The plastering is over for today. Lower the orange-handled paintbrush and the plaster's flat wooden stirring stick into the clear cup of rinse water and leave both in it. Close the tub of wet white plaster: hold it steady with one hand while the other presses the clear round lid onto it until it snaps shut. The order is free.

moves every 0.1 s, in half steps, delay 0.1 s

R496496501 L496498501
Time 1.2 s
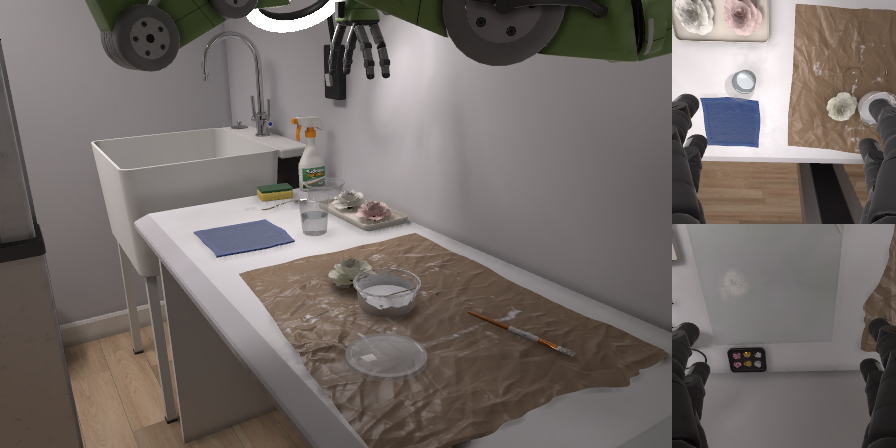C519 R611549366500600500449500586126t518426647i518574647m482574647r482426647e535497381 L511521555500600500550500414126t518574647i518426647m482426647r482574647e451483512

hold
hold
L497500500
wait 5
R493498504 L496502498
R483504517499494499500t500506500i500494500m500494500r500506500 L493512483503500497500
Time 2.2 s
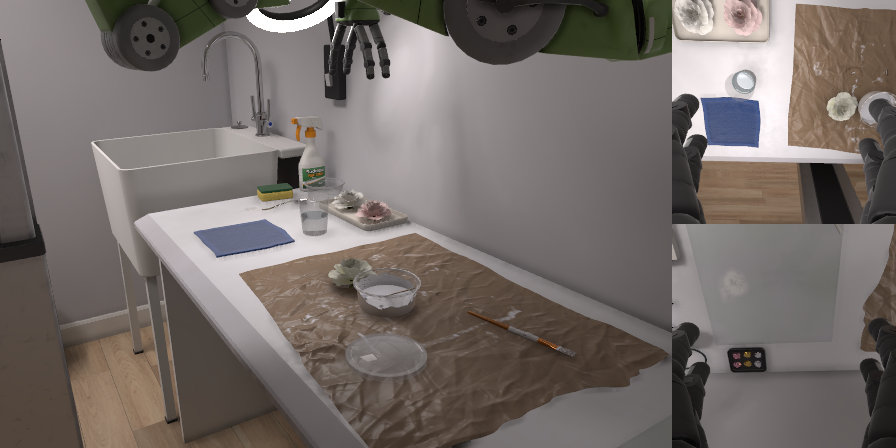C519 R611549366500600500449500586126t518426647i518574647m482574647r482426647e535497381 L511521555500600500550500414126t518574647i518426647m482426647r482574647e451483512

R469510535496488498500t500512500i500489500m500489500r500511500 L487526464507498493500
R451516556493480495500t500511500i500489500m500489500r500511500 L481546442513496491500
R437520571492476497500t500509499i500490499m500490499r500511499 L476558425516496488500
R430526583492472497500t500506500i500489500m500489500r500511500 L470568415518496487500
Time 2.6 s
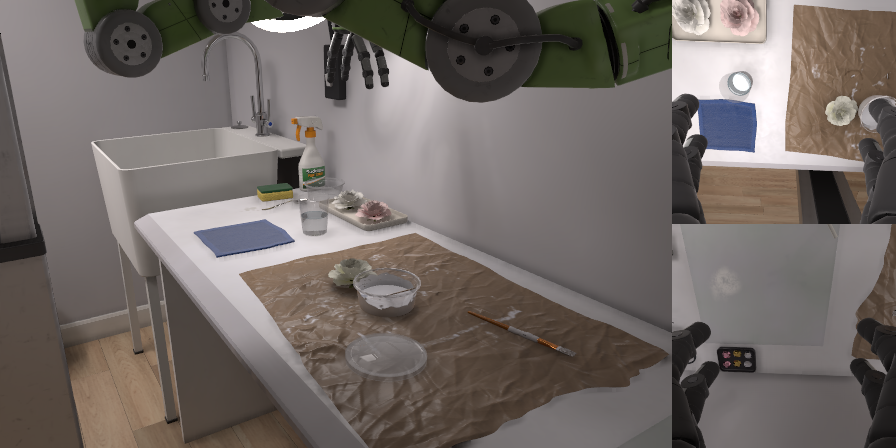C519 R606551373502600498443503582111t518437647i518563647m482563647r482436647e530507385 L510526548504600505552503414126t518574647i518426647m482426647r482574647e446492506

R433524581490472498500t500505500i500489500m500489500r500511500 L467566420518494487500
R454516554493480498500t500506500i500488500m500488500r500512500e469538528 L476544449510496491500e461574462
Rt500507500i500489498m500489498r500511498e488512513 L488518481e496552493
R500500506t500508500i500489493m500489493r500511493e501496501 Le518536508
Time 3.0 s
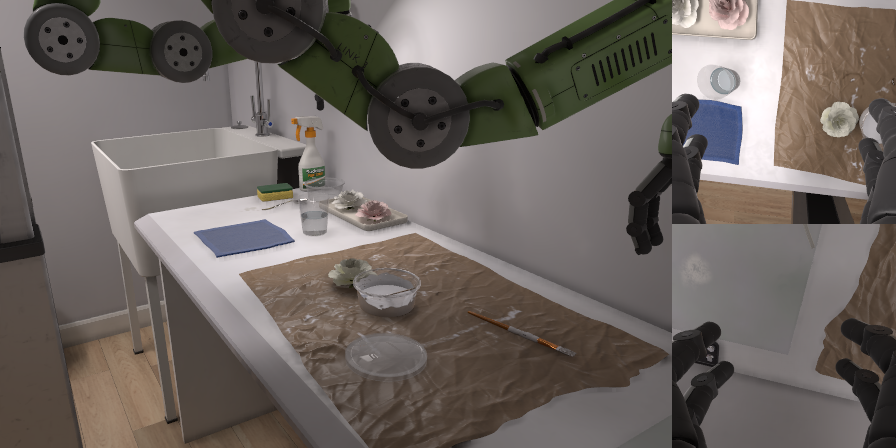C519 R594556387505600492430509570091t518444647i518551647m482551647r482450647e519522394 L505538533512598517555508417126t518574647i518426647m482426647r482574647e434509493

Rt500508500i500488488m500488488r500512487e504496502 Le519528510
R500498500t500508498i500488486m500488486r500512486e503496500 Le518526508
R481502517497494500500t500509494i500489490m500489490r500511490e488512511 L482512486506496495500
R453510550493480498500t500509491i500489495m500489495r500511496 L455538465515490487500e440568462
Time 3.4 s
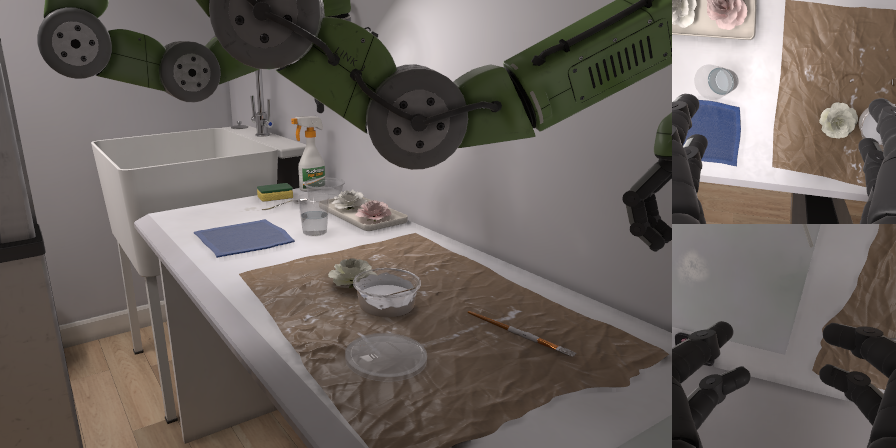C519 R594557388505600492429509570061t518456646i518533633m482533633r482468633e518522395 L505539533512598517555508417126t518574647i518426647m482426647r482574647e436519494

R430518578490470498500t500510488i500490499m500490499r500510499e469526525 L427554463520486477500e397584447
R424518586489466499500t500511490i500495500m500495500r500505500 L412544485520482474500
R425516587486464499500t500509493i500496500m500496500r500504500 L408524517517480471500
R428520588486464502500t500508497 L409508548513478475500
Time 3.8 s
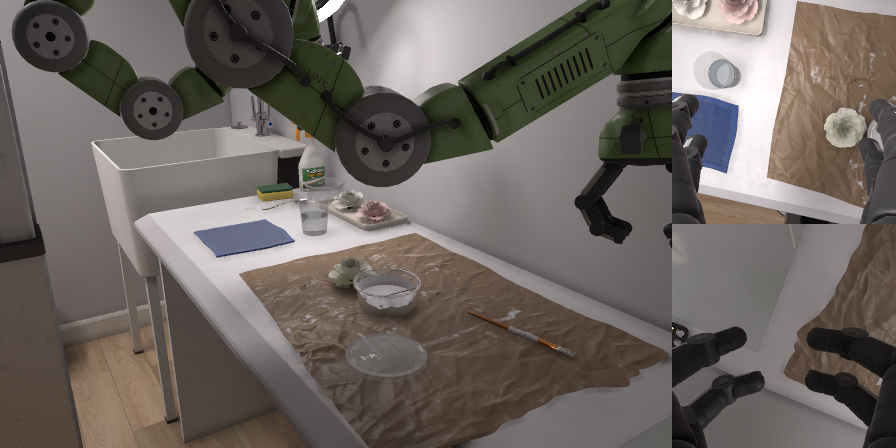C519 R584560400508599487418514556039t518468634i518523631m482523631r482477631e508528401 L494547528523593530563510423126t518574647i518426647m482426647r482574647e419531485

R434516585486464502500t500507499r500501500 L415492570509480476500
R435516581487464503500t500504499i500498499m500498499r500503499 L420482579507482481500
R436514575487464503500t500507497i500490495m500490495r500510495 L425476582505482482500
R436512573486466505500t500500499i500499500m500499500r500501500 L428470585504482483500
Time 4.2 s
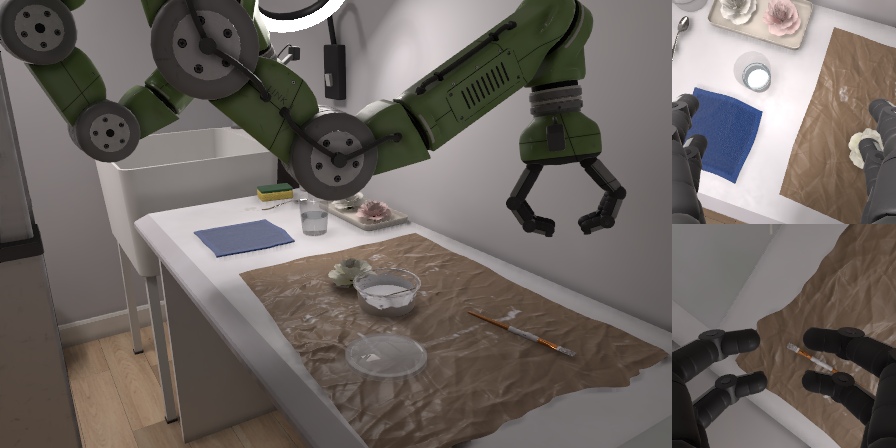C519 R568564419512597479406518528027t518477630i518521630m482521630r482480630e493534409 L475546543534585541575502434126t518574647i518426647m482426647r482574647e404537477

R436510573486466505500t500501501i500502501m500502501r500497501 L431468588502484485500e522508510
R437506571486466505500t500499502 L433464591502486485500
R440506569486464505500i500503501m500503501 L436464591501486486500
R441504566484464506500 L439464591499486487500
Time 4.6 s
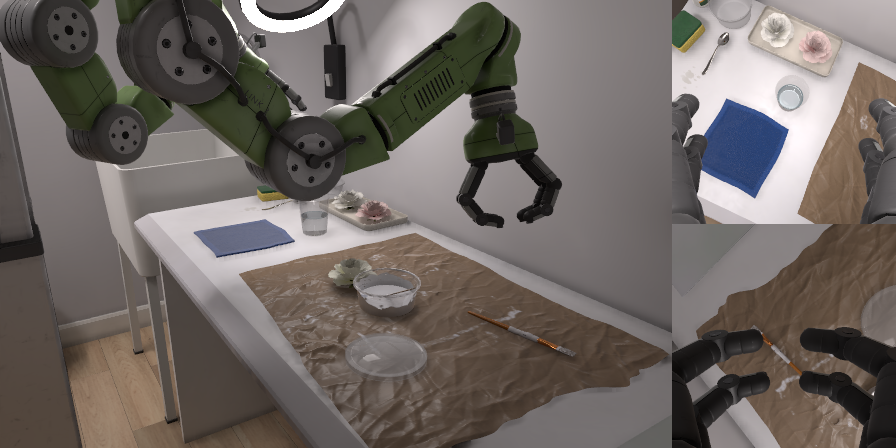C519 R557565432515595472402517506025t518479630i518520630m482520630r482480630e486535413 L463540559538580545581494442126t518574647i518426647m482426647r482574647e408538479

R441504563484466506500 L441462590501486489500
R442500562484466506500 L441460590501486489500
R444500560484466506500 L442462588498486489500
R445498559483466507500 L445462586498488489500
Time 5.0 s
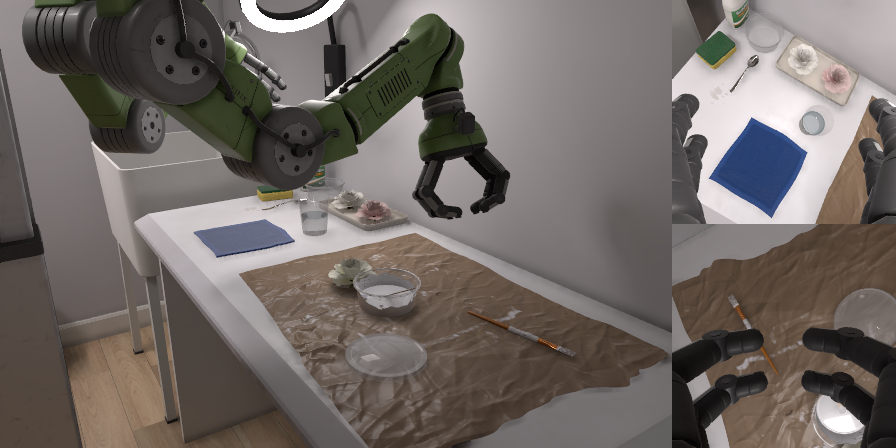C519 R545566445520592466403513479026t518479631i518521630m482521630r482479630e480532416 L451533577541577549585486449126t518574647i518426647m482426647r482574647e411536492

R447498555484468506500 L454466572499490490500
R450498552485470508500 L467474553502492493500
R458498543487474506500 L481484530502494496500
R470498529491480505500 L492492509
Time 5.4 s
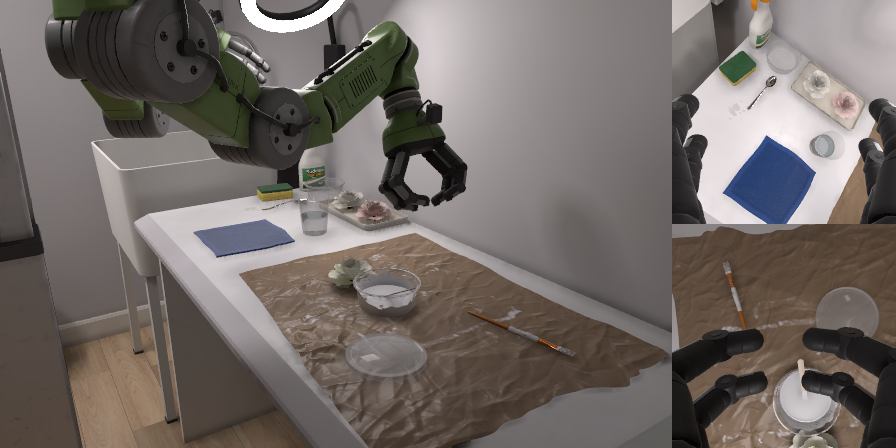C519 R534566457524588460410505456026t518479631i518521630m482521630r482479630e476527421 L441526593543575550587479456126t518574647i518426647m482426647r482574647e410533506

R482498516496488504500
hold
L499498496
hold
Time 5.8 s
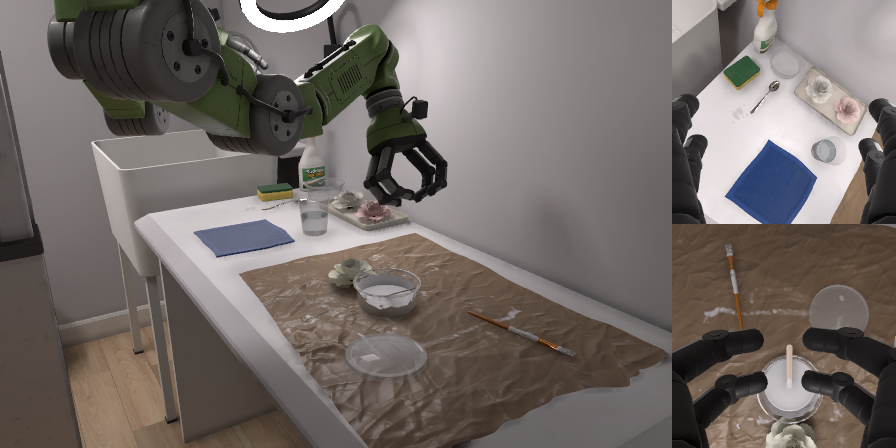C519 R530565462526587458415500447026t518479631i518521630m482521630r482479630e475525423 L440526595543574551588479457126t518574647i518426647m482426647r482574647e410532507

R499500499
hold
hold
R499498496 L499496496
hold
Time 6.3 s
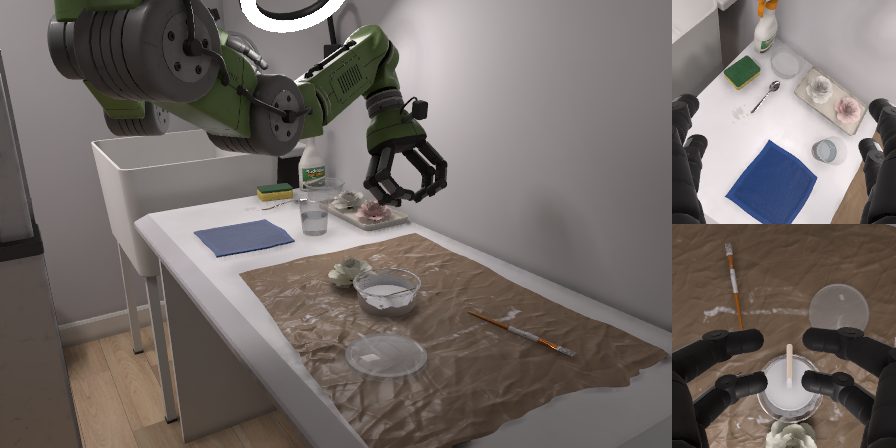C519 R530566462526587458415500447026t518479631i518521630m482521630r482479630e475525423 L440526595543574551588479457126t518574647i518426647m482426647r482574647e410532507

hold
L499498496
hold
R499500499
R499508499e500506500 L500506497e501508501
R500522497e500520500 L500522497e501522501
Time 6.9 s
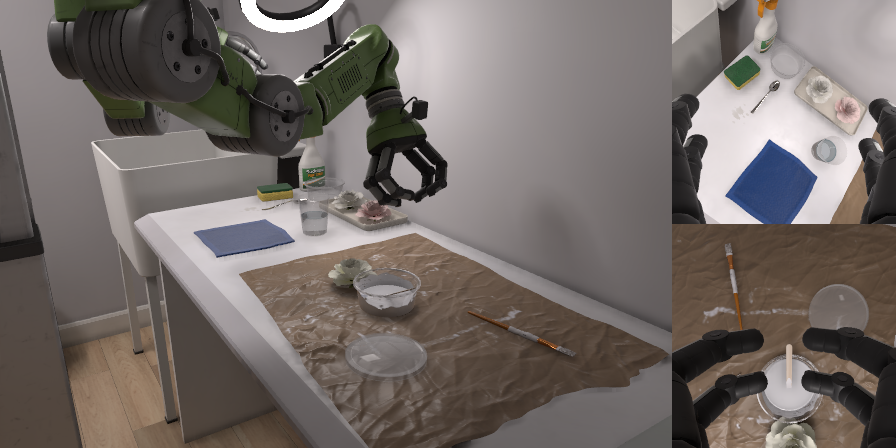C519 R530566462526587458415500448026t518479631i518521630m482521630r482479630e475525423 L440525595543574551588479457126t518574647i518426647m482426647r482574647e410532507

R500538497e500538500 L499538496e500536500
R500550497e500550500 L499548496e500546497
R499554499e500554500 L500552497e500550497
R500554497e500552500 L499552499e500550497
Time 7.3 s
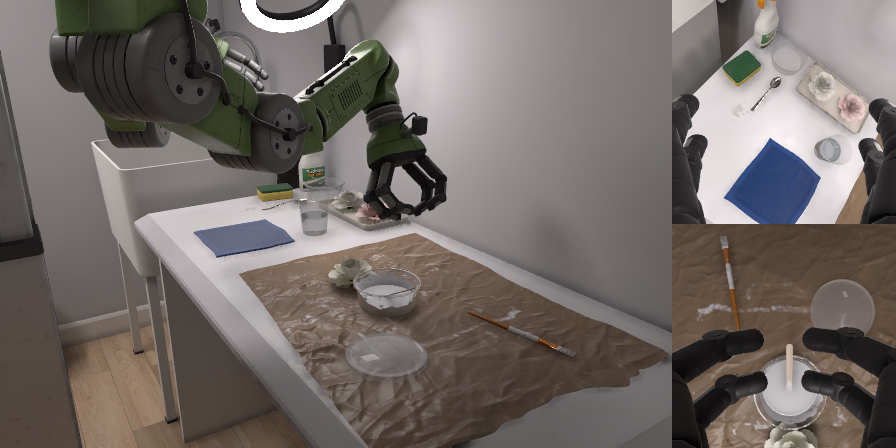C519 R530573462526587458415500447026t518479631i518521630m482521630r482479630e475531423 L440533594543574551588479457126t518574647i518426647m482426647r482574647e410539506

R500548497e500550500 L499548499e500548500
R499544496e500546500 L499544496e500546503
R499544499e500546500 L499542496e500546503
R499544499e501544501 L500540497e500544503
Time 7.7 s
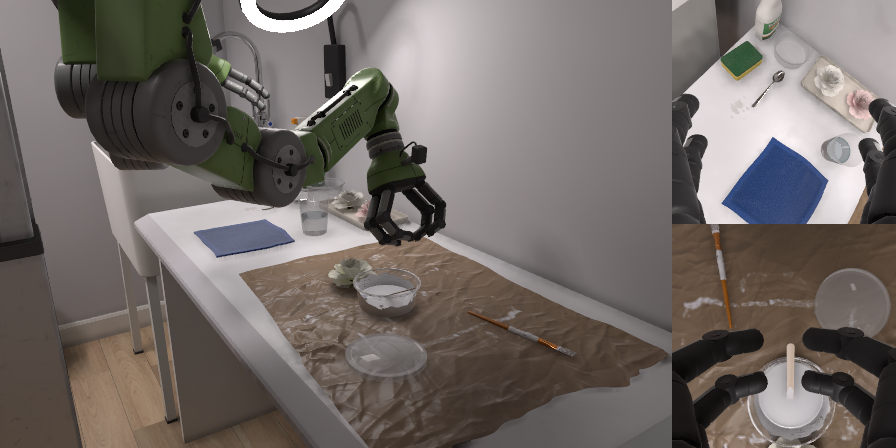C519 R530583462526587458415500448026t518479631i518521630m482521630r482479630e475542423 L440543594543574551588479457126t518574647i518426647m482426647r482574647e410549506

R499536499e501538501 L499534499e501540507
R500518497e501524501 L500518497e499528508
hold
hold
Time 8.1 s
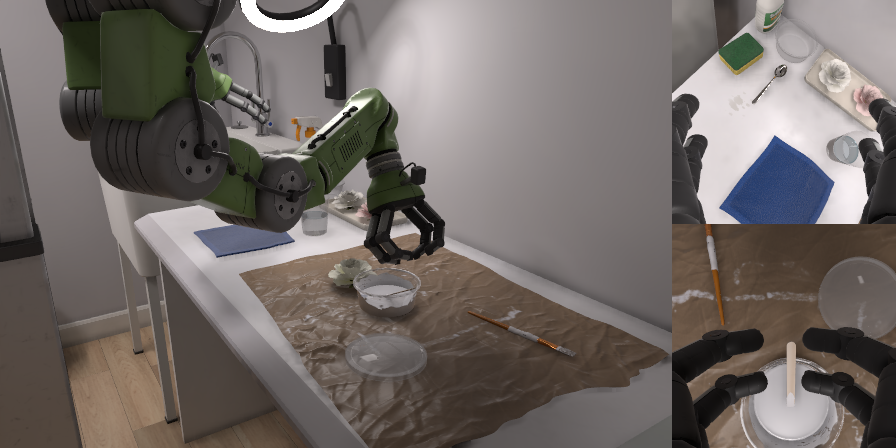C519 R530591462526587458415500447026t518479631i518521630m482521630r482479630e475549423 L440550595543574551588479457126t518574647i518426647m482426647r482574647e410557507

hold
hold
R499502496
R499512490499500499500
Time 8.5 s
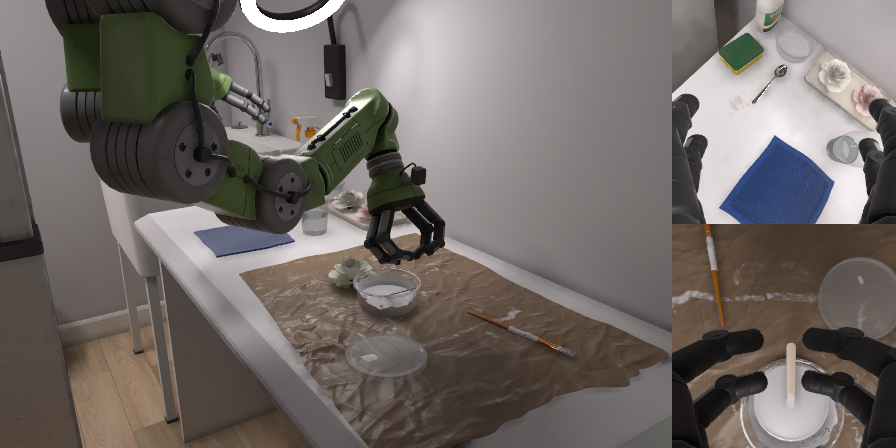C519 R530590462526587458415500447026t518479631i518521630m482521630r482479630e475550423 L440550594543574551588479457126t518574647i518426647m482426647r482574647e410557507

R500524482e494512490
R503536476499502499500e494516484
R504540475499502499500e494516484
R504536478e497514487
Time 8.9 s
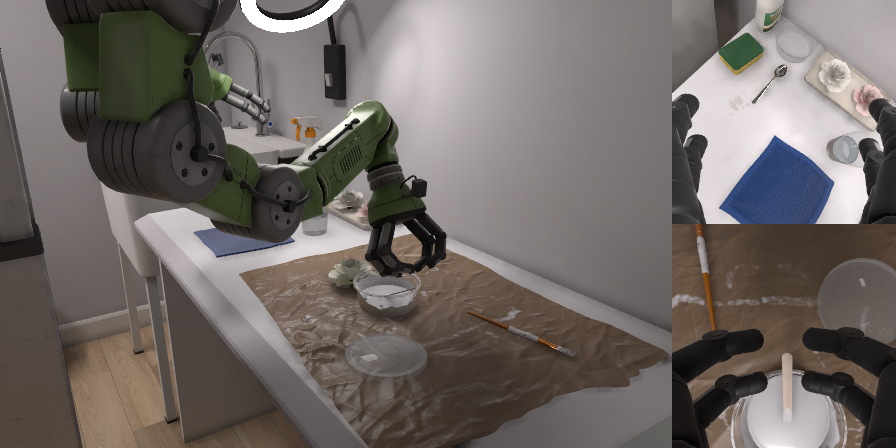C519 R531597458526586457414500448026t518479631i518521630m482521630r482479630e474553420 L440550594543574551588479457126t518574647i518426647m482426647r482574647e410558507

R504526483e498510491 L499498499
R505514490e499508496
R502504496e500504500
Re500500500
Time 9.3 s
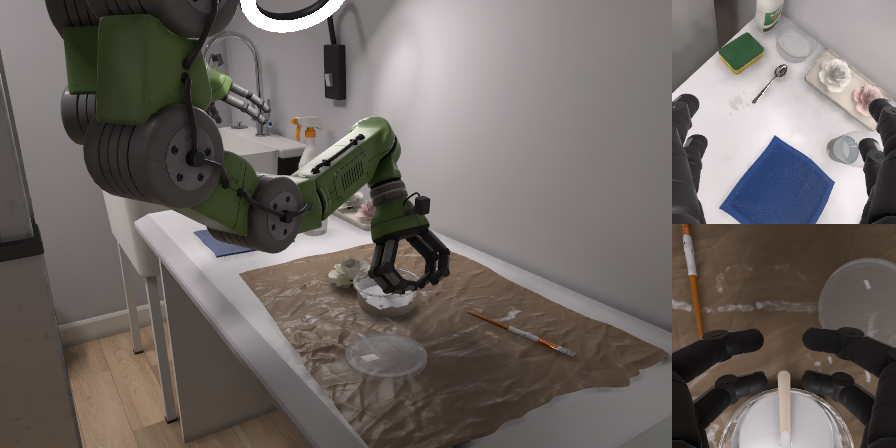C519 R532601456526586456414500448026t518479631i518521630m482521630r482479630e473554419 L440550594543574551588479457126t518574647i518426647m482426647r482574647e410558507

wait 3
R500498497
R499498496
R499498496
hold
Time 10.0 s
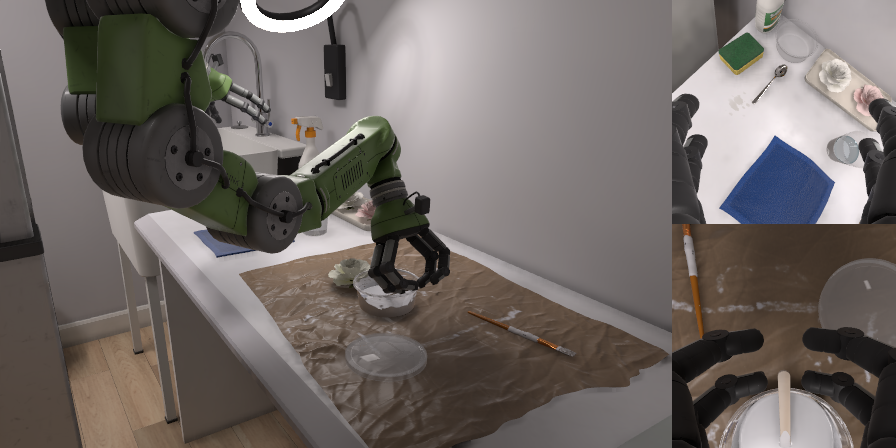C519 R531600456527586456414500448026t518479631i518521630m482521630r482479630e473554418 L440550595543574551588479457126t518574647i518426647m482426647r482574647e410558507

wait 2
Rt500506500i500495500m500495500r500505500
hold
Rt500506500i500495500m500495500r500505500
Ri500495500m500495500r500505500
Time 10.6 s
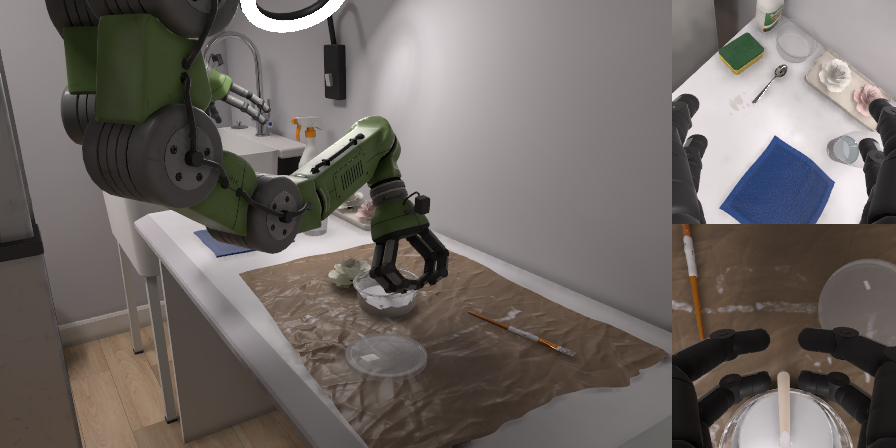C519 R531600456527586456414500448017t518484631i518517630m482517630r482483630e473554418 L440550595543574551588479457126t518574647i518426647m482426647r482574647e410558507

Rt500502500i500495500m500495500r500505500
Rt500502500i500495500m500495500r500505500
Rt500503500i500495500m500495500r500505500
Rt500504500i500495500m500495500r500505500
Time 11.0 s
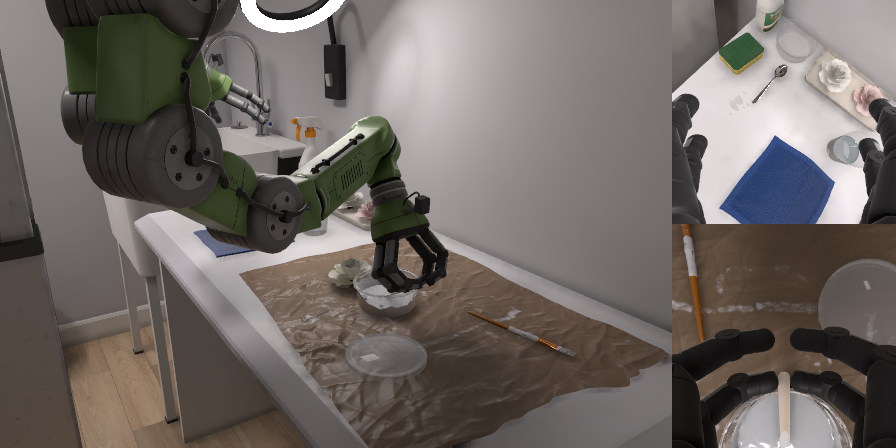C519 R531600456527586456414500448009t518487631i518512631m482512631r482488630e473554418 L440550595543574551588479457126t518574647i518426647m482426647r482574647e410558507

Rt500504500i500495500m500495500r500505500
Rt500504500i500495500m500500499r500500499
Rt500504500i500496500m500500499r500500499
Rt500505500
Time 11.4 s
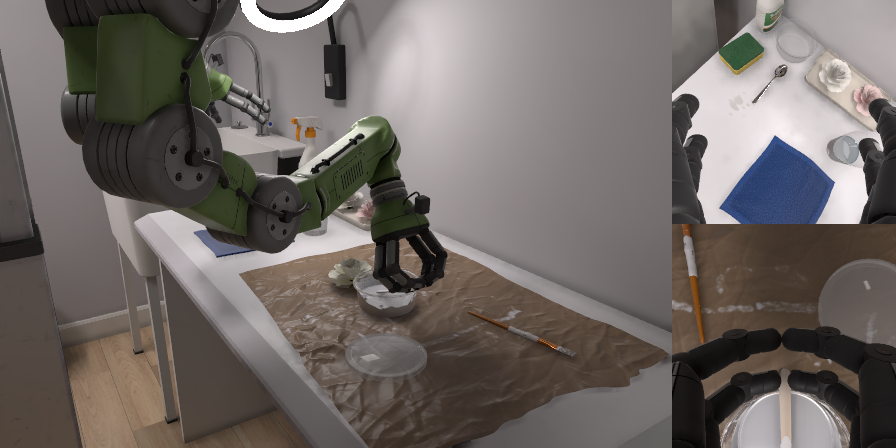C519 R531600456527586456414500448000t518492631i518506631m482510631r482490631e473554418 L440550595543574551588479457126t518574647i518426647m482426647r482574647e410558507

Rt500501499i500498499m500496499r500504499
Rt500500498i500497498m500495498r500505498
Ri500497497
hold
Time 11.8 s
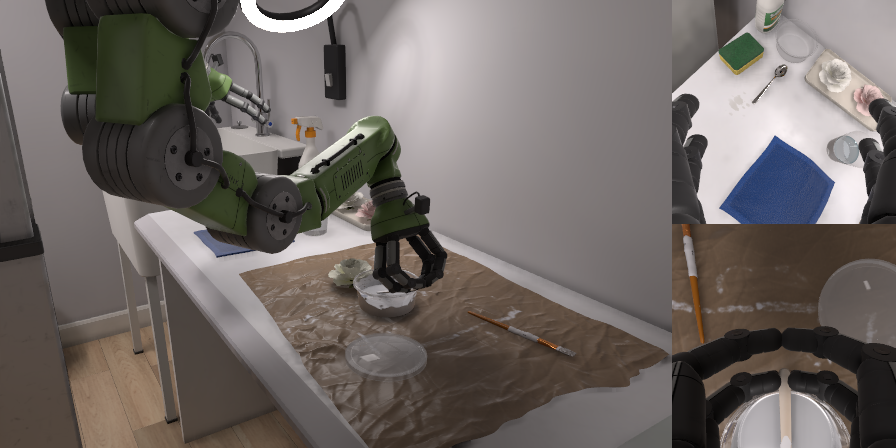C519 R531600456527586456414500448000t518492631i518505630m482510631r482490631e473554418 L440550595543574551588479457126t518574647i518426647m482426647r482574647e410558507

hold
Ri500498499
hold
hold
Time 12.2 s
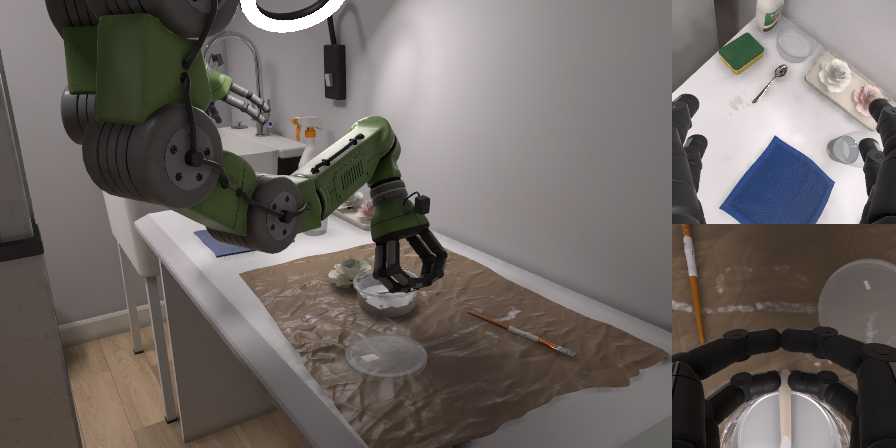C519 R531600456527586456414500448000t518492630i518505630m482510631r482490631e473554418 L440550595543574551588479457126t518574647i518426647m482426647r482574647e410558507

hold
hold
hold
hold
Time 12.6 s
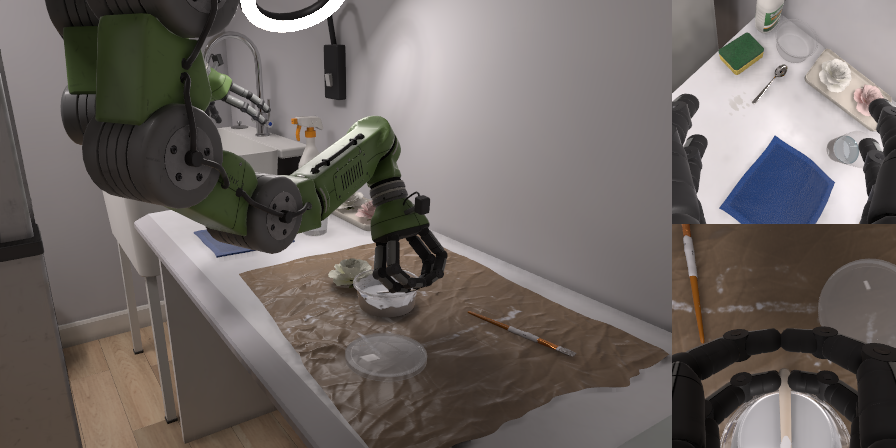C519 R531600456527586456414500448000t518492630i518505630m482510631r482490631e473554418 L440550595543574551588479457126t518574647i518426647m482426647r482574647e410558507

hold
R499478499
R499452499
R499422499
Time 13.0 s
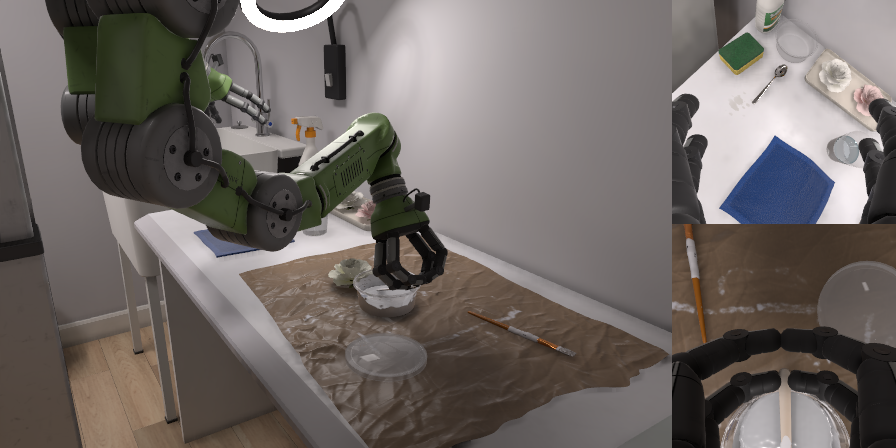C519 R531598456527586457414500448000t518492630i518505630m482510631r482490631e473553418 L440550595543574551588479457126t518574647i518426647m482426647r482574647e410558507

R497404503499496499500
R490408525499486493500e495420510 Le500502500
R480424550499476490500
R475446568499470487500
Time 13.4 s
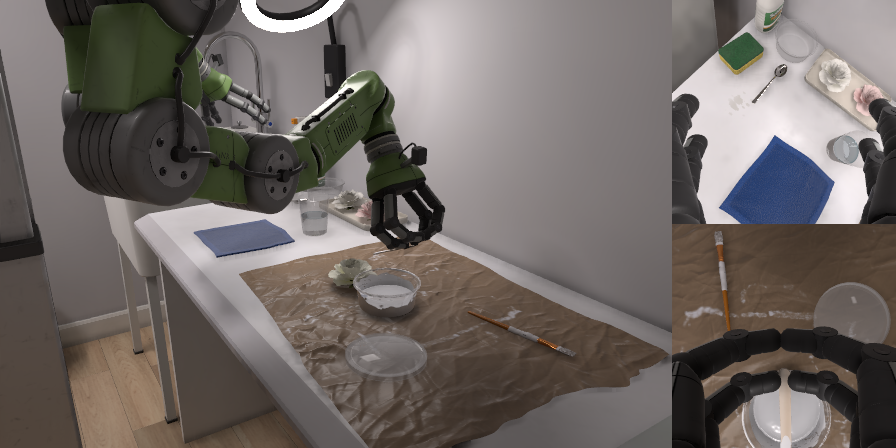C519 R530580459532585458418503443000t518492630i518505630m482510631r482490631e473542419 L440550594543574551588479457126t518574647i518426647m482426647r482574647e410558508

R473464575500466484500
R472472578501464483500
R472474578501462483500
R471474576501464483500
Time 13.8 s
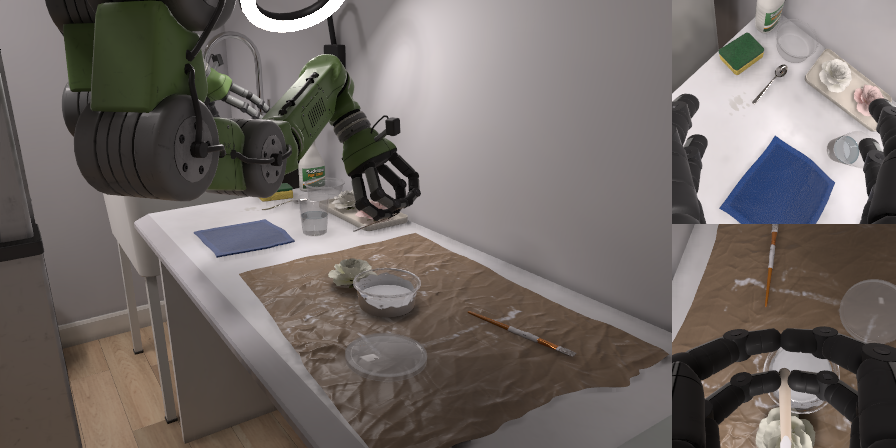C519 R525572475550580468435511425000t518492630i518505630m482510631r482490631e469538424 L440551595543574551588479457126t518574647i518426647m482426647r482574647e410558508

R471476576501464483500
R471476576502462485500
R471478576502462485500
R473480575502462485500
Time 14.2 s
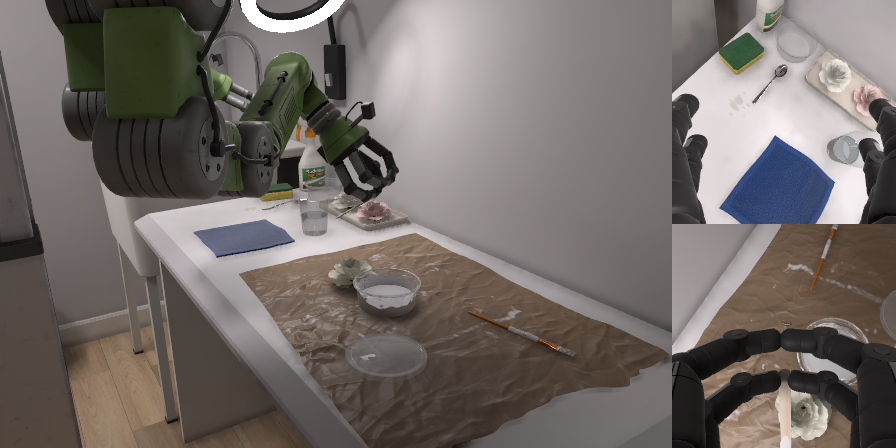C519 R520567492565574483458517411000t518492630i518505630m482510631r482490631e465540428 L440550595543574551588479457126t518574647i518426647m482426647r482574647e410558508

R473482575501464483500
R474482576501464483500
R474484576501462483500
R473484575502462485500
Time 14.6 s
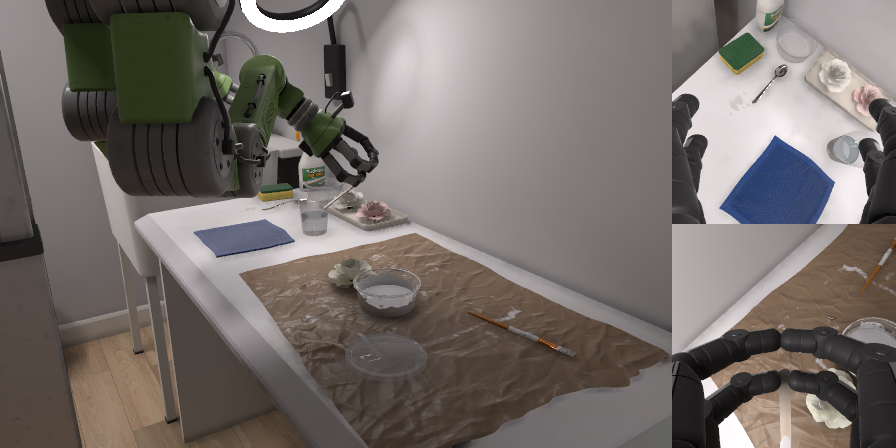C519 R515563509576566501484520403000t518492630i518505630m482510631r482490631e462541433 L440550595543574551588479457126t518574647i518426647m482426647r482574647e410558508

R473486575502462485500
R474488573501462483500
R475490575501462483500
R475490575502462485500
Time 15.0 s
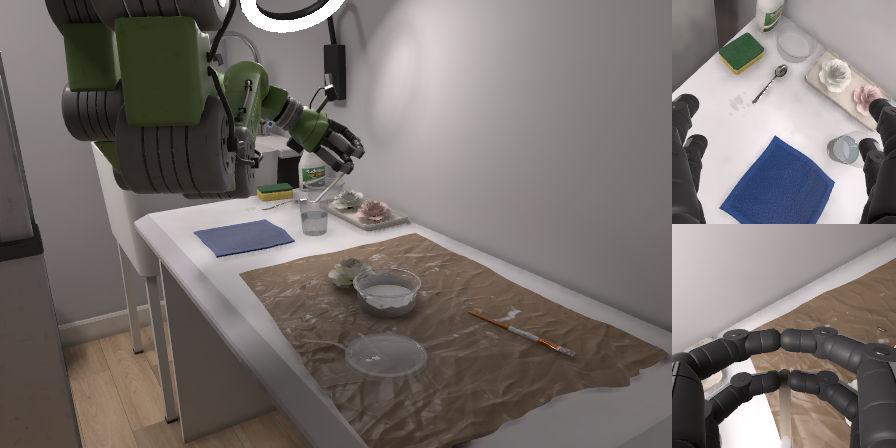C519 R509561525580557521512520403000t518492630i518505630m482510631r482490631e459543436 L440550594543574551588479457126t518574647i518426647m482426647r482574647e410558507

R475490575502462485500
R477494574501462483500
R477496574501462483500
R475496575501462483500
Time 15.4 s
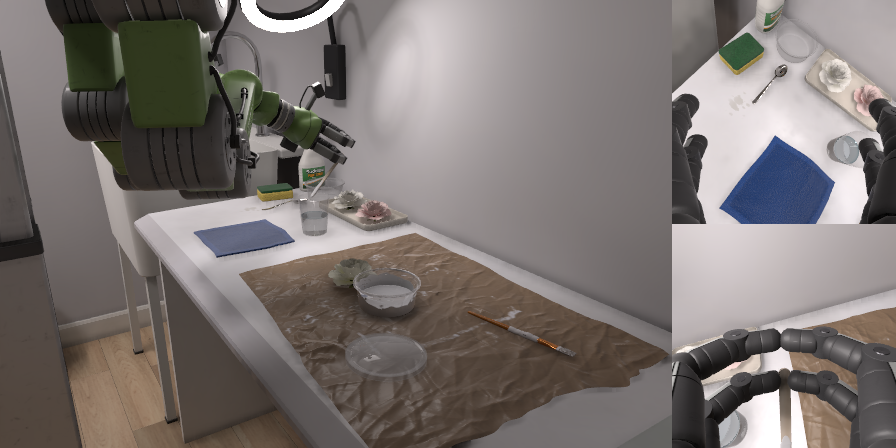C519 R503559544577546545542517411000t518492630i518505630m482510631r482490631e458544440 L440550595543574551588479457126t518574647i518426647m482426647r482574647e410558507

R475496575502462485500
R477498574502462485500
R480500574501462483500
R480500574500462484500
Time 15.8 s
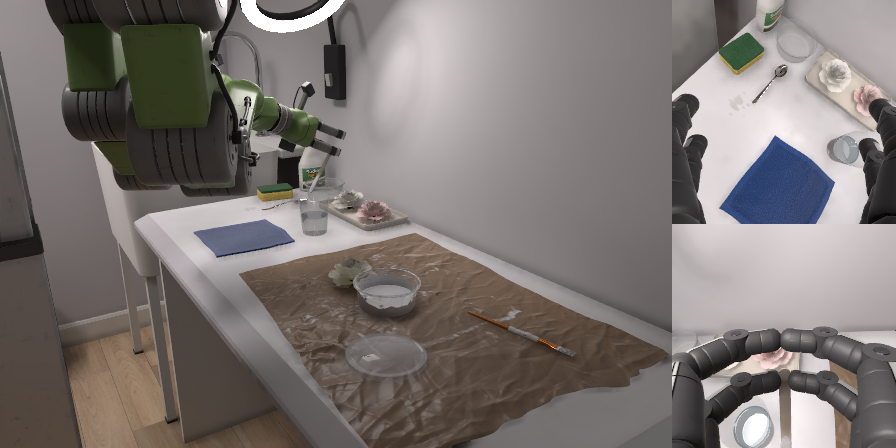C519 R498558558569539561562512423000t518492630i518505630m482510631r482490631e457544443 L440550595543574551588479457126t518574647i518426647m482426647r482574647e410558507

R478500575500462484500
R478502572502462485500
R482504567501466486500
R488502550501472489500
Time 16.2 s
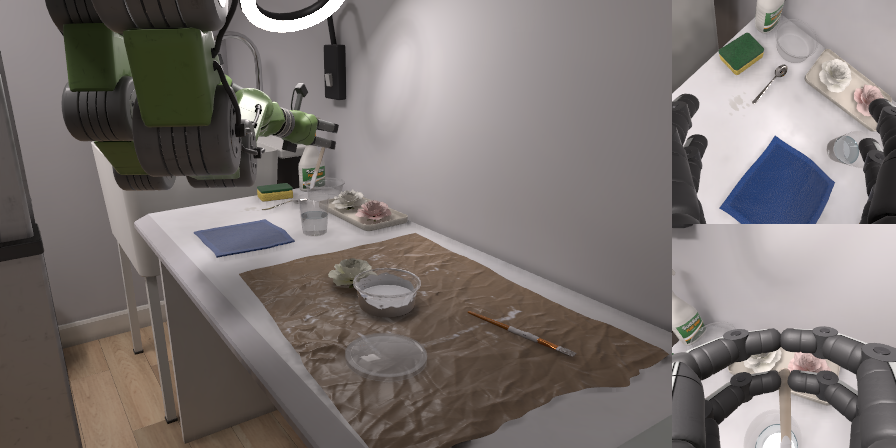C519 R493559575555532577581504441000t518492630i518505630m482510631r482490631e459542448 L440550595543574551588479457126t518574647i518426647m482426647r482574647e410558507

R494500535501480492500
R498502515
R500498503501496499500
hold
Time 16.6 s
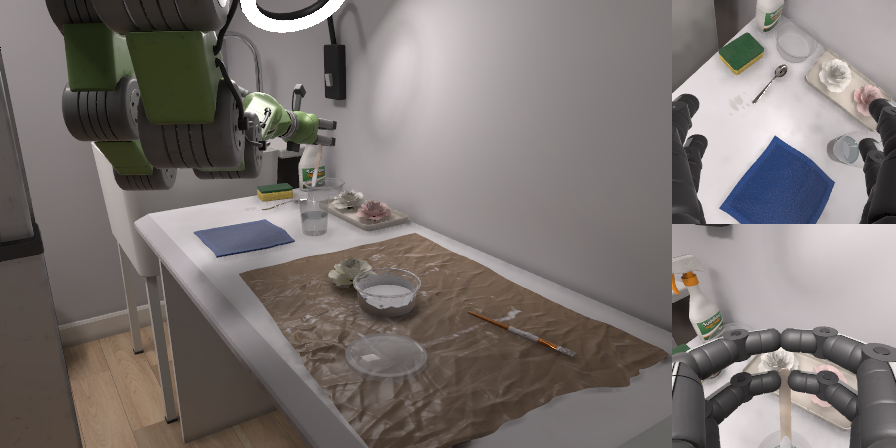C519 R491559582547529583587500450000t518492630i518505630m482510631r482490631e460540452 L440550595543574551588479457126t518574647i518426647m482426647r482574647e410558507

hold
hold
hold
R499516499
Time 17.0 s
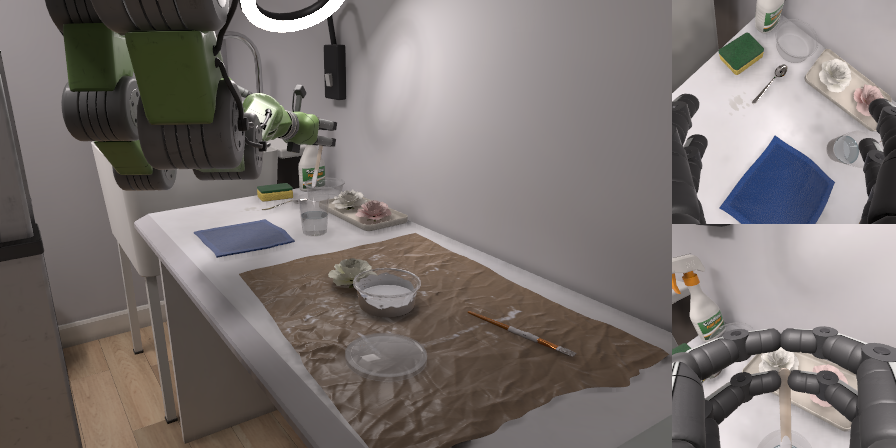C519 R491559582547529583587500451000t518492630i518505630m482510631r482490631e460540452 L440550594543574551588479457126t518574647i518426647m482426647r482574647e410558507

R495534497
R495554494
R495562491
R495566491
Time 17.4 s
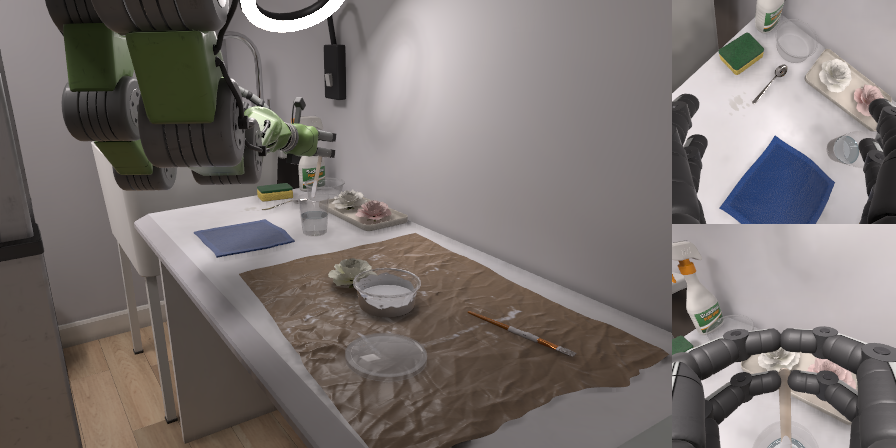C519 R491567581547529583587500451000t518492630i518505630m482510631r482490631e460542452 L440550595543574551588479457126t518574647i518426647m482426647r482574647e410558507

R495564491
R496560493
R496552493
R498542494
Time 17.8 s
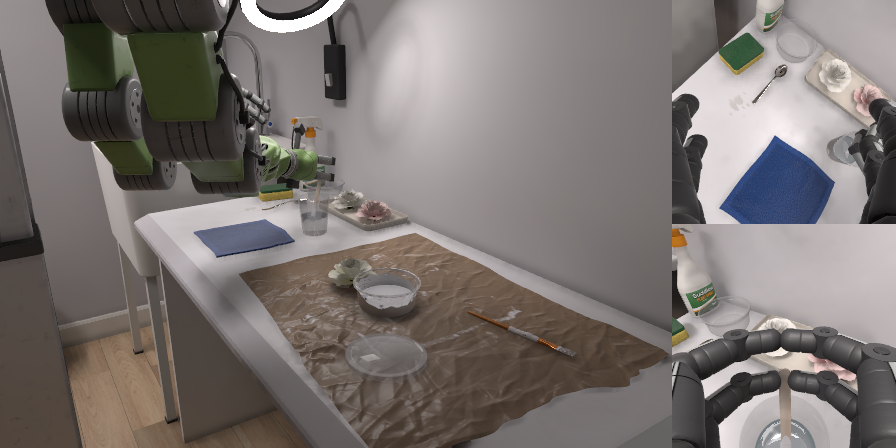C519 R490582580547529583587500451000t518492630i518505630m482510631r482490631e460546453 L440550595543574551588479457126t518574647i518426647m482426647r482574647e410558507

R498532494
R499516496t500499500i500501500m500498498r500502498
Rt500494500i500508500m500503499r500497499
Rt500491501i500512501m500507499r500494499
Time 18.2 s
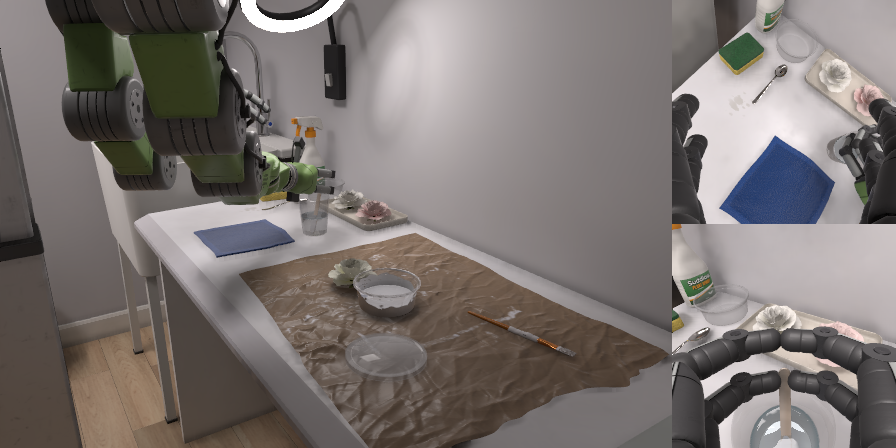C519 R490586580547529583587500451001t518490630i518507630m482510631r482489631e459547453 L440550595543574551588479457126t518574647i518426647m482426647r482574647e410558507

Rt500493500m500507500r500493500
hold
hold
hold
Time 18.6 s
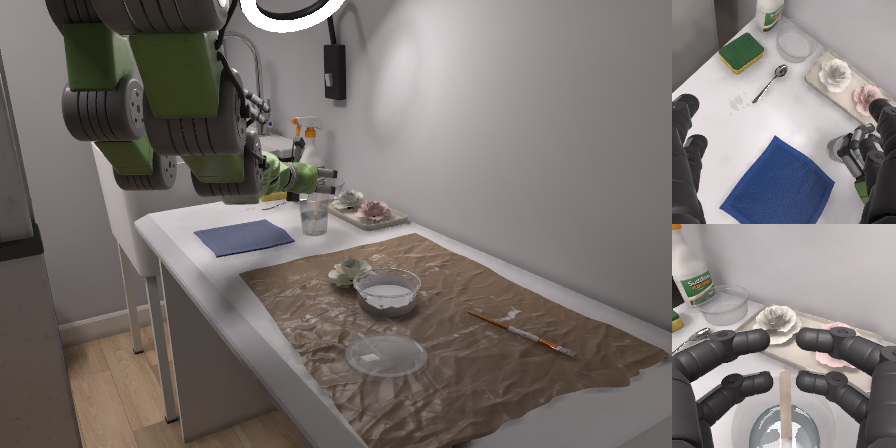C519 R490586580547529583587500451018t518483630i518517631m482517631r482483631e459547453 L440550595543574551588479457126t518574647i518426647m482426647r482574647e410558507

hold
hold
R498496494t500498500i500502500m500502500r500499500
R488486481
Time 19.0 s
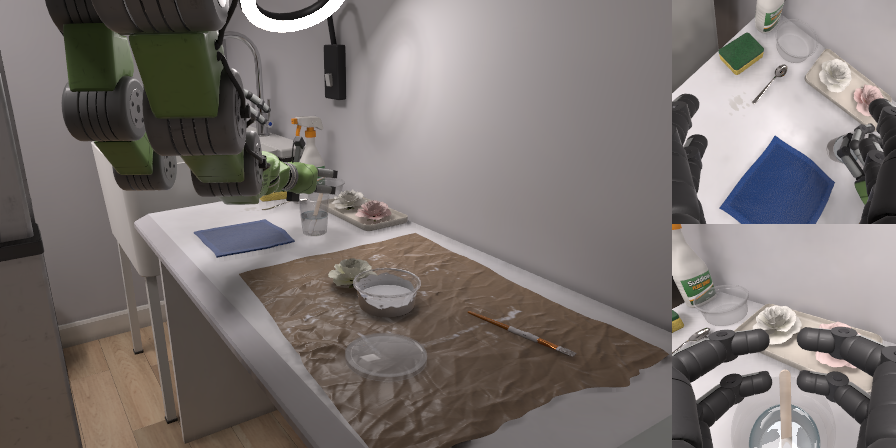C519 R490586580547529583587500451019t518483630i518517631m482518631r482482631e459547453 L440550595543574551588479457126t518574647i518426647m482426647r482574647e410558507

R481474461m500502500r500498500
R480466432500506506500t500497500i500503500m500503500r500497500
R491464414499514511500m500502500
R514474413497522518500
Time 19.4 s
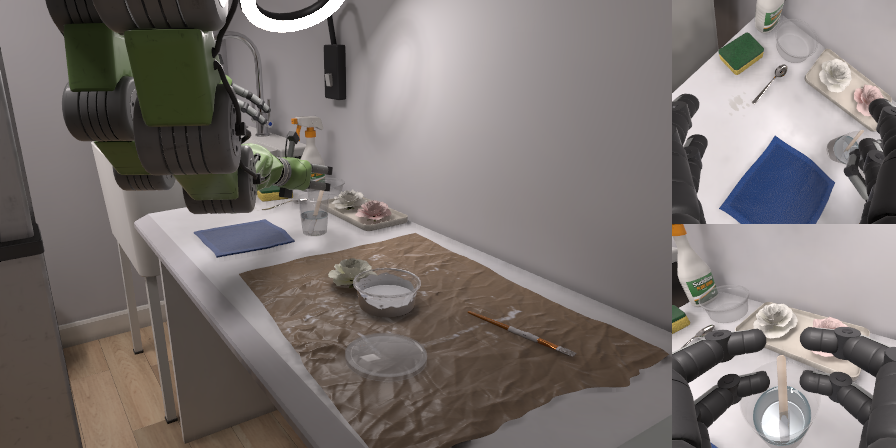C519 R487581570548531582586502449024t518480630i518520631m482520631r482480631e458550444 L440551595543574551588479457126t518574647i518426647m482426647r482574647e410558507

R536488420497528524500t500500501
R549498425497530527500
R551500425498532528500t500501500
R553500424498534528500
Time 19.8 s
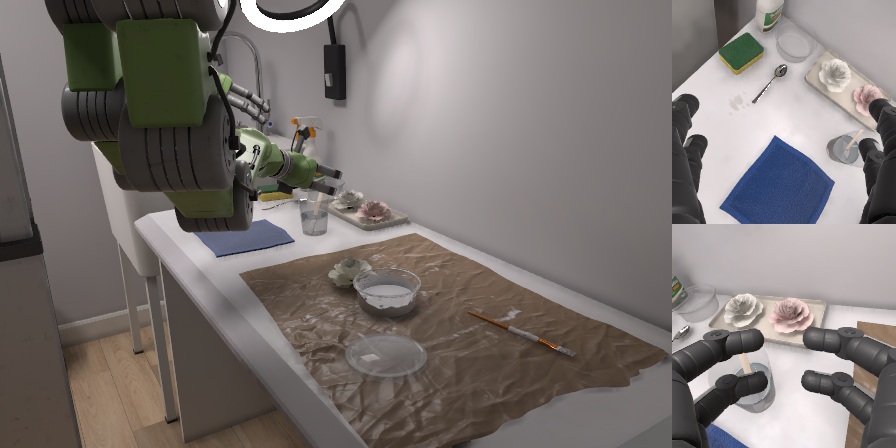C519 R495580552557543570572516432026t518479631i518521631m482521631r482479631e459553431 L440551595543574551588479457126t518574647i518426647m482426647r482574647e410558508

R552502422497534527500
R552504422497532527500
R553504424497532527500
R551506425495534528500
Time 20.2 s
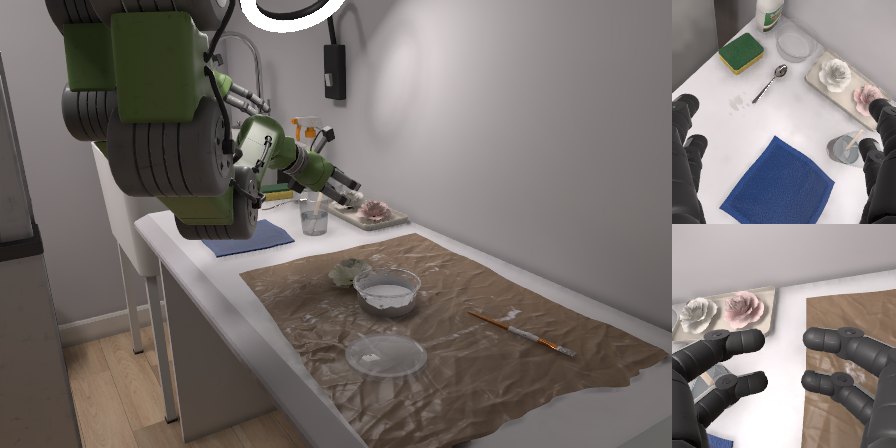C519 R504580539561554558554526420026t518480631i518521631m482521631r482479631e461554426 L440550594543574551588479457126t518574647i518426647m482426647r482574647e410558508

R551508425495534528500
R553510424498534528500
R554510423497534527500
R553510424497532527500
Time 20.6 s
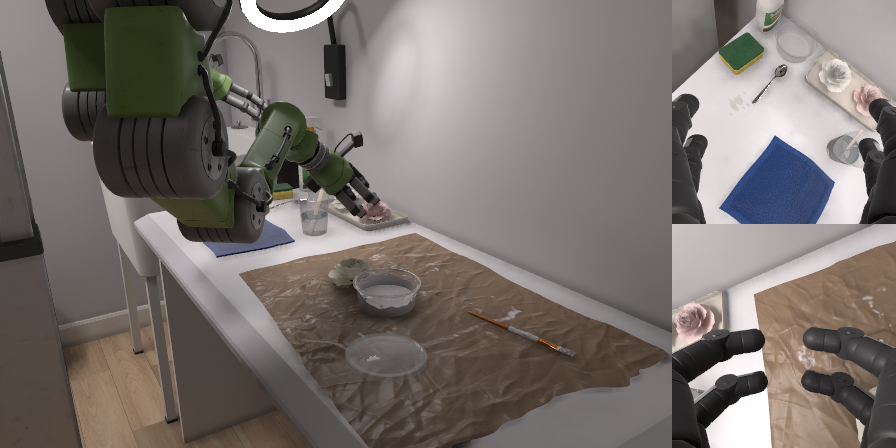C519 R515583524560567544529533410026t518480631i518521631m482521631r482479631e463553422 L440551595543574551588479457126t518574647i518426647m482426647r482574647e410558508

R553512424495532528500
R553514424495532528500
R553514424497532527500
R551516425497532527500
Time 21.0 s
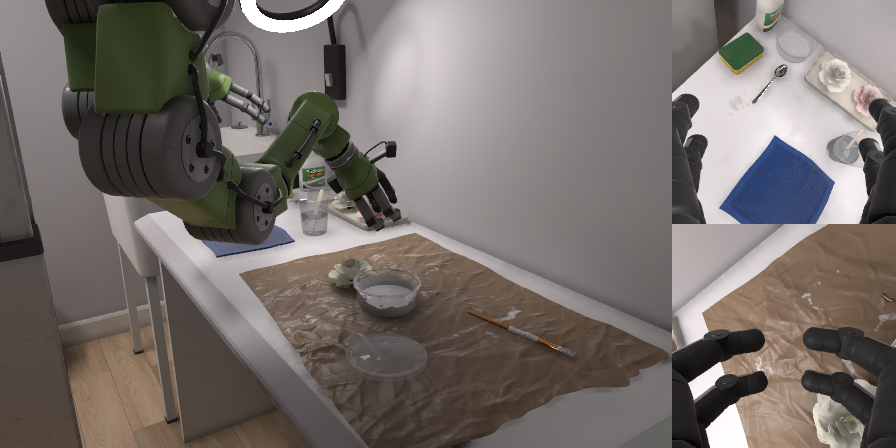C519 R527586506553580528499533406026t518480631i518521631m482521631r482479631e467552418 L440550594543574551588479457126t518574647i518426647m482426647r482574647e410558508

R551518425497532527500
R551520425495532528500
R553520424495530528500
R553522424497530527500
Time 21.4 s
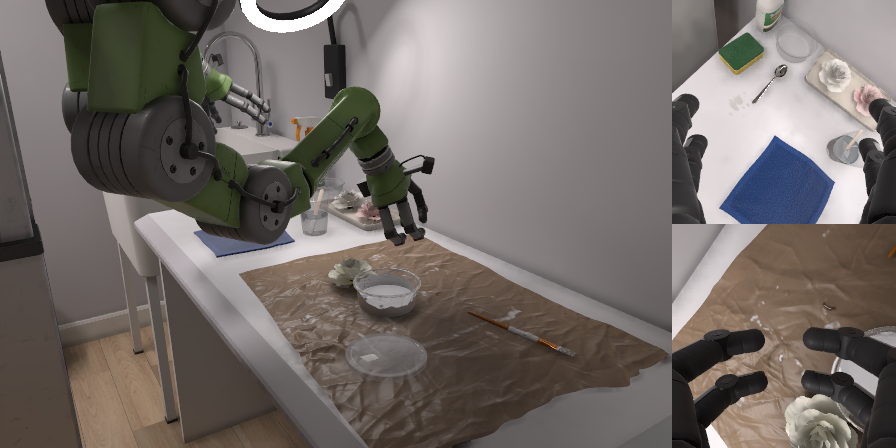C519 R536590493542589517475529408026t518480631i518521631m482521631r482479631e470551417 L440550594543574551588479457126t518574647i518426647m482426647r482574647e410558508

R553524424497532527500
R551524425497532527500
R553526424497530527500
R553528424497530527500
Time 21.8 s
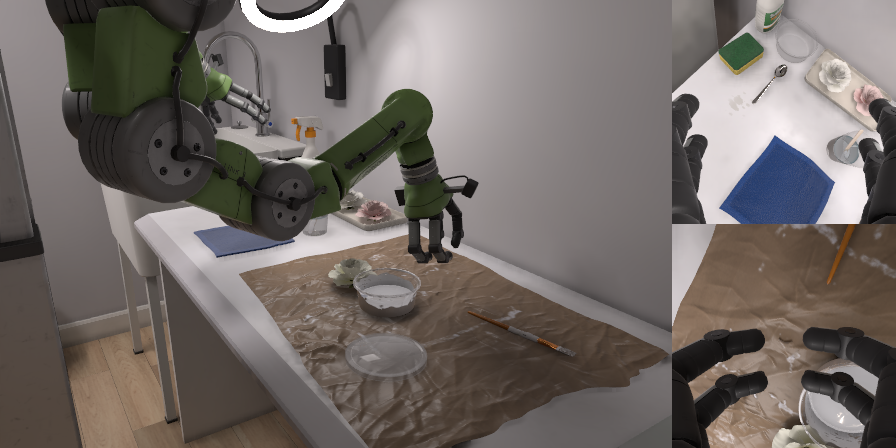C519 R546595478527596507451520415026t518480631i518521631m482521631r482479631e477549417 L440550594543574551588479457126t518574647i518426647m482426647r482574647e410558508

R553530424497532527500
R550528427497530527500
R545526431497528524500
R536520444497522518500
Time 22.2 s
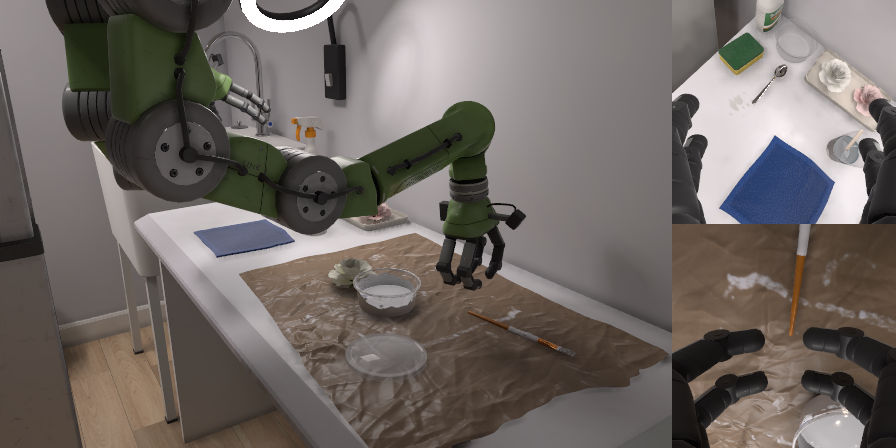C519 R556602463509600502431507428026t518480631i518521631m482521631r482479631e487547417 L440550594543574551588479457126t518574647i518426647m482426647r482574647e410558508

R527516461498514513500
R513508478498508507500
hold
R499498499500500500500
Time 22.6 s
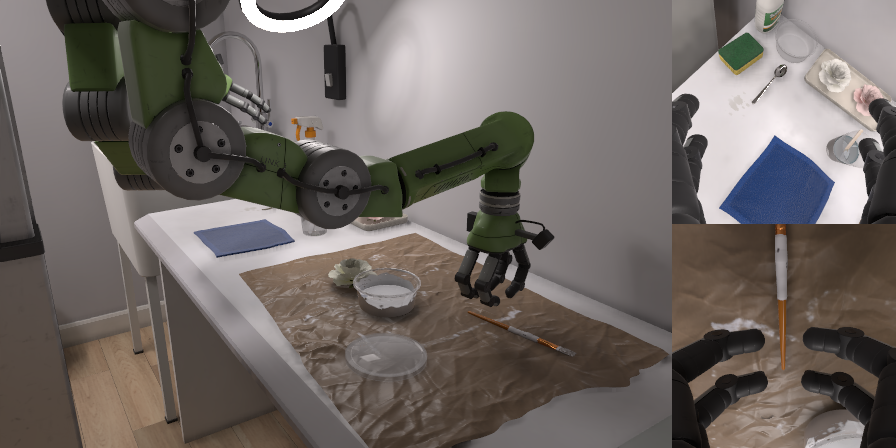C519 R561605456500600500424500435026t518480631i518521631m482521631r482479631e494545417 L440550594543574551588479457126t518574647i518426647m482426647r482574647e410558508

hold
hold
hold
R499516501
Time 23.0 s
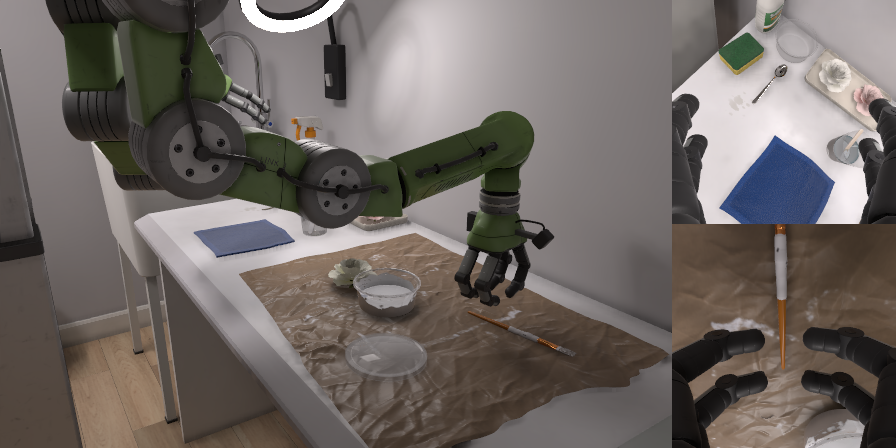C519 R561605456500600500425500434026t518480631i518521631m482521631r482479631e494545417 L440550594543574551588479457126t518574647i518426647m482426647r482574647e410558508

R497534503500502500500
R494548502
R497546503501502499500
R497538500
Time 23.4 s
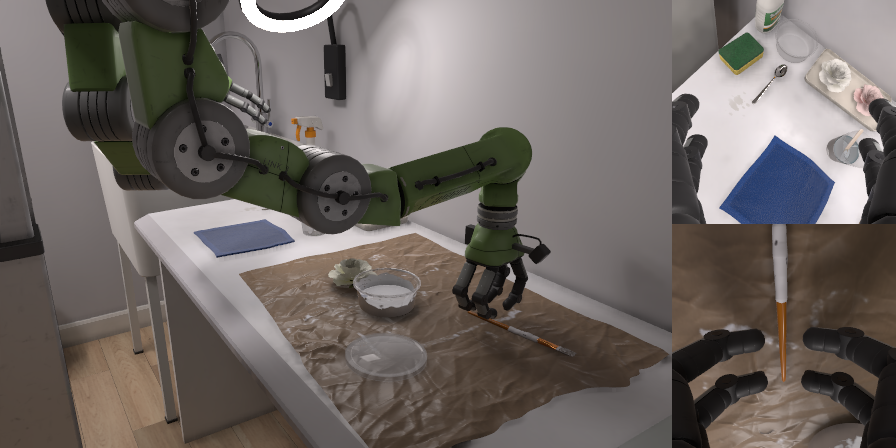C519 R560612457500600500424500435026t518480631i518521631m482521631r482479631e494547417 L440550594543574551588479457126t518574647i518426647m482426647r482574647e410558508

R499524499
R500512497
hold
hold
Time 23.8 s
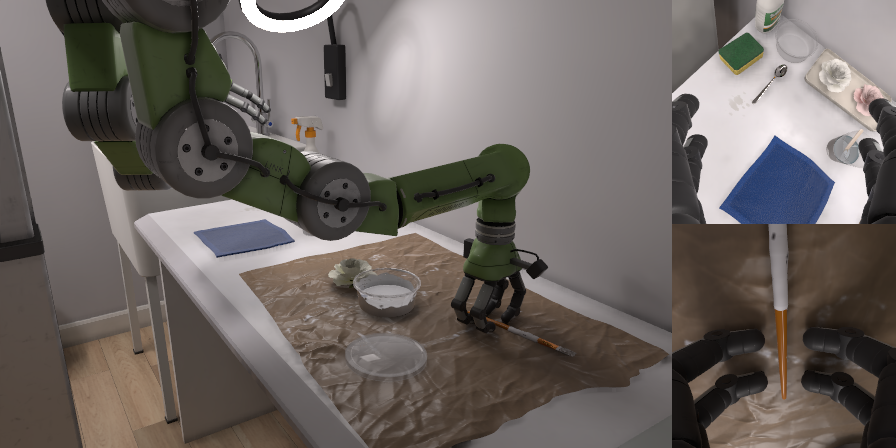C519 R560617457500600500424500435026t518480631i518521631m482521631r482479631e494549417 L440550594543574551588479457126t518574647i518426647m482426647r482574647e410558508

Ri500499500
hold
R499500499
R499502499t500502500i500497500m500497500r500503500
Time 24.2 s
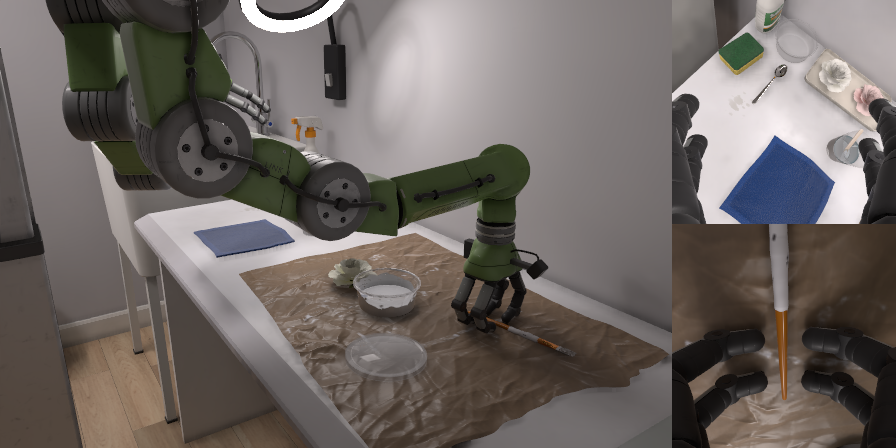C519 R561617457500600500424500435025t518480631i518520631m482521631r482479631e494549417 L440550594543574551588479457126t518574647i518426647m482426647r482574647e410558508

R499502499t500505500i500495500m500495500r500505500
Ri500495500m500495500r500505500
Rt500504500i500495500m500495500r500505500
Ri500495500m500495500r500505500
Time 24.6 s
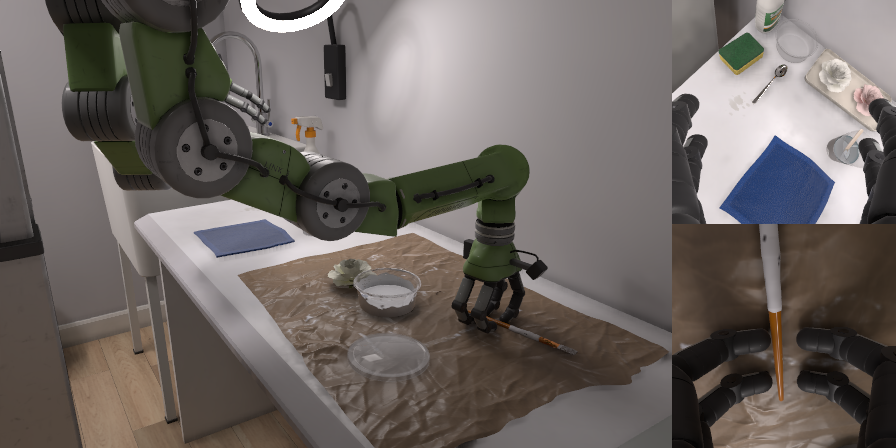C519 R560617457500600500424500435016t518484631i518516631m482517631r482483631e494549417 L440550594543574551588479457126t518574647i518426647m482426647r482574647e410558508

Rt500503500i500495500m500495500r500505500
Rt500503500i500495500m500495500r500505500
R499502499t500504500i500495500m500495500r500505500
R499504499t500504500i500495500m500495500r500505500
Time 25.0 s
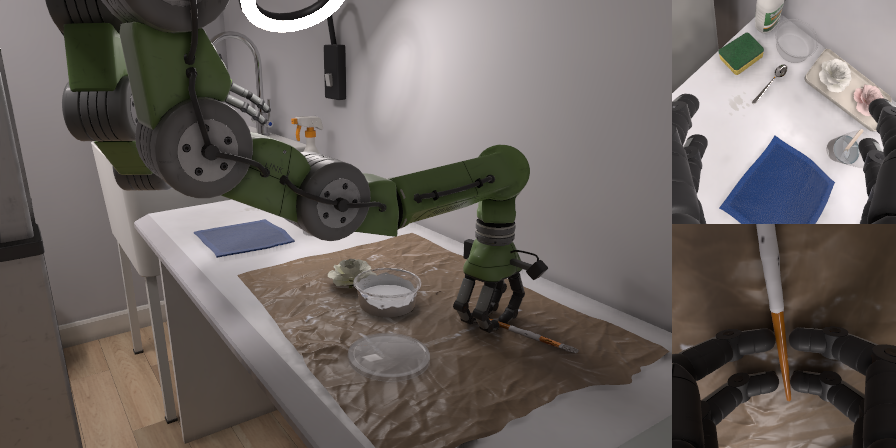C519 R561617457500600500424500435008t518487631i518511631m482512631r482488631e494549417 L440550594543574551588479457126t518574647i518426647m482426647r482574647e410558508

Rt500504500i500495500m500495500r500505500
Rt500499500i500499500m500495500r500505500
Rt500500499i500498499m500499499r500501499
Rt500503498i500495497m500495497r500505497
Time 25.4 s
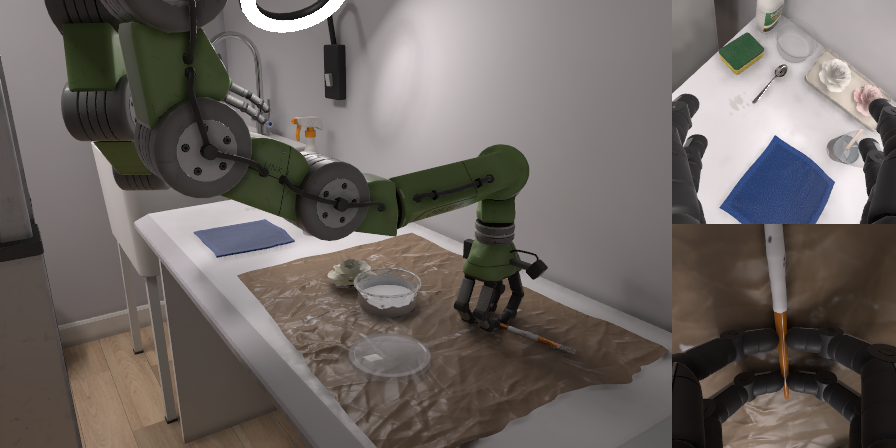C519 R560617457501600500424501435004t518489631i518509631m482509631r482492631e494549417 L440550594543574551588479457126t518574647i518426647m482426647r482574647e410558508

Rt500505497i500493496m500494496r500506496
Rt500504498m500494497
hold
Rr500506497
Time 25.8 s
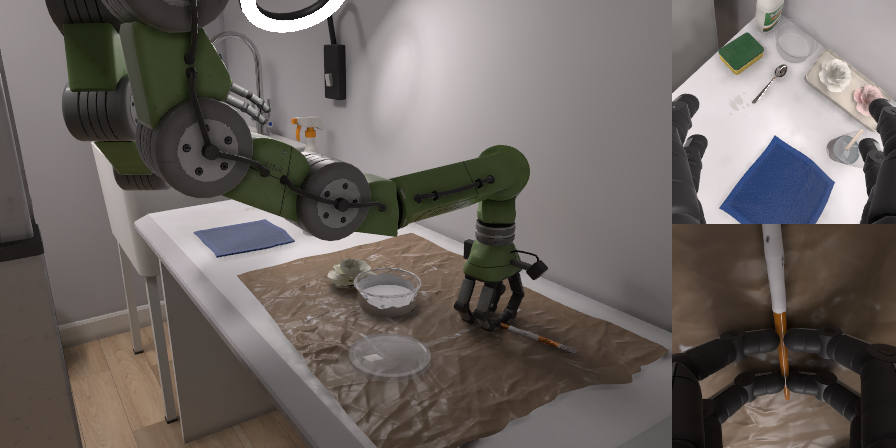C519 R561617457500600500424501435002t518490630i518508630m482509630r482493630e494549417 L440550594543574551588479457126t518574647i518426647m482426647r482574647e410558508

Rt500504498i500493497m500493497r500507497
Ri500492496m500492496r500508496
R497500497t500505498i500491496m500491496
R497480497
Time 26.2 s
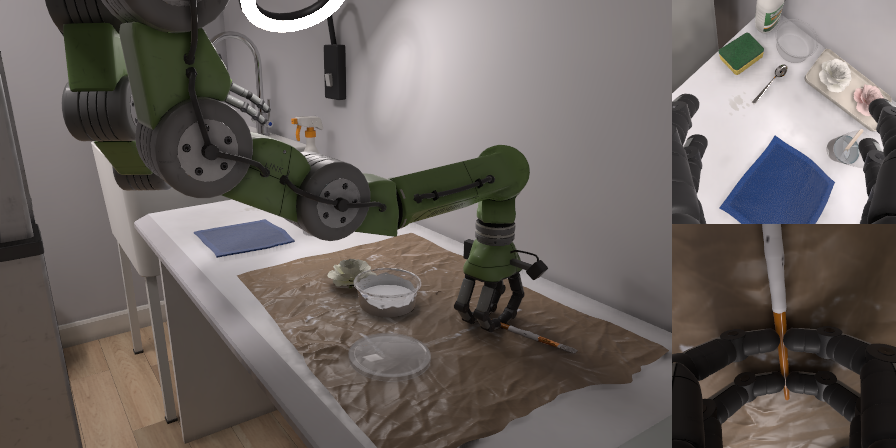C519 R561617457501600500424501435002t518490630i518508630m482509630r482493630e494549417 L440550594543574551588479457126t518574647i518426647m482426647r482574647e410558508

R499456499
R495424507501504499500
R486408518504508499500
R470412545511518498500
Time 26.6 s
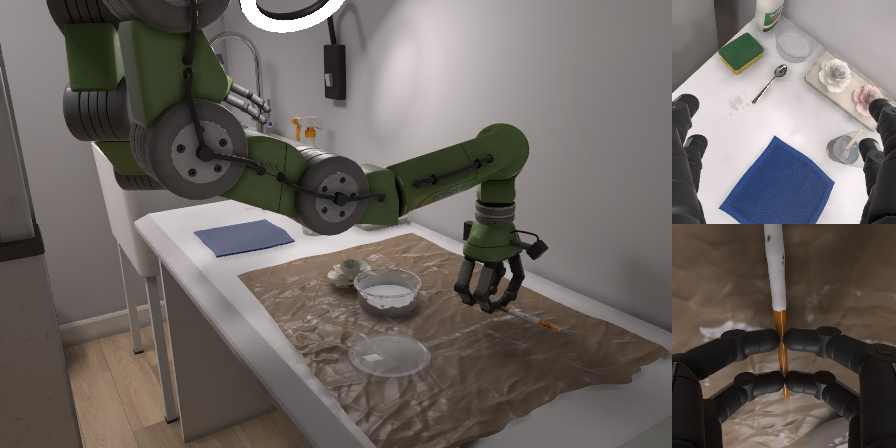C519 R560606458501600501423502437001t518490631i518507631m482508631r482492631e493547417 L440550594543574551588479457126t518574647i518426647m482426647r482574647e410558508

R456430571517528498500
R445444586521534497500
R445450591521534497500
R443454593521534497500
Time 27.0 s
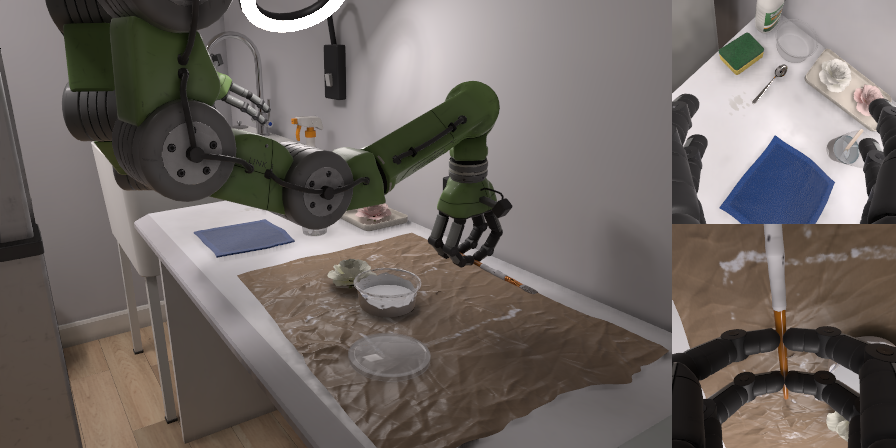C519 R550591475506599514411511456001t518490631i518507631m482508631r482492631e487546419 L440550594543574551588479457126t518574647i518426647m482426647r482574647e410558508

R445454591524532497500
R445454591524532497500
R445456591526530499500
R446456593526530499500
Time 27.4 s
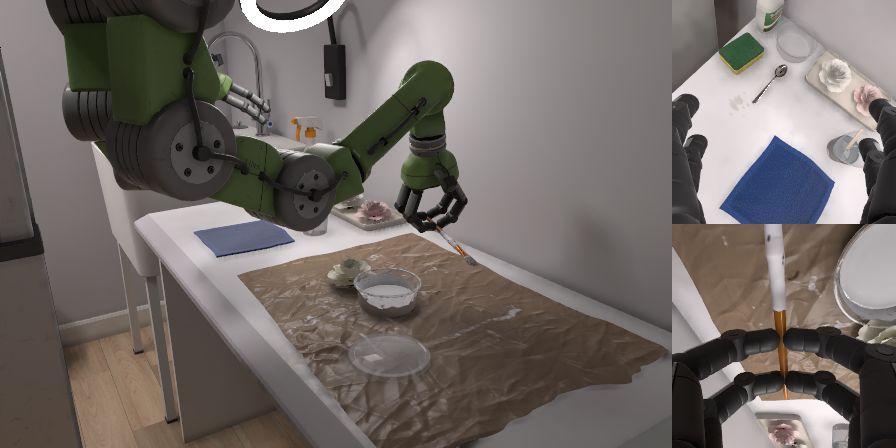C519 R539582495513595528404519480001t518490631i518507631m482508631r482492631e483548423 L440550594543574551588479457126t518574647i518426647m482426647r482574647e410558508

R446458593526528499500
R447460594527528497500
R447462597528526499500
R447464597528526499500
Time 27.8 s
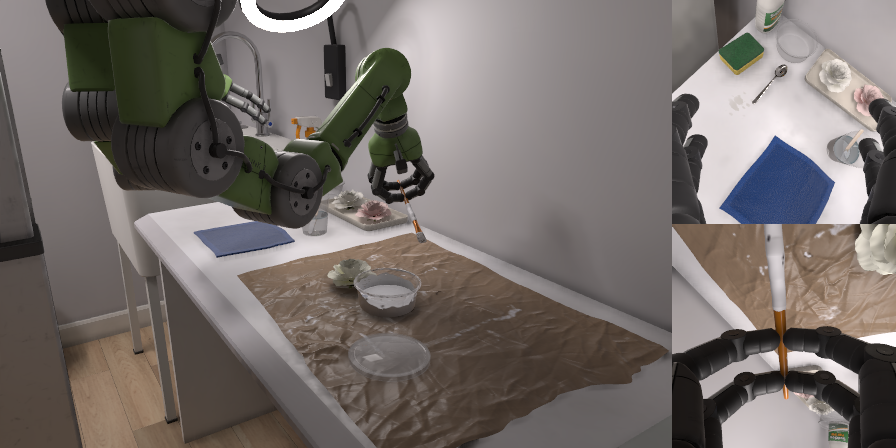C519 R529575513520590539402521500001t518490631i518507631m482508631r482492631e479549427 L440550595543574551588479457126t518574647i518426647m482426647r482574647e410558508

R447466597528524499500
R447468597530522500500
R449468599530520500500
R451470599530520500500
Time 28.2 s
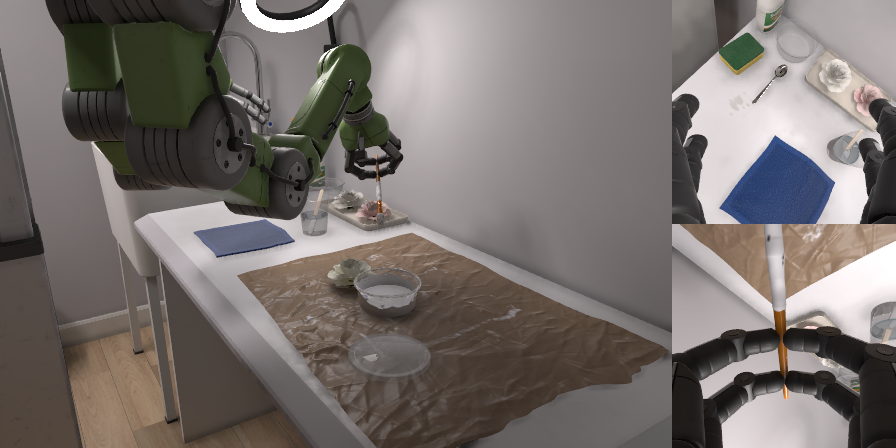C519 R517567536528580553404519523001t518490631i518507631m482508631r482492631e474549437 L440550595543574551588479457126t518574647i518426647m482426647r482574647e410558507

R453472598531518499500
R458478588528516499500
R464482574524512500500
R474486555518508500500
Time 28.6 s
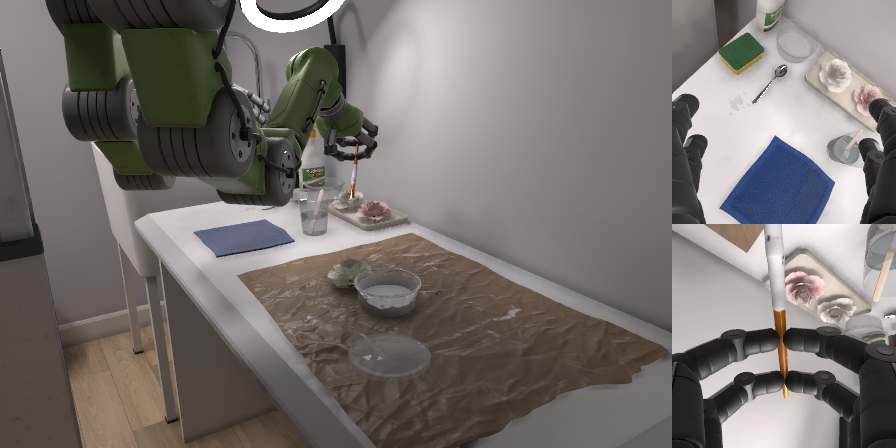C519 R509563554535570562408514535001t518490631i518507631m482508631r482492631e471547443 L440551595543574551588479457126t518574647i518426647m482426647r482574647e410558507

R484490536513506499500
R492494515
hold
hold
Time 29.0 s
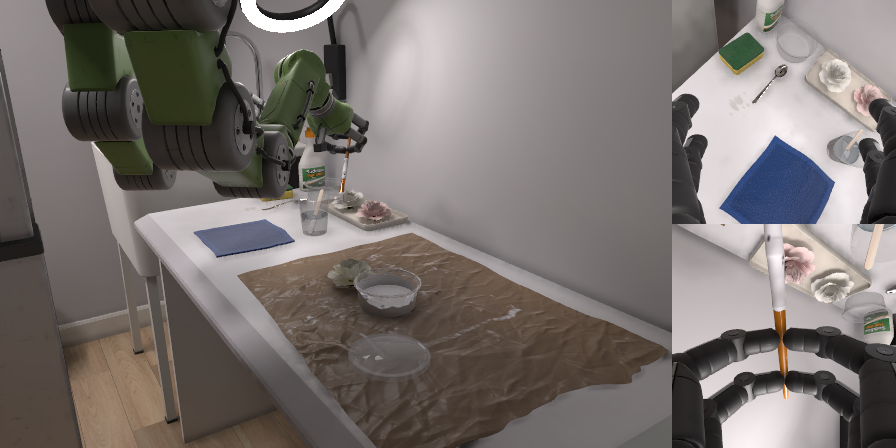C519 R506561561537565566409511540001t518490631i518507631m482508631r482492631e469546448 L440550595543574551588479457126t518574647i518426647m482426647r482574647e410558507

hold
R500500497501500499500
R500498500503500500500
R492496515506502500500
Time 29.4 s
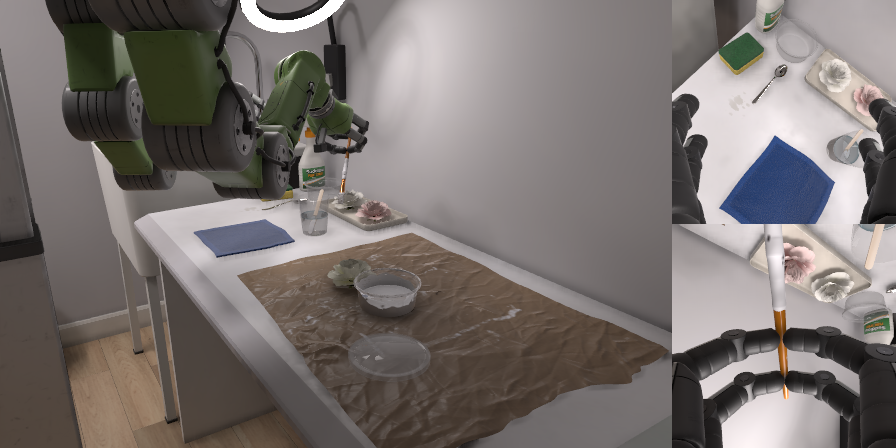C519 R506561561537565566409511540001t518490631i518507631m482508631r482492631e469546447 L440550594543574551588479457126t518574647i518426647m482426647r482574647e410558507

R484492536511504501500
R472490559518506500500
R464486577526508499500
R458488588528510499500
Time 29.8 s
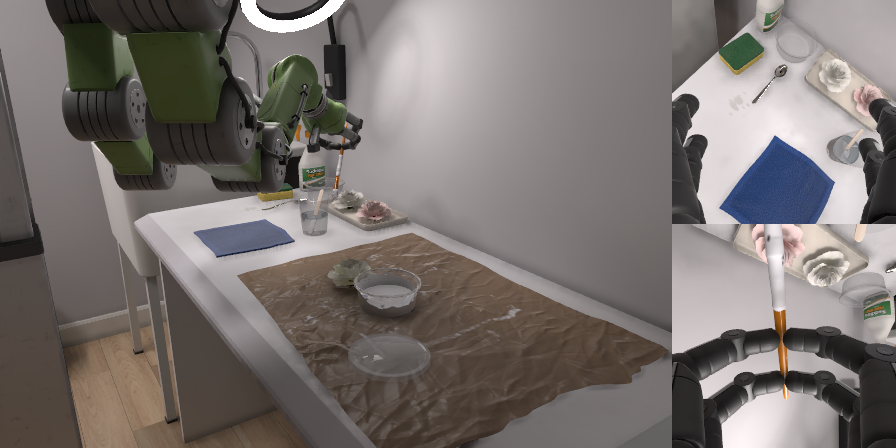C519 R503560570539559571410507544001t518490631i518507631m482508631r482492631e468545451 L440550594543574551588479457126t518574647i518426647m482426647r482574647e410558507

R458498585528510499500
R468526555521506500500
R479554521513502499500
R489572496
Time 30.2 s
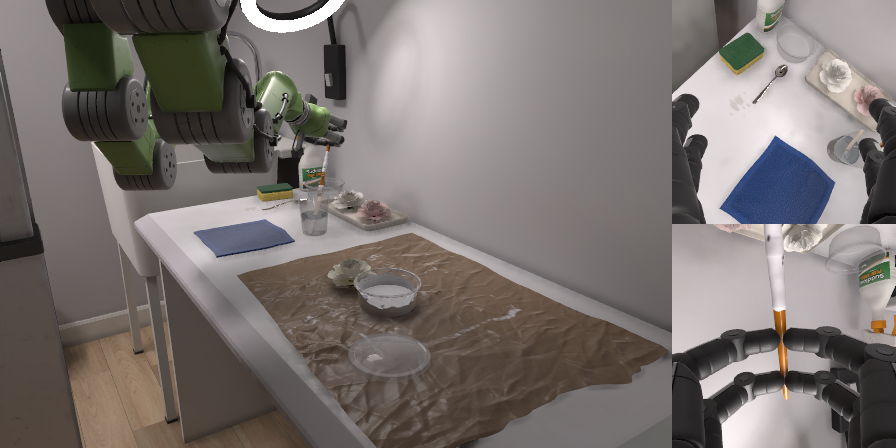C519 R495564585544546577413500549001t518490631i518507631m482508631r482492631e463540459 L440551595543574551588479457126t518574647i518426647m482426647r482574647e410558507

R492572488
R495568486
R495560488
R495548491
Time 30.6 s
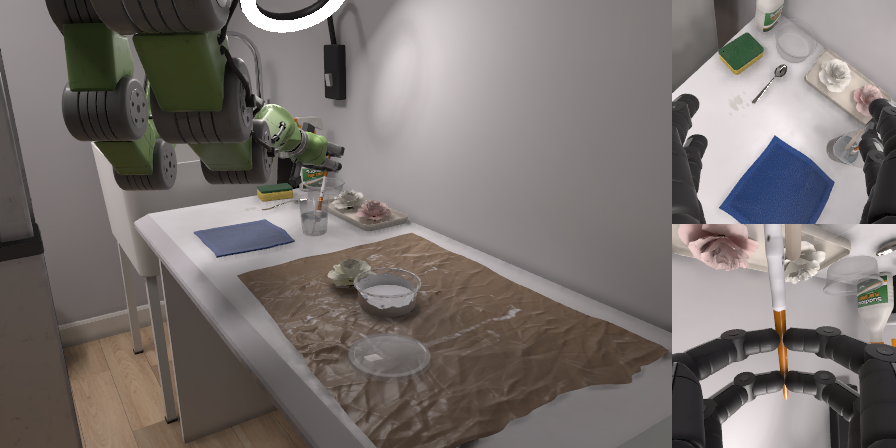C519 R494578583544545578413500549001t518490631i518507631m482508631r482492631e462544457 L440550594543574551588479457126t518574647i518426647m482426647r482574647e410558507

R496536493t500504497i500494496m500494496r500507496
R498518494t500501499i500498499m500498499r500503499
Rt500499500i500501500m500501500r500499500
Rt500498500i500501500
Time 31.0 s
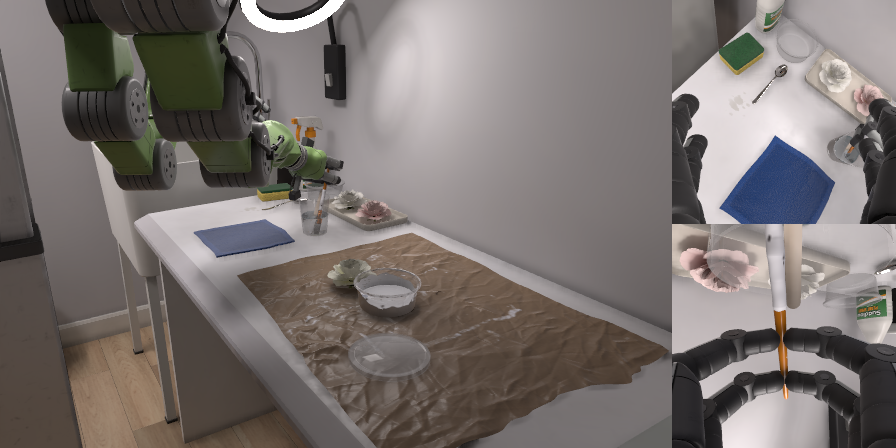C519 R494583583544545578413499549002t518490631i518508631m482508631r482492632e462544457 L440550595543574551588479457126t518574647i518426647m482426647r482574647e410558507

Rt500497500i500502500m500503500r500498499
Rt500497500i500503500m500503500r500497500
R500498497t500495500i500507500m500507500r500493500
Rt500495500i500508500m500507500r500492500
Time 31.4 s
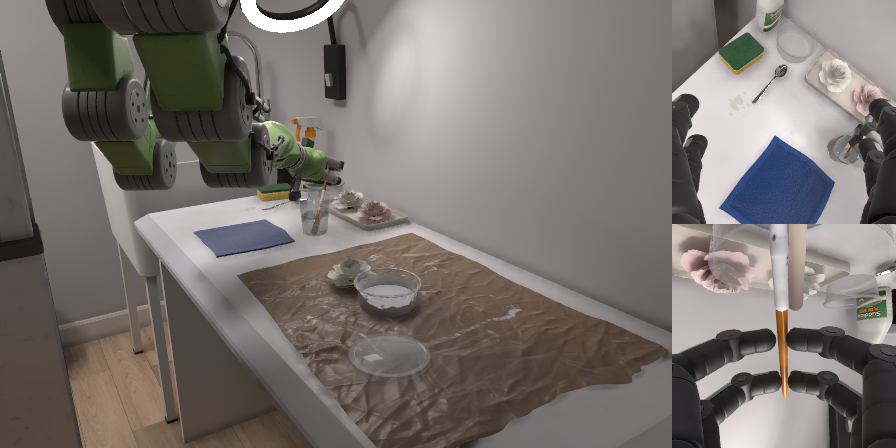C519 R494584583544545578413499549008t518487631i518510631m482511631r482490631e462544457 L440550595543574551588479457126t518574647i518426647m482426647r482574647e410558507

hold
hold
Rr500499500
hold
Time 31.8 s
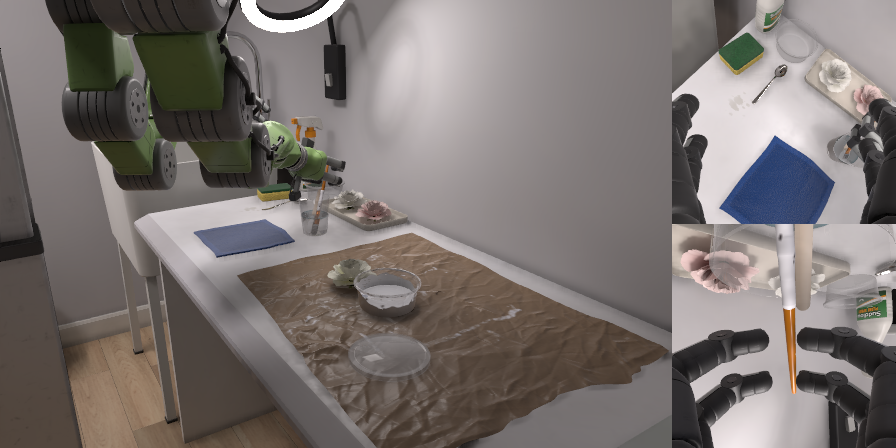C519 R494583583544545578413500549019t518482631i518517631m482517631r482483631e462544457 L440550594543574551588479457126t518574647i518426647m482426647r482574647e410558507

hold
hold
R498496494t500499500i500501500m500502500r500499500
R491486484
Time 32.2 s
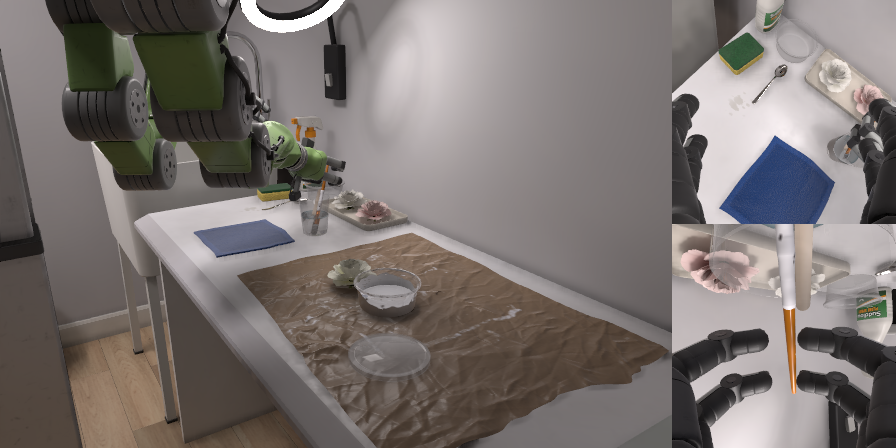C519 R494583583544545578413500549019t518482631i518517631m482517631r482483631e462544457 L440550595543574551588479457126t518574647i518426647m482426647r482574647e410558507

R484472466t500498500i500502500m500503500r500498500 L502498493t500497500i500503500m500503500r500497500
R478458442497498500500t500493500i500507500m500507500r500493500 L513502478496502501500t500492500i500509500m500509500r500491500
R478458421493494501500t500498500i500502500m500502500r500498500 L529508461490504501500t500488500i500512500m500512500r500488500
R493474405487490501500t500494500i500506500m500506500r500494500 L548514439483506502500t500489500i500511500m500511500r500489500
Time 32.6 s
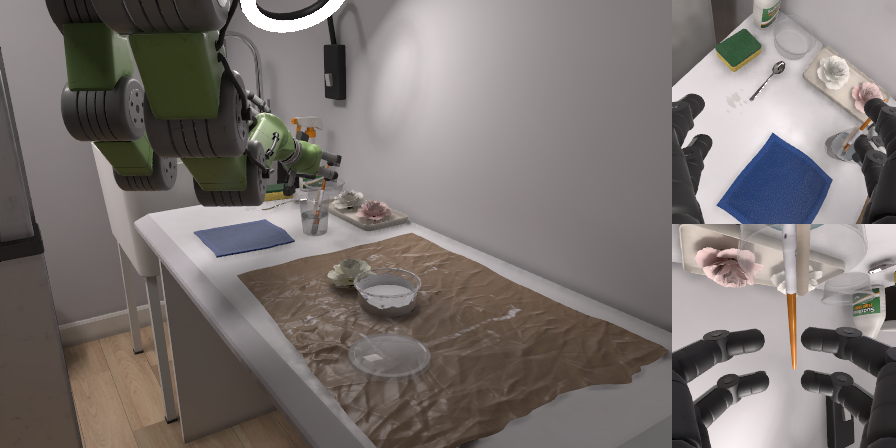C519 R490578575543547577412500548028t518478631i518521631m482522631r482479631e461550450 L442551592543576549587478457120t518568647i518432647m482432647r482568647e411558507

R509494396480484499500t500499500i500501500m500501500r500499500 L562520422479506503500t500499500i500504500m500504500r500496500
R518508391476480500500t500494501i500507500m500506500r500493500 L571524414477508504500t500501500i500504500m500504500r500496500
R522510389473478500500t500499500i500501500m500501500r500499500 L574526411476508506500t500501500i500504500m500504500r500496500
R524512391473480500500t500495500i500506500m500506500r500494500 L574526411474510504500t500497500
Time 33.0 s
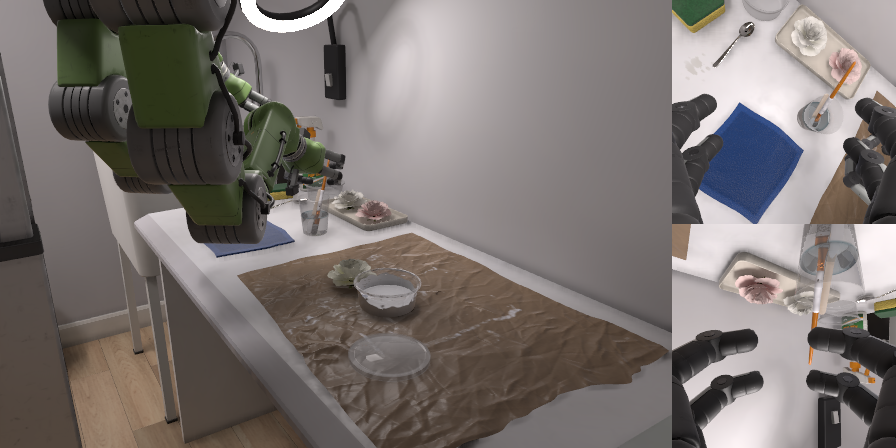C519 R492577553534557575407506537036t518474631i518526631m482526631r482474631e462558434 L455556577543583536586474456107t518563647i518440647m482440647r482560647e413558501

R524512391475480498500t500492503i500510505m500510505r500490505 L572526410474510504500t500495500i500504500m500504500r500496500
R522512392474480501500t500489510i500515513m500515513r500485513 L571526411474508501500t500495500i500504500m500504500r500496500
R522512389473480500500t500484515i500516514m500516514r500484514 L572524410476508503500t500496500i500504500m500504500r500496500
R524512391473480500500t500484511i500517509m500516509r500483509 L572526410474508504500t500496500i500504500m500504500r500496500
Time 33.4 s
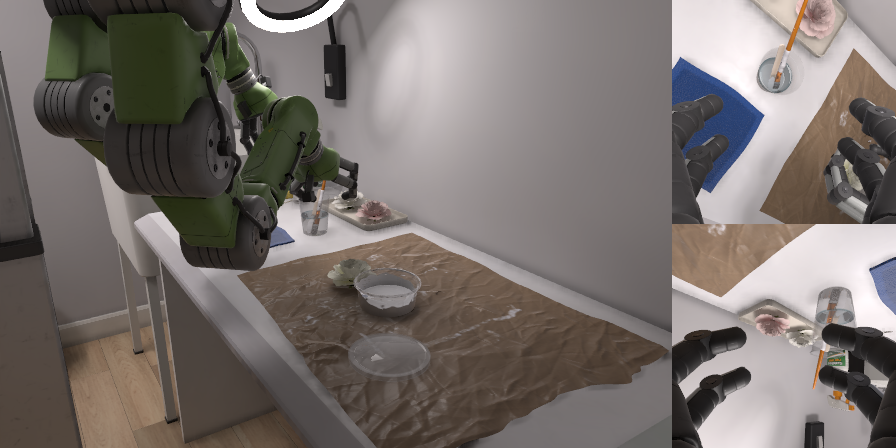C519 R496580532523570568403511522059t518464638i518539640m482539640r482461640e464561420 L470562558542589518584469456096t518558647i518445647m482445647r482555647e416557496

R524512391473480500500t500483506i500517504m500517504r500483504 L574526411474510504500t500496500i500504500m500504500r500496500
R522512392474480501500t500483501i500518501m500518501r500482501 L572526412474510501500t500496500i500505500m500505500r500495500
R522514392473480500500t500480500i500518501m500519501r500482501 L572524412474508501500t500496500i500505500m500505500r500495500
R524514391473480500500i500513500r500487500 L571526411476508503500t500496500i500505500m500505500r500495500
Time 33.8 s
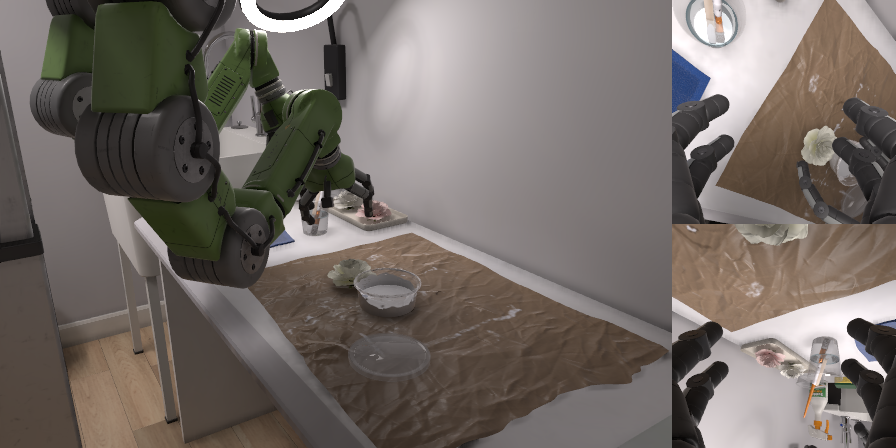C519 R501583509515581557401514505103t518442647i518560647m482560647r482440647e464562409 L485568540540592500583464457087t518553647i518450647m482450647r482550647e419556493

R524512391473480500500t500491500e497498481 L572526410476508503500t500497500i500505500m500505500r500495500e523498499
R521514391473478500500m500501500 L574526411474508501500t500497500i500505500m500505500r500495500
R522514392473480500500t500500499 L572526412473508503500t500496500i500505500m500505500r500495500
R522514392472480501500t500501500 L569526415474508501500t500496500i500505500m500505500r500495500
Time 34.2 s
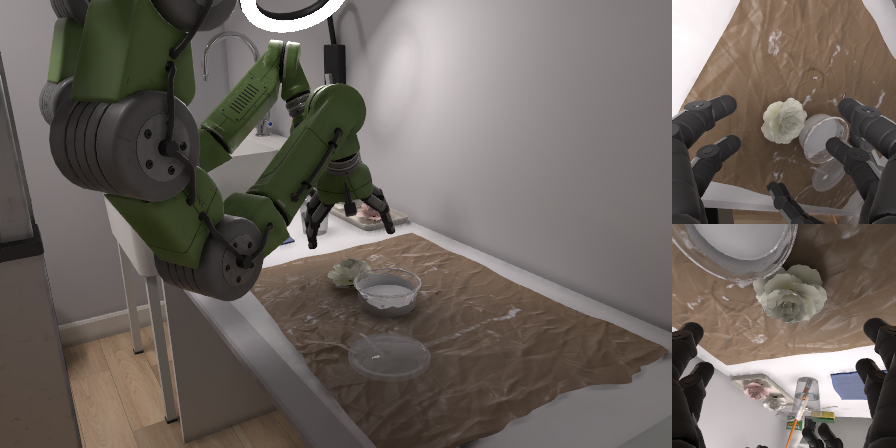C519 R505586487507590544402514488125t518429647i518570647m482570647r482430647e462561402 L500573521537591482582459460077t518549647i518456647m482456647r482544647e424557493

R522514392472480501500 L566524421477508501500t500496500i500505500m500505500r500495500
R521514391472480498500 L552518438482506500500t500496500i500505500m500505500r500495500
R521514391472480498500 L537510457487504501500t500496500i500505500m500505500r500495500
R521514391473480500500 L518504478493502498500t500496500i500505500m500505500r500495500
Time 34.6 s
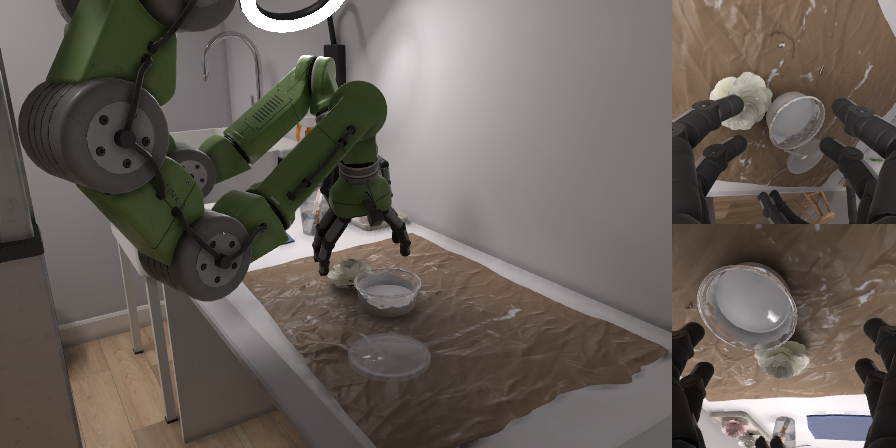C519 R509589465503596528405511472124t518430647i518570647m482569647r482430647e459558397 L512578506534588467581455462066t518544647i518461647m482461647r482539647e431559494

R521516391472480501500 Lt500495500i500505500m500505500r500495500
R522516392470480500500 Lt500495500i500505500m500505500r500495500
R521518396473480500500 Lt500495500i500505500m500505500r500495500
R517534410477482499500 Lt500495500i500505500m500505500r500495500
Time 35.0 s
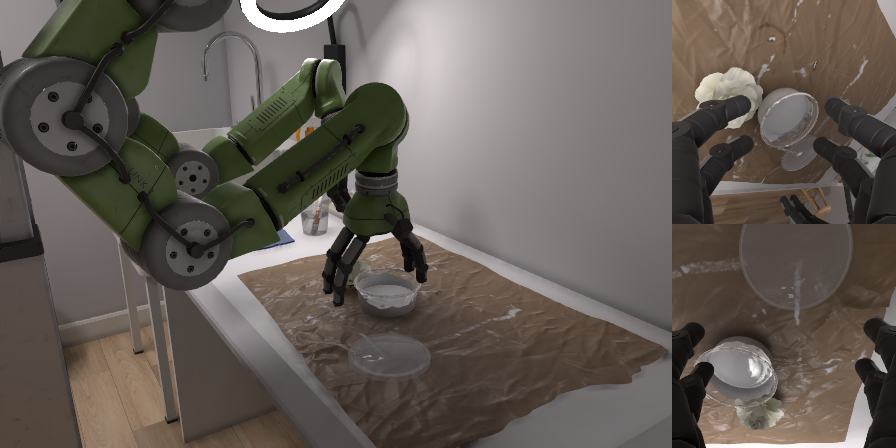C519 R514592441500600508411503455124t518430647i518570647m482569647r482430647e454552393 L514578504534587465580454462053t518537647i518468647m482468647r482532647e432559494

R511550431480486499500 Lt500495500i500505500m500505500r500495500
R505556461 L499498499t500495500i500505500m500505500r500495500
R502546485 Lt500494500i500505500m500505500r500495500
R500526497 Lt500494500i500505500m500505500r500495500
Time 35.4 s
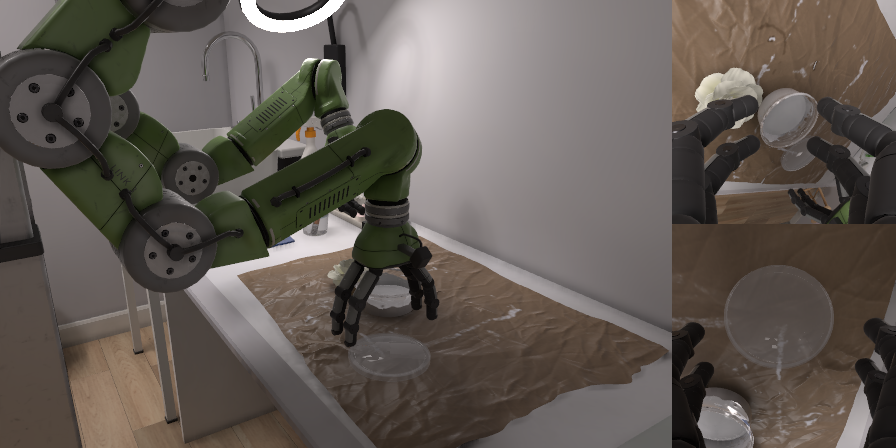C519 R516601432499600500414499450124t518430647i518570647m482569647r482430647e452553392 L514578504534587465580454462043t518532647i518473647m482473647r482527647e432559494

Lt500494500i500505500m500505500r500495500
Lt500494500i500505500m500505500r500495500
Lt500494500i500505500m500505500r500495500
Lt500494500i500505500m500505500r500495500
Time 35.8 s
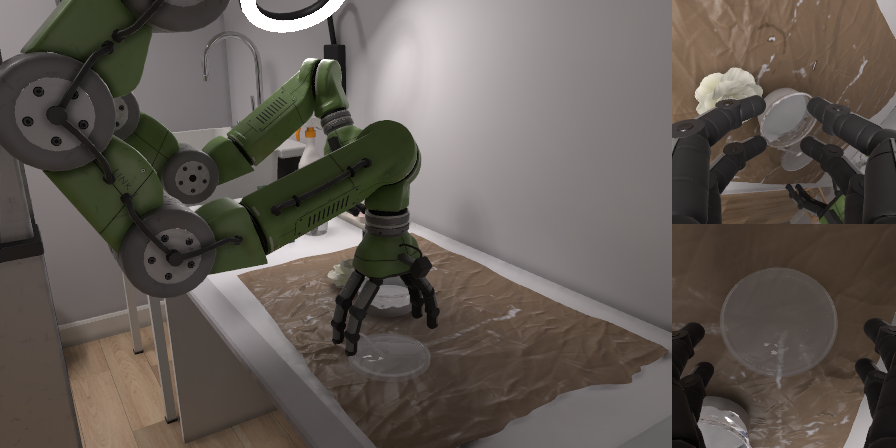C519 R516603431500600500413500450124t518430647i518570647m482569647r482430647e452554392 L514578504534587465580454462030t518524647i518478647m482478647r482522647e432559494

R499500499 Lt500494500i500505500m500505500r500495500
L499500501t500494500i500505500m500505500r500495500
Lt500494500i500505500m500505500r500494500
Lt500494500i500506500m500506500r500494500
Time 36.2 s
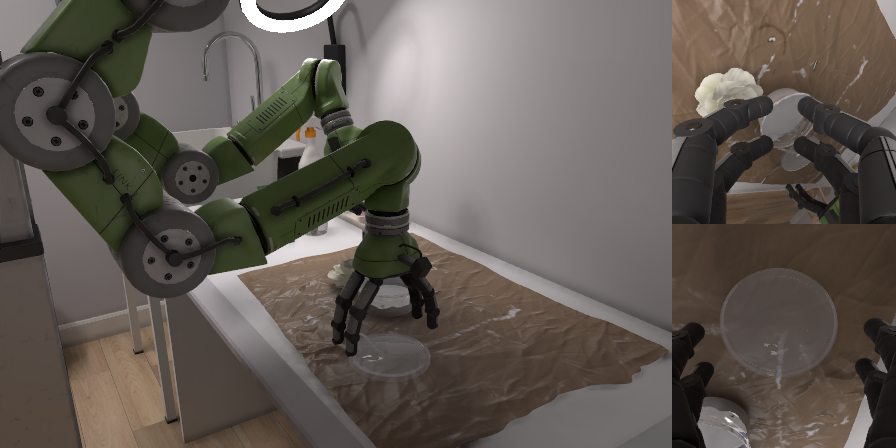C519 R516603431500600500413500450124t518430647i518570647m482569647r482430647e452554392 L514578505534587465580454462016t518517647i518484647m482484647r482516647e432559494

Lt500494500i500506500m500506500r500494500
Lt500494500i500506500m500506500r500494500
Lt500494500i500506500m500506500r500494500
R501508499 Lt500494500i500506500m500506500r500494500
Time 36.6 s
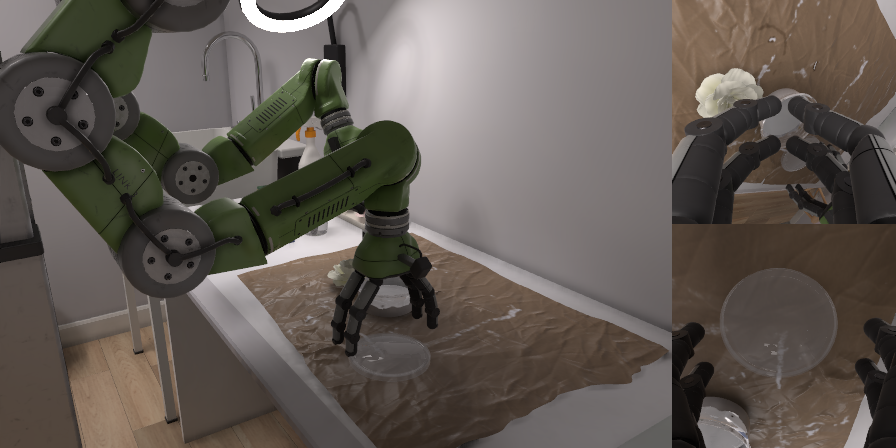C519 R516603431500600500413500450124t518430647i518570647m482569647r482430647e452554392 L514578505534587465580454462002t518509647i518491647m482491647r482509647e432559494

R504522499 Lt500495498i500507497m500507497r500493497
R507534499 Lt500484492i500523488m500523488r500477488
R504540499 Lt500480489i500529483m500529483r500471483
R501536499 Lt500487494i500518491m500519491r500481491
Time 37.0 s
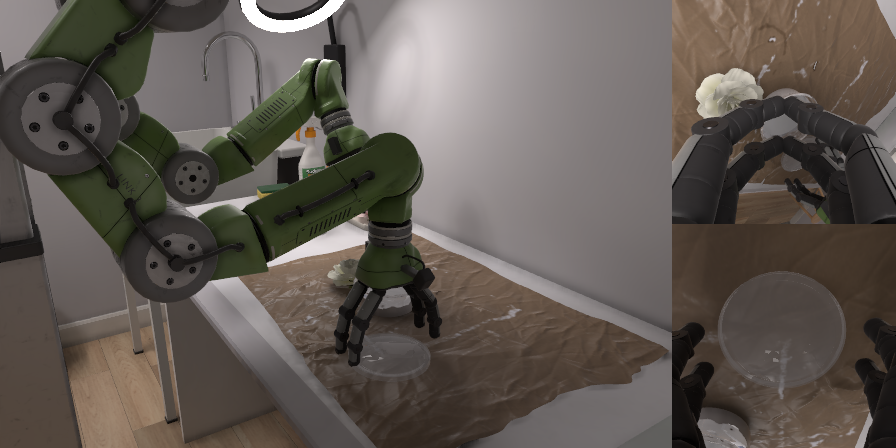C519 R517608431500600500413499450124t518430647i518570647m482569647r482430647e452556392 L514578505534587465580454462000t518505646i518495646m482495646r482505646e432559494

R499528499 Lt500496498i500507497m500507497r500493497
R499516499 Lt500498499i500504498m500504498r500496498
Lt500498498
Li500504498
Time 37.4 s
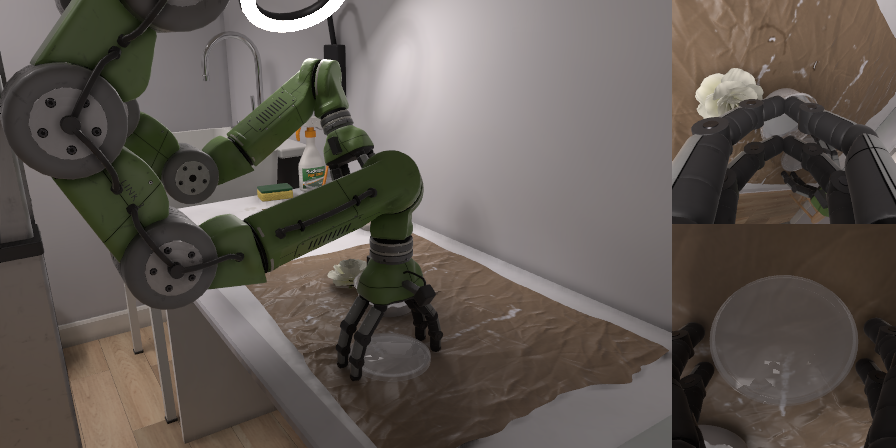C519 R518613431500600500413500450124t518430647i518570647m482570647r482430647e452558392 L514578505534587465580454462000t518506647i518494647m482494647r482506647e432559494

Ri500499500
hold
Lm500504498r500496498
Lt500497499
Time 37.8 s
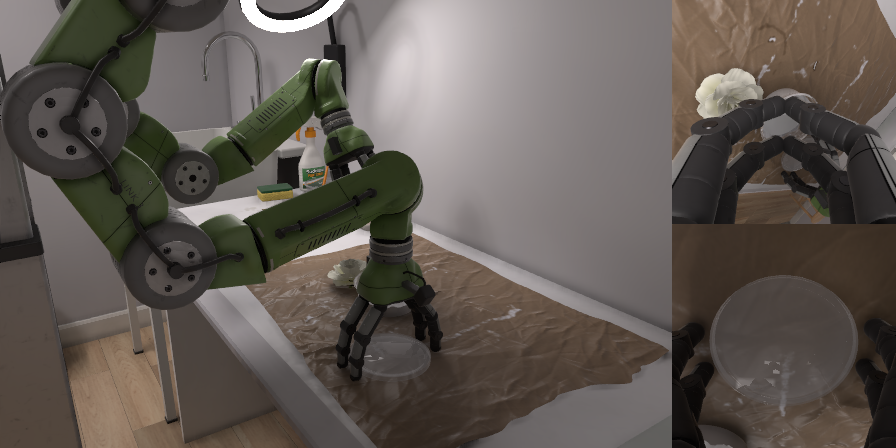C519 R518613431500600500413500450124t518430647i518570646m482570647r482430647e452558392 L514578505534587465580454462000t518507646i518494646m482494647r482506647e432559494

R497502500
hold
Rt500505500i500495500m500495500r500505500 Lm500504498r500496498
hold
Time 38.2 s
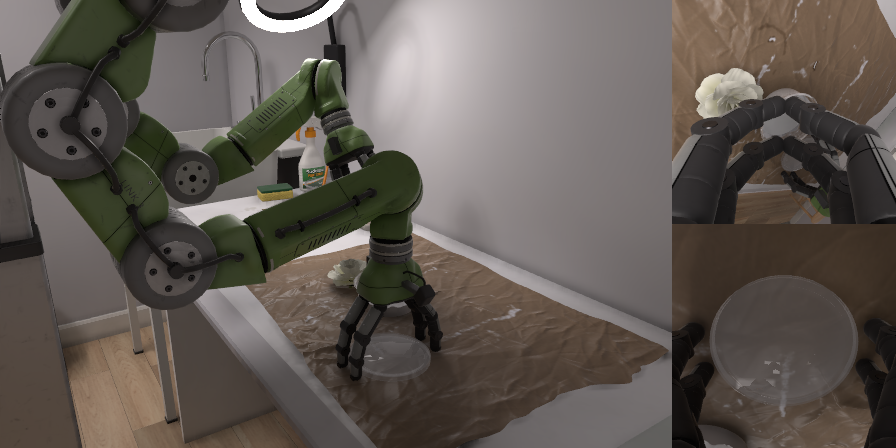C519 R518613431500600500413500450123t518431647i518570647m482570647r482430647e452558392 L514578505534587465580454462000t518507646i518494646m482494647r482506647e432559494

Ri500495500r500505500
R497500497t500504500i500494500m500494500r500506500 Lr500496498
Ri500494500m500494500r500506500
R497502497t500503500i500494500m500498500r500501500 Lt500498498i500503498
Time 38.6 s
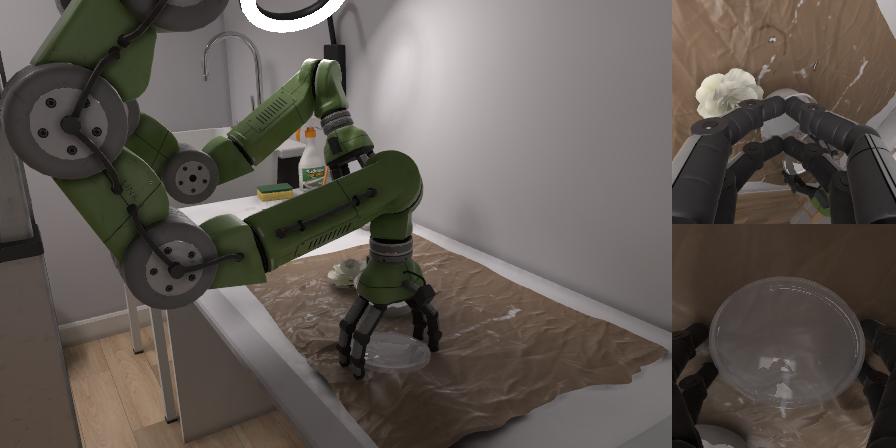C519 R518613431500600500413500450112t518435646i518563646m482565646r482435646e452558392 L514578505534587465580454462000t518507646i518494646m482494646r482506646e432559494

Rt500503501i500499501m500500501
Rt500504501i500499501
R499502499t500501501i500495501m500495501r500505501
Rt500503501i500491501m500491501r500508502
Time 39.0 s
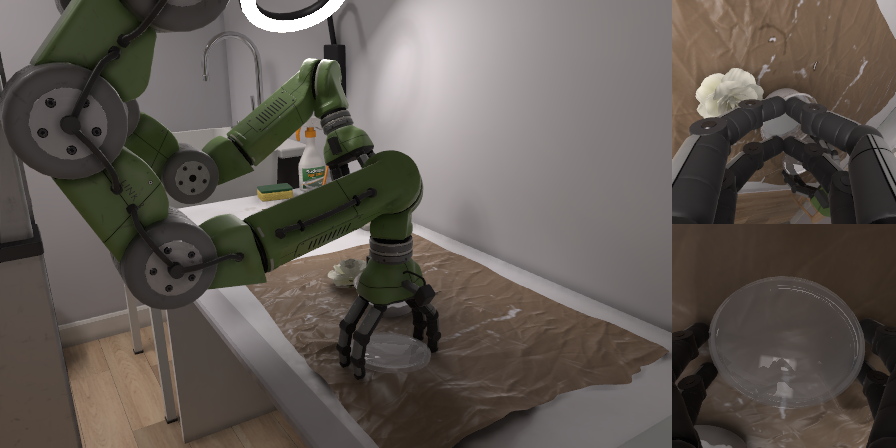C519 R518613431500600500413500450112t518436647i518564646m482565646r482434646e452558392 L514578505534587465580454462000t518507645i518494646m482494646r482506646e432559494

Rr500508502
hold
R499504499t500504501 Lm500503498
Lr500497498
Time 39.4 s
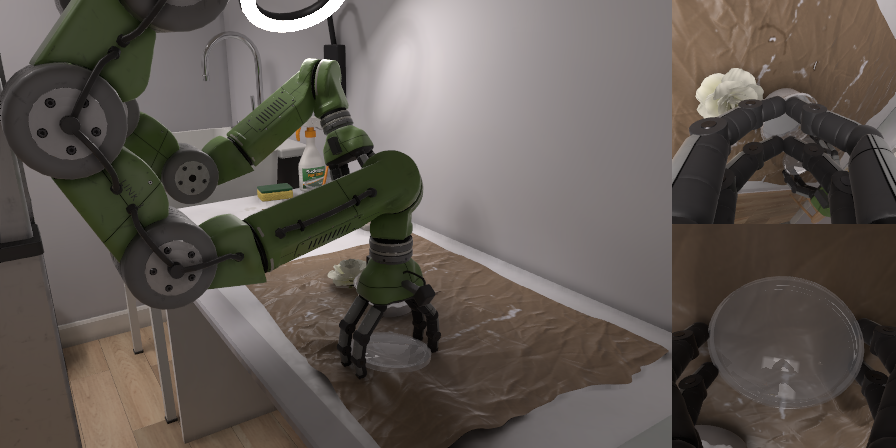C519 R518613431500600500413500450110t518435647i518561646m482563646r482435646e452558392 L514578505534587465580454462000t518507645i518494646m482493646r482506646e432559494

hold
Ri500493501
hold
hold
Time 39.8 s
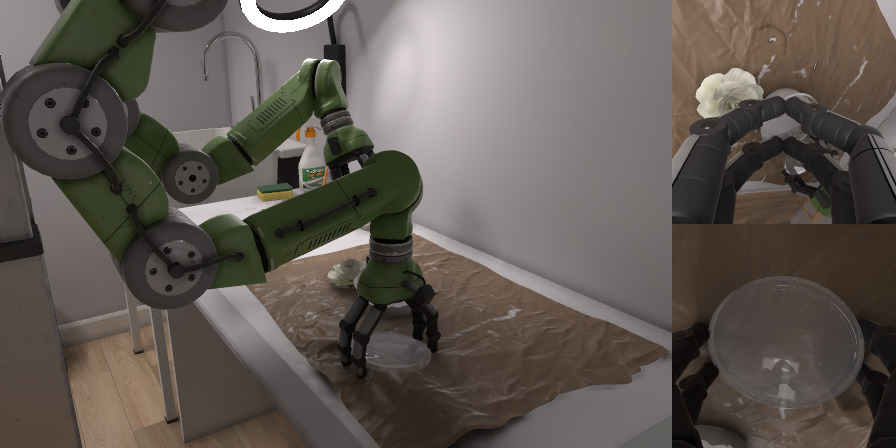C519 R518613431500600500413500450110t518436647i518561646m482563646r482435646e452558392 L514578505534587465580454462000t518507645i518494646m482493646r482506646e432559494

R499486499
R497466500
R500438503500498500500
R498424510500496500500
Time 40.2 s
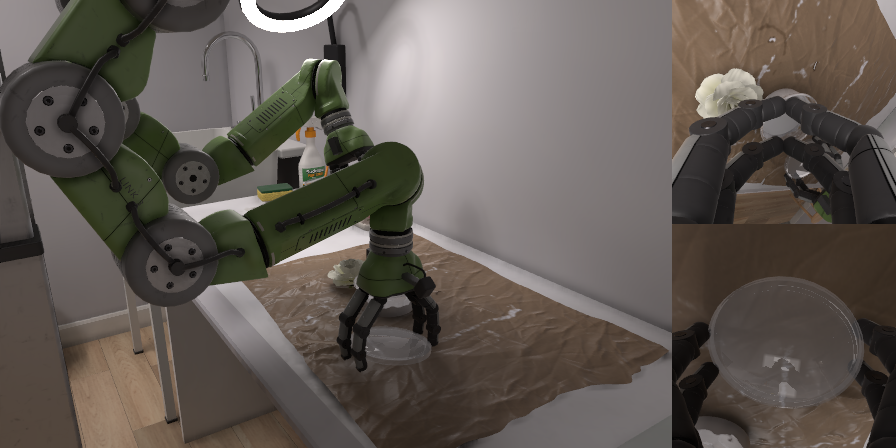C519 R518607432500600500414500449103t518438647i518557647m482559647r482439647e452556392 L514579505534587465580454462000t518507645i518494646m482493646r482506646e432559494

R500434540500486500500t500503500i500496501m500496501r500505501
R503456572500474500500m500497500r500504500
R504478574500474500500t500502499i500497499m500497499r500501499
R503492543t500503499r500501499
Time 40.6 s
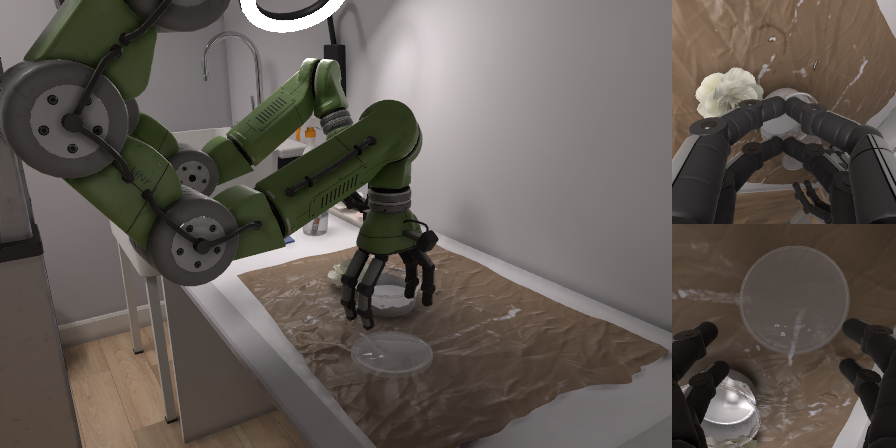C519 R518597443500600499422500438096t518441647i518553647m482554647r482444648e459552397 L514578505534587465580454462000t518507645i518494646m482493646r482506646e432559494

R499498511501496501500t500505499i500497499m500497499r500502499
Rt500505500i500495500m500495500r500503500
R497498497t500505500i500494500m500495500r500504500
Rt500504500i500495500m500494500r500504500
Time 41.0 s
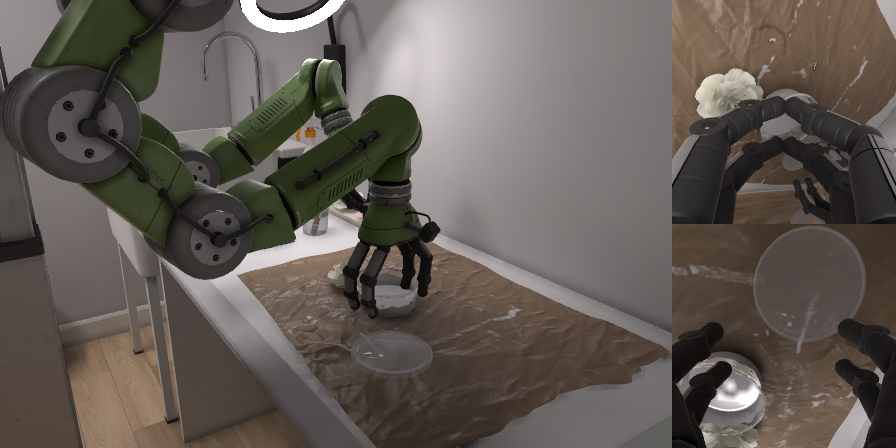C519 R518597444500600500423500437085t518447647i518548646m482550647r482447647e460552397 L514578505534587465580454462000t518507645i518494646m482493646r482506646e432559494

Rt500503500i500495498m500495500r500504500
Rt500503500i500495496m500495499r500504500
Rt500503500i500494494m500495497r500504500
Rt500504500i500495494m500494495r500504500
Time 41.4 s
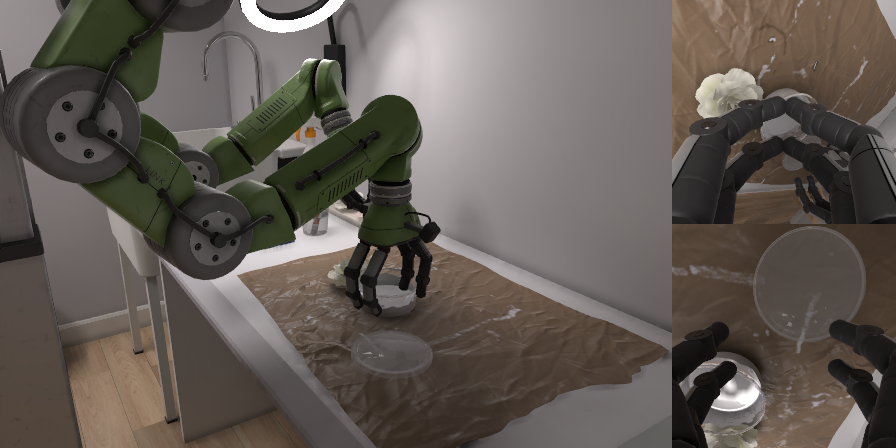C519 R518597444499600500423499437075t518450647i518542644m482545646r482451647e460552397 L514578505534587465580454462000t518507645i518494646m482493646r482506646e432559494

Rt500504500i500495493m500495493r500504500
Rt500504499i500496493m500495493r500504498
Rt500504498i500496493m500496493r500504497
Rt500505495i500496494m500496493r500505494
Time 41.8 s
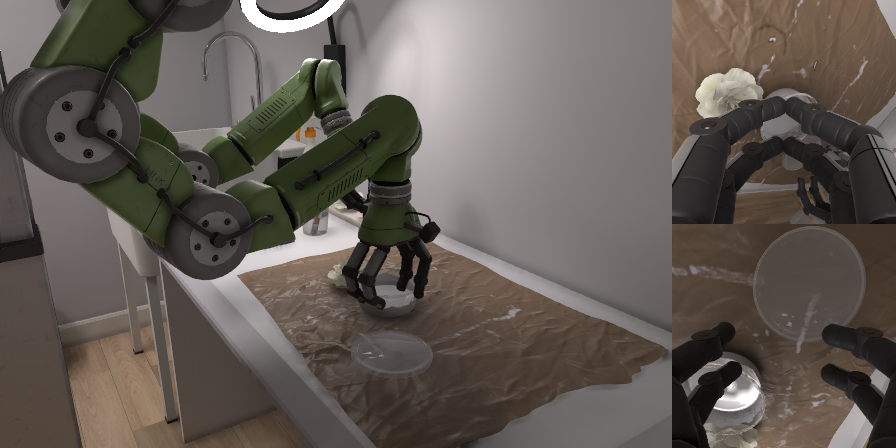C519 R518597444500600500423500437062t518456646i518534634m482536637r482457645e460552397 L514578505534587465580454462000t518507645i518494646m482493646r482506646e432559494

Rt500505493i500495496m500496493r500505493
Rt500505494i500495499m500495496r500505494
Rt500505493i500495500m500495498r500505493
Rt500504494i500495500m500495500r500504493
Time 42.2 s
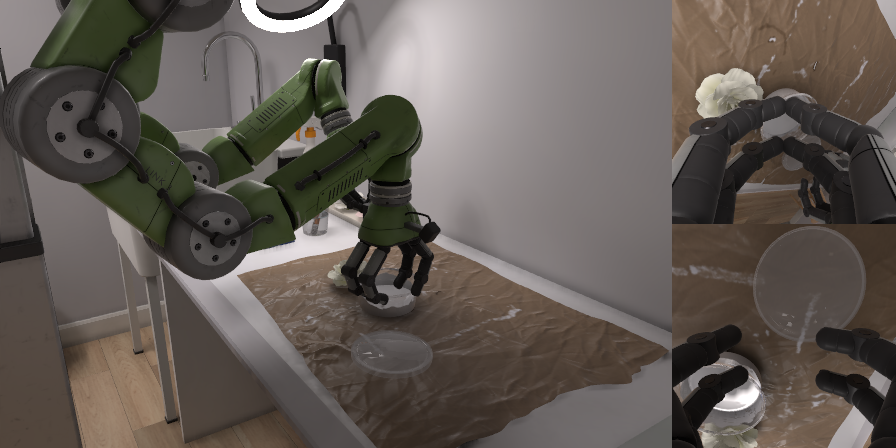C519 R518597444499600500423500437051t518462639i518529631m482531631r482463638e460552397 L514578505534587465580454462000t518507645i518494646m482493646r482506646e432559494

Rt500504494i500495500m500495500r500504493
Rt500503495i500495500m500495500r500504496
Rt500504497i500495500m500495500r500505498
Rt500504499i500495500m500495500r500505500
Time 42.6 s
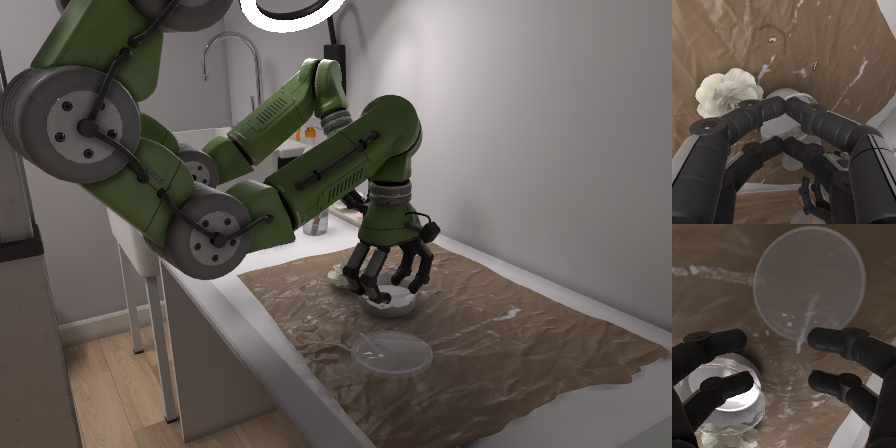C519 R518597444499600500423500437040t518467631i518523631m482526631r482468631e460552397 L514578505534587465580454462000t518507645i518494646m482493646r482506646e432559494

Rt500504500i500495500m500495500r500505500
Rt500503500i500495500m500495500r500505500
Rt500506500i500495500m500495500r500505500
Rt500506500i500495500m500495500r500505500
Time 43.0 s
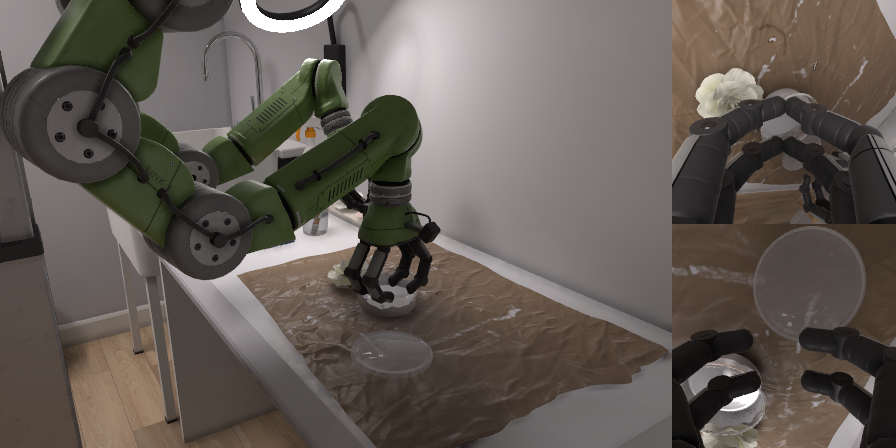C519 R518597444499600500423500437030t518472631i518518631m482520631r482474631e460552397 L514578505534587465580454462000t518507645i518494646m482493646r482506646e432559494

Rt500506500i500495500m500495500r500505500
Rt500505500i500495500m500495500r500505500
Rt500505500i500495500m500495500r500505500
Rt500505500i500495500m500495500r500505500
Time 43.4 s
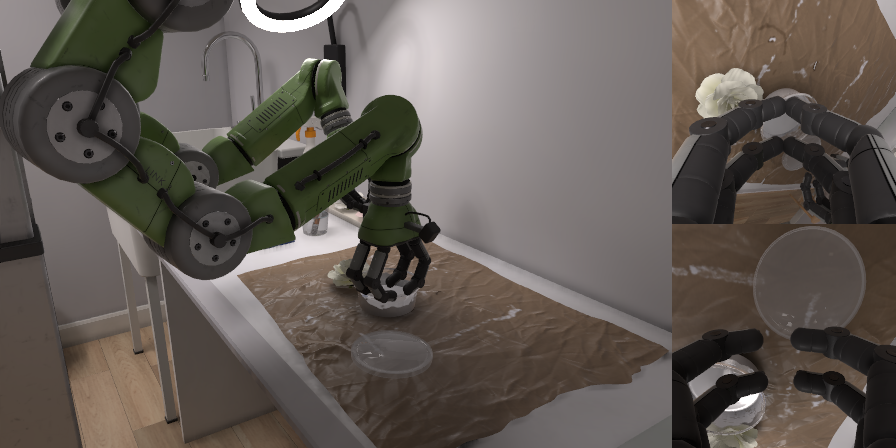C519 R518597444499600500423500437015t518480631i518511631m482513631r482481631e460552397 L514578505534587465580454462000t518507645i518494646m482493646r482506646e432559494

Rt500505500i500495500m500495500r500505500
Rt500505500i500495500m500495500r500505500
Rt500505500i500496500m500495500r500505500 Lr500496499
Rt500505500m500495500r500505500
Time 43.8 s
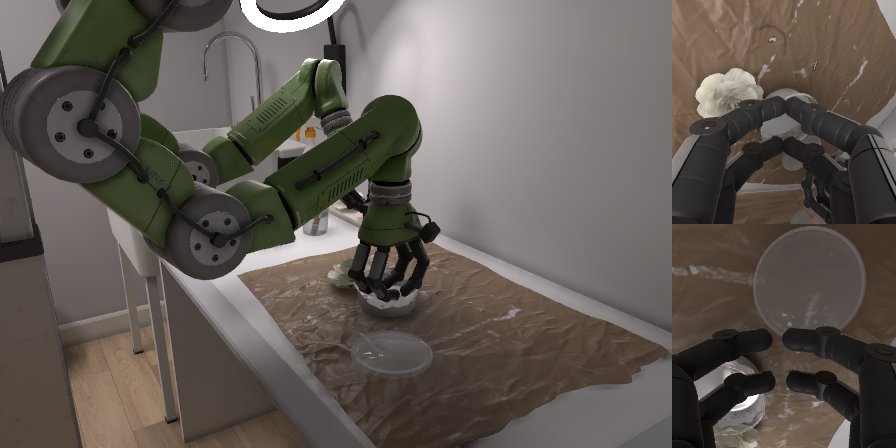C519 R518597444499600500423500437004t518486631i518506631m482508631r482487631e460552397 L514578505534587465580454462000t518507645i518494646m482493646r482506646e432559494

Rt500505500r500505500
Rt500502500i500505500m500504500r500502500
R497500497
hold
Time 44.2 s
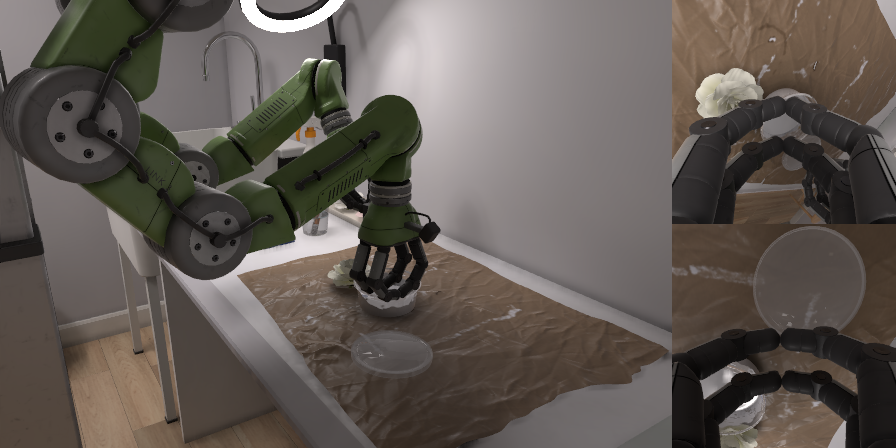C519 R518597444500600500423500437002t518490631i518508631m482508631r482490631e460552397 L514578505534587465580454462000t518507645i518494646m482493646r482506646e432559494

R499502496500502500500t500497500i500505500m500505500r500497500
R499502496t500499500i500502500m500502500r500498500
R499502493500502500500t500495500i500506500m500506500r500494500
R499502493500502500500t500499500i500502500m500501500r500499500
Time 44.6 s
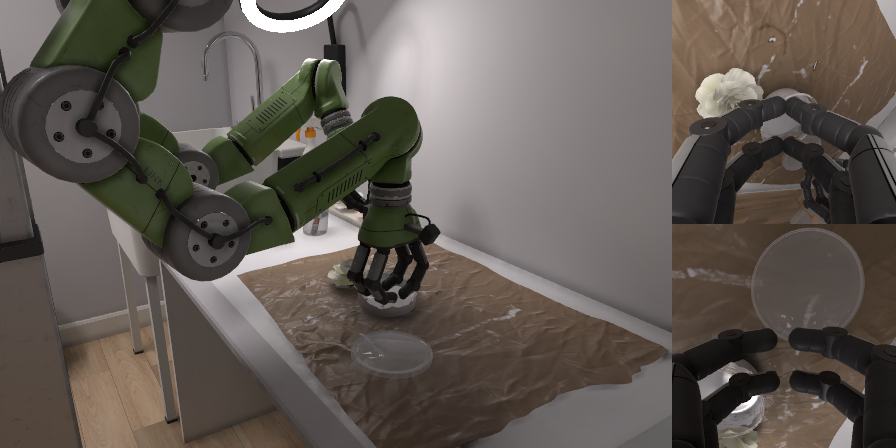C519 R518597444499600500422499437007t518488631i518511631m482512631r482488631e460552397 L514578505534587465580454462000t518507645i518494646m482493646r482506646e432559494

R499504493t500494500i500506500m500506500r500494500
R499504493500504500500t500499500i500501500m500501500r500499500
R498504491t500494500i500506500m500506500r500494500
R498504491500504500500t500499500i500501500m500501500r500499500
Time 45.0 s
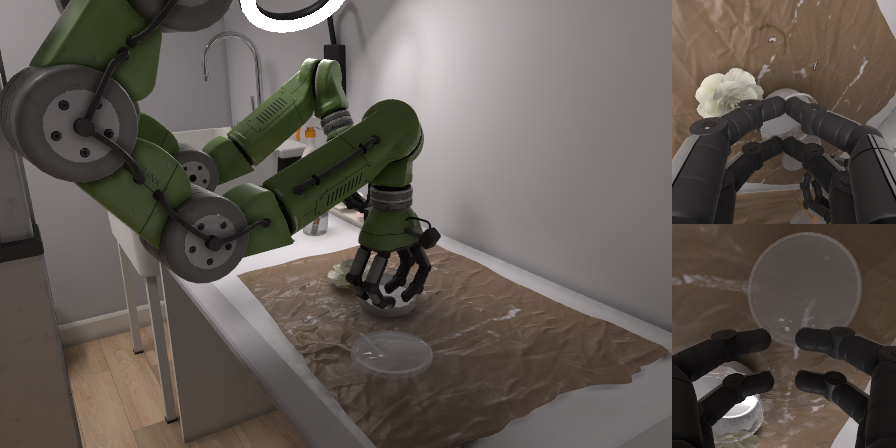C519 R518598442499600500421499439016t518484631i518516631m482516631r482484631e459553397 L514578505534587465580454462000t518507645i518494646m482493646r482506646e432559494

R498504491t500494500i500506500m500506500r500494500
R499506490500504500500t500499500i500501500m500501500r500499500
R498506489t500494500i500506500m500506500r500494500
R498506489499504499500t500500499i500501500m500501500r500499500 Li500504499
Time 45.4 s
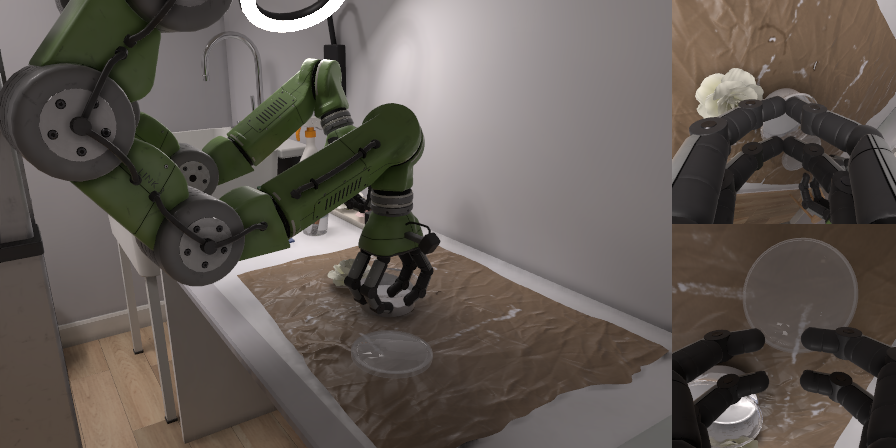C519 R518599440499600500419499441025t518479631i518520631m482520631r482480631e458553396 L514578505534587465580454462000t518507645i518494646m482493646r482506646e432559494

R498506489499504499500t500494500i500506500m500506500r500494500
R499506487501504499500t500499500i500501500m500501500r500499500
R499506487501504499500t500494500i500506499m500506499r500494499 Lt500497499r500497498
R498506489500504500500t500500499i500501500m500501500r500499500
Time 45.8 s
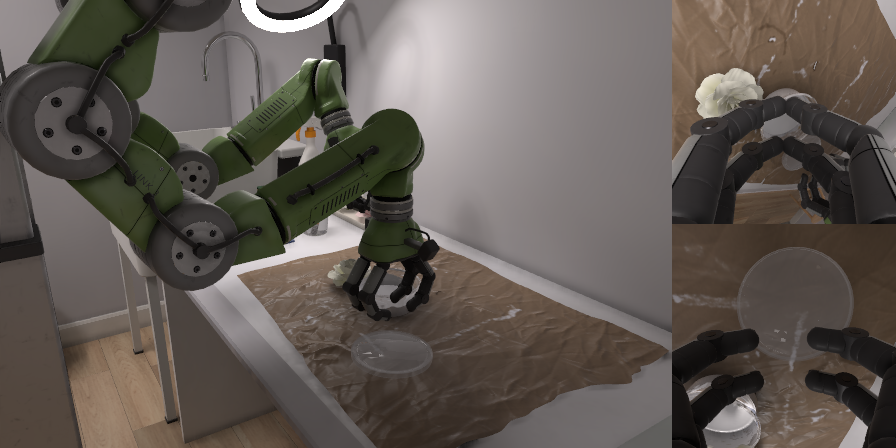C519 R518601438500600500418500443033t518476631i518524631m482524631r482476631e457554395 L514578505534587465580454462000t518507645i518494646m482493646r482506646e432559494

R499506490500504500500t500495500i500506500m500506500r500494500
R499506490500504500500t500499500i500501500m500501500r500499500
R499504490500504500500t500494501i500506500m500506500r500494500
R498504491500504500500t500498501i500501500m500501500r500499500
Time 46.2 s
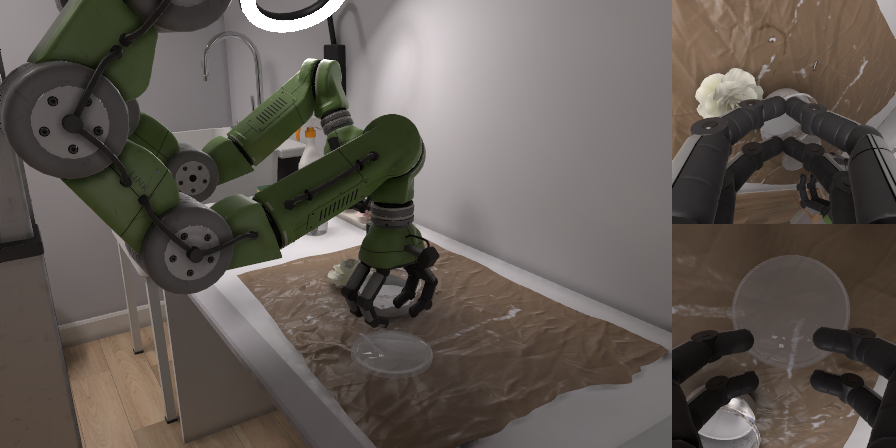C519 R518602436500600500416500446041t518471631i518528631m482528631r482472631e456555394 L514578505534587465580454462000t518507646i518494646m482493646r482506646e432559494

R498504491t500495502i500506503m500506503r500494503
R498504491500502500500t500497503i500503502m500504502r500497502
R499504493500502500500t500494506i500508508m500509508r500492508
R499504493500504500500t500495507i500504505m500504505r500496505 Li500503499
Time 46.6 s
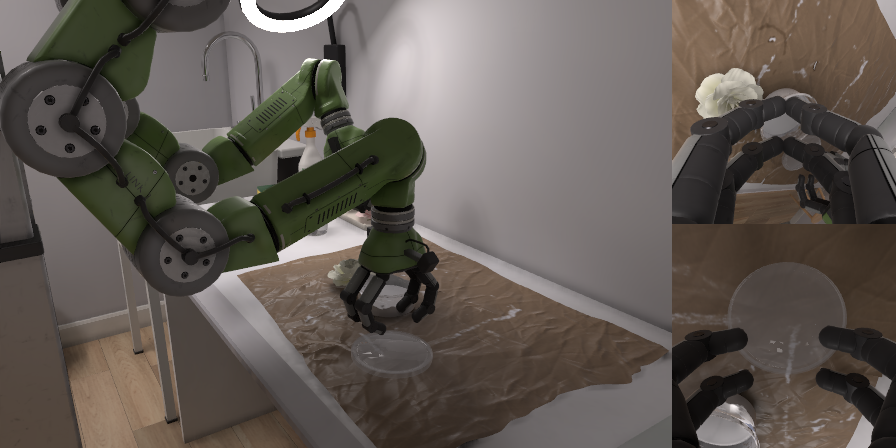C519 R518603435500600500415500447050t518467634i518533633m482533633r482467633e455555394 L514578505534587465580454462000t518507646i518494646m482493646r482506646e432559494

Rt500494507i500507508m500506508r500493508
R498502494t500496506i500502503m500501503r500498503
Rt500496505i500505506m500504506r500495506
R499502496499502499500t500499501i500499500m500500499r500501500
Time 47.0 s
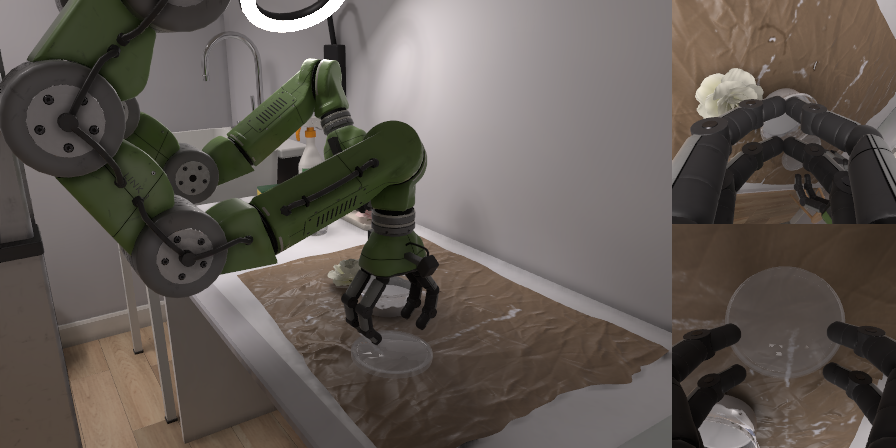C519 R518604434499600500414500448064t518460643i518540641m482540641r482460641e454555393 L514578505534587465580454462000t518507646i518494646m482493646r482506646e432559494

R499500496t500498503i500504505m500505505r500496505
R499500496t500491503i500509504m500509504r500491504
Rt500485503i500515504m500515504r500485504
R499500499t500482501i500517501m500516501r500483501
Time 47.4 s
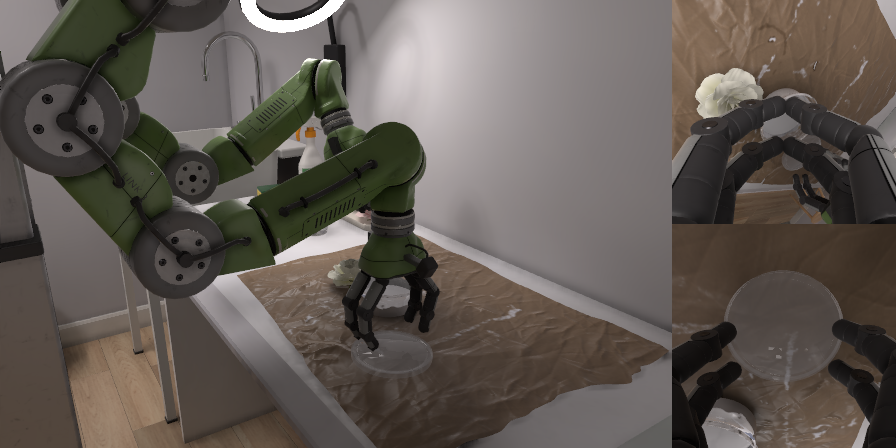C519 R518604433500600500414500449078t518453647i518548646m482548646r482452646e454555393 L514578505534587465580454462000t518507646i518494646m482493646r482506646e432559494

Rt500484500i500517500m500518500r500483500
Rt500487500i500515500m500515500r500485500
Rt500490500
hold
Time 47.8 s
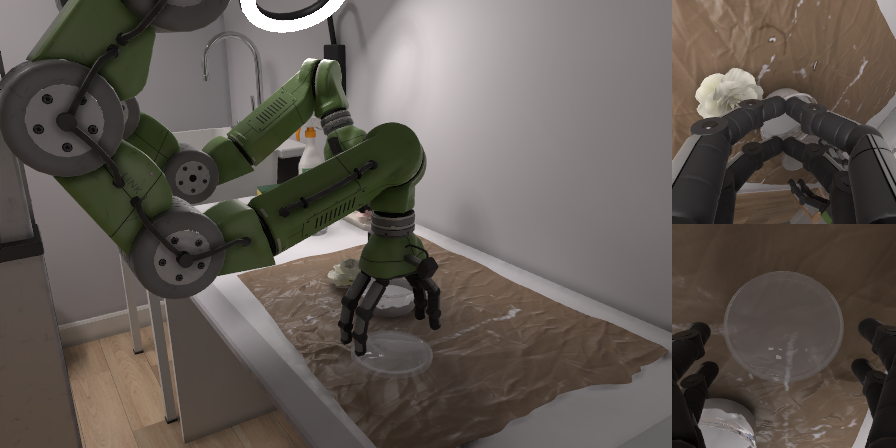C519 R518604433500600500414500449119t518433647i518568647m482568647r482432647e454555393 L514578505534587465580454462000t518507646i518494646m482493646r482506646e432559494

R497500500t500498500
hold
hold
R499498501
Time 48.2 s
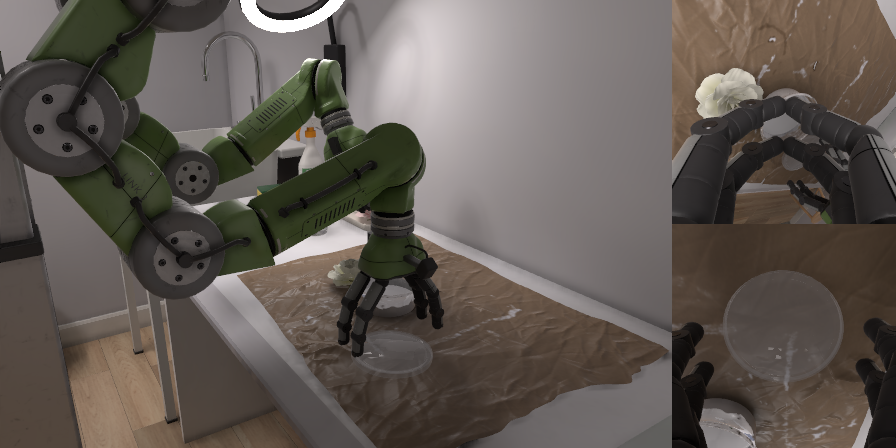C519 R518604433500600500414500449125t518430647i518570647m482570647r482430647e454555393 L514578505534587465580454462000t518507646i518494646m482493646r482506646e432559494

hold
hold
R500512500501500501500t500501500m500499500
R500526500t500504501i500495502m500494502r500504502 Lr500496499
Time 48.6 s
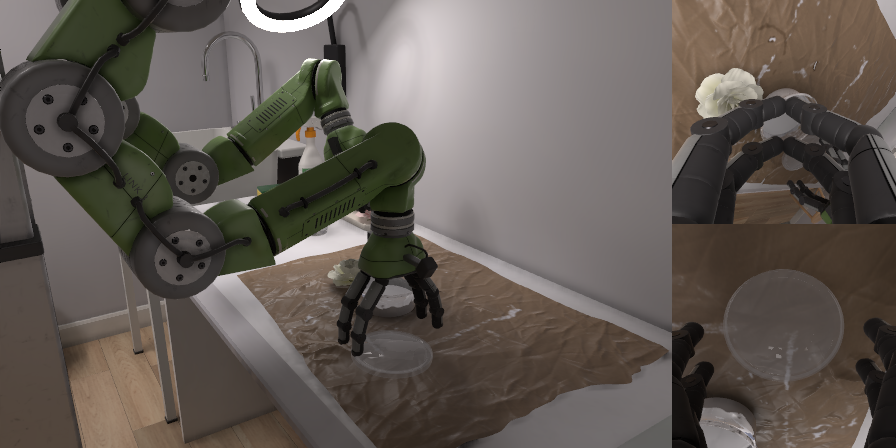C519 R518604433500600500414500449125t518430647i518570647m482570647r482430647e454555393 L514578505534587465580454462000t518507646i518494646m482493646r482506646e432559494

R500534500500500503500t500502500i500499500m500498500r500501500
R500532500i500498500m500498500r500502500 Lm500504499
R500526500t500501500i500497500m500497500r500503500
R500518500t500500499i500501499m500501499r500499499
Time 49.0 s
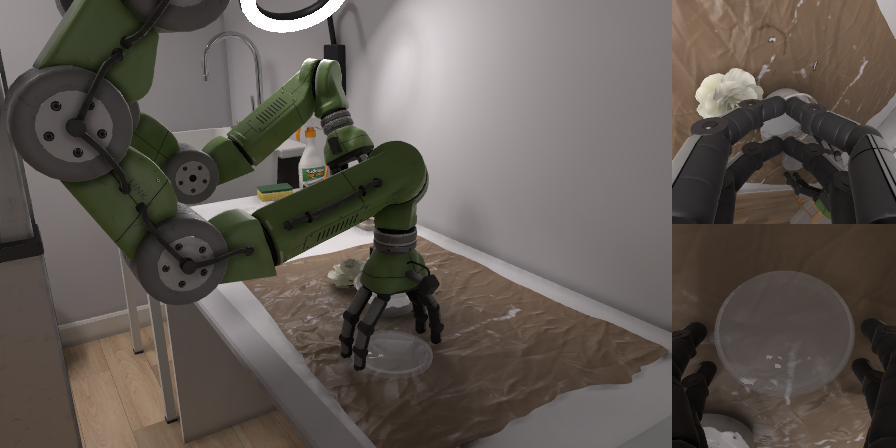C519 R519612433498600500414498449119t518432647i518567648m482566647r482433648e454558393 L514578505534587465580454462000t518507646i518494646m482493646r482506646e432559494

R499508499t500501500i500499500m500498500r500501500
Rt500499499i500502499m500503499r500499499
Rr500499499
hold
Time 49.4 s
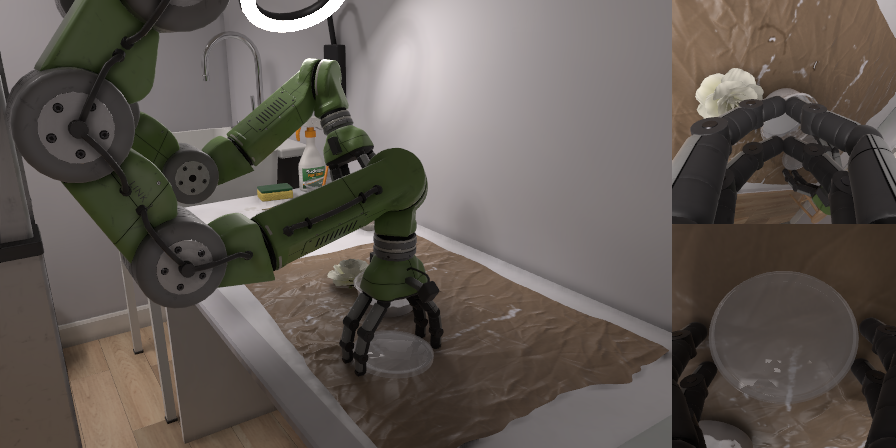C519 R519613433499600500414499449119t518432647i518567647m482566647r482432647e454558393 L514578505534587465580454462000t518507646i518494646m482493646r482506646e432559494

Rm500501500
R499502499
hold
R497502500
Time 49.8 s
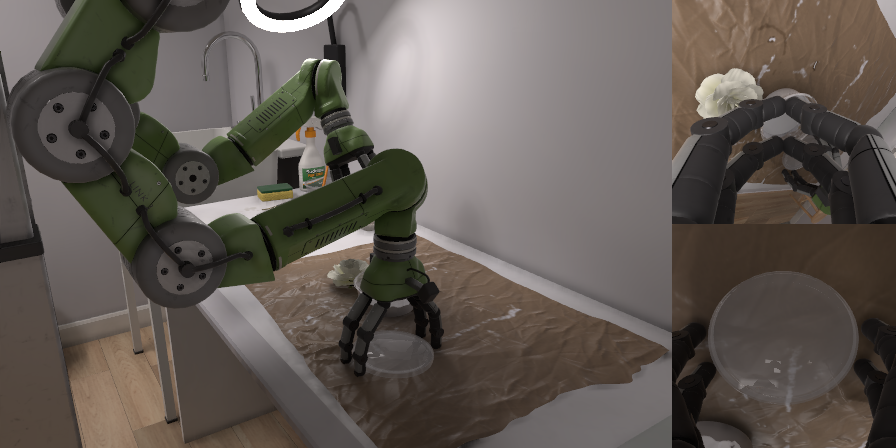C519 R519613433499600500414499449120t518432646i518568647m482568647r482432646e454558393 L514578505534587465580454462000t518507646i518494646m482493646r482506646e432559494

Rt500504500i500497500m500497500r500503500
Rt500506500i500495500m500495500r500505500
Rm500495500r500506500 Lt500498499
R499502499i500495500m500495500r500506501
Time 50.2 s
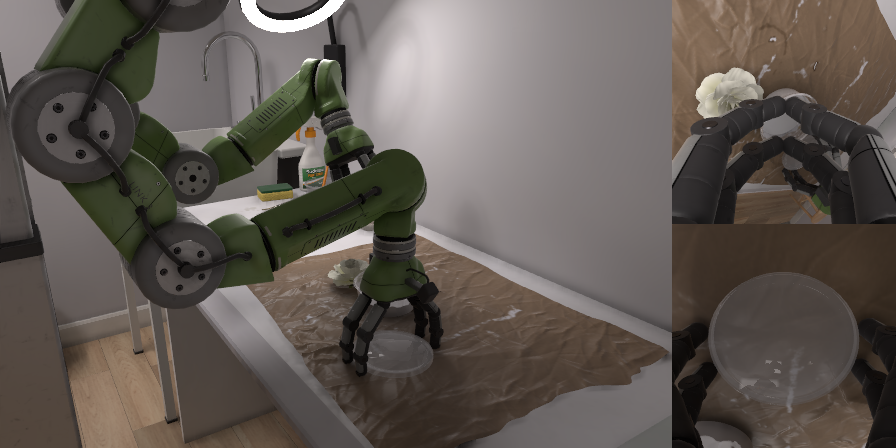C519 R519613433499600500414499449114t518435646i518565647m482564646r482434646e454558393 L514578505534587465580454462000t518507646i518494646m482493646r482506646e432559494

Rt500502501i500496501m500496501
Rt500503502i500494502m500494502r500508502
Rt500504502m500494502
Rt500504501i500494501m500494501 Lm500503498
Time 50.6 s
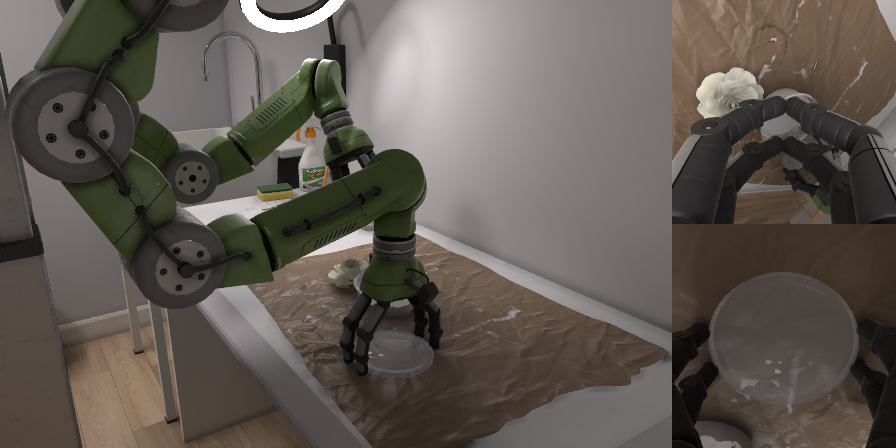C519 R519613433499600500414499449113t518435647i518564647m482563647r482435646e454558393 L514578505534587465580454462000t518507646i518494646m482493646r482506646e432559494

Lr500497498
Lt500497499
hold
hold
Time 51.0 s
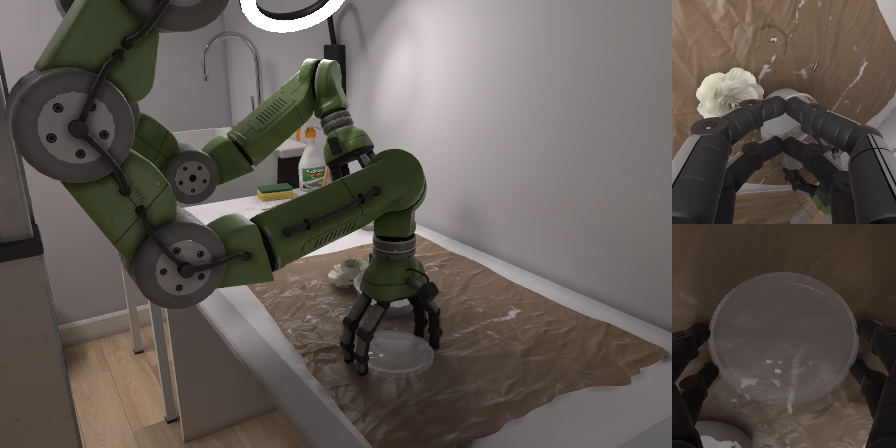C519 R519613433499600500414499449112t518435647i518563647m482563647r482435646e454558393 L514578505534587465580454462000t518507646i518494646m482493645r482506645e432559494

R499504499
R499506499
Li500503498
hold
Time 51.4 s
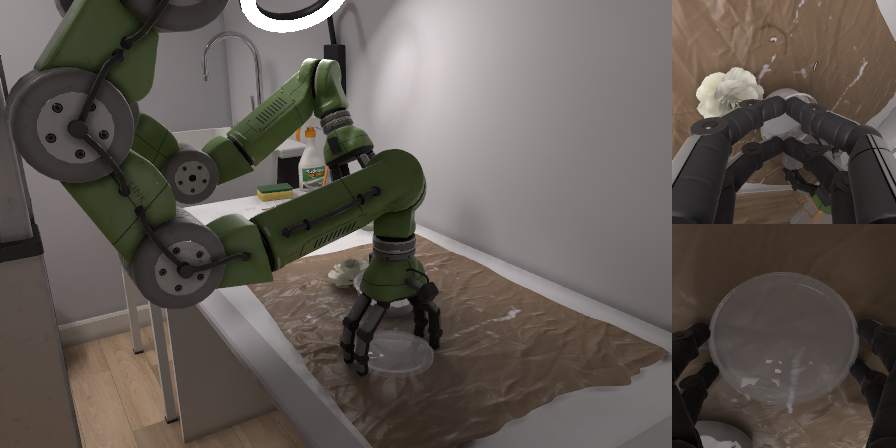C519 R519613433499600500414500449113t518435646i518564647m482563647r482435646e454558393 L514578505534587465580454462000t518507646i518494646m482493645r482506645e432559494

hold
R499500499
R499496499
R499488499
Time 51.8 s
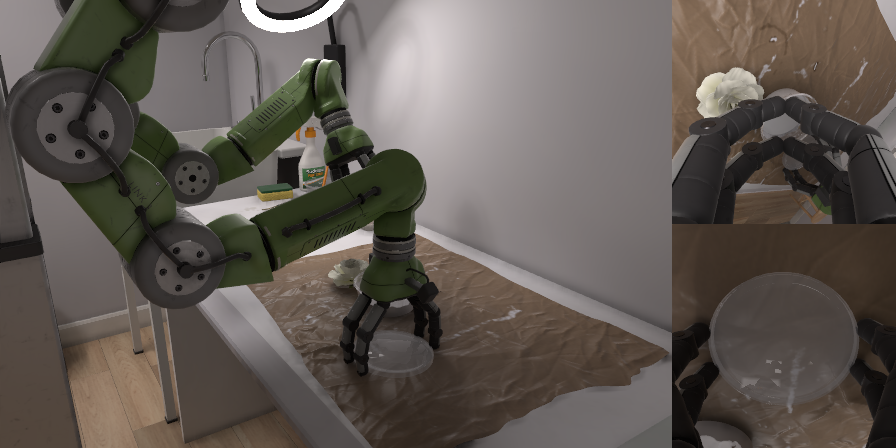C519 R519613433499600500414499449112t518435647i518564647m482563647r482435646e454558393 L514578505534587465580454462000t518507646i518494646m482493645r482506645e432559494

R497482500
R497486500
hold
hold
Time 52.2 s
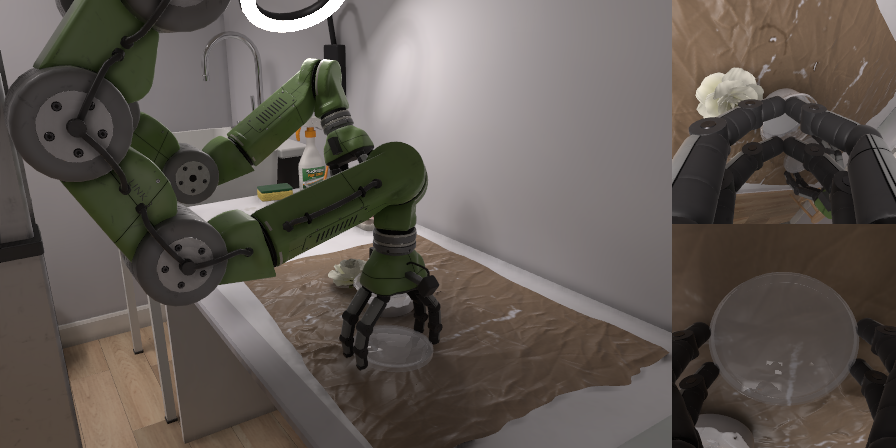C519 R518610433499600500414499449112t518436647i518564647m482563647r482435646e454557393 L514578505534587465580454462000t518507646i518494646m482493645r482506645e432559494

hold
R499480499
R499458501
R499434511500496500500
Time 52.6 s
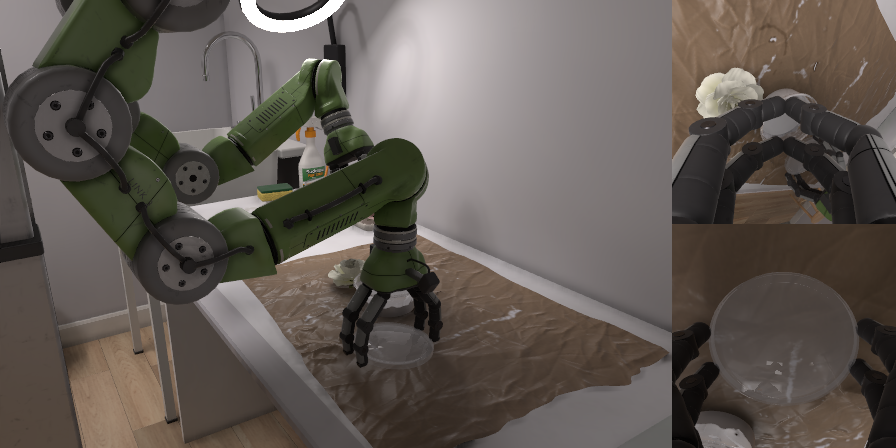C519 R519608433498600500414499449112t518436647i518564647m482563647r482435646e454557393 L514578505534587465580454462000t518507646i518494646m482493645r482506645e432559494

R498426528500490500500
R502446562500478500500
R504476592500466500500
R504494611501460499500
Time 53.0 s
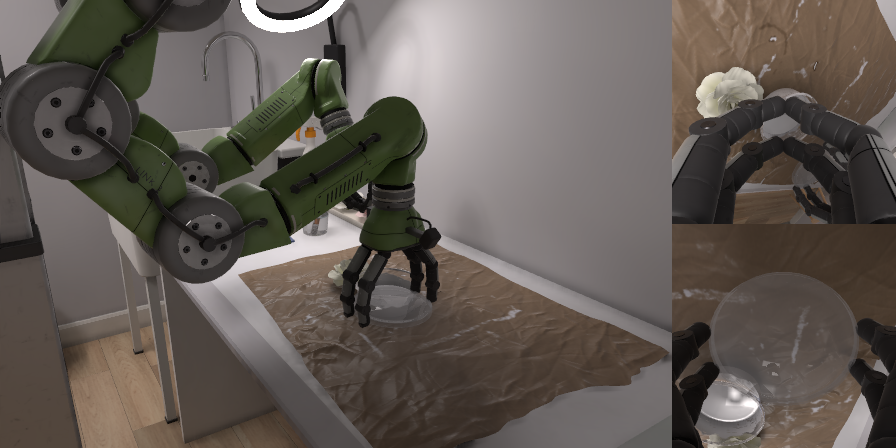C519 R519596442499600499420499440112t519436647i518564647m482563647r482435646e459552396 L514578504534587465580454462000t518507646i518494646m482493645r482506645e432559494

R503496612501460499500 Lr500496499
R502496608503460497500
R502496599504462499500
R502498578503470500500
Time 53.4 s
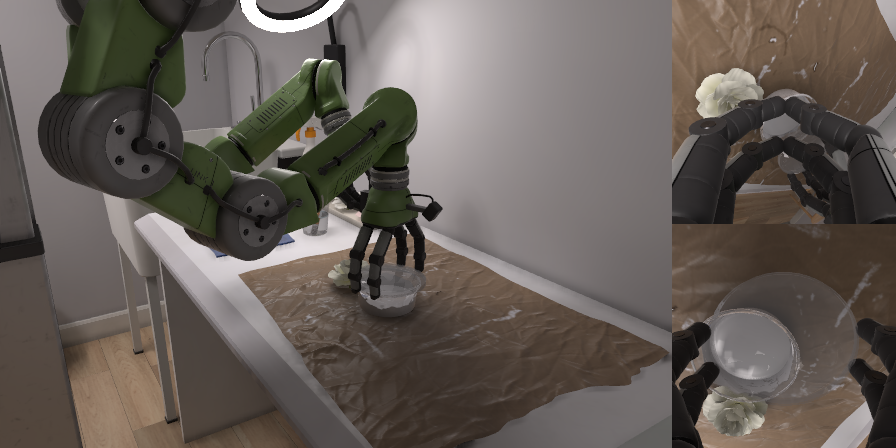C519 R520596467500600500442499418112t519436647i518564647m482563647r482435646e471551410 L514578505534587465580454462000t518507646i518494646m482493645r482506646e432559494

R502498554501480499500 Lm500504499
R501498528
hold
R499498499503500500500
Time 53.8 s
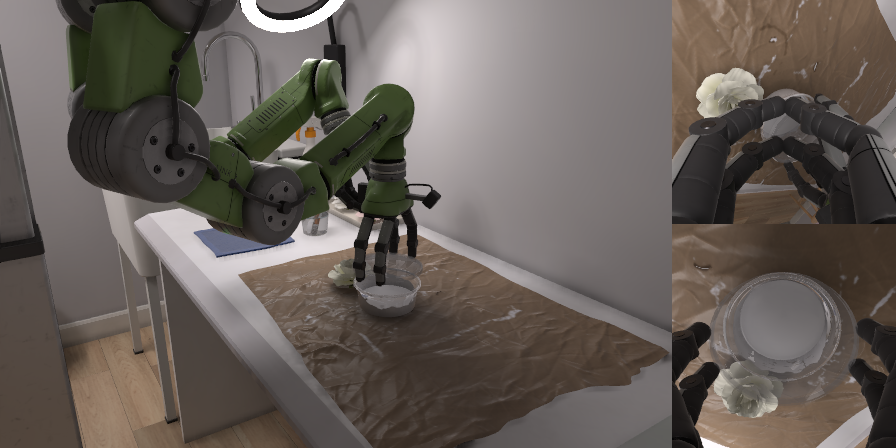C519 R520596475500600499450500414112t519436647i518564647m482563647r482435646e474550415 L514578505534587465580454462000t518507646i518494646m482493646r482506646e432559494

hold
R499500499
R499504499
R499518499
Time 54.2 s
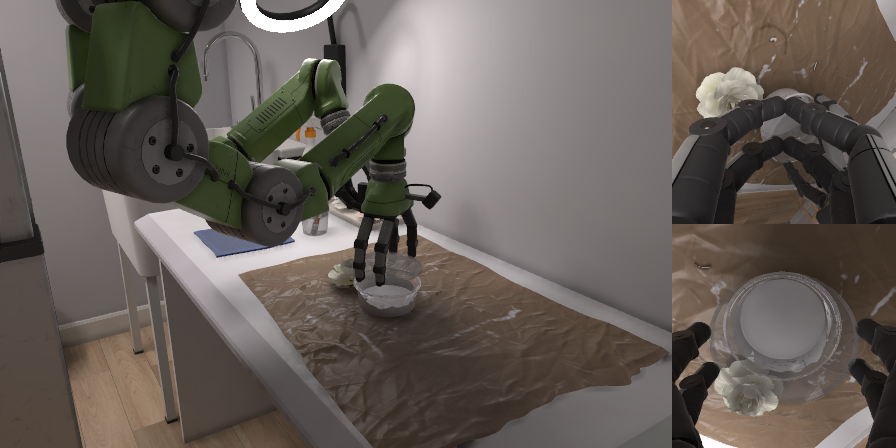C519 R520596474500600501450500413112t519436647i518564647m482563647r482435646e474550415 L514578505534587465580454462000t518507646i518494646m482493646r482506646e432559494

R499534499
R497536500
R499526499
R499512499
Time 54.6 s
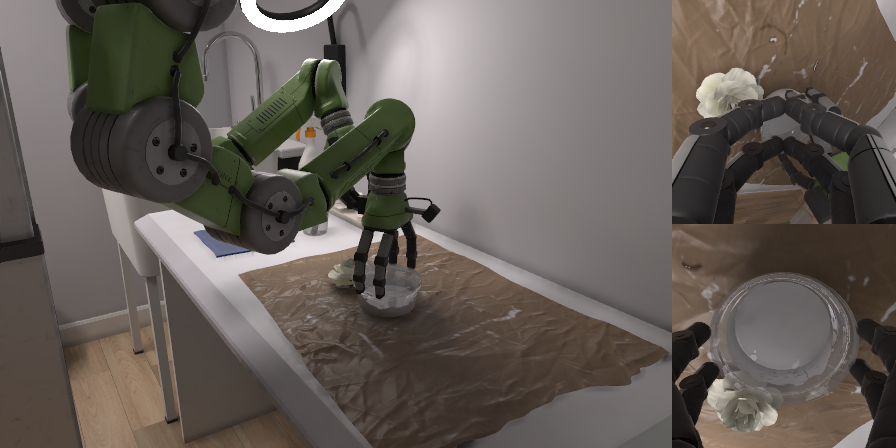C519 R520602474500600500450500413112t519436647i518564647m482563647r482435646e473552414 L514578505534587465580454462000t518507646i518494646m482493646r482506646e432559494

Rt500503501i500495501m500495501r500506501
R499504499t500501500i500498500m500498500r500502500
Rt500499500i500501500m500501500r500499500
Rt500499500i500501500r500499500
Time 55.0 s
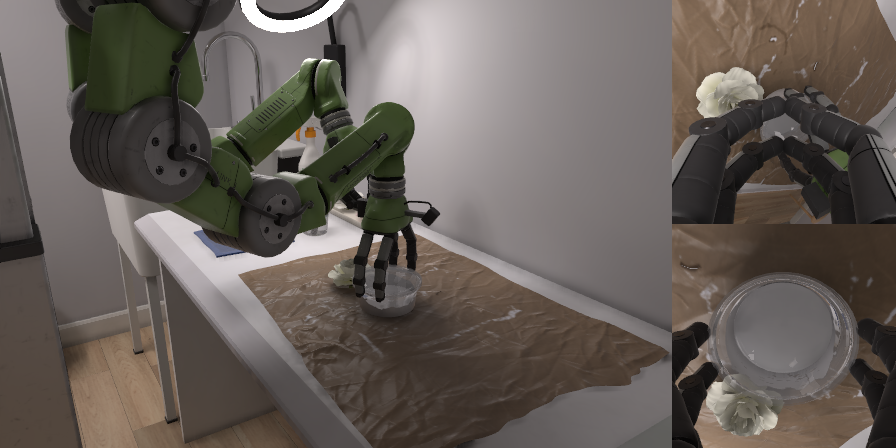C519 R520603474500600501450501413113t519435646i518564646m482564646r482435646e473553414 L514578505534587465580454462000t518507646i518494646m482493646r482506646e432559494

Rt500498500i500502500m500502500r500498500
Rt500497500i500502500m500502500r500498500
Rt500494500i500506500m500506500r500495500
Rt500494500i500507500m500507500r500494500 Lr500497498
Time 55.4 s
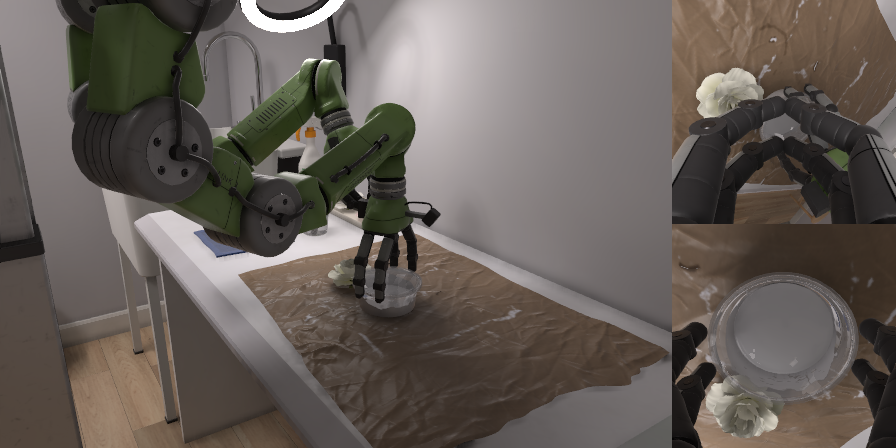C519 R520603474500600501450500414119t519432646i518567646m482566646r482432646e473553414 L514578505534587465580454462000t518507646i518494646m482493646r482506646e432559494

Rr500496501
Lm500503498
hold
hold
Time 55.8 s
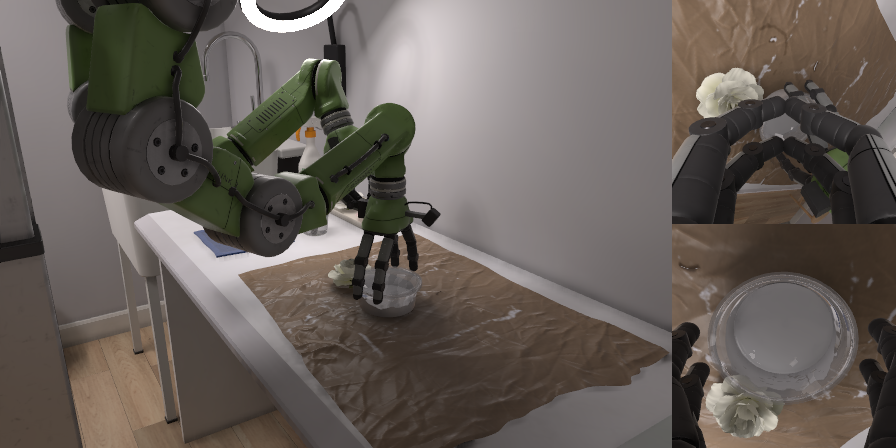C519 R520603474500600501450500414126t519427646i518573646m482573646r482427646e473553414 L514578505534587465580454462000t518507646i518494646m482493645r482507645e432559494

Lm500503499
R500500497502500506500
R503502497508500512500
R506502495512500519500
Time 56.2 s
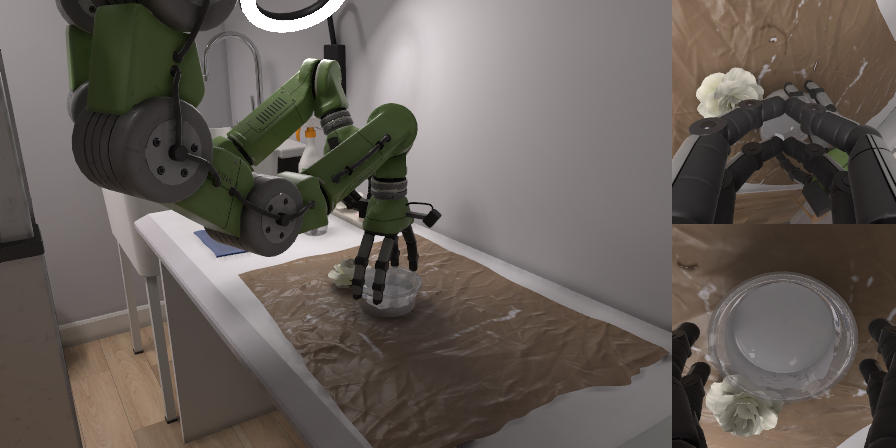C519 R520603474496600503450500414126t519427646i518573646m482573646r482427647e474553414 L514578505534587465580454462000t518507646i518494646m482493646r482506645e432559494

R509504492514500525500m500501500
R509504492517498531500
R510506494518498532500
R510504494518500532500
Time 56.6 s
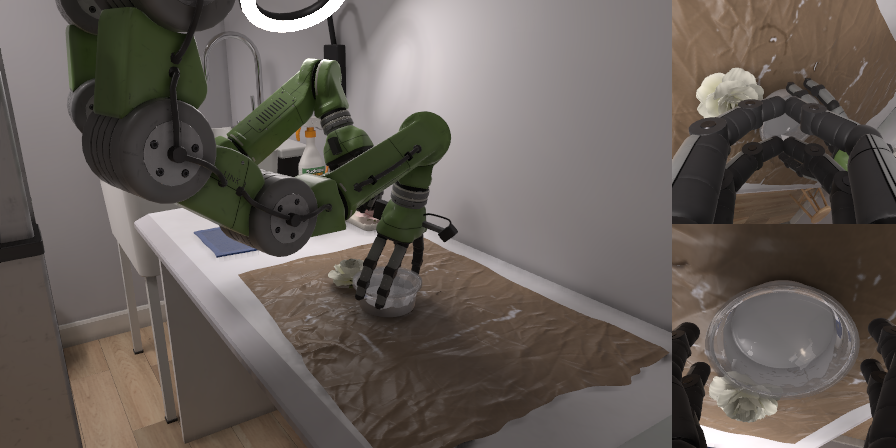C519 R522604474476596513451500413126t519427646i518573646m482574646r482427647e479553414 L514578505534587465580454462000t518507646i518494646m482493646r482506645e432559494

R509506492518502532500t500499500r500499500
R509504492517500531500
R507506493517500528500
R501512499514500522500
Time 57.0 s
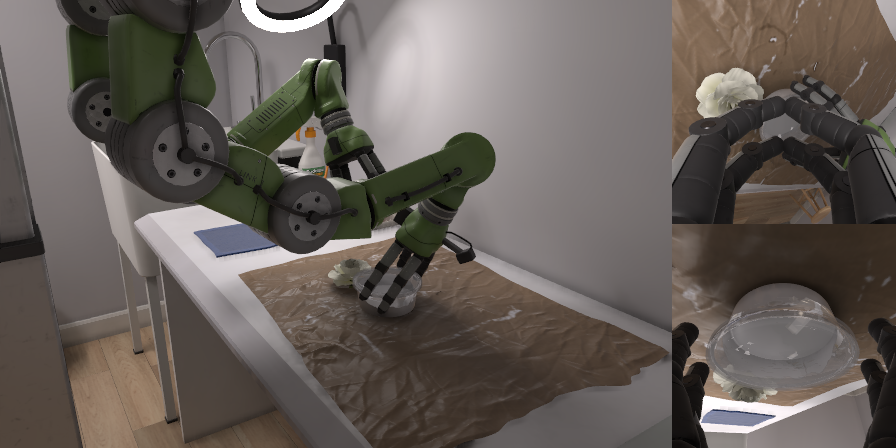C519 R523605473456586524451499413126t519426646i518573646m482574646r482426646e487552415 L514578505534587465580454462000t518507646i518494646m482493646r482506645e432559494

R496522501509500516500
R490524504
R490522504
R493514504 Lm500504499r500496499
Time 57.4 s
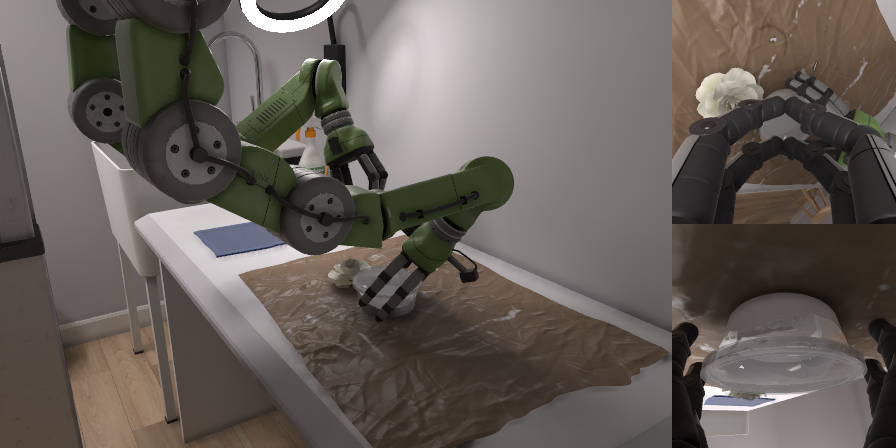C519 R522609473449582527451499413126t519426646i518573646m482574646r482426647e489552415 L514578505534587465580454462000t518507646i518494646m482493646r482506645e432559494

R496504501
hold
Rt500501500
Rt500504500i500496500m500496500r500503500 L497498497
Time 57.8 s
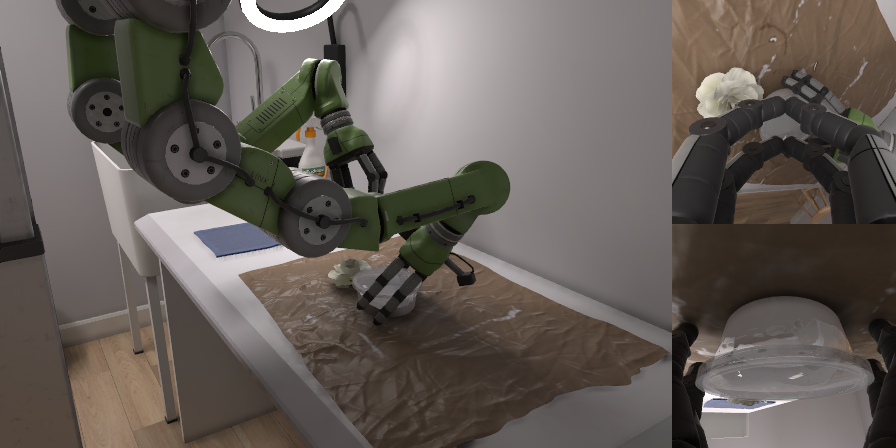C519 R522610474450582527451499413126t519426646i518573646m482574646r482426647e488553415 L514578505534587465580454462000t518507646i518494646m482493646r482506646e432559494

Rt500509500i500490500m500490500r500509500 L488496487506500498500
Rt500513500i500487500m500487500r500512500 L479494470512498492500
Rt500512500i500488500m500491500r500511499 L472500444520500490500
Rt500509501i500488500m500503501r500497500 L474508422523504490500
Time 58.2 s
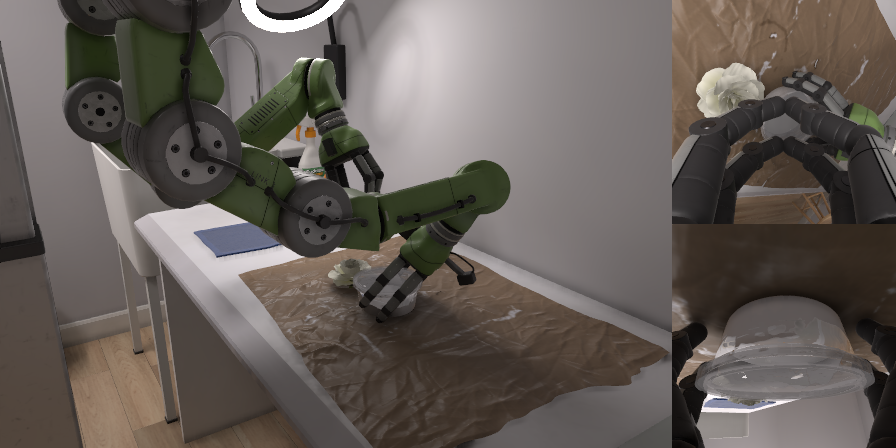C519 R522610474450582527451499413111t518435646i518562646m482565646r482434646e488553415 L511578501537588470579453460000t518507646i518494646m482493646r482506646e429560491

Rt500507501i500494500m500504501 L490526413520512496500
Rt500506500i500495500 L514544416513516499500
Rt500506500i500496500 L534558427507520505500
Rt500507500 L542560439501520510500
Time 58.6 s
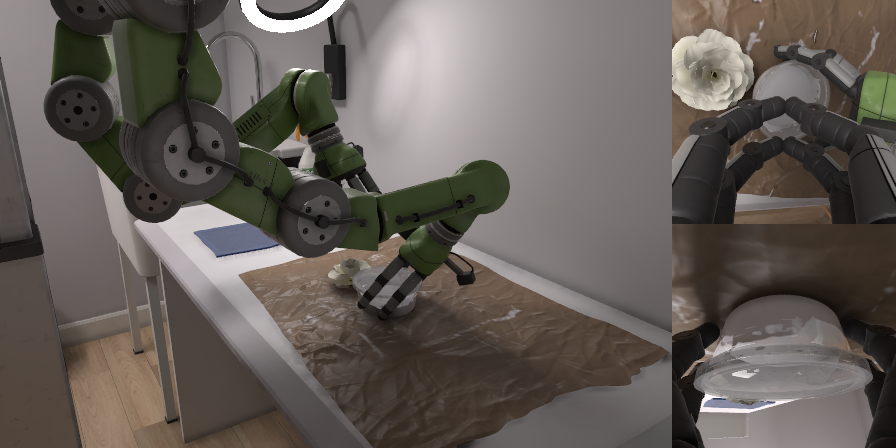C519 R522610474450582527451499413094t518443646i518553646m482569647r482430646e488553415 L511585484537590479574457448000t518507646i518494646m482493646r482506646e421564484

Rt500497501i500495501m500494502r500507502 L535556458499514508500
Rt500501501i500489501m500488503r500512503 L523550475498508504500
Rt501504501i500484500m500484503r500517503 L511540488499504501500
Rm500485503 L504526496
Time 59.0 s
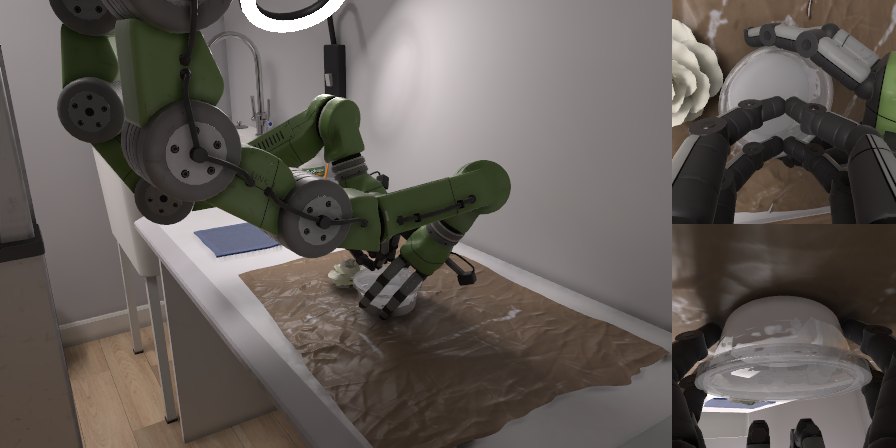C519 R522610474450582528451499413091t518444647i518551647m482565648r482433647e488553415 L518596476530592476571461441000t518507646i518494646m482493646r482506646e426565483

L500512500
Ri500487500m500489502 L499504501
hold
hold
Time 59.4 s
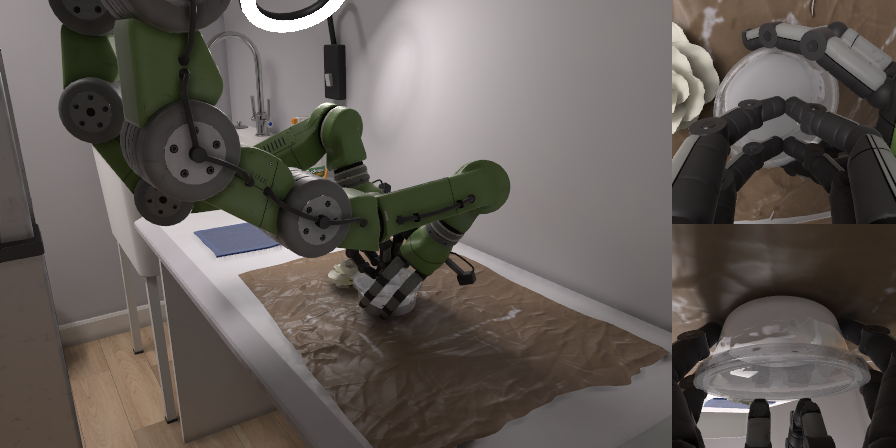C519 R522610474450582528451499413089t518445647i518550647m482563648r482434647e488553415 L518599476530592475571461441000t518507646i518494646m482493646r482506646e426565483

hold
L497504500
L496510501
L496514501m500503498
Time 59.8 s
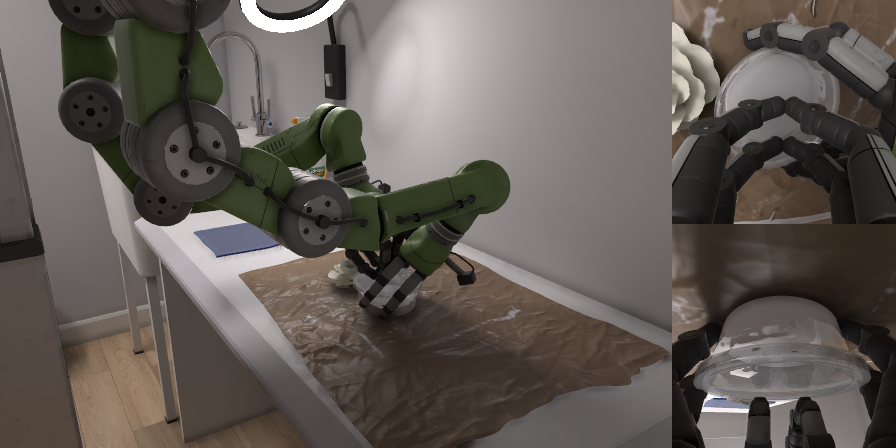C519 R522610474450582528451499413089t518445647i518550647m482563648r482434647e488553415 L518599476530592475571461441000t518507646i518494646m482493646r482506646e426565483

L497514503
L494514502i500503499
L494518502r500497498
R499502499501500501500 L494522502r500496498
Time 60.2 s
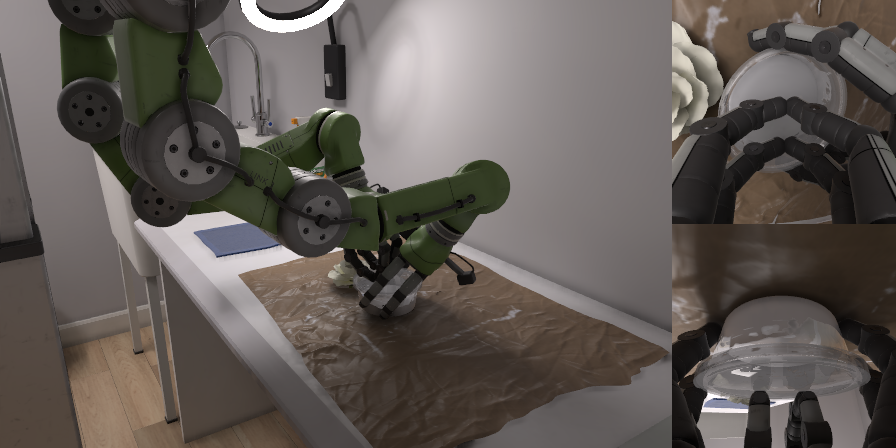C519 R522610474450582527451499413089t518445647i518550647m482563648r482434647e488553415 L517601477531592475571461441000t518508646i518496645m482495644r482507646e425566483

L494526502t500497498
L494530502t500497498i500499501m500499501r500495498
L494534502
L494536502i500497502r500494498
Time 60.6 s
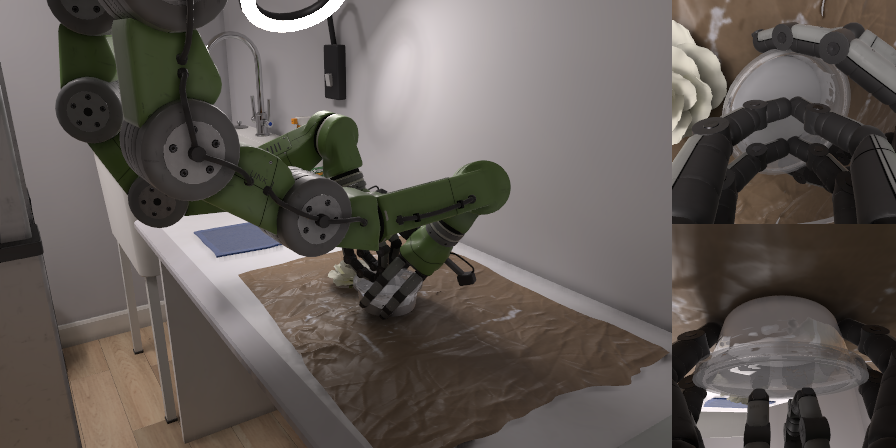C519 R522610474450582528451499413089t518445647i518549647m482562648r482433646e489553415 L517602477532592475570460442000t518510646i518499643m482498642r482510646e424566483

L494540502m500497502
Lt500496498i500496502
Lr500493499
Li500495503
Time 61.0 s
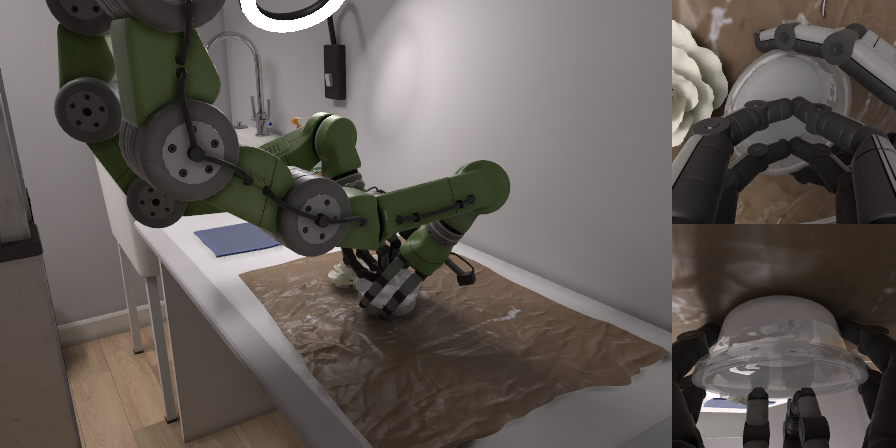C519 R522610474450582528451499413089t518444647i518549647m482562648r482433646e489553415 L517602477532591474570459442000t518511646i518500642m482500642r482512646e424566483

Lt500496499i500494503m500495503r500493499
hold
hold
Rt500505501m500492502r500516504 Lt500496498
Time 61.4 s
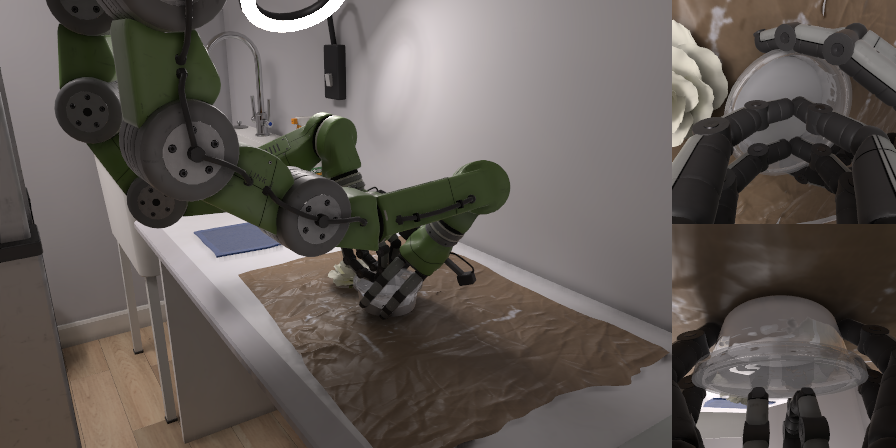C519 R522610474450582528451499413089t518444647i518549647m482562648r482433646e489553415 L517602477532591474570459442000t518512646i518500642m482500641r482512646e424566483

hold
Lt500497498i500493503
Lr500493499
hold
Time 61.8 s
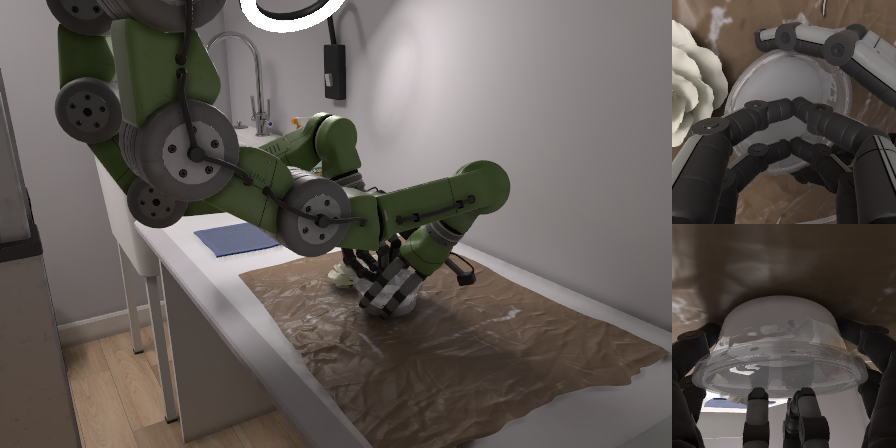C519 R522610474450582528450499413089t518444647i518549647m482562648r482433646e489553415 L517602477532591474570459442000t518512646i518500642m482500641r482512645e424566484

hold
Lt500497499
hold
hold
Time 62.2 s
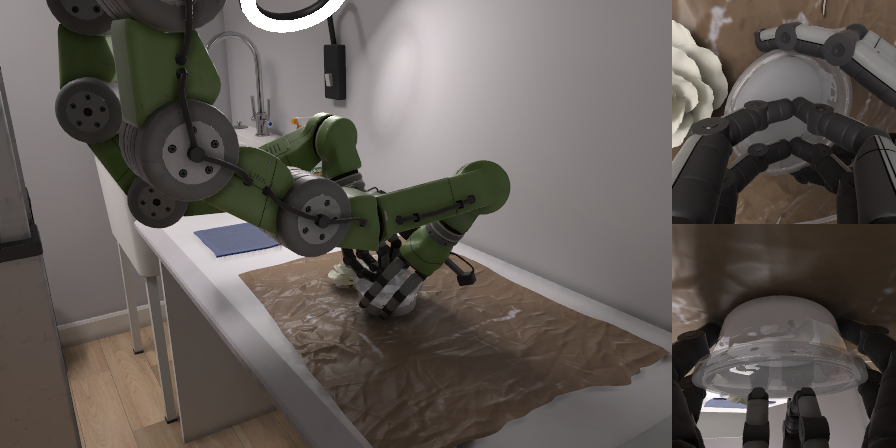C519 R522610474450582528450499413089t518444647i518549647m482562648r482433646e489553415 L517602477532591474570459442000t518512646i518500641m482500641r482512645e424566484

hold
hold
Li500492503m500494503
Lr500494499
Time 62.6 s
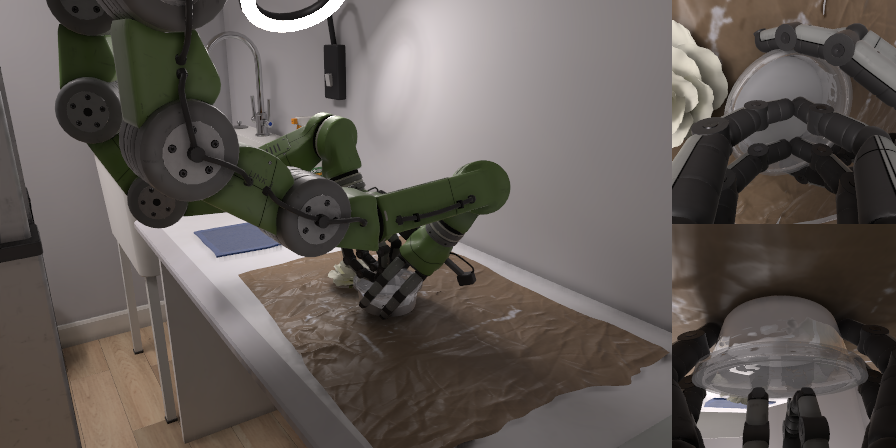C519 R522610474450582528450499413089t518444647i518549647m482562648r482433646e489553415 L517602477532591474570459442000t518512646i518500641m482500641r482512645e424566484

Li500492504
Lt500498499
hold
Li500492504
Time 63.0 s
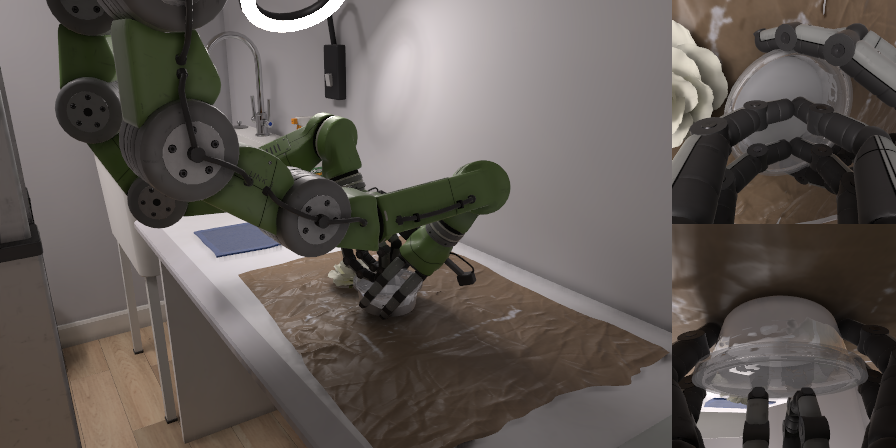C519 R522610474450582528450499413089t518444647i518549647m482562648r482433646e489553415 L517602477532591474570459442000t518512646i518500641m482500641r482512645e424566484

hold
hold
hold
hold
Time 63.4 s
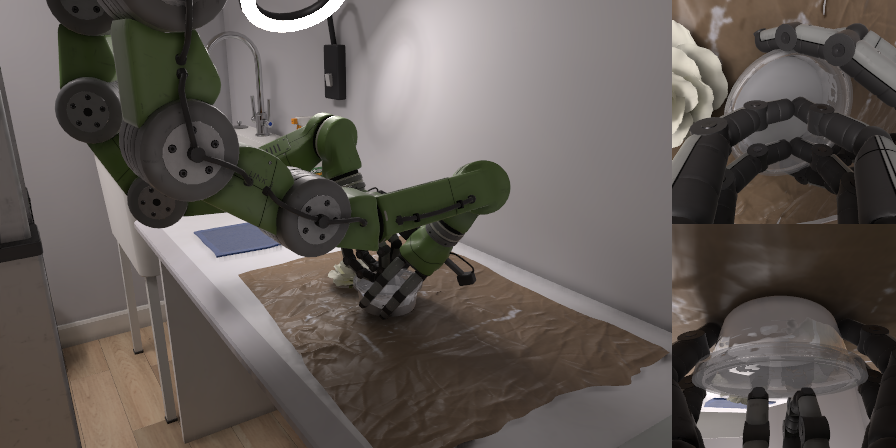C519 R522610474450582528450499413089t518444647i518549647m482562648r482433646e489553415 L517602477532591474570459442000t518512645i518500641m482500641r482512645e424566484

hold
hold
hold
hold
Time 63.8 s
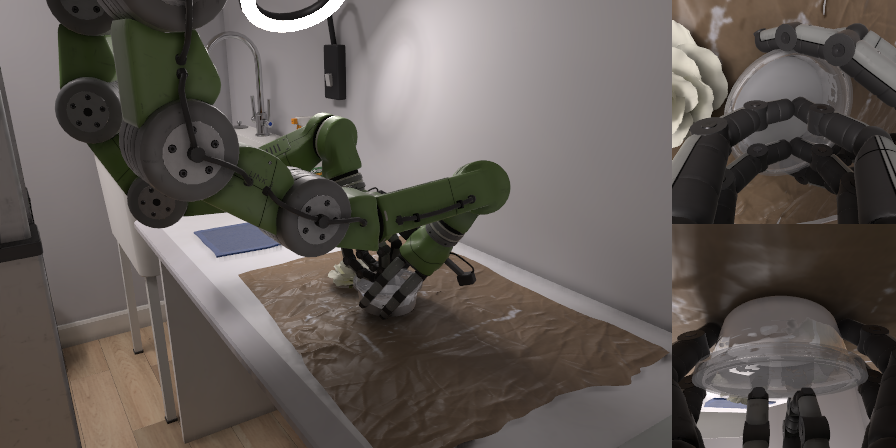C519 R522610474450582528450499413089t518444647i518549647m482562648r482433646e489553415 L517602477532591474570459442000t518512645i518500641m482500641r482512645e424566484

Lr500493500
hold
hold
hold
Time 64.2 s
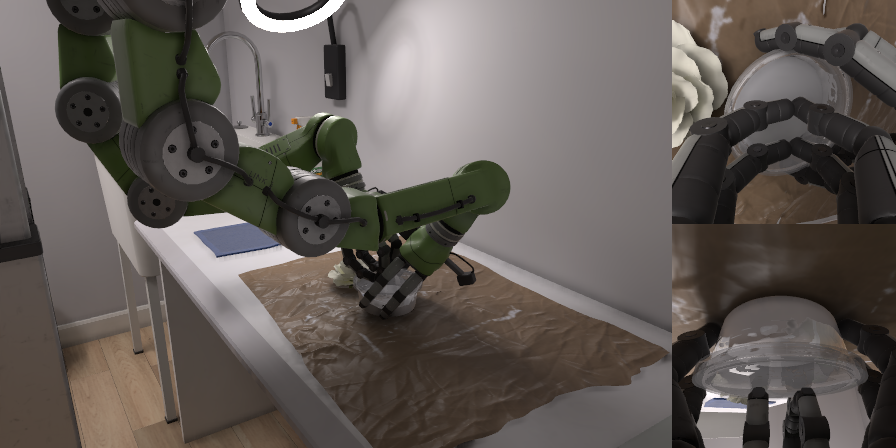C519 R522610474450582528450499413089t518444647i518549647m482562648r482433646e489553415 L517602477532591474570459442000t518512645i518500641m482500641r482512645e424566484

Rm500493501r500517504
hold
hold
hold
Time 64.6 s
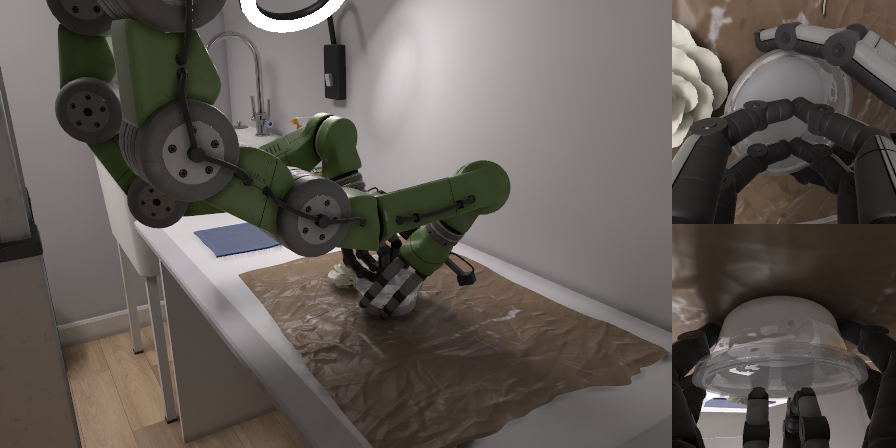C519 R522610474450582528450499413089t518444647i518549647m482562648r482433647e489553415 L517602477532591474570459442000t518512645i518500641m482500641r482512645e424566484

hold
hold
hold
hold
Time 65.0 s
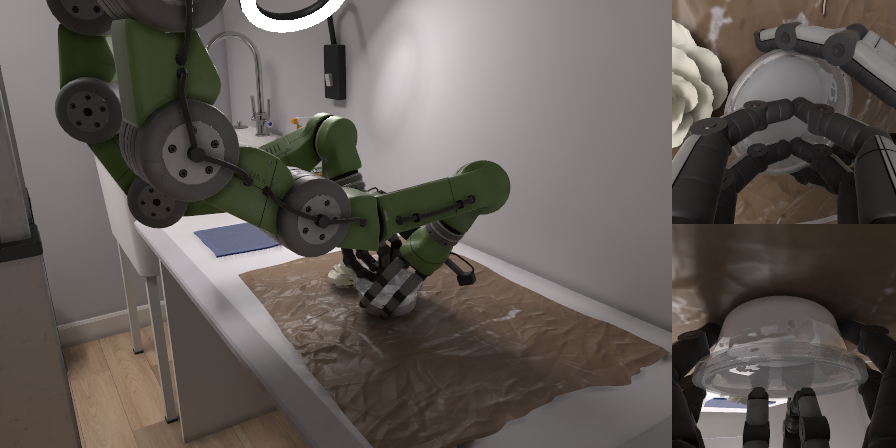C519 R522610474450582528450499413089t518445647i518549647m482562648r482433647e489553415 L517602477532591474570459442000t518512645i518500641m482500641r482512645e424566484

hold
hold
hold
hold
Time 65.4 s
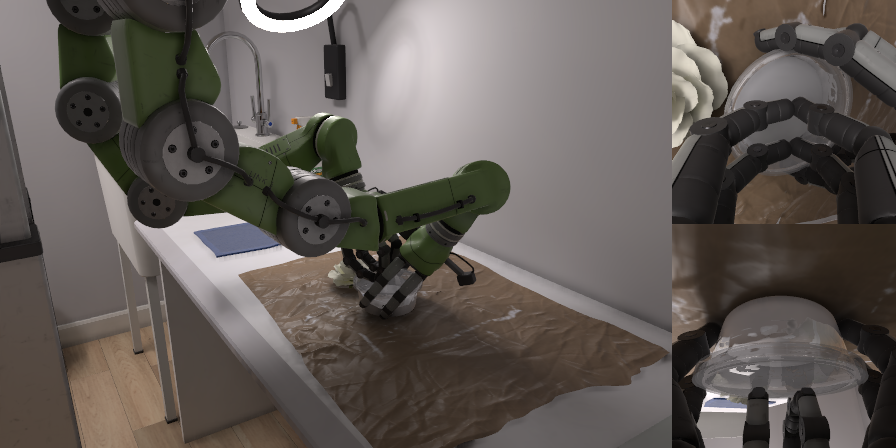C519 R522610474450582528450499413089t518445647i518549647m482562648r482433647e489553415 L517602477532591474570459442000t518512645i518500641m482500641r482512645e424566484

hold
Lm500495504
hold
hold
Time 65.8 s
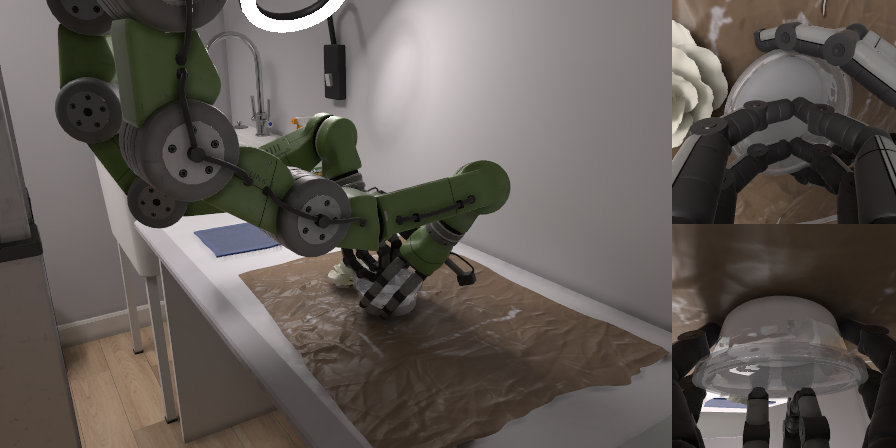C519 R522610474450582528450499413089t518445647i518549647m482562648r482433647e489553415 L517602477532591474570459442000t518512645i518500641m482500641r482512645e424566484

hold
hold
Rr501518504
hold
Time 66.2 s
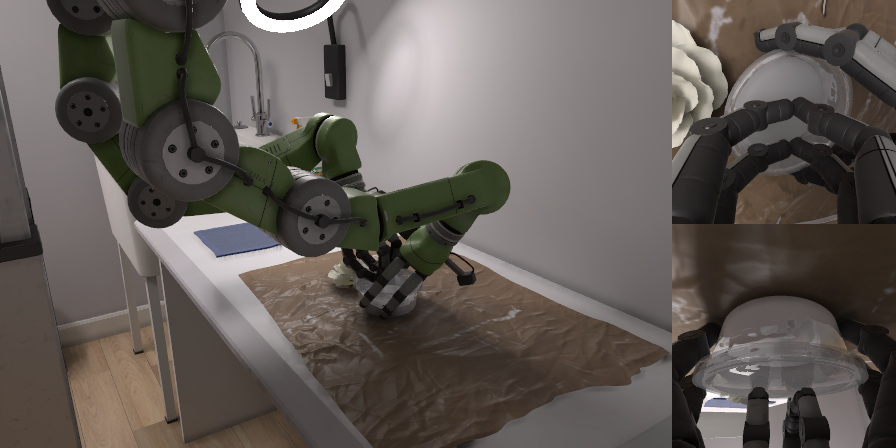C519 R522610474450582528451499413089t518445647i518549647m482562648r482433647e489553415 L517602477532591474570459442000t518512645i518500641m482500641r482512645e424566484

hold
hold
R501502501500500500500
hold
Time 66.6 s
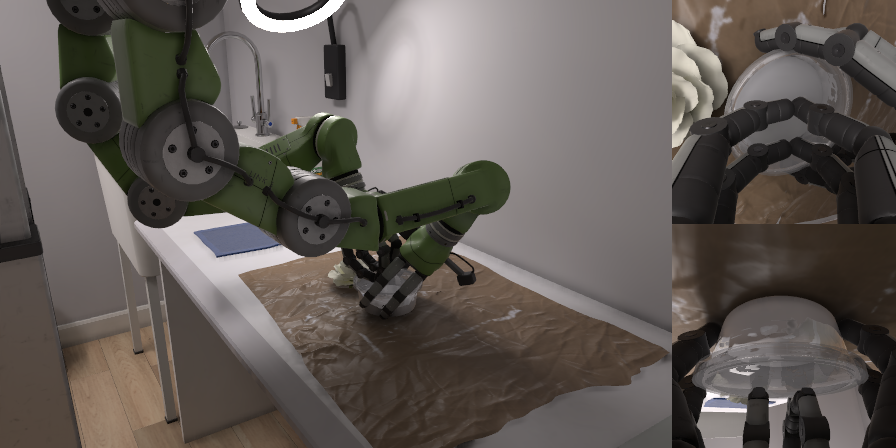C519 R522610474450582528450499413088t518445647i518549647m482562648r482433647e489553415 L517602477532591474570459442000t518512645i518500641m482500641r482512645e424566484

hold
hold
R501502501500500500500
hold
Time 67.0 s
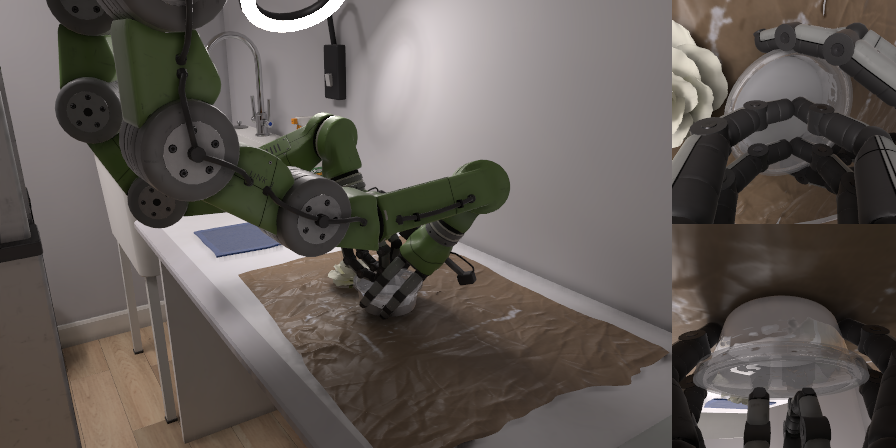C519 R522610474451582528450499413088t518445648i518550647m482563648r482434647e489553415 L517602477532591474570459442000t518512645i518500641m482500641r482512645e424566484

hold
hold
hold
Rt500502500i500493500m500495501r500509502 L491528502
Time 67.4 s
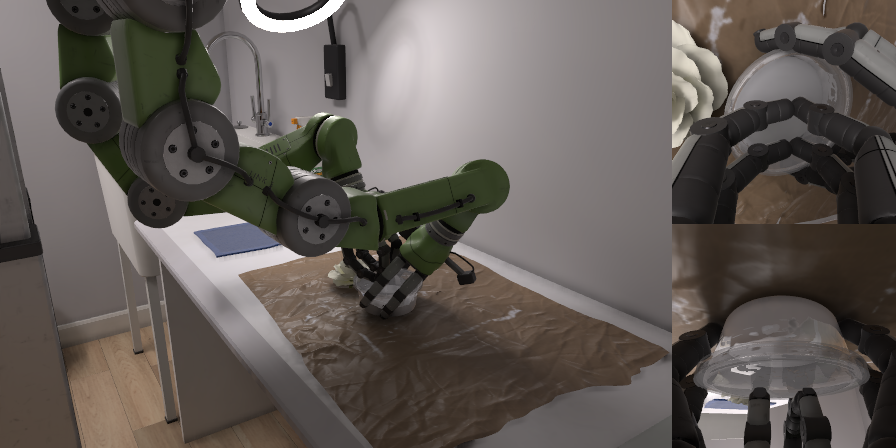C519 R522610474451583528450499413088t518445648i518550647m482563648r482434647e489553415 L517602477532591474570459442000t518512645i518500641m482500641r482512645e424566484

Rt500501500i500499500m500499500r500501500 L490516504
Rt500499500i500501500m500501500r500499500 L488500505m500494503r500493499
Rt500498500i500501500m500501500r500498500 L486484505t500504500i500487504m500488503r500499499
Rt500497501i500502501m500501501r500498501 L484462506
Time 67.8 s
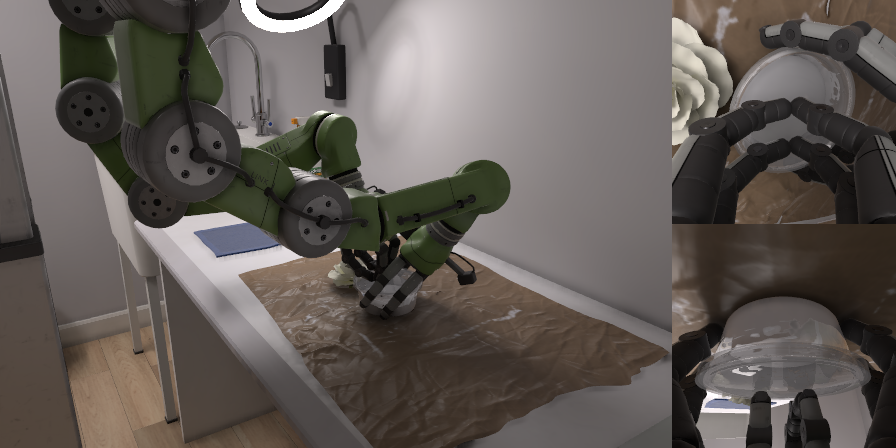C519 R522610474450582528450499413091t517445647i518552646m482566647r482431646e488553415 L515601478530592475571461442001t518512645i518494643m482495643r482510646e423566483

R499500499t500496500i500502500m500502501r500498501 L483444507t500500499i500496501m500497500r500498498
Rt501487499i500512500m500506500r500496500 L482438510t500500499i500498500m500498500r500500499
Rt501481498i500525498m500507499r500496500 L481438512t500504501i500494501m500493502r500506501
Rt501486499i500526497r500497500 L481442512t500514502i500484502m500483502r500517502
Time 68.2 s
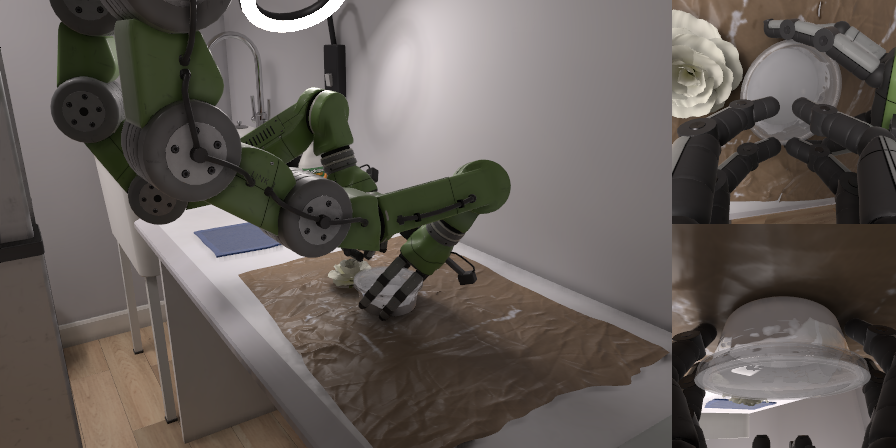C519 R522610474450582528450499413117t518432647i518564647m482572647r482426646e488553415 L512589481531592475571461442011t518515645i518487645m482489645r482511645e424564484

R499496499i500513498r500498500 L481446512t500508502i500490502m500490502r500511502
R502480496501500501500i500500501 L482452510t500508501i500490501m500489501r500511501
R506458492t500501500i500495502r500501500 L485460508t500506500i500493500m500492500r500508500
R513432488r500502500 L488472505t500505500m500494500r500506500
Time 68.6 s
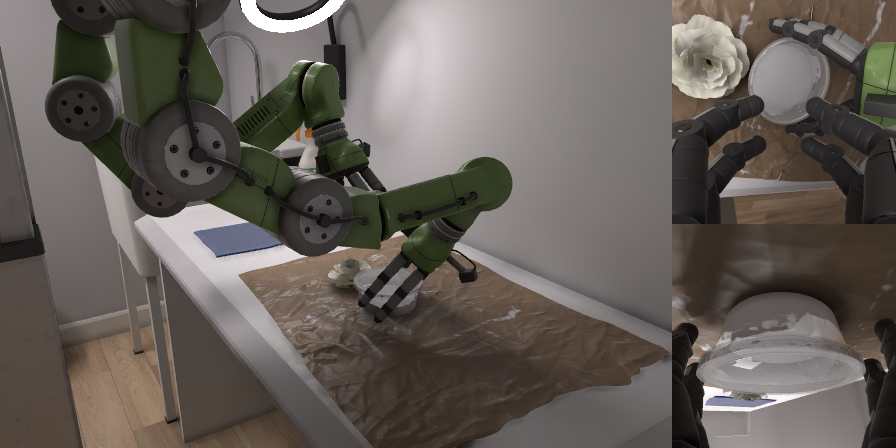C519 R523608474450582528450499413126t518425647i518577646m482574647r482424646e488553415 L509580483531592475571461442034t518525647i518475647m482476646r482524646e424562484

R519412486501498501500 L491480505i500497500
R522404486504496502500
R522406486504496502500 L497496500
R516426488503496500500e517436501 Lt500499500e503502500
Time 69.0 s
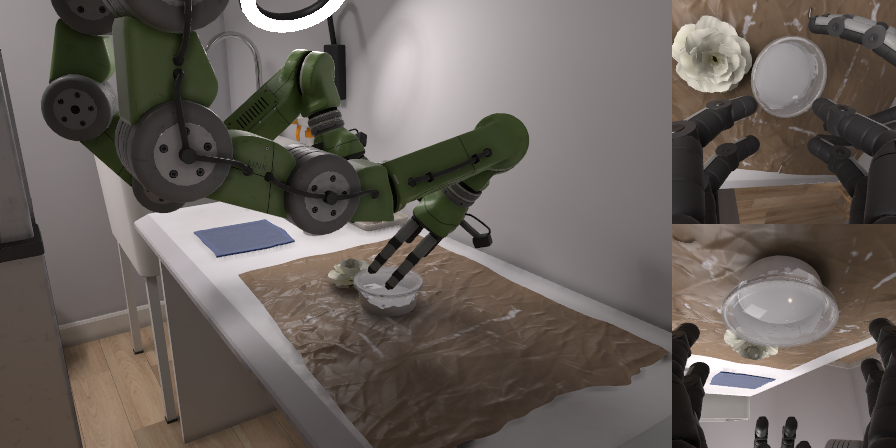C519 R527588470449581529452501412126t518426646i518574646m482574647r482426646e492543415 L508577483530592475571461441041t518529647i518471647m482472646r482528646e425560485

R512448489 Li500501500m500501500r500499500
R504474496501498501500
hold
hold
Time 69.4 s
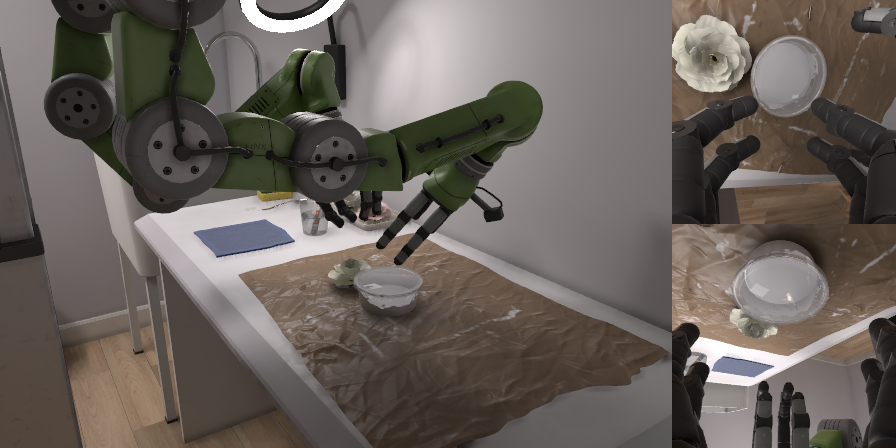C519 R529581469448580529453502412126t518426646i518574646m482574647r482426646e493536415 L508576483530592475571461441040t518528647i518472647m482472646r482528646e425560485

R499500499
hold
hold
hold
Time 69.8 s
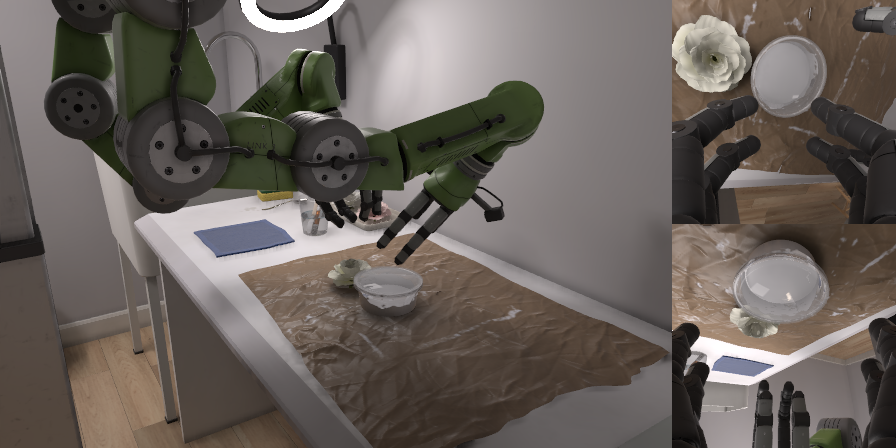C519 R529581469448580529453502412126t518426646i518574646m482574647r482426646e494536415 L508577483530592475571461441040t518528647i518472647m482472646r482528646e425560485

hold
hold
hold
hold
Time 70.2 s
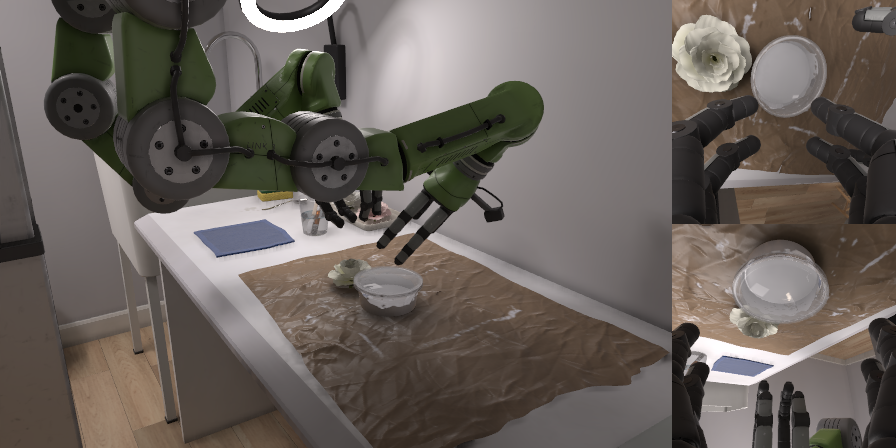C519 R529581469448580529453502412126t518426646i518574646m482574647r482426646e494536415 L508577483530592475571461441040t518528647i518472647m482472646r482528646e425560485

hold
hold
hold
hold
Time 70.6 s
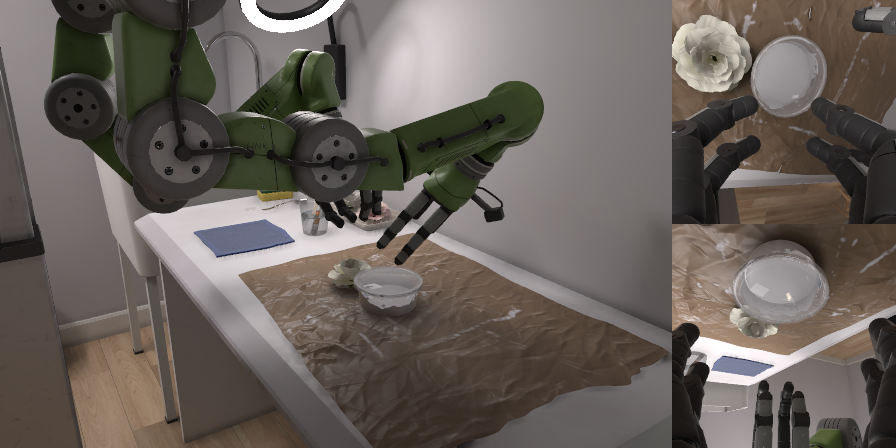C519 R529581469448580529453502412126t518426646i518574646m482574647r482426646e494536415 L508577483530592475571461441040t518528647i518472647m482472646r482528646e425560485

hold
hold
hold
hold
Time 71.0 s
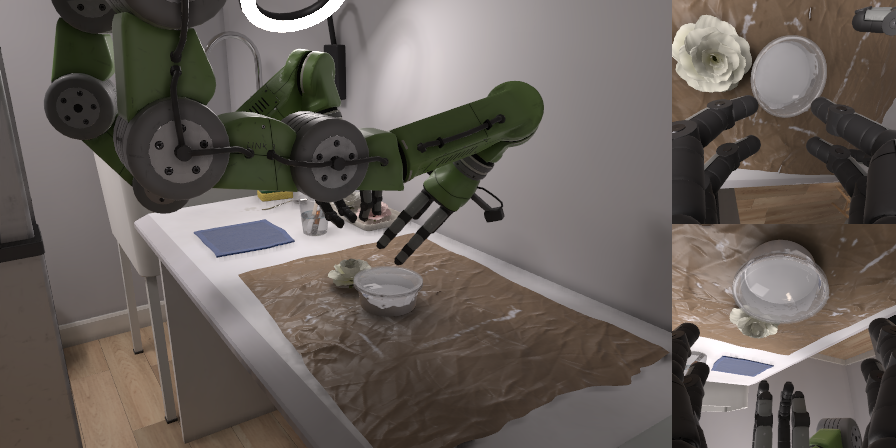C519 R529581469448580529453502412126t518426646i518574646m482574647r482426646e494536415 L508577483530592475571461441040t518528647i518472647m482472646r482528646e425560485

done
